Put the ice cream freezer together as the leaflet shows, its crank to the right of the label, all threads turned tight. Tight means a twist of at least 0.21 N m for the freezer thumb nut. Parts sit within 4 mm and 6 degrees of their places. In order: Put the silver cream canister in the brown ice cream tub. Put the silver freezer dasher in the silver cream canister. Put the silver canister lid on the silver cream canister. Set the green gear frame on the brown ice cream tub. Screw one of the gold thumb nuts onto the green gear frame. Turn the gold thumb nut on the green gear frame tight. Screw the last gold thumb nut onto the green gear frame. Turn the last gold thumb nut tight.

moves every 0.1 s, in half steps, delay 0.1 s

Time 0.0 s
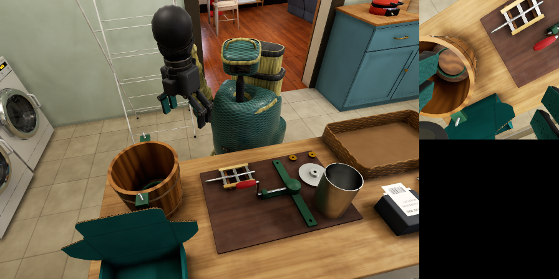C542 R479593376500600500582500442112e466577488

hold
R500496500
R500488500e500488500
R500478500e500476500
R501468502e498464501
R500458500e500460500
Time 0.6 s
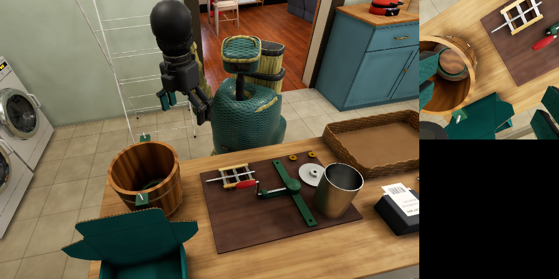C542 R479590376500600500582500442112e466575488

R500448500e502458496
R502448499e503460495
R500456500e502460499
R500460500e500458500
R501458502e500458500
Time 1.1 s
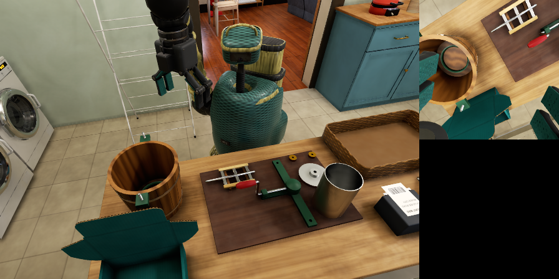C542 R479577376500600500582500442112e466564488

R501456502e500458500
R500460500e500460500
R500460500e500460500
R500462500e500460500
R500460500e500460500
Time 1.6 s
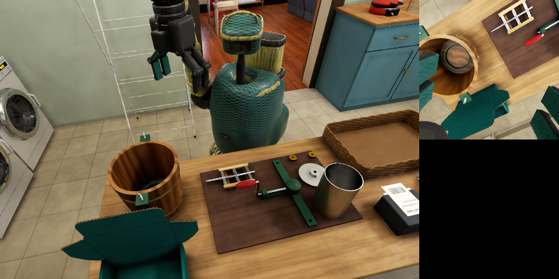C542 R479565376500600500582500442112e466553488

R500462500e498458501
R500458500e500458500
R502458499e500458500
R503458500e500456500
R501460502e498458501
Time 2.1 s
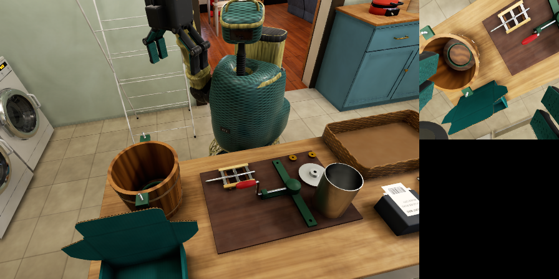C542 R479554376500600500582500442112e466542488

R500460500e500460500
R500460500e500460500
R500464500e500458503
R500474500e497460505
R500486500e498476504
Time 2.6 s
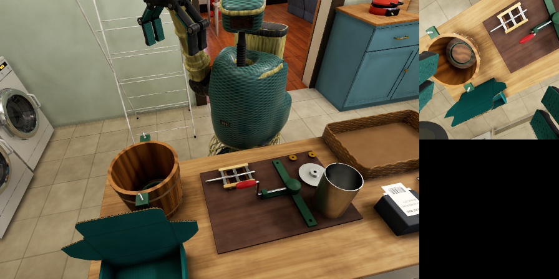C542 R479545376500600500582500442112e466530488

hold
hold
hold
hold
hold
B500500503
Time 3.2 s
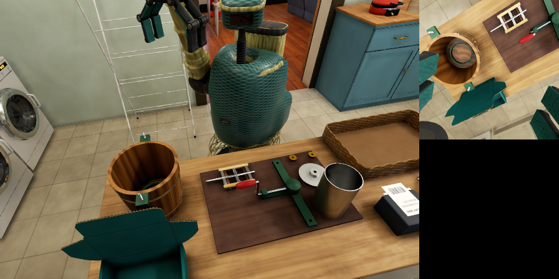C542 R479543376500600500582500442112e466527488

B500500513
B500500528
R504500499 B500500543
R506500498 B500500555
B500500564
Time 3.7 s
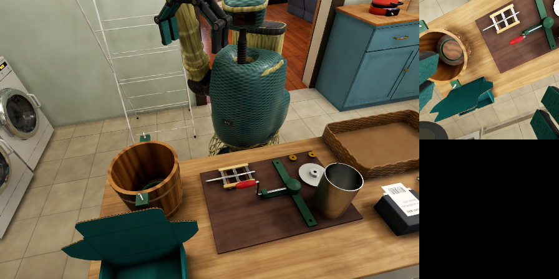C542 R493543371500600500587500451112e468527483

B500500570
B500500572
B500500570
B500500564
B500500555
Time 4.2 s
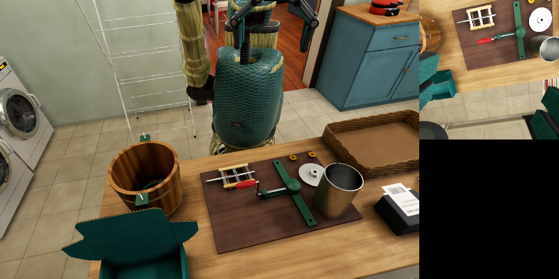C542 R528543365500600500596500472112e479527466

B500500543
B500500529
B500500513
R496498501
hold
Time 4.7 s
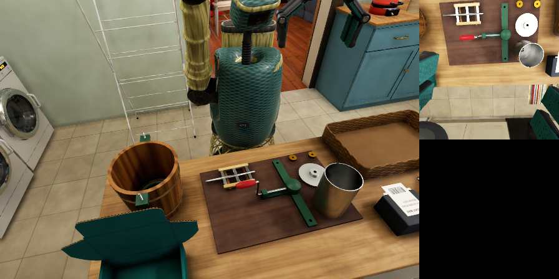C542 R549543365500600500599500486112e487527459

hold
hold
R507516499500496500500
R515536496500488500500
R524560491500480500500
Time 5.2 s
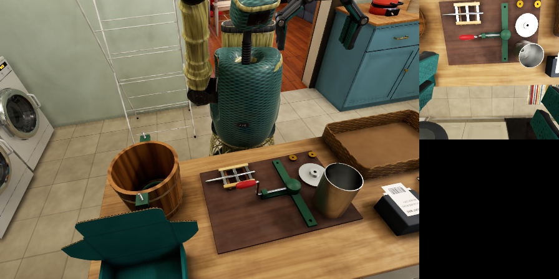C542 R549545365500600500599500488112e486527459

R534578488500474500460
R538588487500468500460
R538586487500466500460e489510473
R537582488500464500460e488512469
R534580488499464498461e491514469
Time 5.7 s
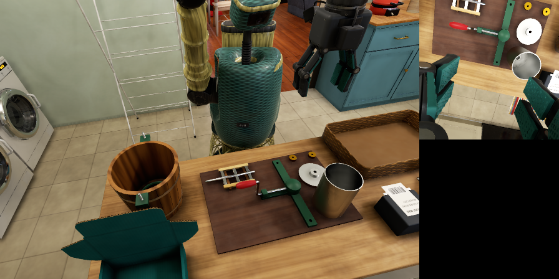C542 R558567361499600501599500516068e484529455

R535578490499464498500
R535576490500464500500
R534576488500466500500
R537576488499466498500
R535574490499466498500e500524459
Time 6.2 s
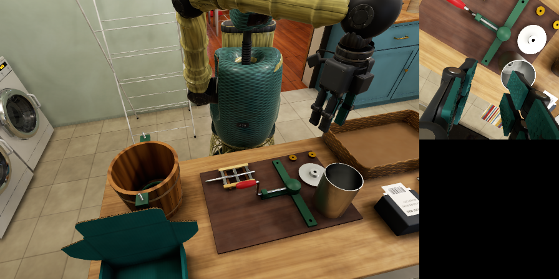C542 R568588358499600500588500548040e484533446

R535574490500464500500e502526455
R536576487500464500500
R538576487500466500500
R542580489500466500500
R546582487499466498500
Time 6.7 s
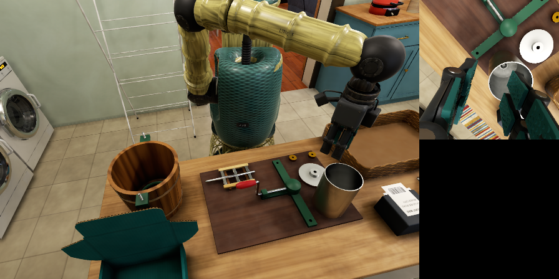C542 R577607356499600500570500572040e486540434

R544584485499466498500e518540449
R541578488500470500500e518540452
R531562491500478500500
R522540495499488498500
R510518500499494498500
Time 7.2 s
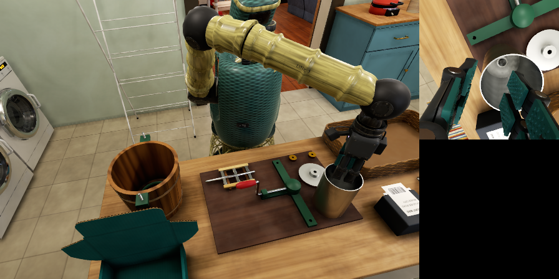C542 R588629352499600500546500589040e492550422

R503506500
hold
hold
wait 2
R505514491
R509532483
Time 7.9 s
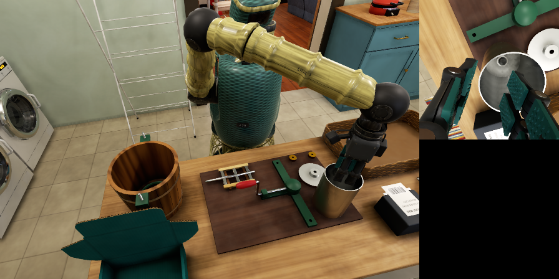C542 R589630352500600500545500589040e493551421

R509558483
R506572488
R502568496
R502554499500500500500e501518482
R500538500
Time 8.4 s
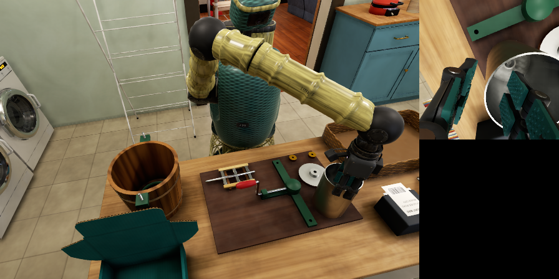C542 R591645348500600500545500589040e496556416

R498530501
R500516500
hold
R500498500
hold
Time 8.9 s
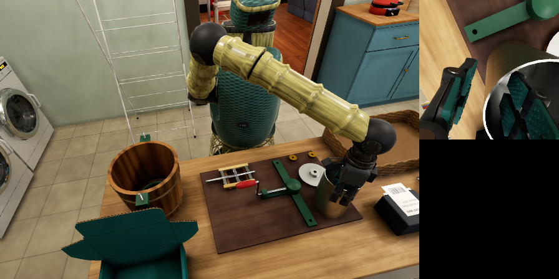C542 R591652348500600500545500589040e497558414

hold
hold
R500500500500500500460
hold
hold
hold
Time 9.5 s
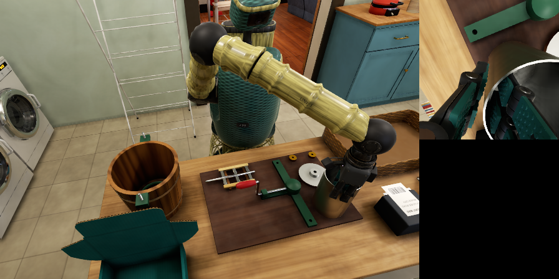C542 R591652349500600500545500589008e496558414

hold
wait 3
R498480501
R496456501
R480426503
R461410506
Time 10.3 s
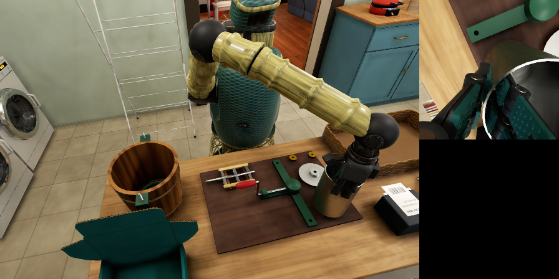C542 R590646349499600500545501589008e496556416

R439410507e440468527
R425418509
R418428509
R413434510
R408438512e418478532
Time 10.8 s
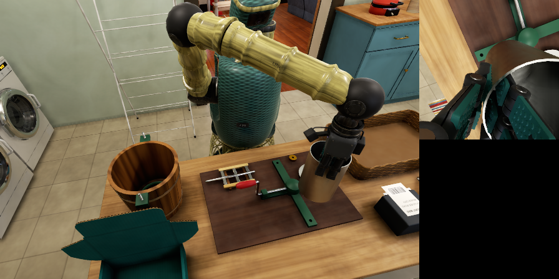C542 R572624351500600499545501589008e481547424

R403442511
R401446510
R402450512
R400452513e421492535
R399454512e421498535
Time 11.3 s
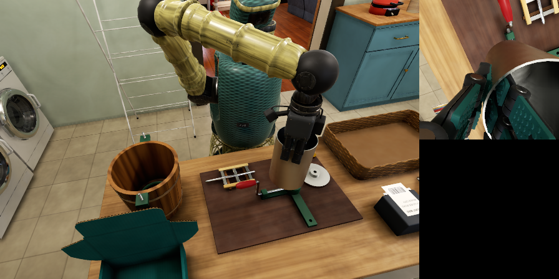C542 R546610354500600499545501589008e460542434

R398458510e423500536
R399460512e425500537
R398460513
R396464511
R395466510
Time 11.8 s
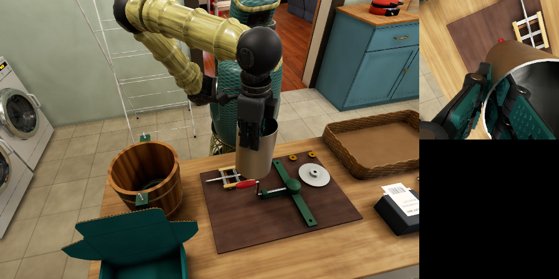C542 R518599357500600499545501589008e439541445

R395466510e429514536
R393470511e431518535
R393472511e435518537
R393474511e438520537
R393478511e439520536
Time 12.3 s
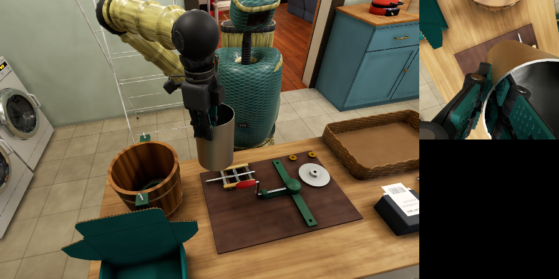C542 R489591359500600499545501590008e420545456

R392482509e441522535
R392484509e445524534
R391488511e445528534
R391492511e447530530
R391498508
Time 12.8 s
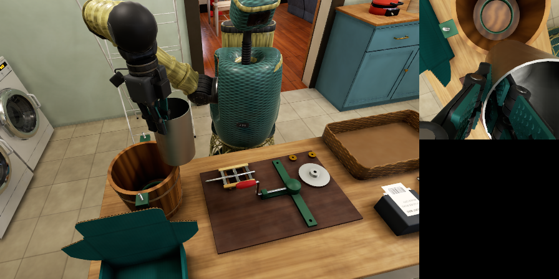C542 R463587362500600499545501589008e404551465

R393502507
R394506505
R401508505e457534519
R421508504
R447506504
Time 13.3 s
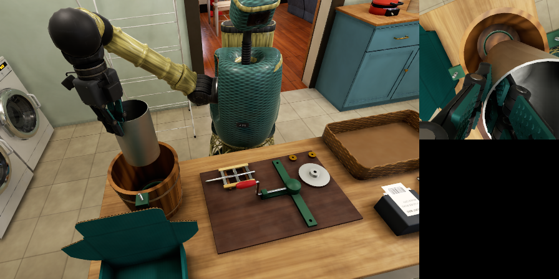C542 R432589364500600499545501589008e391559473

R476500502
hold
hold
hold
R503496500502500499500
R503496500
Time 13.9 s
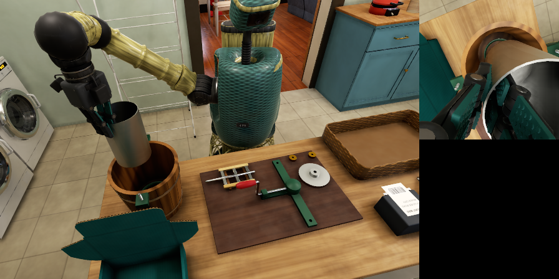C542 R426590364499600499545501589008e388562475

R504506499
R506524498503500500500
R509546495
R512570493504500499500e484522490
R517586492e480528485
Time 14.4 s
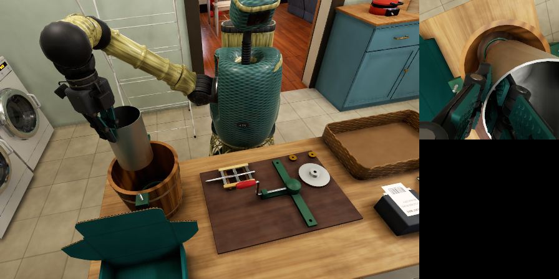C542 R428595363499600500545500589008e388563474

R515594490504500499500
R515594493505500496500
R512594496
R506596498e482530487
R503594498503500500500e479532486
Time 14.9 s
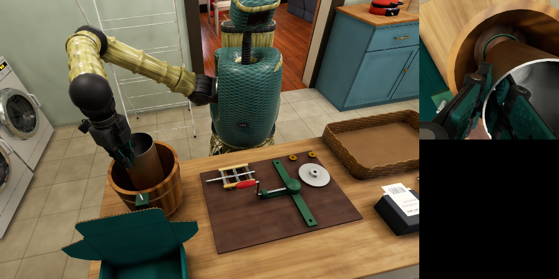C542 R431621361501600503545497589008e383570470

R502584499e483528488
R501566502e488522492
R502544503
R501526502
R501518502
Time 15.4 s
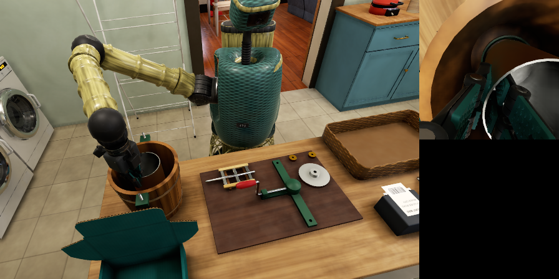C542 R431642361500600503545497589008e379577468

R501518502
R500518500
R502516499
R503510500
R501502502
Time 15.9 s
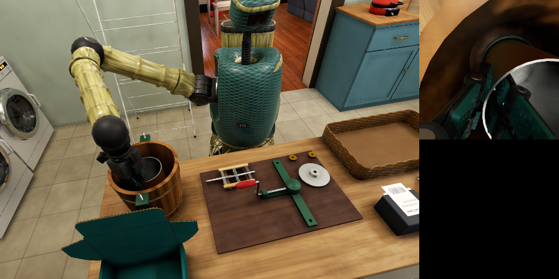C542 R431648361500600503545497589008e378578467

hold
hold
hold
R502498499
hold
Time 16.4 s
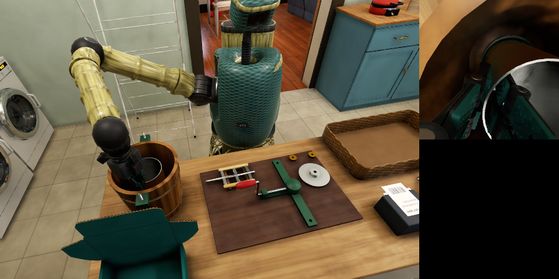C542 R431648361501600503545497589008e378578467

R501498502
R501498502
hold
hold
hold
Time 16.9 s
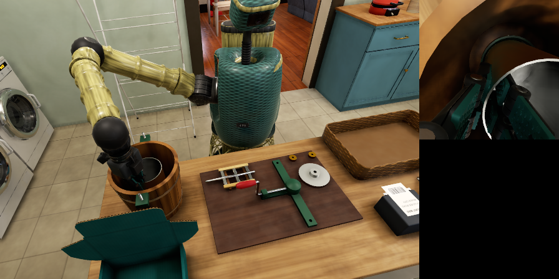C542 R431648361501600503545497589008e378578467

hold
hold
hold
R500500500500500500522
hold
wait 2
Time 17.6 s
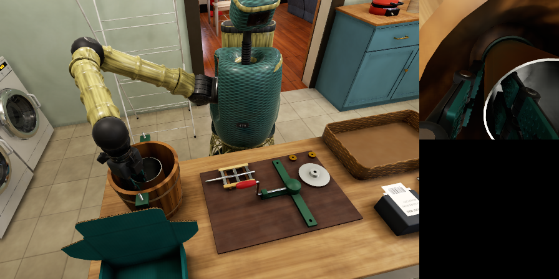C542 R431649361501600503545497589029e378578467

R503498500
hold
hold
R500480500
R501456502500502500500
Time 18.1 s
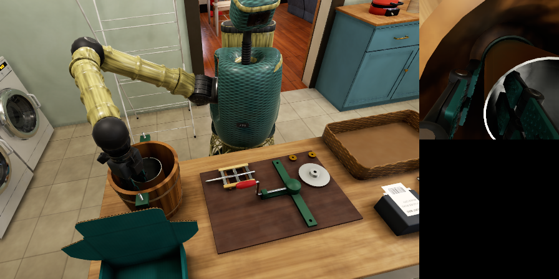C542 R431648361501600503545497589030e378578467

R506426501498510501500
R511404501500520500500e522464511
R534402504500538500500e535452508
R557412508498556501510e549438507
R578434514500566503500e557434508
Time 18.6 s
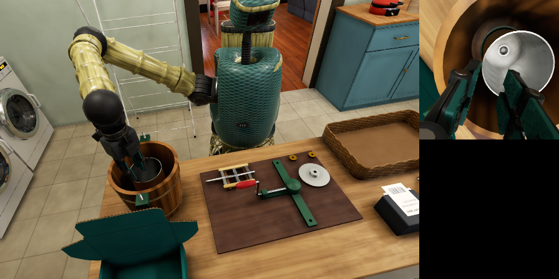C542 R436627362501600502563497577031e383570470

R589454518500570500500e560434508
R589478521500568500500e560440508
R587492523500568500500e560442511
R585508527500568500500e561446513
R581518530498568501500e556452512
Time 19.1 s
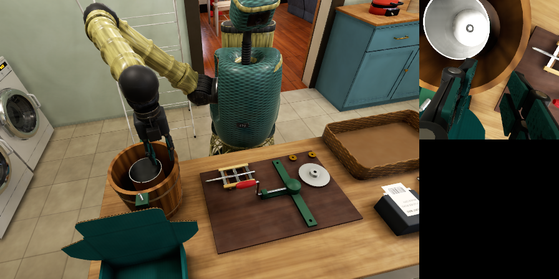C542 R459618367501600501597499523040e400552472

R573530531498568501500e528478500
R569540532499568498500e504500486
R561550531500568497500e508498488
R557556533500568497500e513496487
R556562535500568500500e527486492
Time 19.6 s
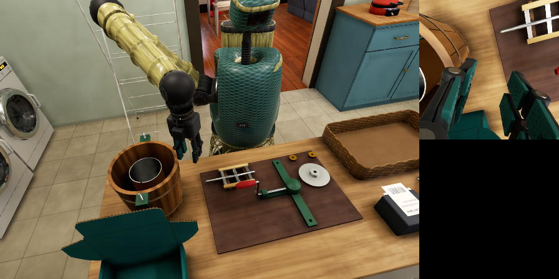C542 R478629376500600500592500460040e409546472

R550570534500570500500e547470495
R547576534500570500500e563462498
R545580533499568498500
R540586534499566498500
R536584533500560500500
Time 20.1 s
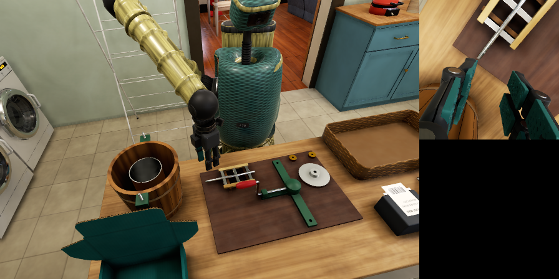C542 R491649385500600500549500413040e423537470

R528568526502546499500e563478483
R517546518500528497500e536490487
R505524509499514498500e516496495
hold
hold
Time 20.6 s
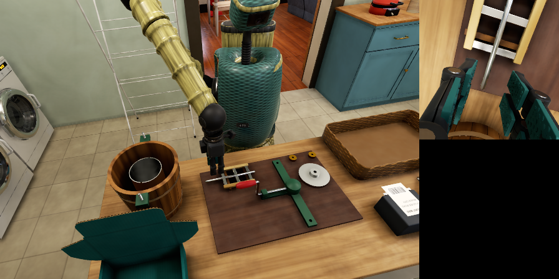C542 R496663390500600500520500402040e439532467

hold
R486514496
R471530492
R453552489
R444564488e475522466
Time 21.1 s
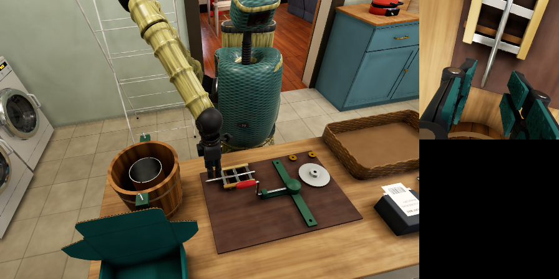C542 R492667389500600500520500402040e437533465

R461566493
R485558497
R500546500
R503534500
R498520501
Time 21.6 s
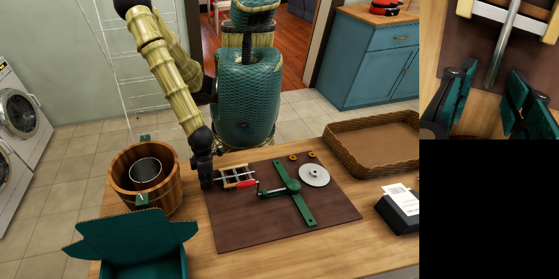C542 R485683388500600500520500402040e437537455

hold
hold
hold
R502500499500500500466
hold
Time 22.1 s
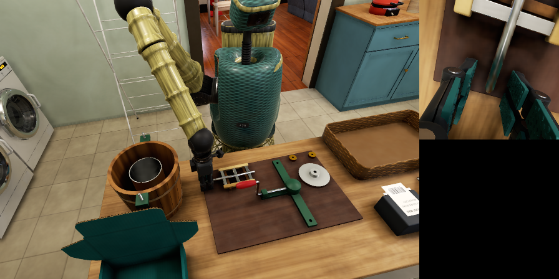C542 R485684388500600500520500402040e438537454

hold
R500498500
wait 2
R500500500500500500497
R500500500500500500497
R500500500500500500497
hold
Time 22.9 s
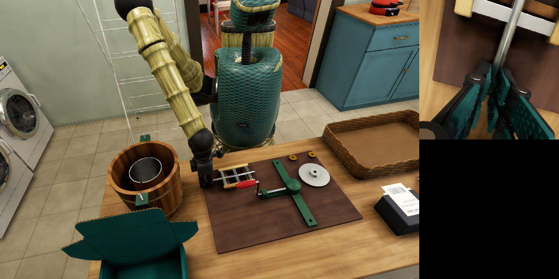C542 R485684388500600500521500402009e438537453

hold
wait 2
R501478502e487498516
R504454502e483492534
R510424503498500507500e508476552
R515406503497500515500e534462562
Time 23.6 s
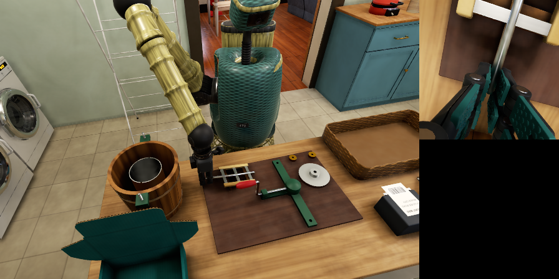C542 R485678388499600500521500402009e437536457

R527396504496500521500e558456566
R533400507496500521500e570460562
R535414508498500520500e553472547
R535432508498500514500e513490523
R529450505499500511500e485502504
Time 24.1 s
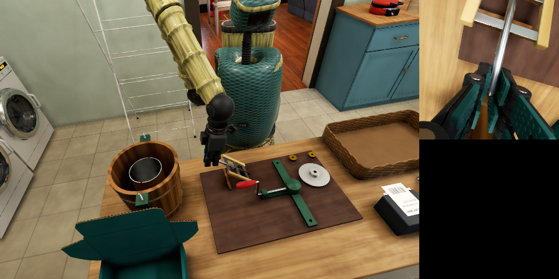C542 R492654389482598496521500402009e450526473

R524460504499500508500e477508493
R525464506e470512491
R528462506e464514487
R532458505500500500500e457520481
R533448507e446526474
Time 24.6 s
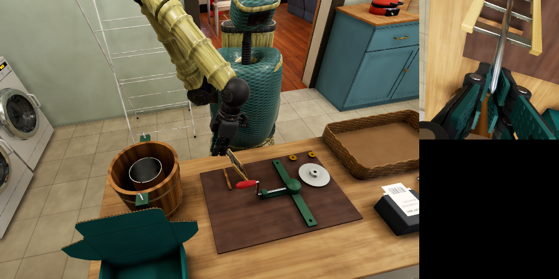C542 R500641391476597495521500402009e444528473

R527426504500494500500e425536473
R515404503502486499500e408548468
R502396499502476499500e399560460
R489400493502466499500e405564461
R480406491500462500500e428550481
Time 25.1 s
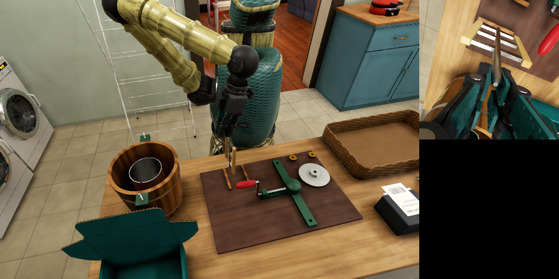C542 R505621392476597492531500405009e423539465

R473412488500462500500e452530500
R469420487500462500500e462520510
R466428483501462502500e465520510
R459434481501462502500e463524509
R454436478500462500500e461526508
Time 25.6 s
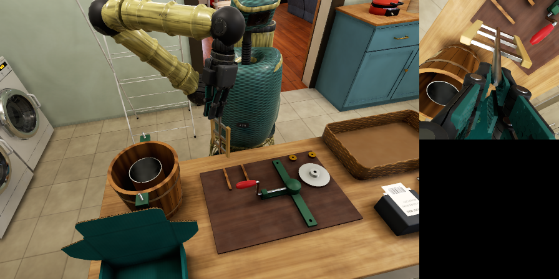C542 R496596388481597484565500424009e409548465

R450444479500464500500e459528507
R446450477500464500500e460530504
R443456474500462500500e460532504
R440460473500462500500e466526512
R438466473498464501500e467526513
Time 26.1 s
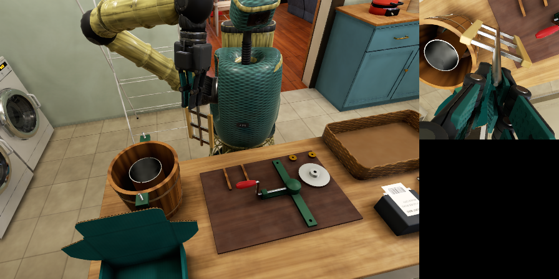C542 R481582381488597479588500452009e398556466

R433470474498462501500
R429478472500462500500
R422484473500462500500
R418490478500462500500e455546505
R413494485500464500500e454550506
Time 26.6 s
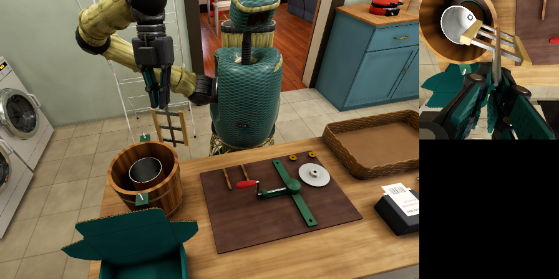C542 R461576374497597476599500486009e388565468

R408498487500464500500e455552511
R410500490500466500500e460548514
R428498493500474500500e470536511
R452498495498484501500
R479498496500492503500
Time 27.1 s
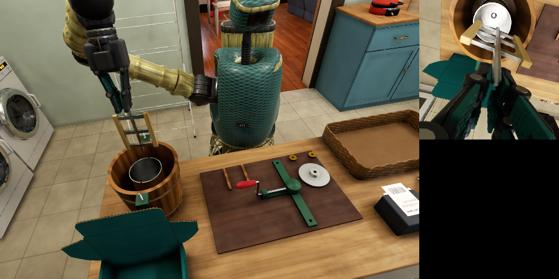C542 R440576371504597476599499514009e377578471

hold
R503498500
hold
hold
hold
hold
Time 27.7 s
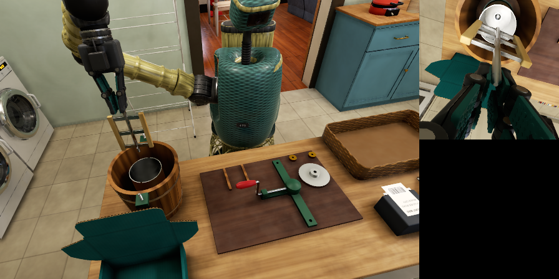C542 R437576371504597476598500518009e376579472

R503496500
hold
hold
hold
R503518498502498499500
R504542492502494499500
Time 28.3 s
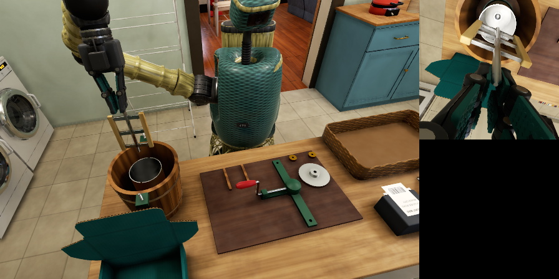C542 R437576370504597476598500518009e376579471

R503568485503490500500
R505580483503488500500e480536491
R506570488e483534491
R502550493501496502500
R502522499
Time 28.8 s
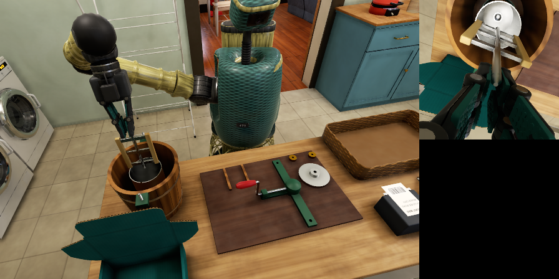C542 R438593367506597478597500525009e372586470

R503504500500498500500
hold
hold
R503504500
R503510500
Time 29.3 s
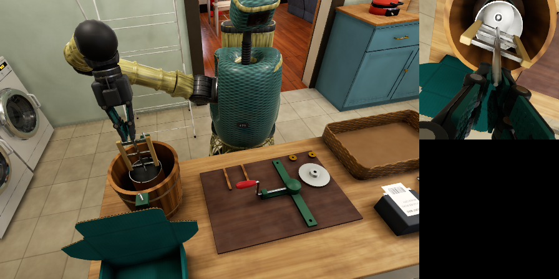C542 R438596367506597478596500526009e371587470

R503514500
R501514502
R501514502
R501512502
R503506500
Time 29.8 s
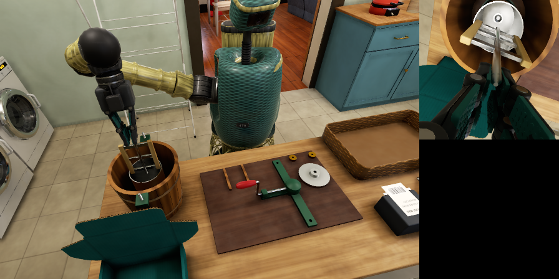C542 R438600367506597478596500526009e370589471

R503500500
hold
hold
R500516500
R500538500
R500566500e484530502
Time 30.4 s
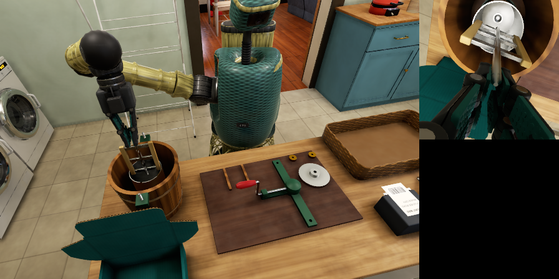C542 R439602367506597478596500526009e370589471

R501584502e480540503
R500594500e478542505
R501590502e481538505
R501574502
R501554502
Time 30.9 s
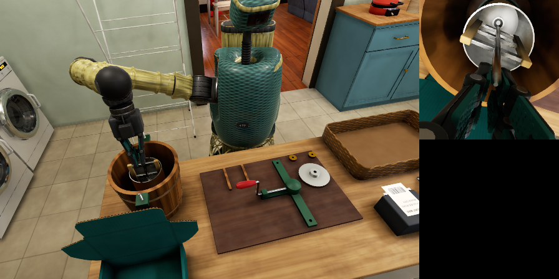C542 R438625367506597477597500526009e365599472

R503536500
R503526500
R501522502
R500518500
R500510500
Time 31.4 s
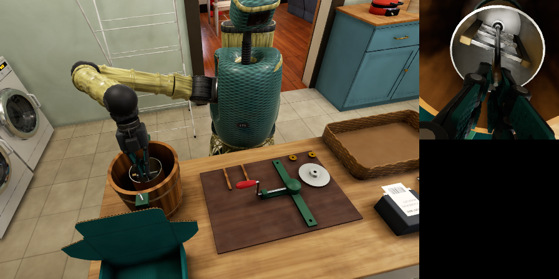C542 R439635367506597477596500526009e363603473

hold
hold
hold
R501504504499500498500
R500504510494500499500
R497504512493500498500
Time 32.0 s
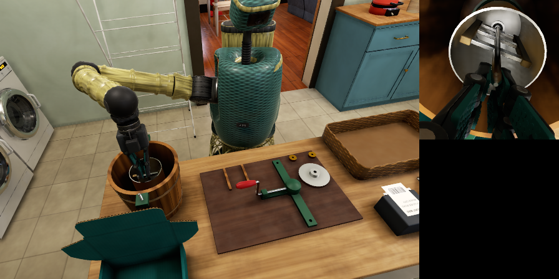C542 R439636367506597477596500526009e362603474

R497504510494500499540
R499506506497500500540
R501504502497500500540
R503498500500500500533
R503498500500500500500
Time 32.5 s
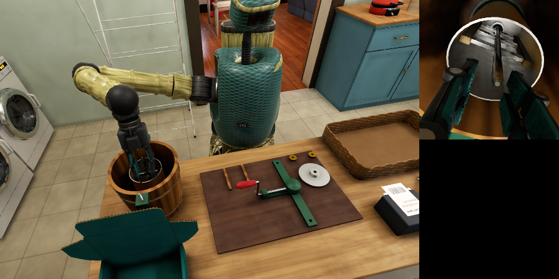C542 R438637369507596473597501526048e361606477

hold
hold
hold
hold
R500478500
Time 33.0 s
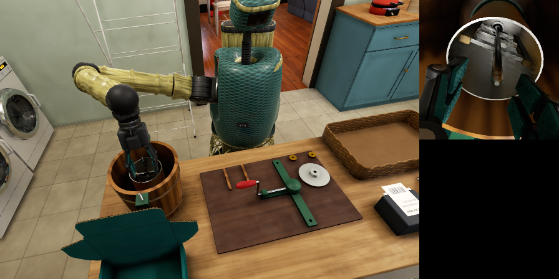C542 R438637369507596473597500526060e361606477

R503456500e506488495
R511430501504500502500e515472483
R522416503507500502500
R552420507510500503500
R580434513511500504500
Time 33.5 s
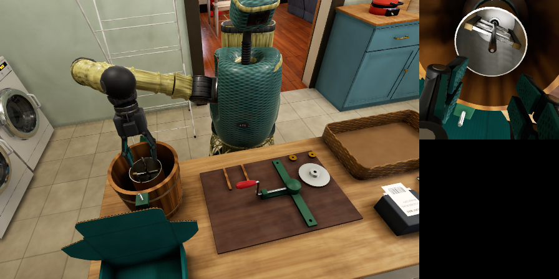C542 R440624370506597475596500526060e364600474

R595460513511500504500e548440451
R604482514510500503500e547450450
R605502516508500501500e545454451
R608510516506500501500e547456453
R606520518506500501500e548462454
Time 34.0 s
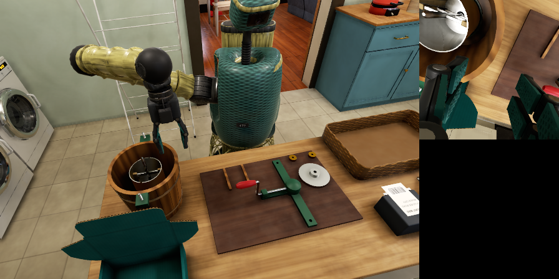C542 R465614373504599484597501526060e376584462

R605526516506500501500e549464453
R602532516504500499500e551468452
R602534516504500499500e554470452
R601538517504500499500e557472449
R601540517504500499500e558474448
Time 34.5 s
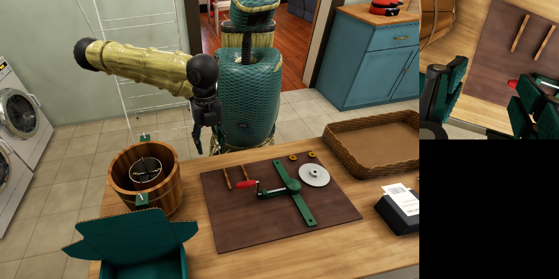C542 R496622378502599489597501526060e391573449

R599540515504500499500e563476447
R599540515e567478449
R598542517503498500500e571480448
R598544517e573484447
R598546517503500498500e576486447
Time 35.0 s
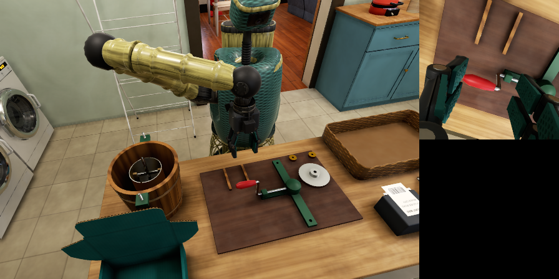C542 R522633383501600493596501526060e409566435

R598546517504500499500e580488449
R598544517e584490451
R598544517502500499500e586494454
R598544517503500498500e589496454
R597544515504500499500e590500456
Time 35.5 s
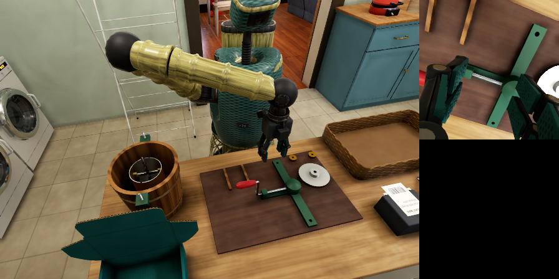C542 R546644387500600495597501526060e433562421

R598544517e594502458
R598544517502500499500e595506462
R599540515502500499500e598508465
R598540517502500499500e599512470
R598538517502500499500e597514474
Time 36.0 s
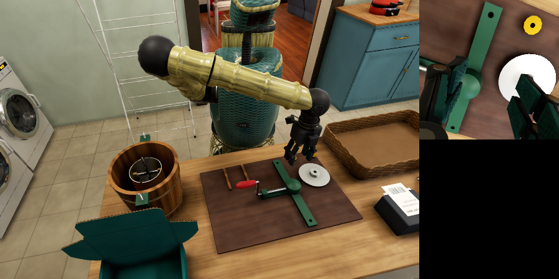C542 R575657392499600498597501526060e459563410

R591536514502500499500e591516479
R570528511e567512485
R547518508
R522508503500500497500
R506502501
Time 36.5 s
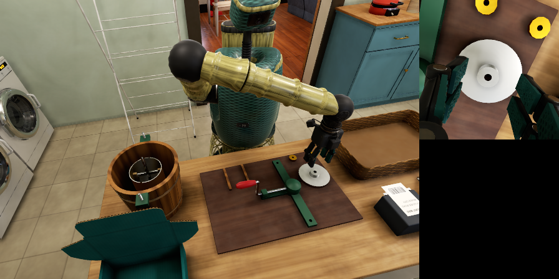C542 R594665396499600500597501526060e481566406

hold
hold
hold
hold
R499500498
R497500500
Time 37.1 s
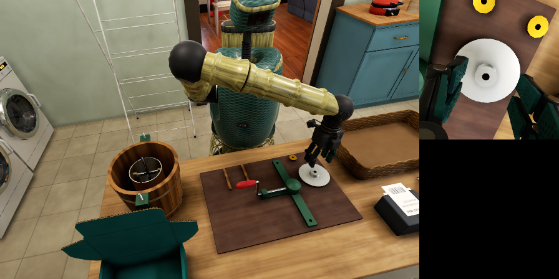C542 R594665396500600500597500526060e481566405

hold
hold
hold
R502512493
R503526488
R503542485e510522484
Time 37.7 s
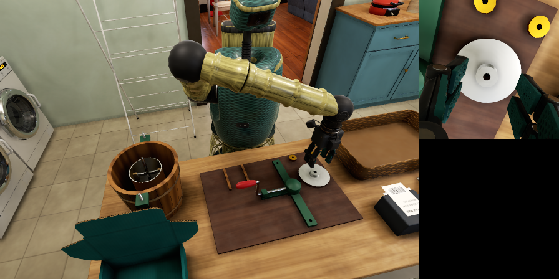C542 R594666395500600500597500526060e481567405

R503550488e512526480
R501548494
R499538498
R500530500
R500524500
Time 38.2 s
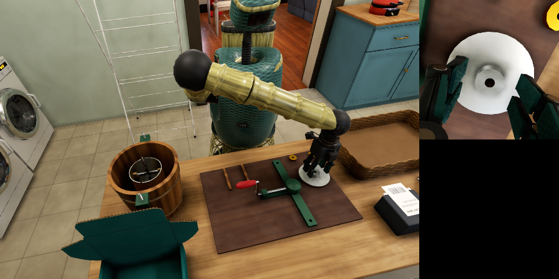C542 R595676393500600500597500526060e484571401

R500514500
hold
hold
hold
R501500502500500500460
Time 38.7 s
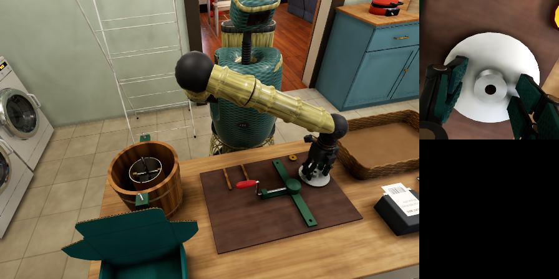C542 R594681393500600500597500526060e485572401

R501500502500500500460
R500498500500500500460
R500498500500500500460
R500500500500500500490
R500500500500500500490
R500500500500500500490
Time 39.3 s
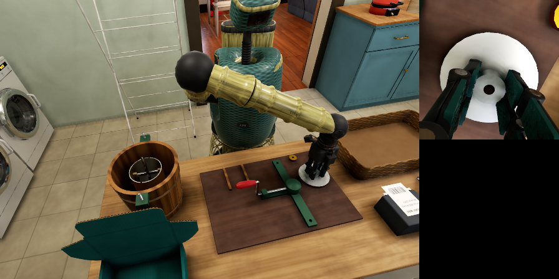C542 R594681393500600500597500526031e485572401

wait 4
R500478500e493498501
R497456500e483490508
R482430499e465476517
R462416497e448470524
R441416493e429470526
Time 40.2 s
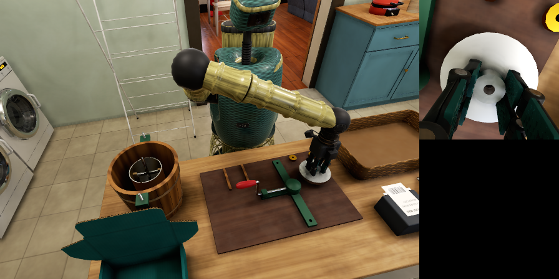C542 R593672392500600500597500526031e481570403

R423428490e414476527
R412436489e407482528
R407442490e406486529
R406446488e405490532
R403448488e407494534
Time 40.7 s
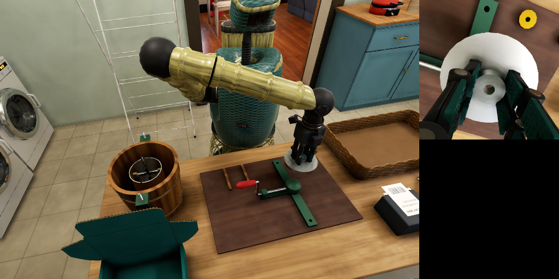C542 R573653390501600500597499526031e458563410

R403448488e409496537
R404448489e412498540
R404448489e414502543
R404448489e417504543
R403448491e419506546
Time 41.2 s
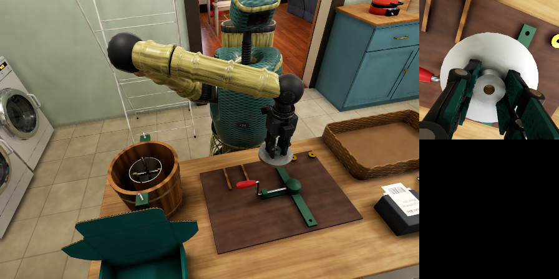C542 R549640387501600500597499526031e432563421

R404448489e422508547
R404448489e428510547
R404448489e431512548
R403450491e433516548
R400452490e436518548
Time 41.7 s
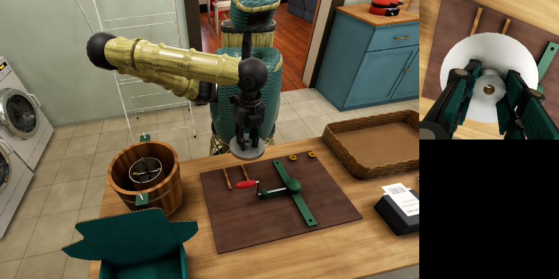C542 R521625384501600500597499526031e411566434

R400456490e438520547
R400460490e442520546
R399464489e445524547
R397468490e448528544
R394474490e447530542
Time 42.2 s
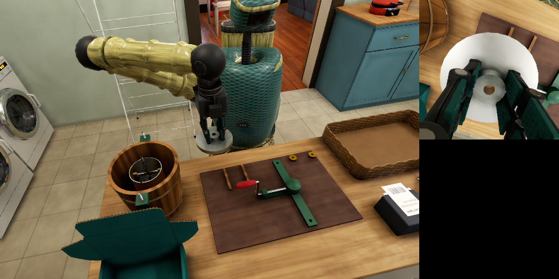C542 R494614381501600500597499526031e393572447

R392482489e448532541
R392492489e451536542
R393500491e454540539
R393508491e454544539
R394518490e456546538
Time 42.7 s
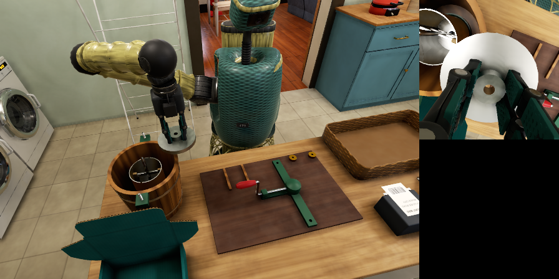C542 R465610379501600500597499526031e379582459

R400526490e460542537
R407530490e471522544
R428528493e480512539
R452520497
R478510497
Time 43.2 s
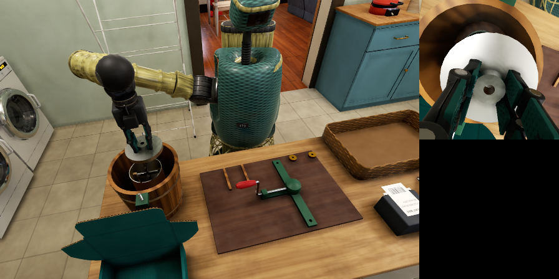C542 R439616377501600500597499526031e370591470

hold
hold
hold
hold
hold
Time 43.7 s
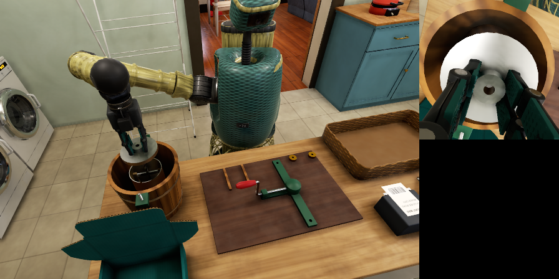C542 R436618376500600500597500526031e369592471

hold
R503498500
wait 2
R502512499
R502526499
R500534500
R500534500
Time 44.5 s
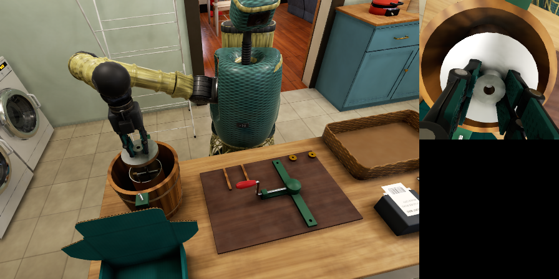C542 R436621376500600500597500526031e368593471

R501532502
R502528499
R502524496
R503522490e498510488
R504522486e500508484
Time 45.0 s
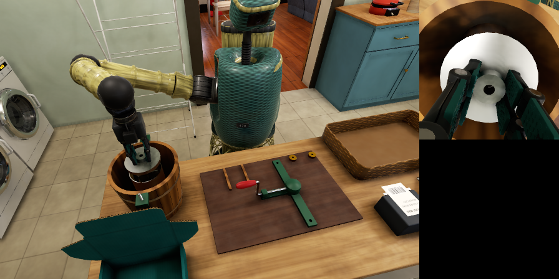C542 R436629376500600500597500526031e367595471

R505522483e503504485
R504520489e503504490
R502520496e499508496
R502520499
R500516500500500500500
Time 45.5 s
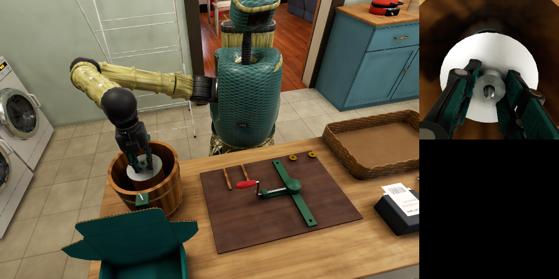C542 R437636373500600500597500526031e367597469

R501508502
hold
hold
R502500499
R502502499500500500520
hold
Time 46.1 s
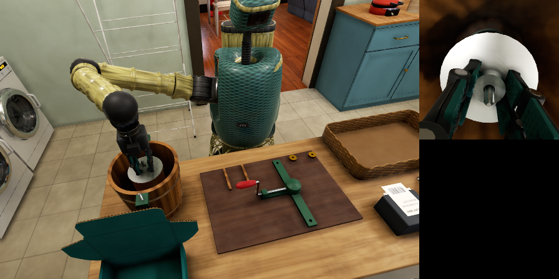C542 R437638373500600500597500526031e366598469

hold
hold
hold
hold
R500478500
R503454500
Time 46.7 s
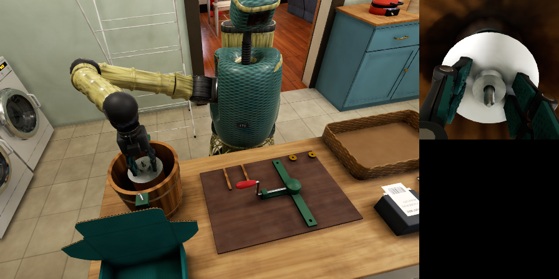C542 R437638373500600500597500526052e366598468

R517426499e518468491
R533412497501496502500e528458480
R561422493501486502500e538452467
R586440493500476500500e545452457
R603462492500470500500e547454450
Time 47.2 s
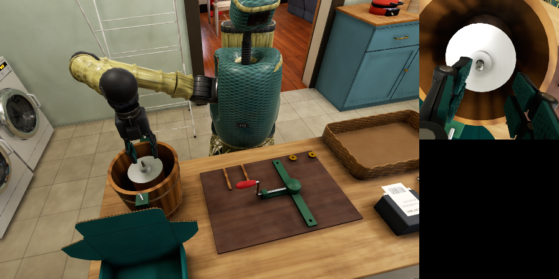C542 R444620372500600500595500530052e372589465

R610478494500468500496e549460446
R610494494500466500500e550468444
R612502495500464500500e550474444
R610510497499464498500e550478444
R611516498499462498500e551484442
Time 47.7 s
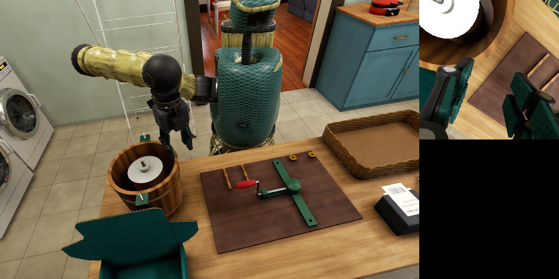C542 R469615370499600500584501555048e386579450

R610522499502462499500e552488440
R604526499502462499500e552492440
R602530500499462498500e553496442
R598534501499462498500e553500442
R598538501500462497500e555504441
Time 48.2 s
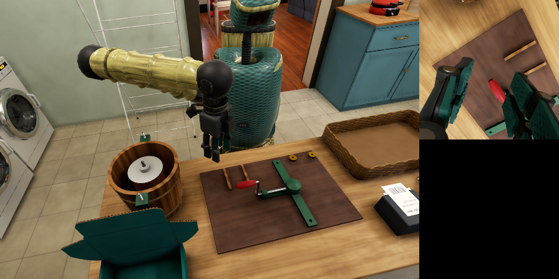C542 R499620370499600500559500581048e401575434

R598542501502460499500e558506441
R598548504499460498500e561512441
R596552505499462498500e562516440
R593558505499462498500e562520440
R592564506500462500500e562524440
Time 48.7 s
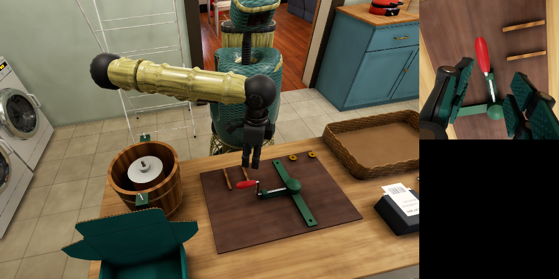C542 R528632371499600500523500597048e417577418

R586570505502466499500e562528443
R579576509500468497500e557534447
R569584509499468498500e551538452
R556586512499472498500e543540458
R535570508499480498500e526534469
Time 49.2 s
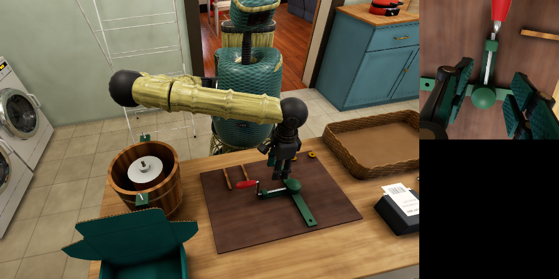C542 R550652373499600500491500600048e434584403

R517550505499486498500
R505526503
hold
hold
hold
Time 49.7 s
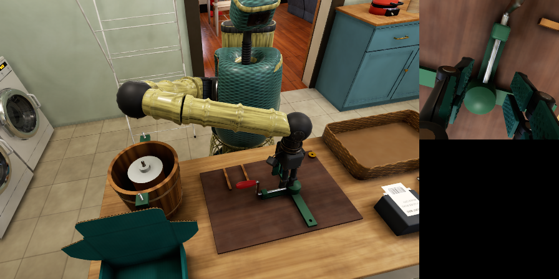C542 R555663374500600500480500598048e439590398

hold
R500516500
R497536500
R497558500e500530484
R499568498e501538482
R499564498
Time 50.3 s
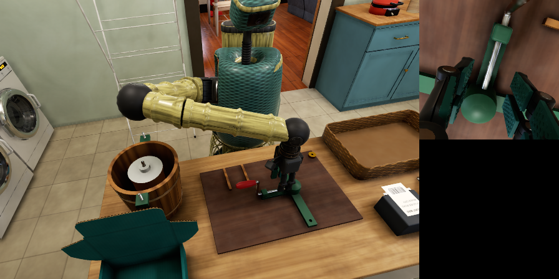C542 R555670374500600500480500598048e438593396

R500550500500498500500
R501538502
R500528500
R500516500
hold
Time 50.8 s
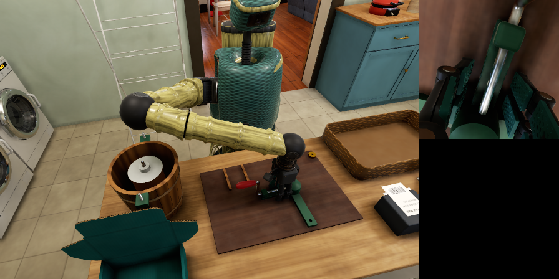C542 R555683374500600500479500598048e439598393

hold
hold
R500498500500500500460
R500498500500500500460e498506497
R500500500500500500460
R500502500500500500472
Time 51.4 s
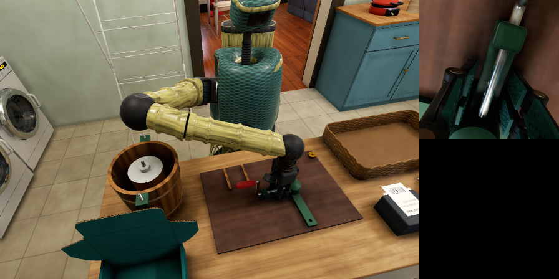C542 R555684374500600500479500598038e439599393

hold
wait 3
R500482500
R497458500
R486426498e479472522
R470400498e461468531
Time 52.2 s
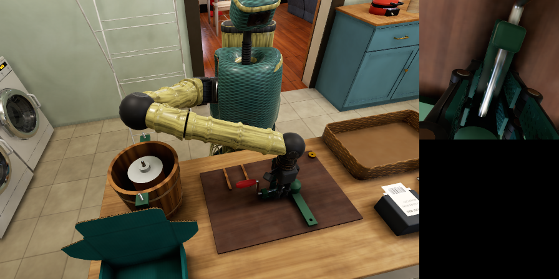C542 R554681374499600500479500598028e439597394

R449398494e446470538
R435406496
R425418496
R419422495500502500500e429484549
R415426493
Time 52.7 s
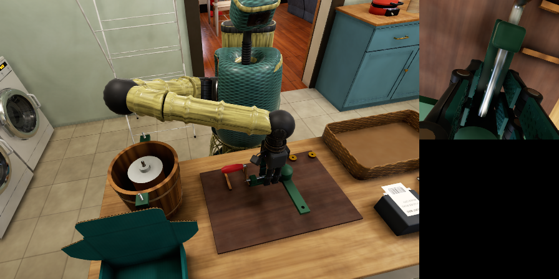C542 R540658373500600500479500598028e425589405

R413430493
R411432494e430496553
R411434494500502500500
R408436494
R407436495e438502554
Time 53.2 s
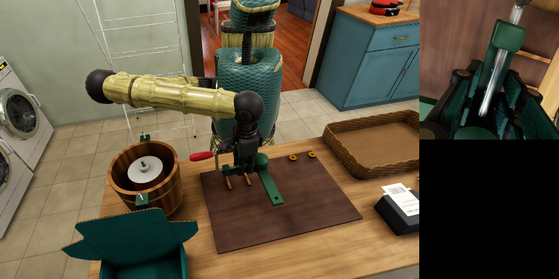C542 R517641371499600500479500598028e406587418

R407438495500502500500e440508553
R407442495e444508552
R405444497
R403444498500502500500
R402448499e450514553
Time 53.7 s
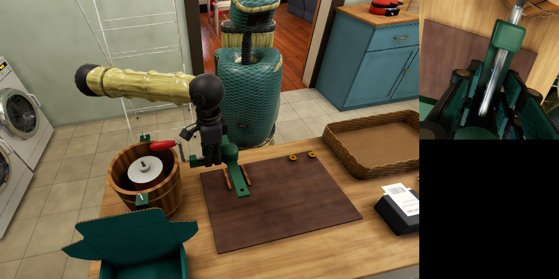C542 R491626369499600500480500598028e391589433

R399456499e455504559
R398464500500502500500e458492569
R397468503e462488574
R394476502e463494573
R392486502e463508566
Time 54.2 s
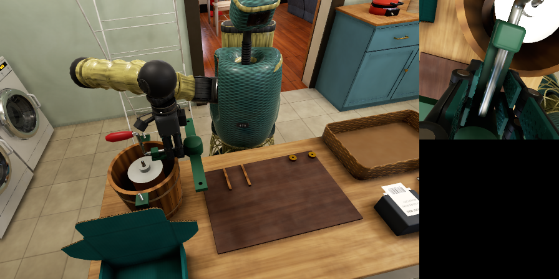C542 R464617369500600500481500598028e379589449

R392492502e466506566
R394498502500502500500e466512560
R398502504
R403508503e472522548
R426508503e482508542
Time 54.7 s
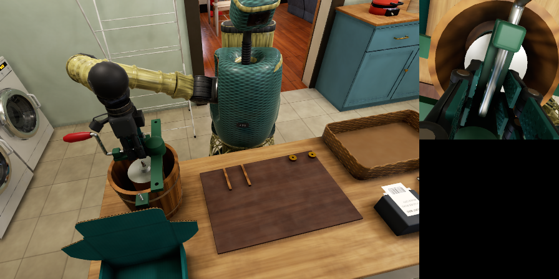C542 R438617370500600500482500598028e370593465

R451502503e490502529
R480496501e494500515
R496494501
hold
hold
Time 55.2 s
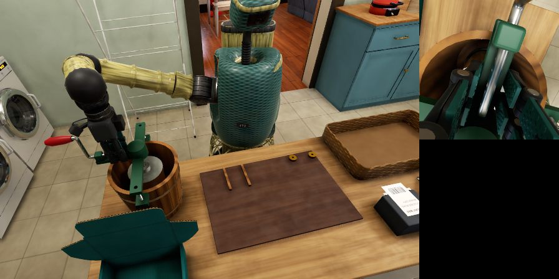C542 R423620370499600500482500598028e367594471

hold
hold
R503492500500500497500
R504490502
hold
hold
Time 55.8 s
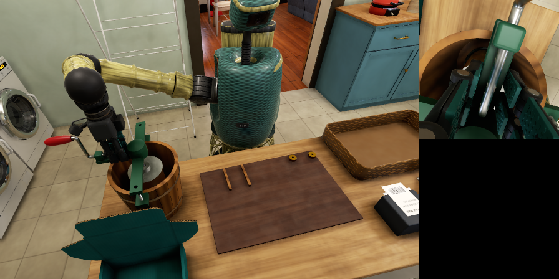C542 R423619370500600500482500598028e367594471

hold
R501502502
R502512503
R504516502
R504512502
R503504500
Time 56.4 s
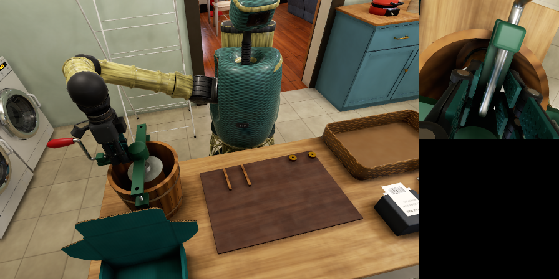C542 R423623370500600500482500598028e367595472

hold
hold
hold
R504494502
R501500502500500500500
R500504500
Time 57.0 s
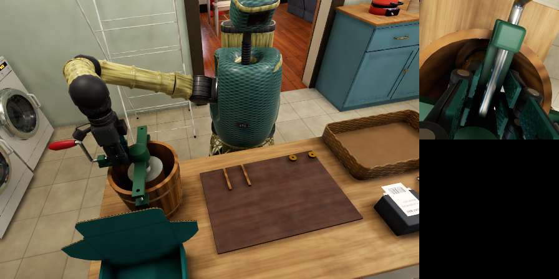C542 R423624370500600500482500598028e366596472

R501504502
R503504500
R503504500
R501504502
R501504502
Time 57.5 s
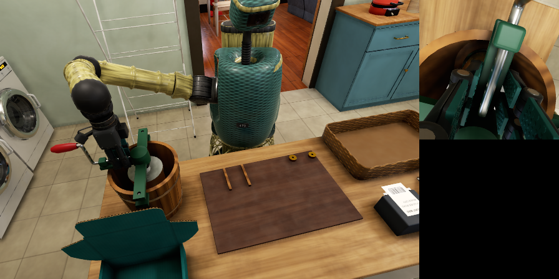C542 R423627370500600500482500598028e366597472

R504502502
R504502502
R503504500
R501504502
R501504502
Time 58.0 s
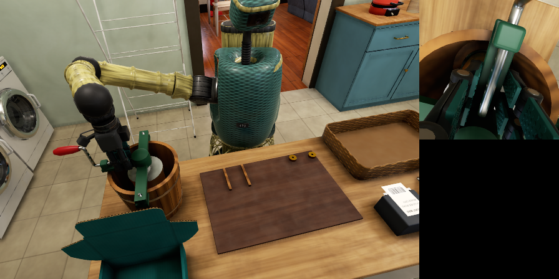C542 R423630370500600500482500598028e365598472

R501502502
R503504500
R503504500
R503492500
hold
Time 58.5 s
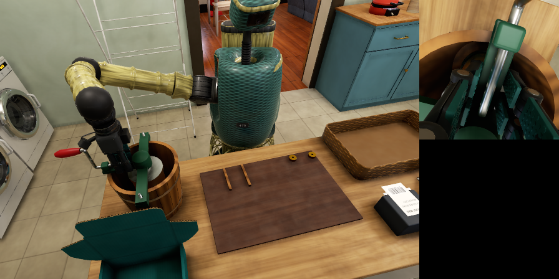C542 R423632370500600500482500598028e365598473

hold
hold
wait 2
R501498502500500500524
hold
hold
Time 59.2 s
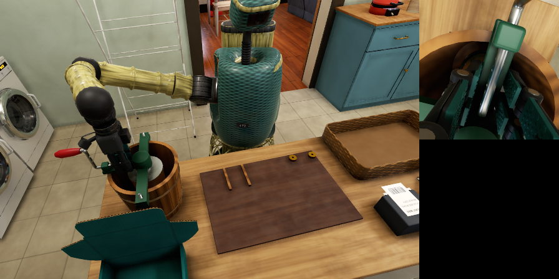C542 R423632370500600500482500598033e365598473

hold
hold
R503500500
R503500500
hold
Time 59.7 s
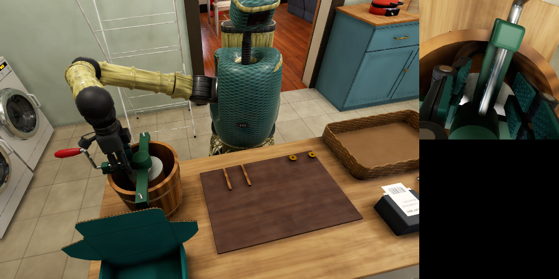C542 R423632370500600500482500598052e365598473

hold
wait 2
R501480502
R503456500
R508428501
R519412505500496500500e521464491
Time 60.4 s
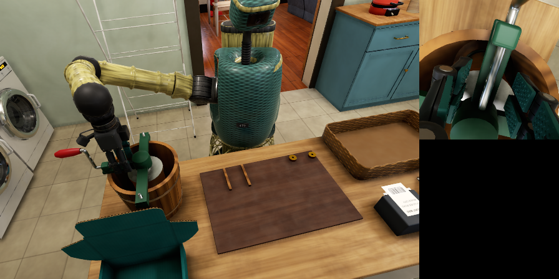C542 R423628370500600500482500598052e366596473

R543416512500494500500e524460488
R571434518500494500500e526458484
R590456523500494503500e529458482
R600480525501492502500e526466482
R602500528502492499500e525472480
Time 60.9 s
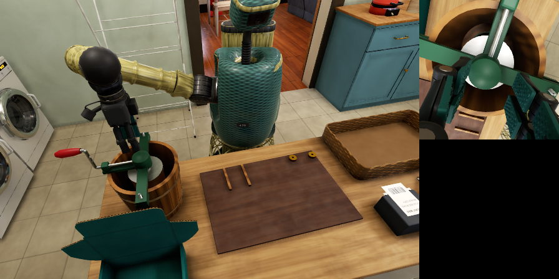C542 R437609374499600500478500597052e372586469

R602512528500492497500e523474481
R601522530499492498500e524476478
R601526530500490500500e526478474
R599532528502490499500e528478470
R598536527500490497500e529480469
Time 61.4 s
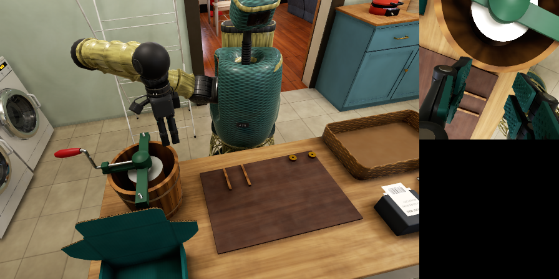C542 R464612382499600500470500595052e380578463

R597540528500490497500e532480467
R595542529502490499500e535480464
R597544528502490499500e540478460
R594544528500490497500e542480459
R591546527500490497500e545480457
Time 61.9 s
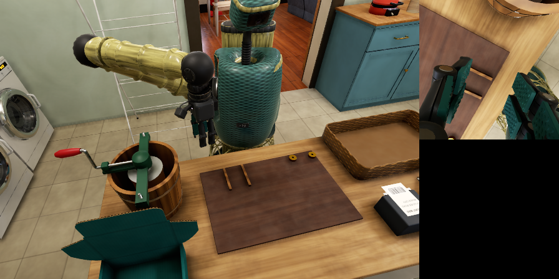C542 R490623389499600500461499592052e390571454

R592546529499492498500e549480453
R594548528499490498500
R594548528502490499500
R592548526502490499500
R594548528500490497500e570486447
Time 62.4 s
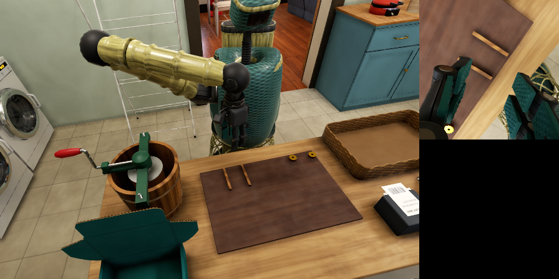C542 R515635397499600500453499588052e405565441

R594548528500490497500e572490445
R591550527500490497500e577490446
R591550527499492498500e582490449
R594550528499492498500e588492450
R594548528500490497500e592494452
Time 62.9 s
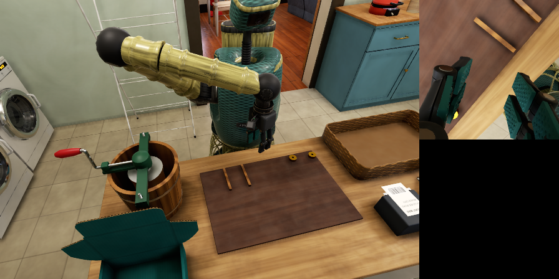C542 R540648404499600500446500584052e426561427

R594548528500490497500e595496455
R594548528500492497500e600500459
R592548529502492499500e602502462
R588546527500494500500e601504466
R583542523499494498500
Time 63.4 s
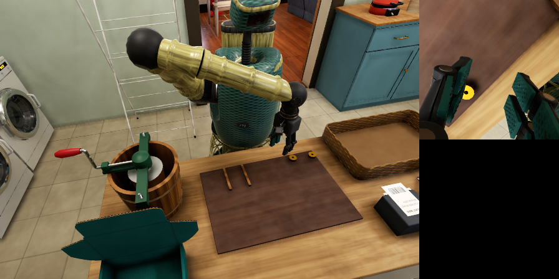C542 R565661412499600500439499579052e454559415

R566532519
R547522514500496497500
R523510507
hold
R500500500
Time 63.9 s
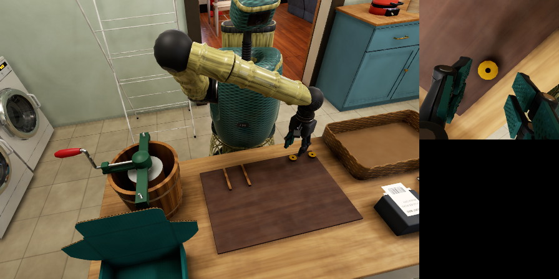C542 R580669416499600500436499577052e471560411

hold
hold
hold
R498500501
R497502500
hold
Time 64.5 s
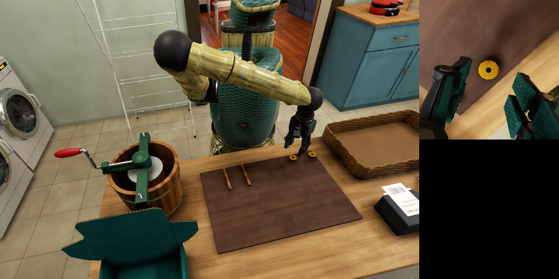C542 R580669417500600500436500577052e471560411

hold
hold
R502520499
R500540497e512516486
R500550497e516520482
R500550497e518516483
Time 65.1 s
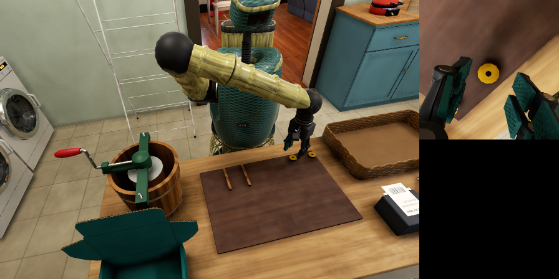C542 R580673416500600500436499577052e472562409

R500542500e517512489
R500534500e514510492
R500520500
hold
hold
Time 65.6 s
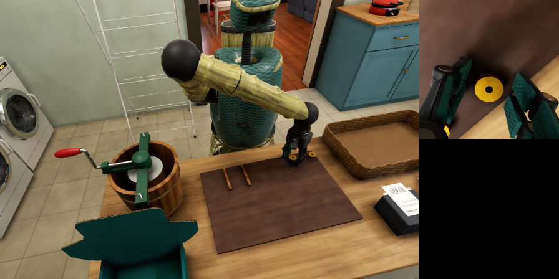C542 R580683416500600501436499577052e476565406

hold
R500500500500500500460
R500500500500500500460
R500500500500500500460
R500498500500500500471
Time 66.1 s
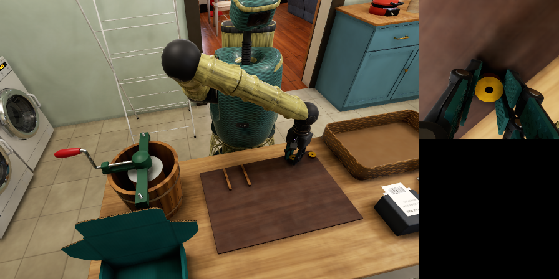C542 R580684416500600500436500577029e476565406

hold
hold
R500500500
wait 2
R498480501
R496456498
R483430491e453484517
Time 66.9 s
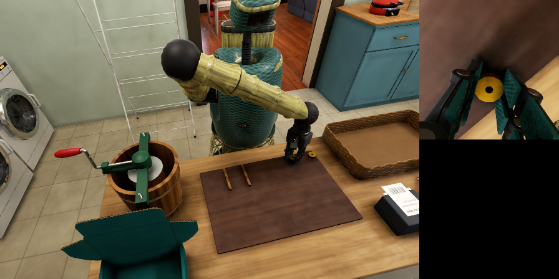C542 R580682416500600500436499577028e476565407

R465418482500496500500e429486521
R443418471500492500500e412492522
R430426464500490500500e402498522
R422438460501490502500e401506520
R417446457501488502500e402512522
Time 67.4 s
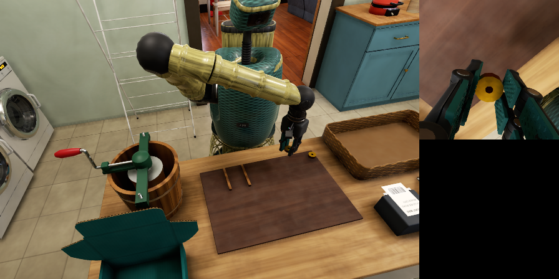C542 R568662410501600500432501573028e455562412

R414452453500486503500e402518522
R411454453500486503500e406522524
R411458453500486503500e409522527
R410458452500486500500e413524529
R409460450500486500500e418526529
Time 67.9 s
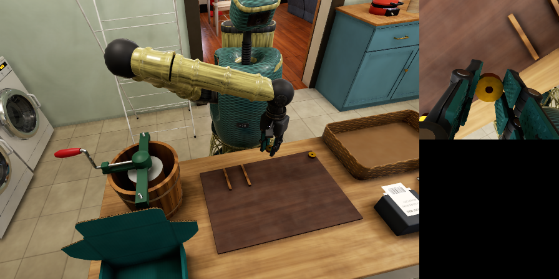C542 R545649398500600500424500564028e429567419

R409464450500484503500e424528530
R407464451500484503500e430530531
R409464453500484503500e434528530
R409464453500484503500e438528529
R409466450500484503500
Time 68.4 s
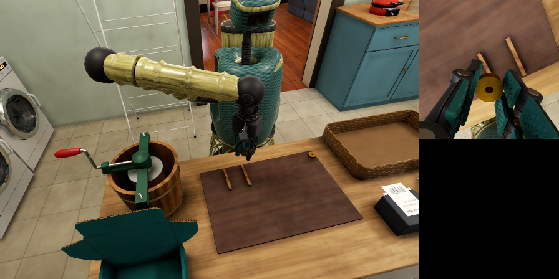C542 R523639386501600500416500554028e408575427

R409468450498484501500
R407468451500486500500
R407468451501486502500e458528524
R409470450500484503500e462528520
R408472448500484503500e467526519
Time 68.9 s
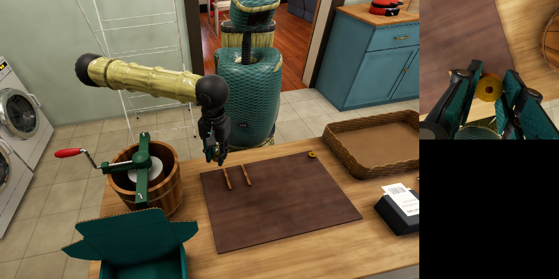C542 R495629372501600500408501540028e393582435

R406474450498486501500e469524519
R405476448498486501500e473522517
R405478448500486503500e476520514
R405482448500486503500e480520511
R405488448498488501500e482520509
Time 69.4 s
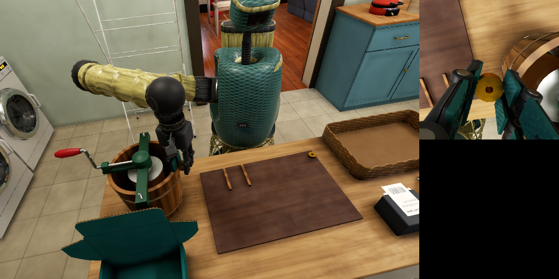C542 R470622358501600500404500527028e385589440

R406496450498488501500e488504514
R413500452500490503500e494492515
R432500462500492503500e496496508
R454504475
R479504486498498501500
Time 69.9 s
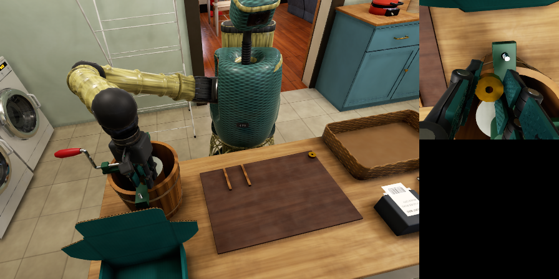C542 R446621346500600501402500517028e382591443

hold
hold
hold
hold
hold
hold
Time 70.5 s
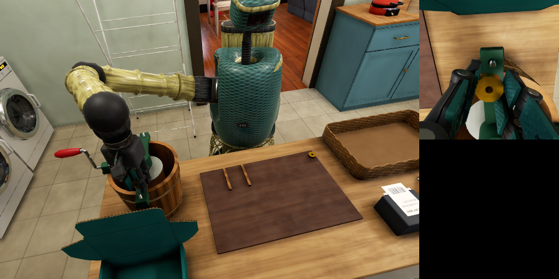C542 R443621344500600500401500516028e381591444

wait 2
R501500489
R500504477
R498510476
R499514483
R499510493
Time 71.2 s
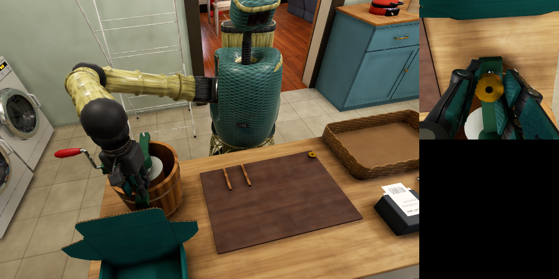C542 R443623340500600500401500516028e383591441

hold
hold
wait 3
R501502502
R501506502
R500510500
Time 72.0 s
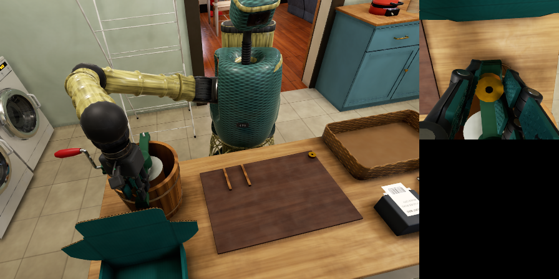C542 R443624339500600500401500516028e383592441

R502510499
R503510500
R503510500
R503508500
R503508500
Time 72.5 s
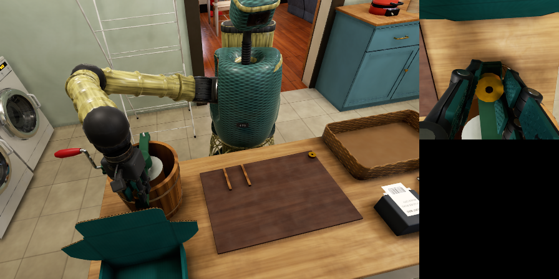C542 R443627339500600500401500516028e382593441

R503510500
R503498500500500500500
hold
hold
hold
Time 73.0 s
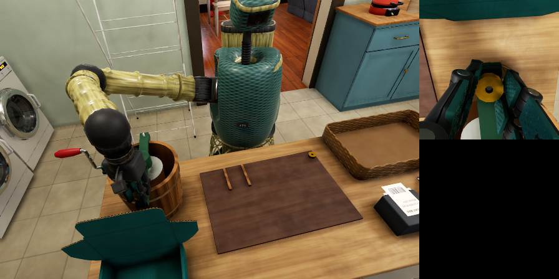C542 R443628339499600500401499517028e382593441

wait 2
R503498500500506500500
R503498500500544500500
R503498500499586498500e506482508
R503498500499604498500
R503498500500606500500e509476508
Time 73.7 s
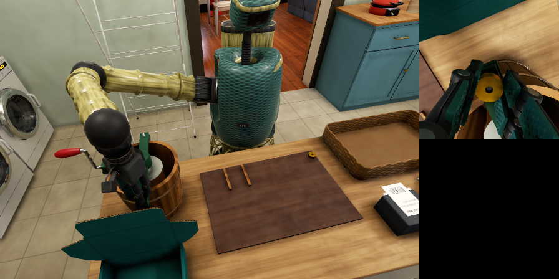C542 R443628339500600500417500556027e383591442

R503498500500606500500
R503498500500608500500e509476508
R503498500500608500500
R503498500500608500500e512474511
R503498500498608501500
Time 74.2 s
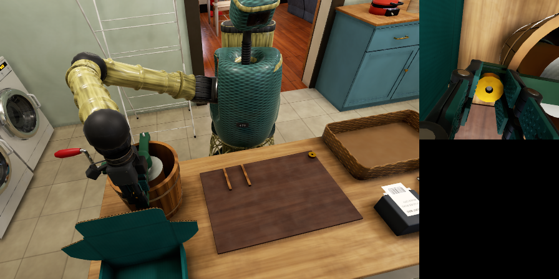C542 R443628339500600500503500600027e386584444

R503498500500608500500e514472512
R503498500500606500500
R503498500498608501500e516468510
R503498500500608500500
R503498500500606500500e522466511
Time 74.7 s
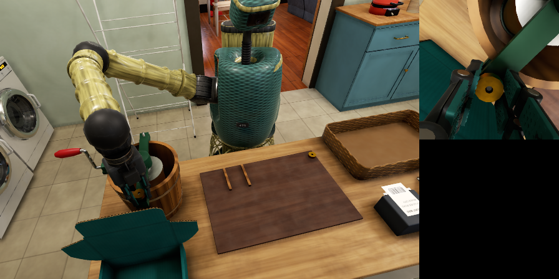C542 R443629339500600500586500551027e390576447

R503498500500608500500
R503498500500606500500e524466511
R503498500500606500500
R503498500500606500500e530462512
R503498500500608500500
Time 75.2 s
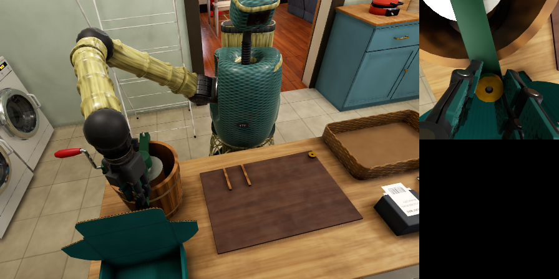C542 R443629339500600500593500464027e396566450

R503496500500608500500e536460510
R503496500500608500500
R503496500500606500500e543460509
R503496500500606500500
R503496500500606500500e553458509
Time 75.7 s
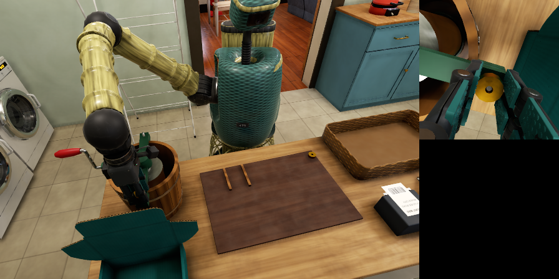C542 R443629339500600500508500400027e407555453

R503496500501608502500e556458506
R503496500501608502500
R503496500500608500500e569456503
R503496500500600500515e565464502
R503496500501560502500
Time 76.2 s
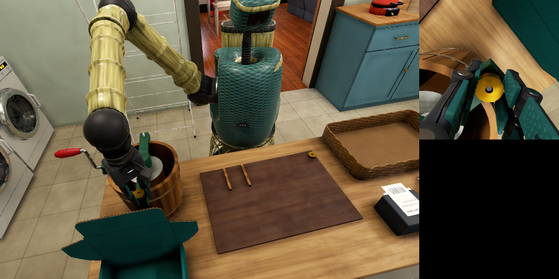C542 R443629339500600500426500432027e423543455

R503496500501520502500
hold
R497502500500492500500
R500500500500456500500e464518500
R501500502500418500500
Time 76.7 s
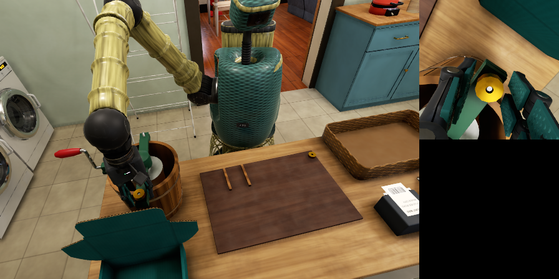C542 R443629339500600500412500453043e428541455

R500502500500400500500e433540497
R502500499500396500500
R502498499500396500500e438544493
R501500502500396500500
R498502501500396500500e448544490
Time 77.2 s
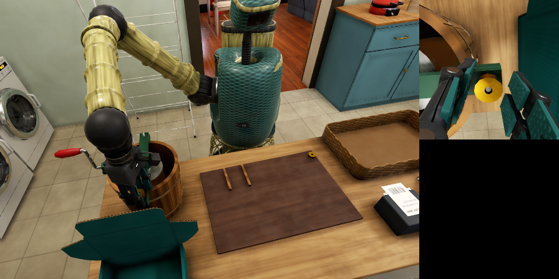C542 R443628339500600500481500402043e412551454

R500500500500394500500
R502500499500396500500e457544488
R503500500501396502500
R500500500501396502500e464540487
R501500502500396500500
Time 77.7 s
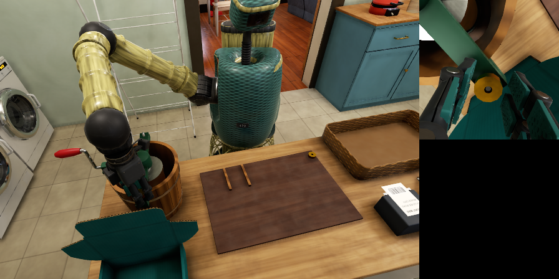C542 R443628339499600500578500437043e400562452

R500502500502398499500e469540487
R502500499502396499500
R502500499501396502500e474538487
R501500502500396500500
R501500502500396500500
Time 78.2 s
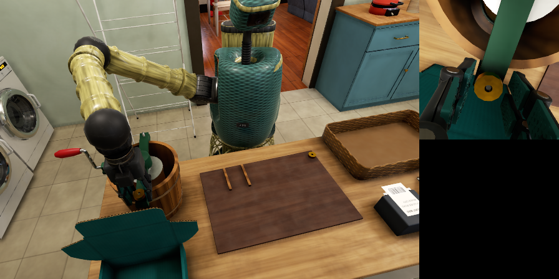C542 R443628339500600500596500529043e392572448

R500500500500396500500e481532489
R503498500500396500500
R502500499500396500500e483534488
R501500502500396500500
R500500500500396500500e488528489
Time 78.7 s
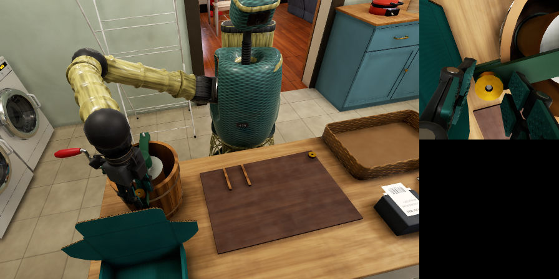C542 R443628339500600500538500593043e387581446

R503500500500396500500
R502500499500404500500e491524489
R500500500501440502500
hold
R503498500
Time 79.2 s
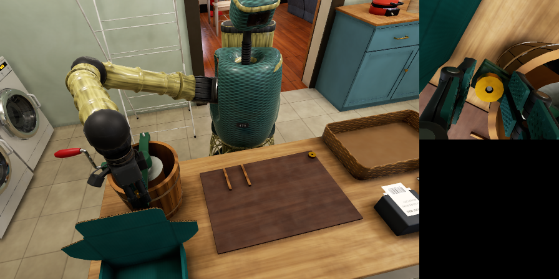C542 R443629339500600500456500590043e384587443

R503498500500500500460
R501498502500500500460
R500500500500500500462
hold
hold
hold
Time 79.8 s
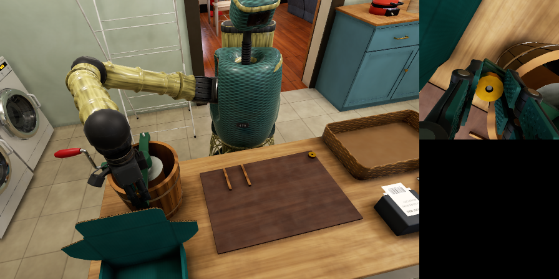C542 R443628339500600501454499589027e385587443

R503500500500544500500e501494504
R503500500500588500500
R503500500500604500500e510474510
R503500500498604501500
R503500500498602501500e512474511
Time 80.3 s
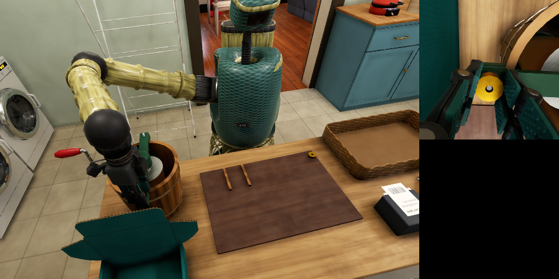C542 R443628339500600501514499599027e386583444

R503500500500604500500
R503500500500606500500e514472512
R503500500498604501500
R503500500500604500500e517470512
R503500500500604500500
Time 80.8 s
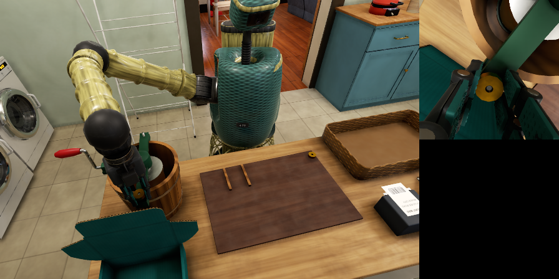C542 R443629339500600500590500543027e390575447

R503500500500606500500e523466513
R503500500500604500500
R503500500500604500500e526464510
R503500500500604500500
R503500500500604500500e532462511
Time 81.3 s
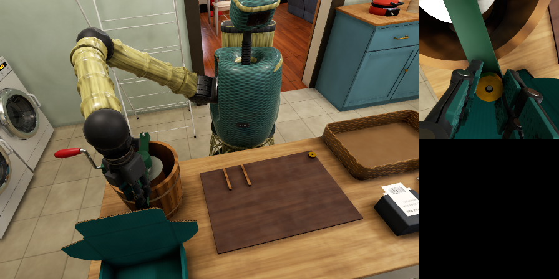C542 R443629339500600500586500449027e396566450

R503500500500604500500
R503500500500604500500e539462510
R503500500500604500500e542462510
R503498500500604500500e546460509
R503498500501604502500e552458507
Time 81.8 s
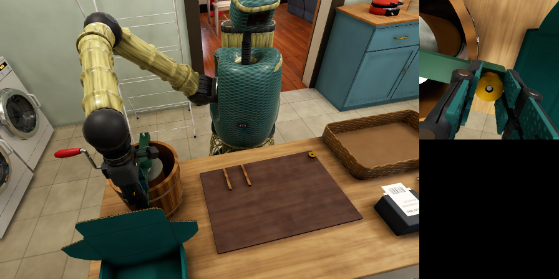C542 R443629339500600500515500401027e406555453

R504498499501604502500
R504498499500604500500e561456505
R504498499500604500500e561460505
R503498500500596500515
R503498500501560502500e542478502
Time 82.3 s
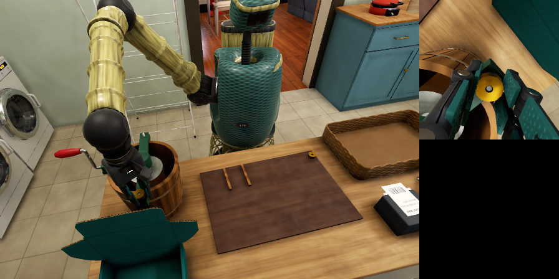C542 R443629339501600500420500440027e421544455

hold
hold
R500500500500492500500
R503498500498456501500
R502500499500418500500e445530498
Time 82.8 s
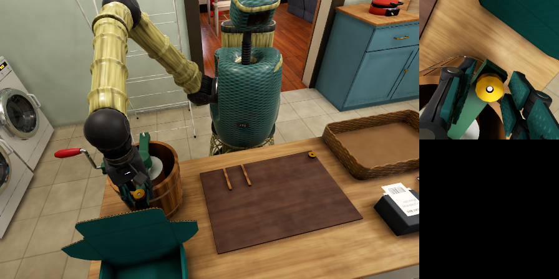C542 R443629339500600500412500453042e426542455

R497502500500400500500
R497502500500396500500e434544494
R504498502500396500500
R503500500500396500500e446546490
R500502500501396502500
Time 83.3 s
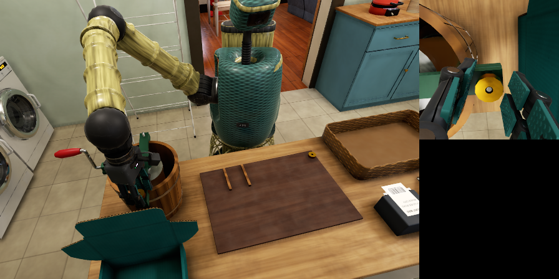C542 R443628339500600500481500402042e411551454

R500502500501396502500e454544488
R503498500502396499500
R500500500502396499500e460542488
R500502500500396500500
R502500499500396500500e467540488
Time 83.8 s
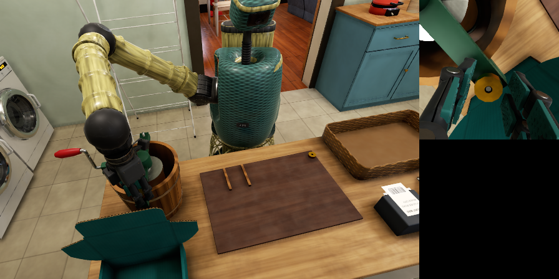C542 R443629339500600500578500437042e399563451

R503498500500396500500
R500500500500396500500e473538488
R500500500501396502500
R501500502501396502500e479536486
R503500500500396500500
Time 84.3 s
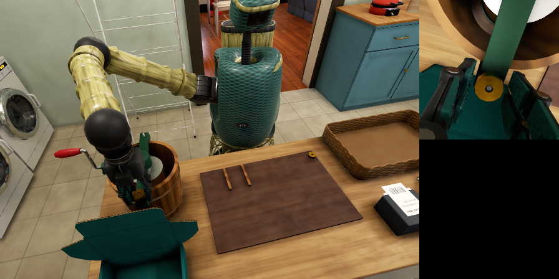C542 R443628339499600500595500530042e392572448

R500502500500398500500e481534489
R500500500500396500500
R503500500500394500500e486530488
R503500500500396500500
R500500500501398502500e487528487
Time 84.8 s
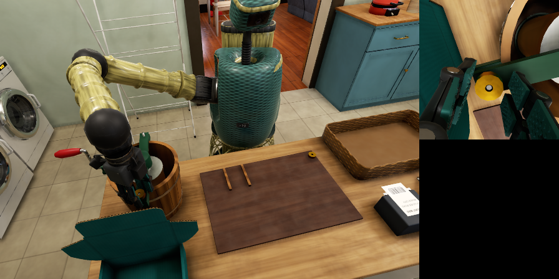C542 R443629339500600500528500596042e387581446

R500500500501396502500
R500500500500402500500e490526490
R503500500500438500500
R503500500
hold
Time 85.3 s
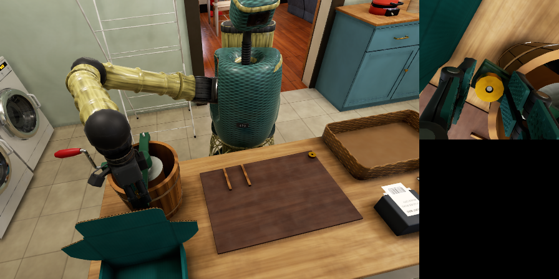C542 R443629339500600500455500589042e384588443

R501498502500500500460
R500500500500500500460
R500500500500502500460
hold
R503500500500500500500
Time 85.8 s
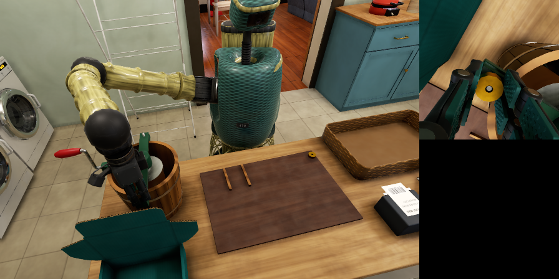C542 R443629339500600500455500589027e384587443

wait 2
R503500500500544500500
R503500500500586500500e508480507
R503500500500602500500
R503500500500606500500e510476510
R503500500500606500500
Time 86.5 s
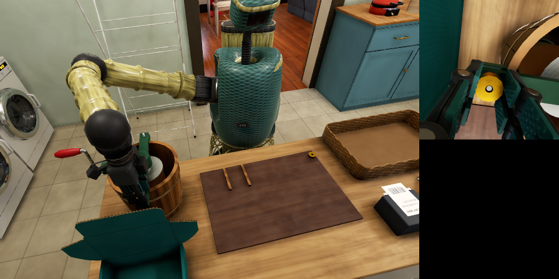C542 R443629339500600500504500600027e386584444

R503500500500606500500e513474510
R503500500500604500500
R503500500500604500500e514472512
R503500500500604500500
R503500500500606500500e518468513
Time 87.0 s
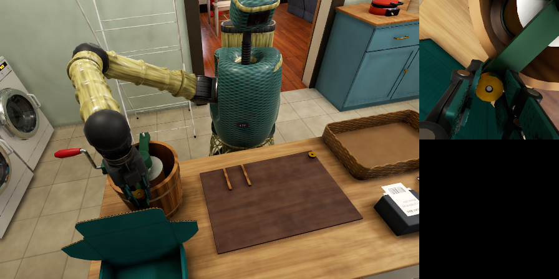C542 R443629339500600500585500552027e390576447

R503500500498604501500
R503500500498604501500e523466513
R503500500500604500500
R503500500500604500500e529462510
R503500500500604500500
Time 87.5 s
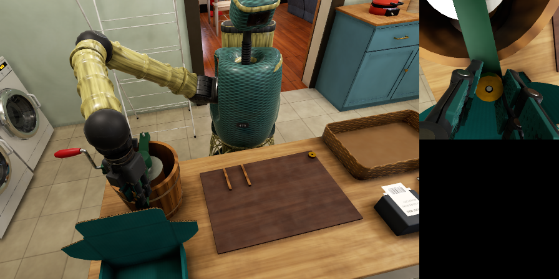C542 R443629339500600500590500457027e396567450

R503500500500604500500e534462511
R503498500500604500500
R503498500500604500500e542460510
R503498500500604500500
R503498500500604500500e547458508
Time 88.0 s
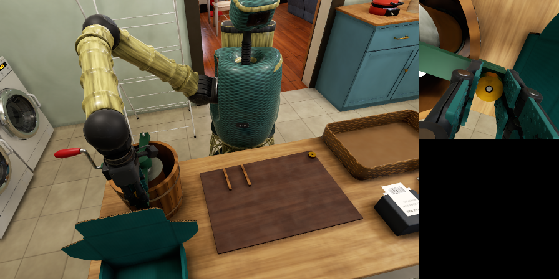C542 R443629339500600500515500401027e406556453

R503498500500604500500
R503498500500602500500e556460506
R503498500500604500500e561462505
R503498500501596502515e564464503
R503498500501560502500
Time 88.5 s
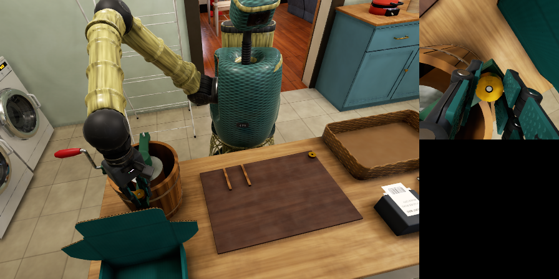C542 R443629339501600500433500426027e420545455

hold
hold
R500500500500492500500
R503500500500456500500e469516499
R503500500500416500500e442532498
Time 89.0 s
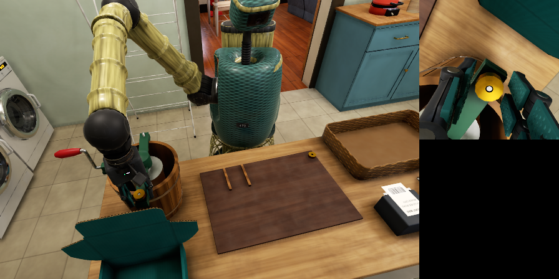C542 R443629339500600500412500453042e426542455

R497502500500396500500e432542495
R499500498500392500500
R503500500500394500500e443544492
R503498500500394500500
R500502500500394500500e448546490
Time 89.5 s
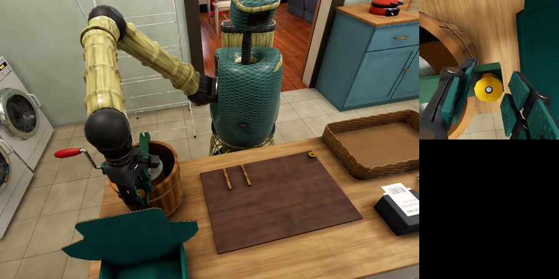C542 R443629339500600500483500401042e410552454

R500500500500394500500
R500500500500394500500e457544488
R503500500500394500500
R501502502501394502500e467542488
R501500502501392502500
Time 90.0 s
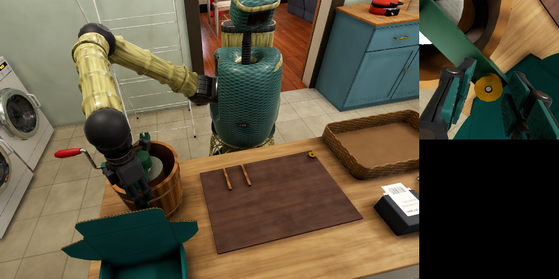C542 R443629339500600500567500426042e398564451

R502500499500394500500e472540487
R502500499500394500500
R500502500500392500500e476536486
R501500502503392500500
R500500500501392502500e482534487
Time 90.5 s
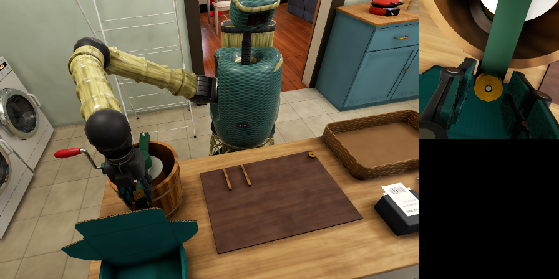C542 R443629339500600500599500517042e391574448

R503500500500394500500
R500500500500394500500e484532490
R500498500500394500500
R503500500500392500500e486532488
R503500500500394500500
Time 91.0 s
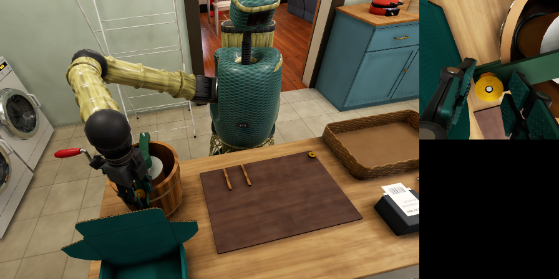C542 R443629339500600500538500592042e386582445

R500500500500394500500e488528489
R501498502500394500500
R503500500501392502500e491526489
R502500499501400502500
R502502499500438500500
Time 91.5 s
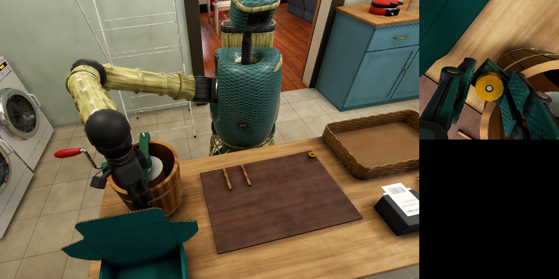C542 R443629340500600500434500575042e383590442

R500498500500478500500
hold
R503500500500500500460
R501500502500500500460
R500500500500502500460
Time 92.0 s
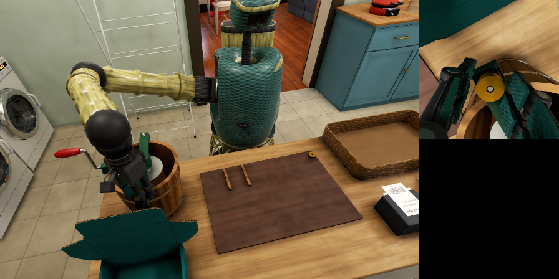C542 R443629339500600500416500554042e383591442

R500500500500502500469
R502500499500500500500
hold
hold
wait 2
R502500499500544500500e501496502
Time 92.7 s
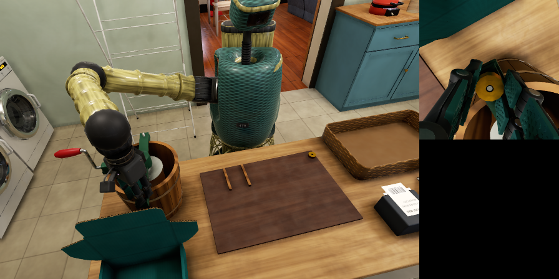C542 R443629340500600500416500555029e383591442

R502500499500586500500
R502500499500602500500e507478509
R500500500500602500500
R500500500500604500500e509476511
R501500502498604501500
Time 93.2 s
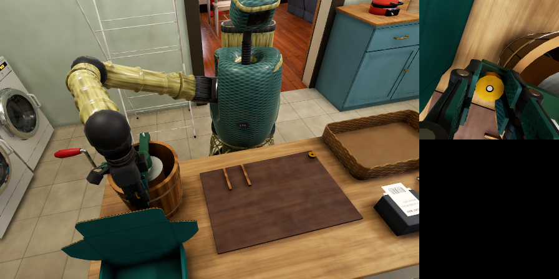C542 R443629339500600500480500598029e385587443

R501500502498602501500e510476510
R501500502500602500500
R501500502500602500500e513474510
R501500502500604500500
R501500502500604500500e516470510
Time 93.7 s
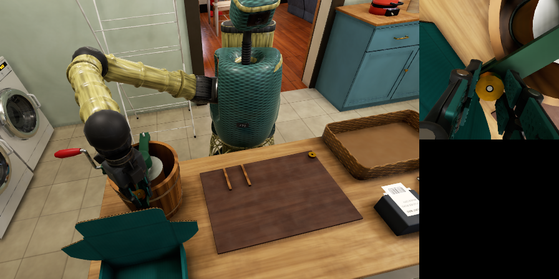C542 R443629339500600500570500572029e388580446

R502500503500602500500
R502500503500602500500e519468511
R504500502501602502500
R504500502500604500500e525466508
R504500502500604500500
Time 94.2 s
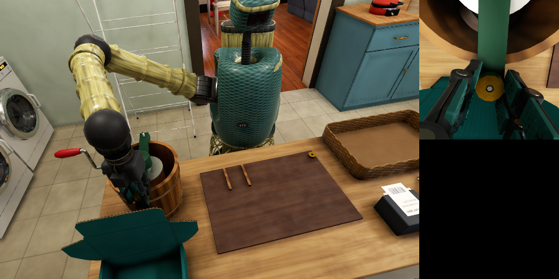C542 R443629339500600500600500493029e393571449

R504500502500602500500e527466509
R504500502500602500500
R504500502502604499500e535462508
R504500502500598500500
R506498501500576500500e528472506
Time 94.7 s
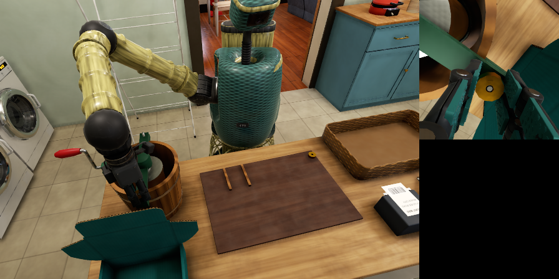C542 R443629339500600500542500409029e401561452

R506498501500550500500
R504498499500538500500
R504498499500534500500
R504498499500534500500
R504498499500536500500e514488502
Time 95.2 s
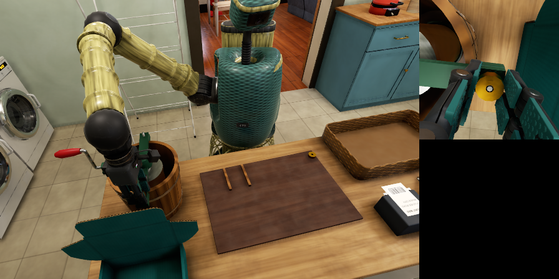C542 R443629340500600500498500400029e407555453

R504498499500536500500
R504498499500534500500
R504498499500536500500
R504498499500536500500
R504498499500526500500e511492501
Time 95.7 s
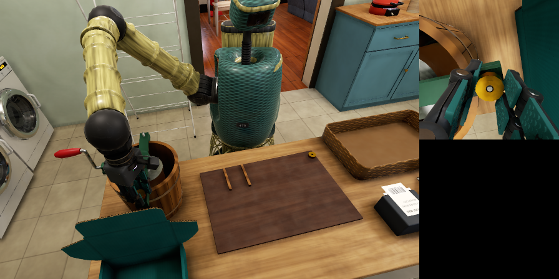C542 R443629340500600500465500406029e412551454

R503498500500516500500
R503498500499512498500
R503498500500512500500
R503498500500512500500
R503498500500514500500
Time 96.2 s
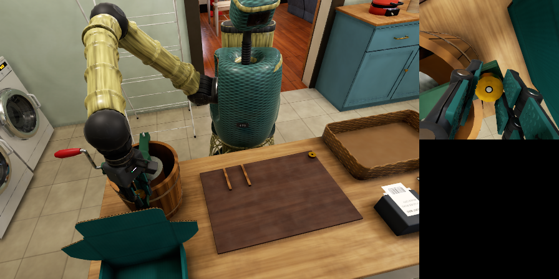C542 R443629339500600501451500413028e414549454

R503498500500522500500
R503498500500530500500e515490503
R503498500498526501500
R503498500500518500500
R503498500500514500500
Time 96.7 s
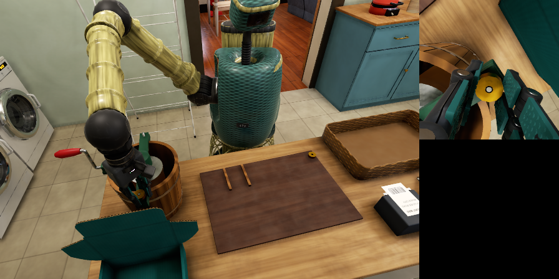C542 R443629339500600500435500424027e417547455

R503498500500514500500
R503498500500514500500
R503498500500514500500
R503498500500514500500
R503498500500514500500e503496500
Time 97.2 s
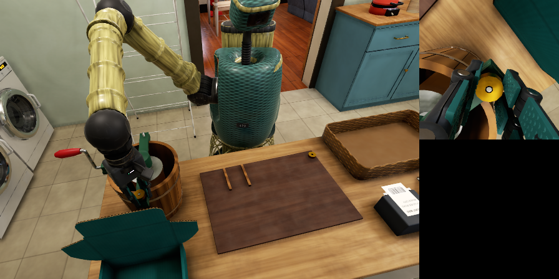C542 R443629339500600500427500432027e420546455

R503498500500496500500
hold
hold
hold
hold
R503500500500506500500
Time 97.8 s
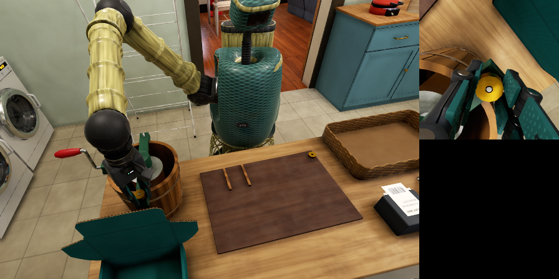C542 R443629339500600500427500432027e420545455

R503498500500514500500
R503498500500514500500
hold
hold
R503498500500502500524
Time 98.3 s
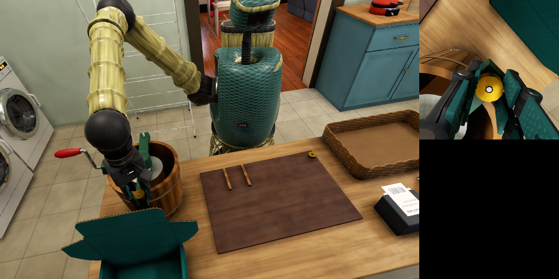C542 R443629339499600500423500437027e421545455

hold
hold
R500500500
hold
hold
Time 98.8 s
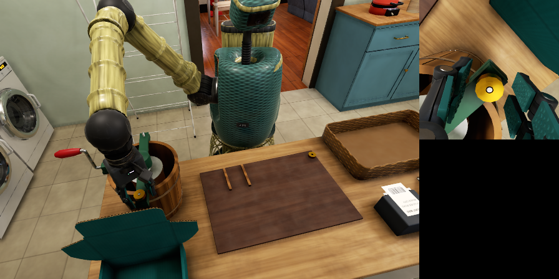C542 R443629339499600501422500437051e421544455

hold
R500478500
R502454503
R515428516e510484528
R531418532500496500500e511478540
R552424548500482500500e509476547
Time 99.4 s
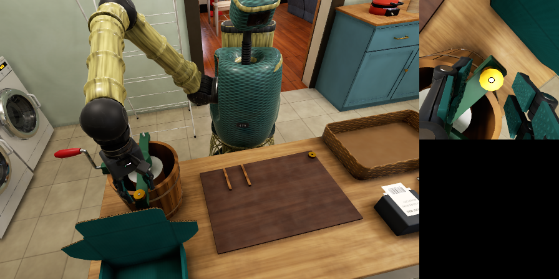C542 R444620341500600500422500437051e423542457

R570444559500468500500e505480547
R586468562500460500500e501484543
R591486563502458499500e499488534
R594502560502454499500e497494522
R596514559502452499500e497498515
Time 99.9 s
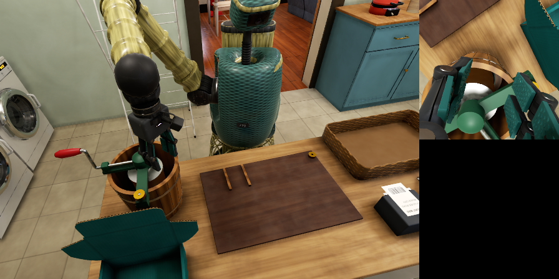C542 R463607356499600499443499418051e424537469

R596522556502450499500e497500505
R596528553502448499500e496502498
R596534553502446499500e481516479
R595538552500446500500e470528463
R594542548502444499500e482524458
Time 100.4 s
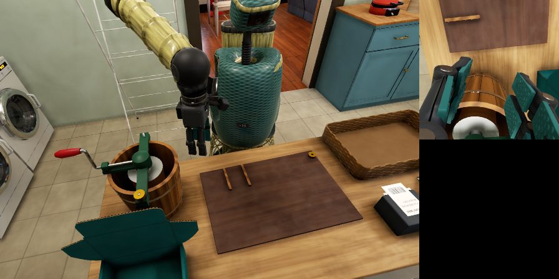C542 R489613371499600499486499401051e423537470

R594542548502444499500e502514460
R597544548502442499500e513510459
R596546546502442499500e518508455
R593548543502442499500e524510450
R593550543502440499500e529512446
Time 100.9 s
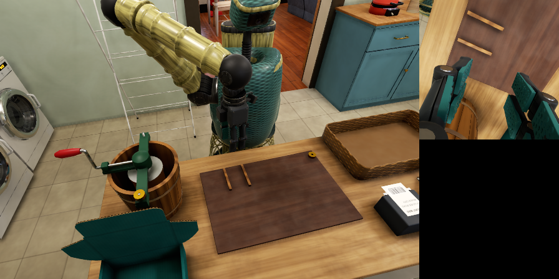C542 R512623383499600499533500406051e424541460

R593552543502440499500e532512441
R595550542500442497500e540512438
R595552542500442497500e547514434
R595552539502442499500e554518433
R594552540502444499500e562520433
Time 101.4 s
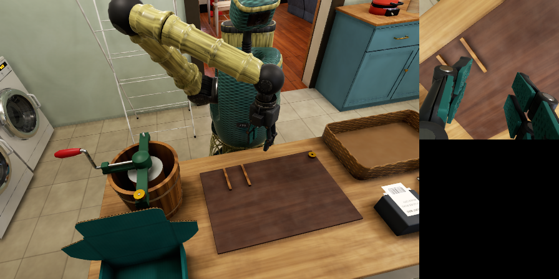C542 R539637396499600499581500441051e435543444

R596554541502444499500e575512443
R595552539502446499500e582508449
R597552538502446499500e582518445
R596552536502448499500e582526439
R596552536502450499500e586530441
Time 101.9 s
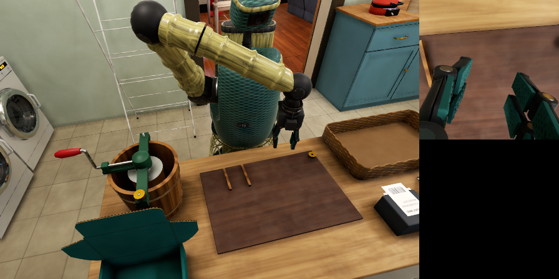C542 R564651406499600499599501489051e456546429

R598550537500452497500e590532446
R600548535500454497500e594536451
R599546534500456497500e596538457
R592542532502462499500e589536464
R574532525502472499500e572530475
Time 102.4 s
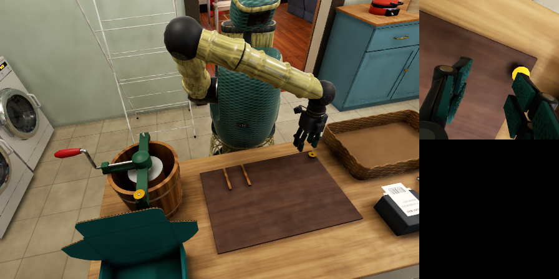C542 R590664416499600500595501532051e481555416

R550522514499482498500e549520484
R525512508499490498500e524512491
Re505504496
hold
hold
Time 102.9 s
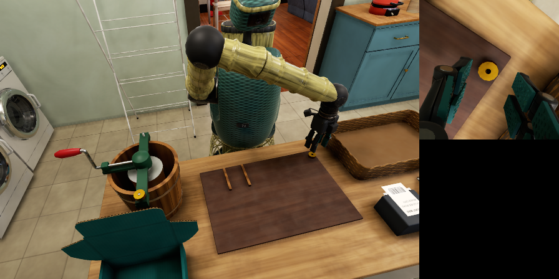C542 R602669420499600500588501547051e493560412

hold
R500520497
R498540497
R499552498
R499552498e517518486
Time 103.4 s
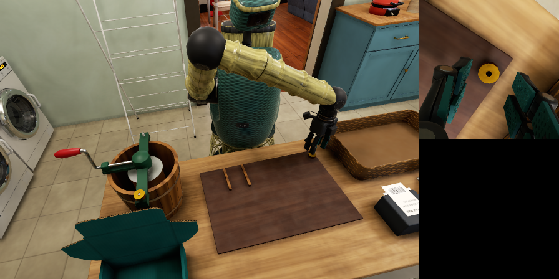C542 R602673419500600500588500547051e495561411

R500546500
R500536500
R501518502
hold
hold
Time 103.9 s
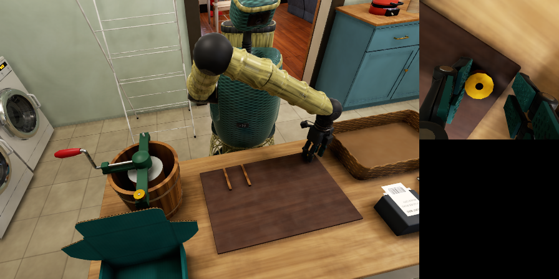C542 R601684419500600500589501547052e499564409

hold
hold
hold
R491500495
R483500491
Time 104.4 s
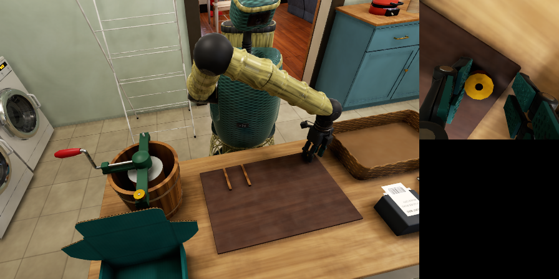C542 R601684419500600500589500547052e499564409

R487500493
R495500497
R500500500
hold
hold
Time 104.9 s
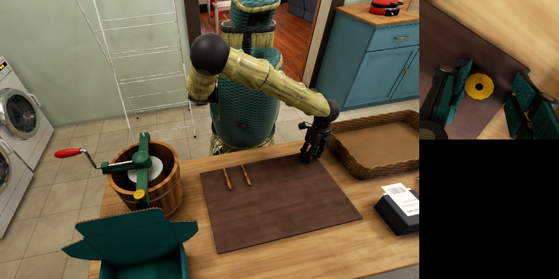C542 R599684418500600500588500547051e496563409

hold
R500500500500500500460
R500500500500500500460
R500500500500500500460
R500500500500500500469
hold
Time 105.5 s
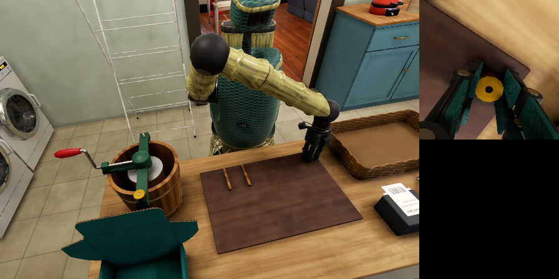C542 R599684418500600500588500547027e497563409

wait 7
R497480500e486498498
R493456501e473490504
R475432497e449478513
R455418495500498500500e425474519
R434418491500486500500e404480515
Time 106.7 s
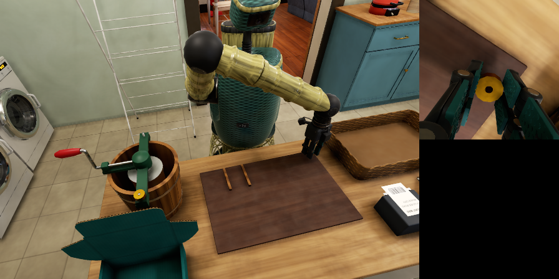C542 R597675417500600499589500546027e490561410

R420424492501474502500e391492508
R413432493501464502500e384506503
R408440494501458502500e383514504
R403444493501454502500e381522505
R403448493500452503500e384528508
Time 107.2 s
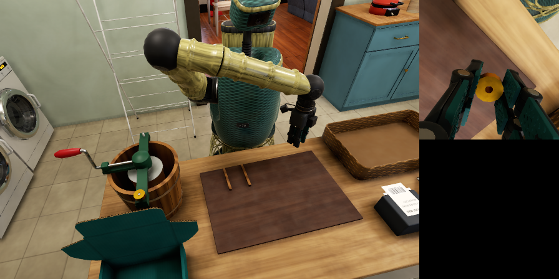C542 R575656416501600499574500567027e461560413

R401450495500448503500e385534510
R399454496501446502500e386540514
R398456494501446502500e388544517
R397458496500444503500e392550522
R397460496500442503500e395552525
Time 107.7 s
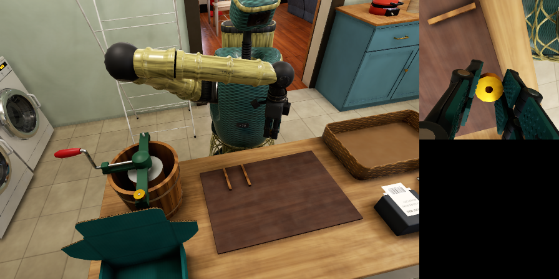C542 R548642414501600500535500594027e428570417

R394464495501442504500e400554529
R394466495501442504500e403558532
R394468495501440502500e405562538
R392470497501440502500e410562541
R392472497500440503500e415562545
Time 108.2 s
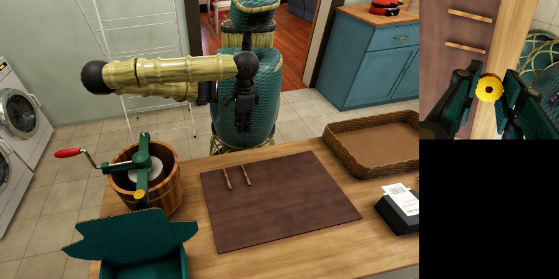C542 R520632413501600499481501598027e400585426

R392474497500440503500e422562550
R392476497500440503500e426544567
R392478497500440503500e428528583
R391480498500442503500e432516598
R389482496501444502500e438510606
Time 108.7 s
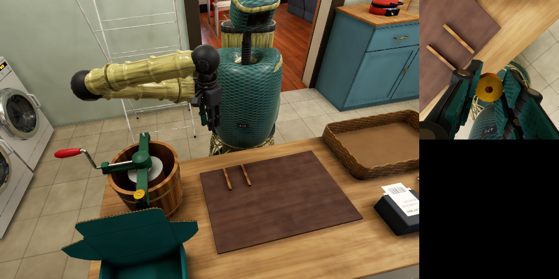C542 R491626412501600499432501574027e378599443

R389484496501444502500e444514603
R391486498500446503500e451522596
R389488496500448503500e455524595
R388490497498450501500e462534584
R391494498498452501500e466538579
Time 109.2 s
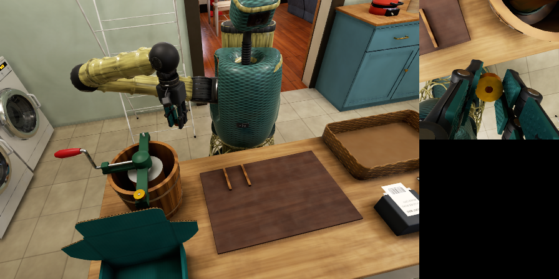C542 R461622411501600500405501531027e363604470

R393498498500456503500e469540571
R401498497500460503500e476544553
R422500498500470503500
R445502498500480503500
R473500498
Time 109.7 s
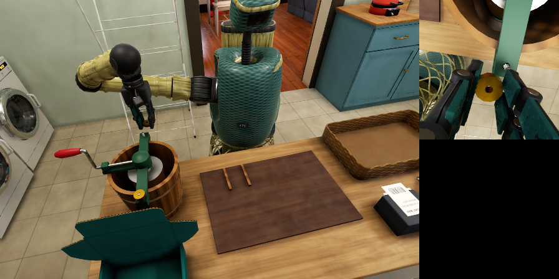C542 R436621411501600500400501496027e356616486

hold
R502500499
hold
R500500497
R503500488
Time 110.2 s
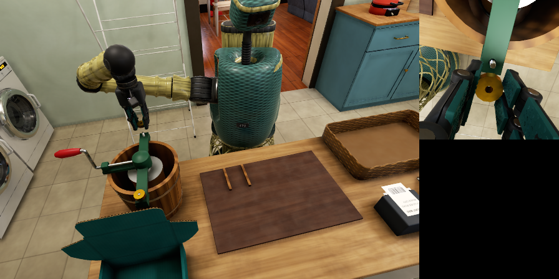C542 R430622410500600500400500490027e355617488

R505500478
R505506478
R503512482
R501510492500500500500
hold
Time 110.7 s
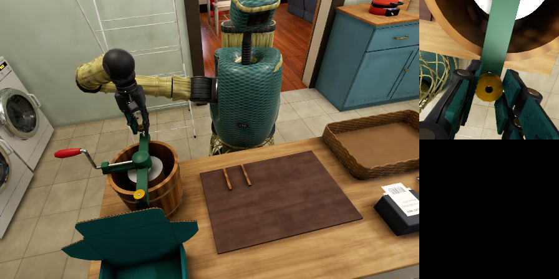C542 R431623406500600500400500490027e356616485

hold
R503498500
hold
hold
hold
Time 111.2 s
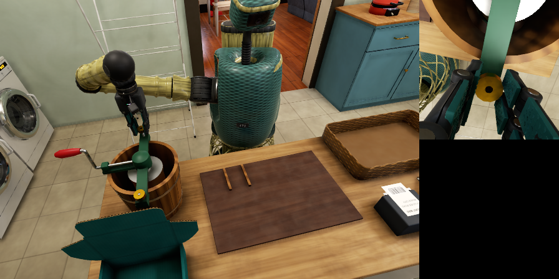C542 R431624406500600500400500490027e356616485

R503498500
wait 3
R501500502
R501506502
R500508500
R502510499
R502510499
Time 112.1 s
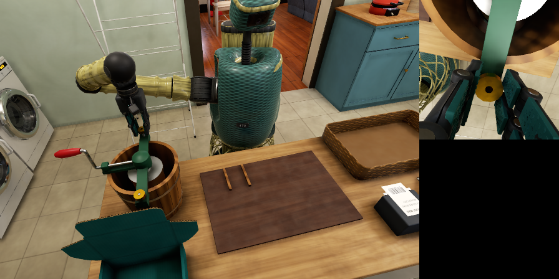C542 R431625406500600500400500490027e356617485

R503510500
R503508500
R502508499
R502510499
R503510500
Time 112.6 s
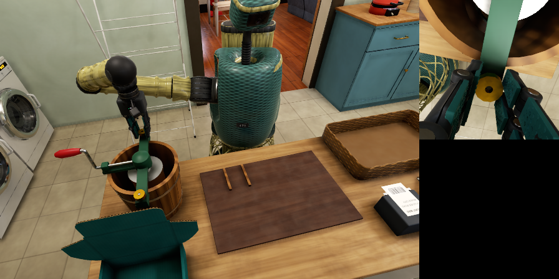C542 R431628406500600500400500490027e355618486

R502498499500500500500
hold
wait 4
R503498500500542500500
R503498500500586500500
R503498500500604500500
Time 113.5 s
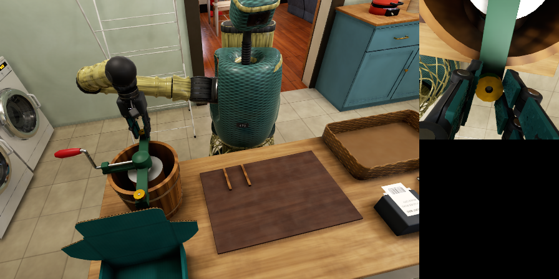C542 R431628406500600500400500502027e355618486

R503498500500606500500e501494504
R503498500500604500500
R503498498500604500500
R504498499500604500500
R503498500500604500500e501494504
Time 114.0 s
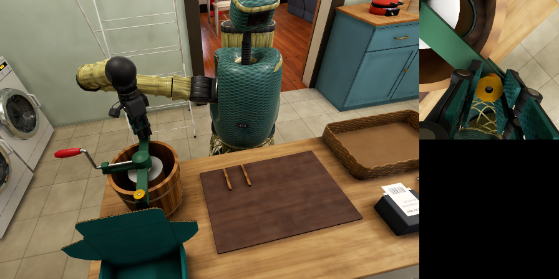C542 R431628406500600500446500584027e356615488

R503498500500604500500
R502498499500604500500
R503498498500604500500
R503498498500604500500e501494504
R503498498500604500500
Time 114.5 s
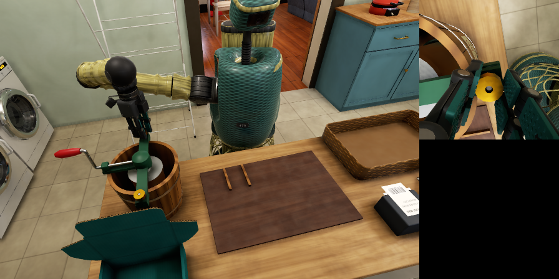C542 R431628406500600500539500592027e356613490

R503498498500606500500
R503498498500604500500
R502498499500604500500e501494504
R502498499500604500500
R502498499500604500500
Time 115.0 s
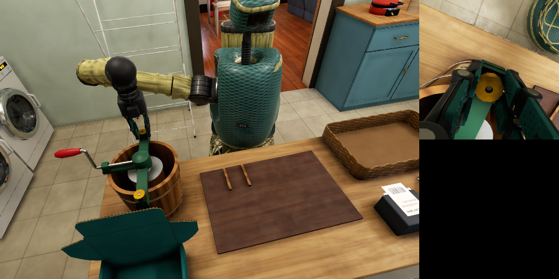C542 R431628406500600500596500528027e357610491

R503498498500604500500
R503498498500606500500e502490506
R502498499500604500500
R502498499500604500500
R502498499500604500500e504490505
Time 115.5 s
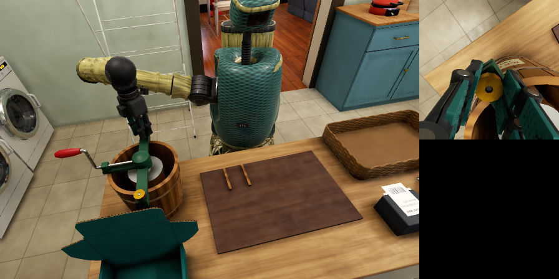C542 R431628406500600500570500428027e357608494

R502498499500604500500
R502498499500604500500
R502498499500604500500e504488505
R502500499500604500515
R502500499500572500500
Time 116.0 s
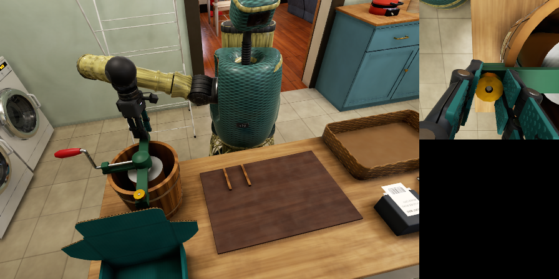C542 R431628406500600500479500402027e358605496

R503500500500532500500
R503498500
R500498500500498500500
R500500500500468500500
R503500500500426500500e497512493
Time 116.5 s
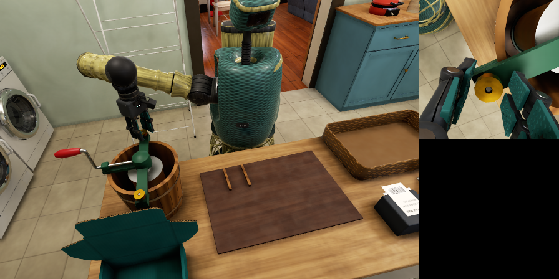C542 R431628406500600500449500414042e359603496

R503500500500402500500
R500500500501396502500
R500498500500396500500e497514490
R502500499500396500500
R502500499500396500500
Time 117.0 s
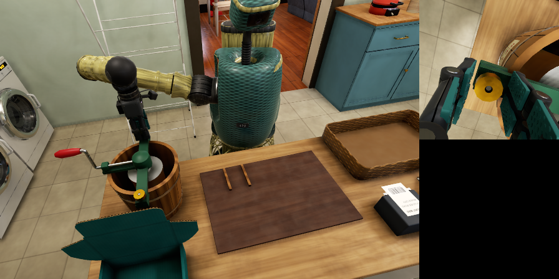C542 R431628406500600500531500405042e358606494

R501498502500394500500
R501498502500396500500e495514491
R500500500500396500500
R502502499500396500500
R503500500498396501500
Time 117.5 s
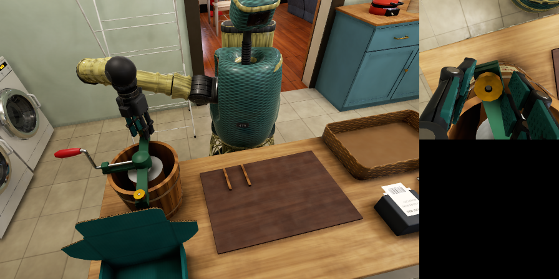C542 R431628406500600500596500473042e357609492

R503498500498396501500e498512491
R500500500500396500500
R500500500500396500500
R501498502500394500500
R503498500500394500500e498512488
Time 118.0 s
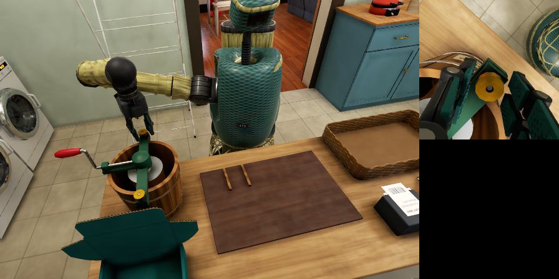C542 R431628406500600500582500557042e356612491

R502500499500396500500
R500500500500396500500
R501498502500396500500
R503500500500396500500
R502500499500396500500e498512491
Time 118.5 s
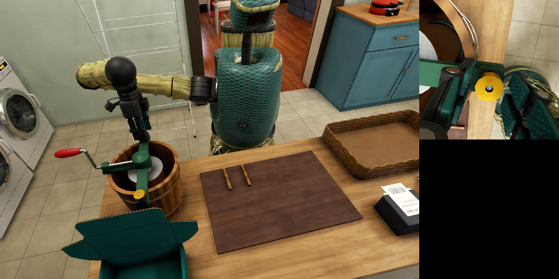C542 R431628406500600500488500599042e356614489

R500500500500396500500
R500500500500398500500
R503498500500428500500
R503498500500468500500
hold
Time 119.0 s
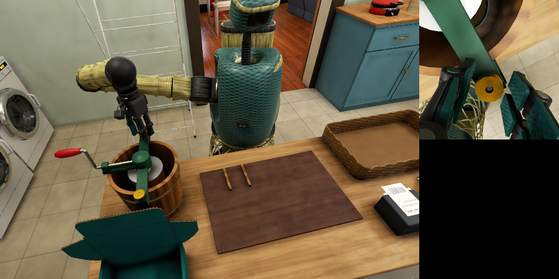C542 R431628406500600501415500553042e356616487

R500500500500500500460
R500500500500500500460
R502500499500500500462
hold
hold
hold
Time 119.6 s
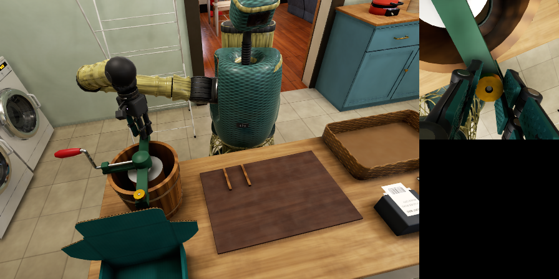C542 R431628406500600501414500551027e356616487

R503500500500544500500
R503500500500588500500e500498503
R503500500500604500500
R503500500500604500500
R504500499500604500500
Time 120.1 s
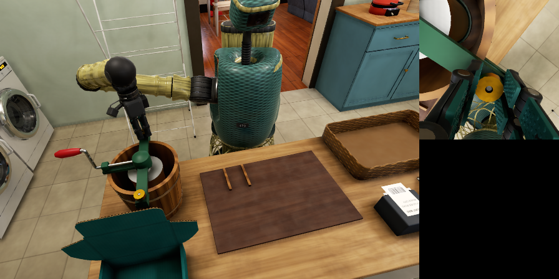C542 R431628406500600500459500591027e356616488

R504500499500606500500
R504500499500606500500e503494500
R503500498500606500500
R503500498500604500500
R503500498500604500500
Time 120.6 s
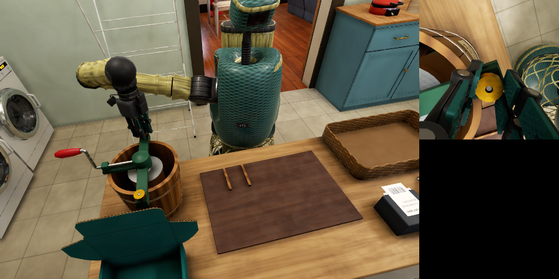C542 R431628406500600500545500590027e356613490

R503500498500606500500
R503500498500604500500e501494502
R503500498500604500500
R503500498500606500500
R503500498500606500500
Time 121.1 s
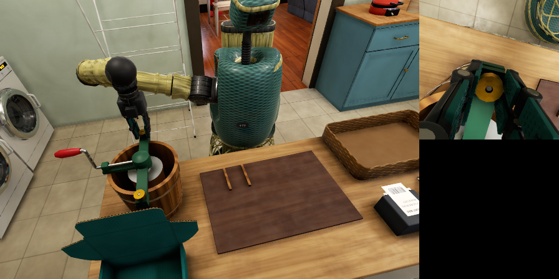C542 R431628406500600500600500503027e357611491

R503500498500604500500e502492506
R502500499500606500500
R503500498500606500500
R503500498500606500500e501490507
R502500499500606500500
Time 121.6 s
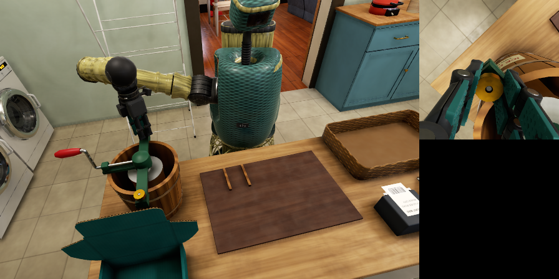C542 R431628406500600500558500419027e357607494

R502500499500604500500
R502500499500604500500e502492506
R502500499500606500500
R502500499500598500515
R502500499500560500500
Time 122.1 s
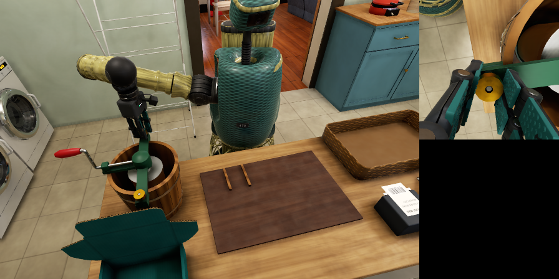C542 R431628406500600500465500406027e358605495

R502500499500522500500
hold
R501498502500492500500
R503498500500456500500
R502500499500418500500e495514491
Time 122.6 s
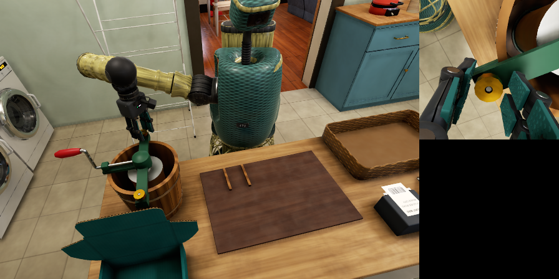C542 R431628406500600500454500411042e359603496

R500500500500398500500
R500500500500394500500
R503500500500396500500
R503500500500396500500e497514490
R500500500500396500500
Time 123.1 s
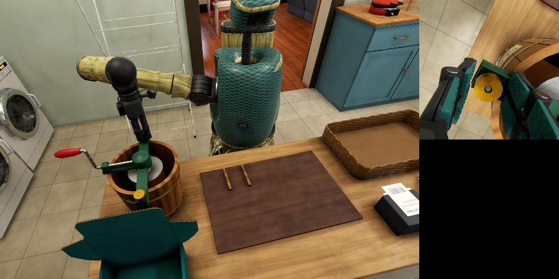C542 R431629406500600500536500407042e358606494

R500500500500396500500
R503498500500396500500e495512491
R503498500500396500500
R500500500500394500500
R500500500500396500500
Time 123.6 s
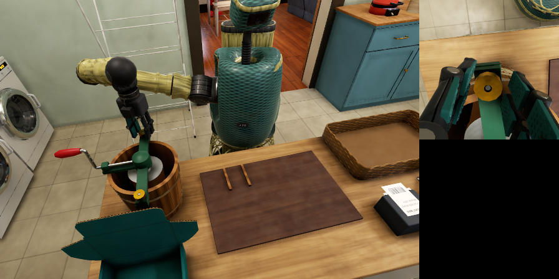C542 R431628406500600501599500488042e357609492

R502500499500396500500e497514493
R502500499500396500500
R500500500500396500500
R501498502499396498500
R503500500500396500500
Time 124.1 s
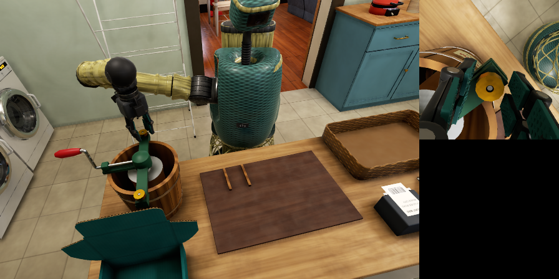C542 R431628406500600501565499576042e356612490

R502500499498396501500e497512493
R502498499498396501500
R501500502500396500500
R501500502500396500500
R501500502500396500500e500512490
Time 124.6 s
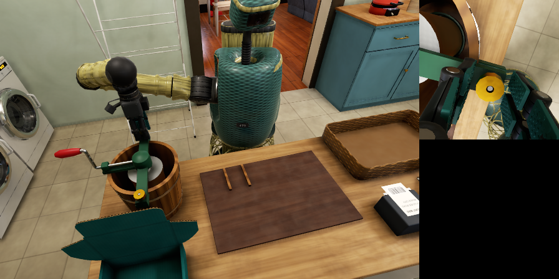C542 R431629406500600500473500596042e356614489

R500498500500396500500
R502500499500404500500
R503500500500440500500
R503500500500478500500
R502498499500496500500
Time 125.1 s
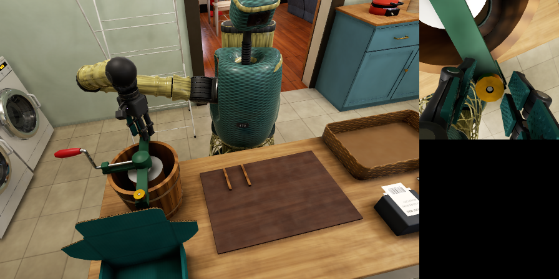C542 R431629406500600500414500551042e355616487

R500498500500500500460
R501500502500500500460
R501500502500500500460
R502500499500500500469
hold
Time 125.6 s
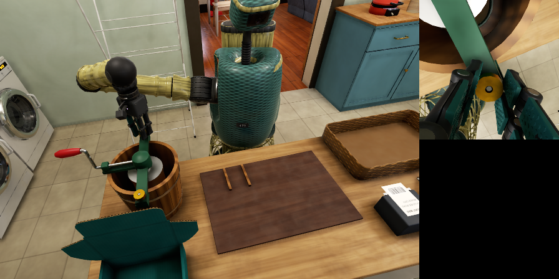C542 R431628406500600500414500551028e355616488

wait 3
R502500499500544500500
R502500499500588500500e501496502
R502500499500604500500
R502500499500604500500
R502500499500606500500
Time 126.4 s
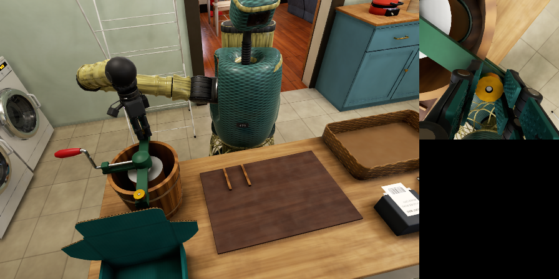C542 R431628406500600500458500591028e356616488

R502500499500606500500e502492503
R502500499500606500500
R503500498500606500500
R503500498500606500500
R502500499500604500500e501496502
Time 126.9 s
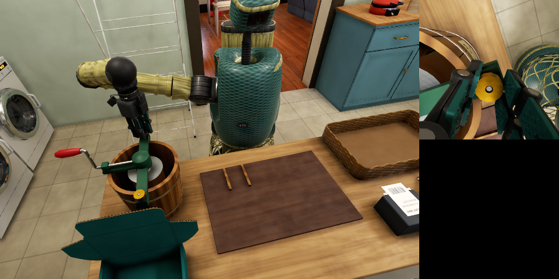C542 R431629406500600500553500585028e356613490

R502500499502604499500
R502500499502606499500
R503500498500606500500
R502500499500606500500
R502500499500606500500e502492506
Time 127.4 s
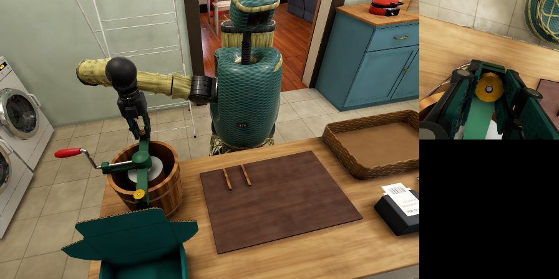C542 R431629406500600500600500503028e357610492

R502500499500604500500
R502500499500604500500
R502500499500606500500e502490506
R502500499500606500500
R502500499500604500500
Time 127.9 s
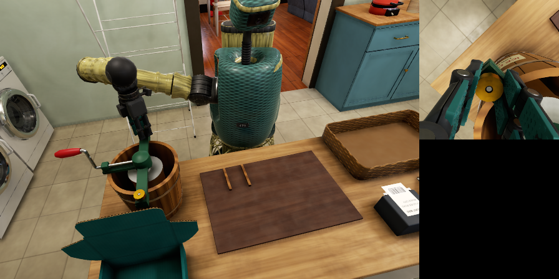C542 R431629406500600500558500418028e357608494

R502500499500604500500e504490505
R502500499500604500500
R502500499500604500500
R502500499500596500515e504490505
R502500499500560500500
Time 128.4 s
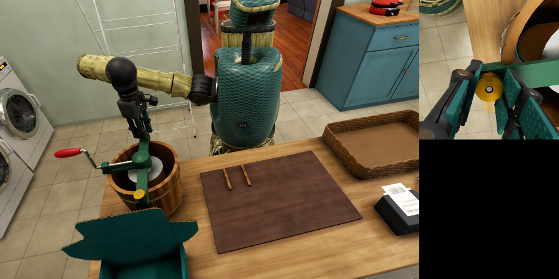C542 R431629406500600500466500406028e358604496

R502500499500522500500
R503498500500504500500
R503498500500494500500
R500498500500456500500
R500500500500418500500
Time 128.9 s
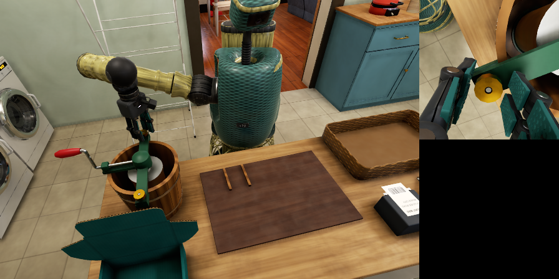C542 R431629406500600500454500411043e359604496

R500500500500402500500e495516491
R503500500500400500500
R502500499500398500500
R501498502500396500500
R501500502500398500500e497514490
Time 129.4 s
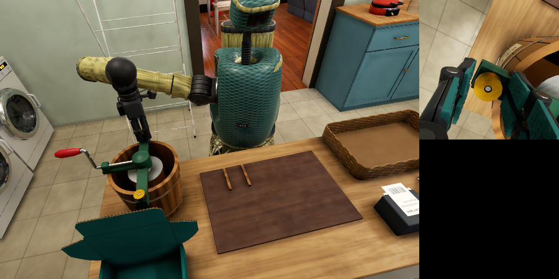C542 R431629406500600500543500410043e358606494

R502500499500400500500
R502500499500400500500
R501498502500398500500
R501500502500398500500e497514493
R502500499500398500500
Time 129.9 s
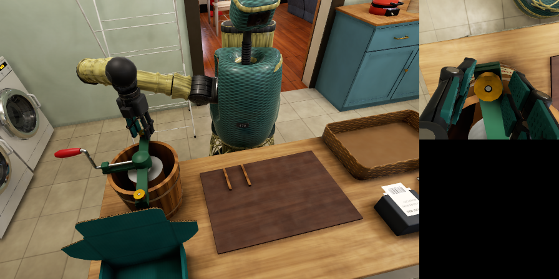C542 R431628406500600500599500484043e357609492

R500500497500398500500
R500498500500398500500
R501500502500398500500e497514493
R501500502500398500500
R502500499500398500500
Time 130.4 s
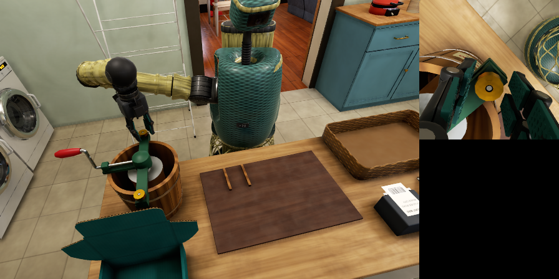C542 R431629406500600501570499571043e356612490

R503498500500398500500
R503500500500398500500
R500500500499398498500e498514491
R500500500499398498500
R500500500500398500500
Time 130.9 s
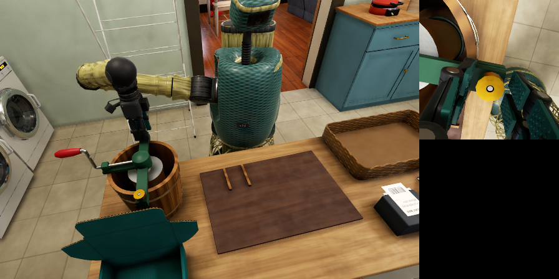C542 R431629406501600500482500598043e356614489

R503498500498398501500
R503498500500398500500
R501500502500398500500e498512491
R502500499500398500500
R502500499500400500500
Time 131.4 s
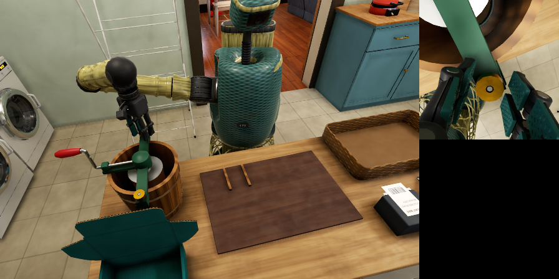C542 R431629406500600500409500541043e355617487

R501500502500430500500
R501500502500470500500
hold
R502498499500500500460
R502498499500500500460
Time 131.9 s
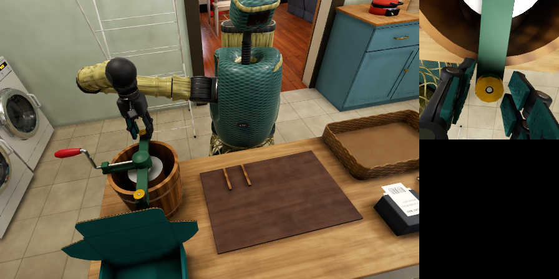C542 R431629406500600500400500501043e355618487

R500498500500500500460
R503500500
hold
hold
R503500500500544500500
R503500500500590500500e501496504
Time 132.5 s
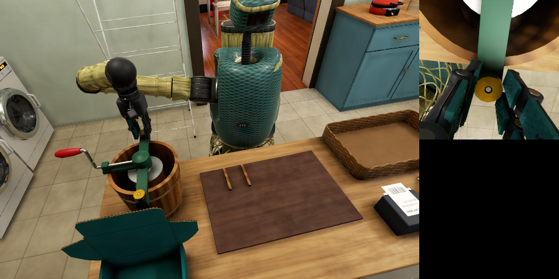C542 R431629406500600500400500505029e355618487

R503500500500606500500
R503500500500606500500
R503500500500606500500
R504500499500606500500e501494502
R503500498500606500500
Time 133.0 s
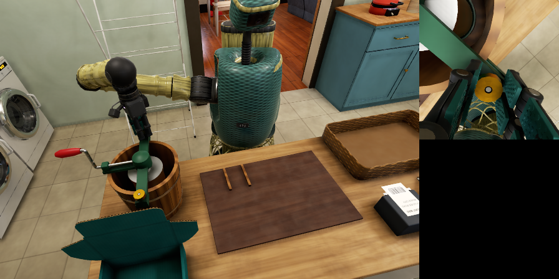C542 R431629406500600500440500580029e356616489

R503500498500606500500
R503500498500608500500
R503500498500608500500e502492503
R503500498500606500500
R503500498500606500500
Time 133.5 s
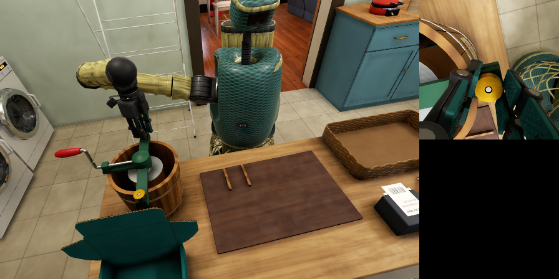C542 R431629406500600500543500590029e356614490

R502500496500608500500
R502500496500608500500e501494502
R502500496500608500500
R500500497500606500500
R500500497499606498500
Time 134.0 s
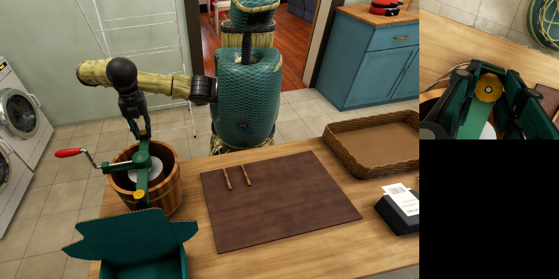C542 R431629406500600501599500513029e357611491

R500500497499608498500e502492506
R500500497500608500500
R500500497500606500500
R500500497500602500500e502492506
R500500497500578500500
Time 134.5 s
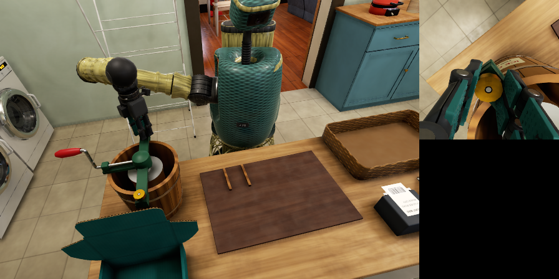C542 R431629406500600501572500431029e357608493

R500500497500552500500
R502500499498538501500
R502500499498536501500
R502500499500536500500
R502500499500536500500
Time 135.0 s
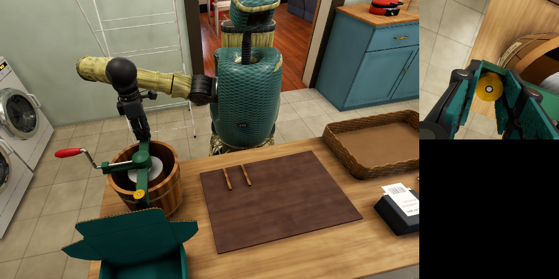C542 R431629406500600500525500403028e358606494

R502500499500536500500
R502500499500534500500e500502500
R502500499500536500500
R502500499500536500500
R502500499500536500500
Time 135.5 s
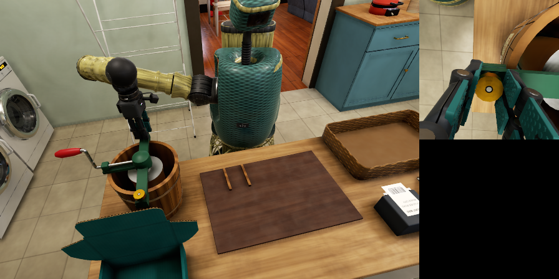C542 R431629406500600501492501400028e358606495

R502500499500536500500
R502500499500536500500
R502500499500534500500
R502500499500526500500
R502500499498518501500
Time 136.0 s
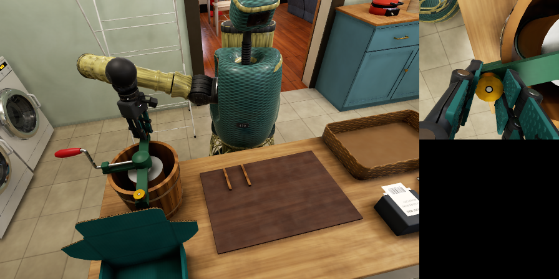C542 R431629406500600501462501407027e358604496

R502500499498516501500
R502500499500514500500e497504500
R502500499500496500500
hold
R502500499500496500500
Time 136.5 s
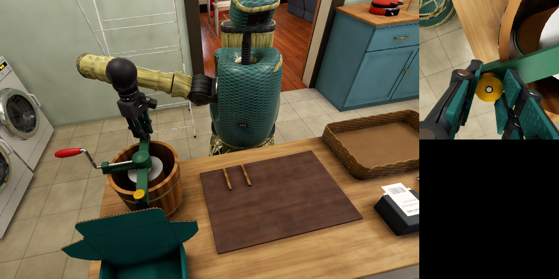C542 R431629406500600501457500410027e358604496

hold
hold
R500500500500508500500
R500500500500514500500
R502500499500512500500
R502500499500508500500
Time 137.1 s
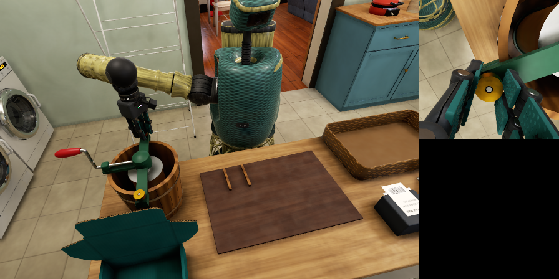C542 R431629406500600501454500411027e358604496

hold
hold
R502500499500502500525
hold
hold
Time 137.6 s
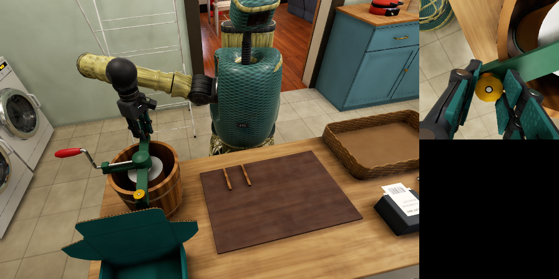C542 R431629406500600501452501413037e359603496

R501498502
hold
hold
hold
R500482500
R501462502
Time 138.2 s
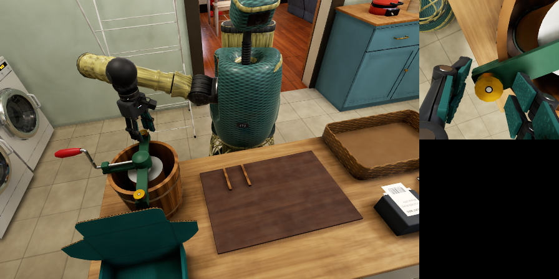C542 R431629406500600501451501413052e359603496

R501438507
R500420516
R497418531
R495428542
R493446539
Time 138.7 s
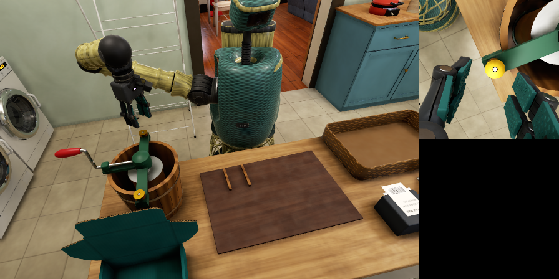C542 R430612409500600500451500413052e361597498

R496464527
R500484513
hold
hold
hold
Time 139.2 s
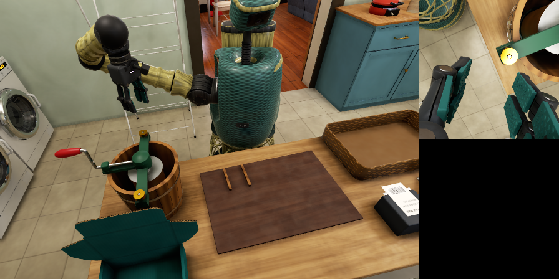C542 R429604416500600500451500413052e361596501

hold
hold
hold
hold
hold
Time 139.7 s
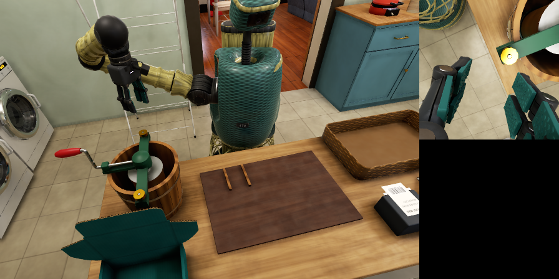C542 R429604416500600501451501413052e361596501

hold
hold
hold
hold
hold
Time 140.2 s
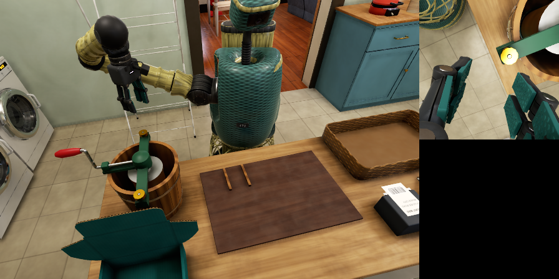C542 R429604416500600501451501413052e361596501

done
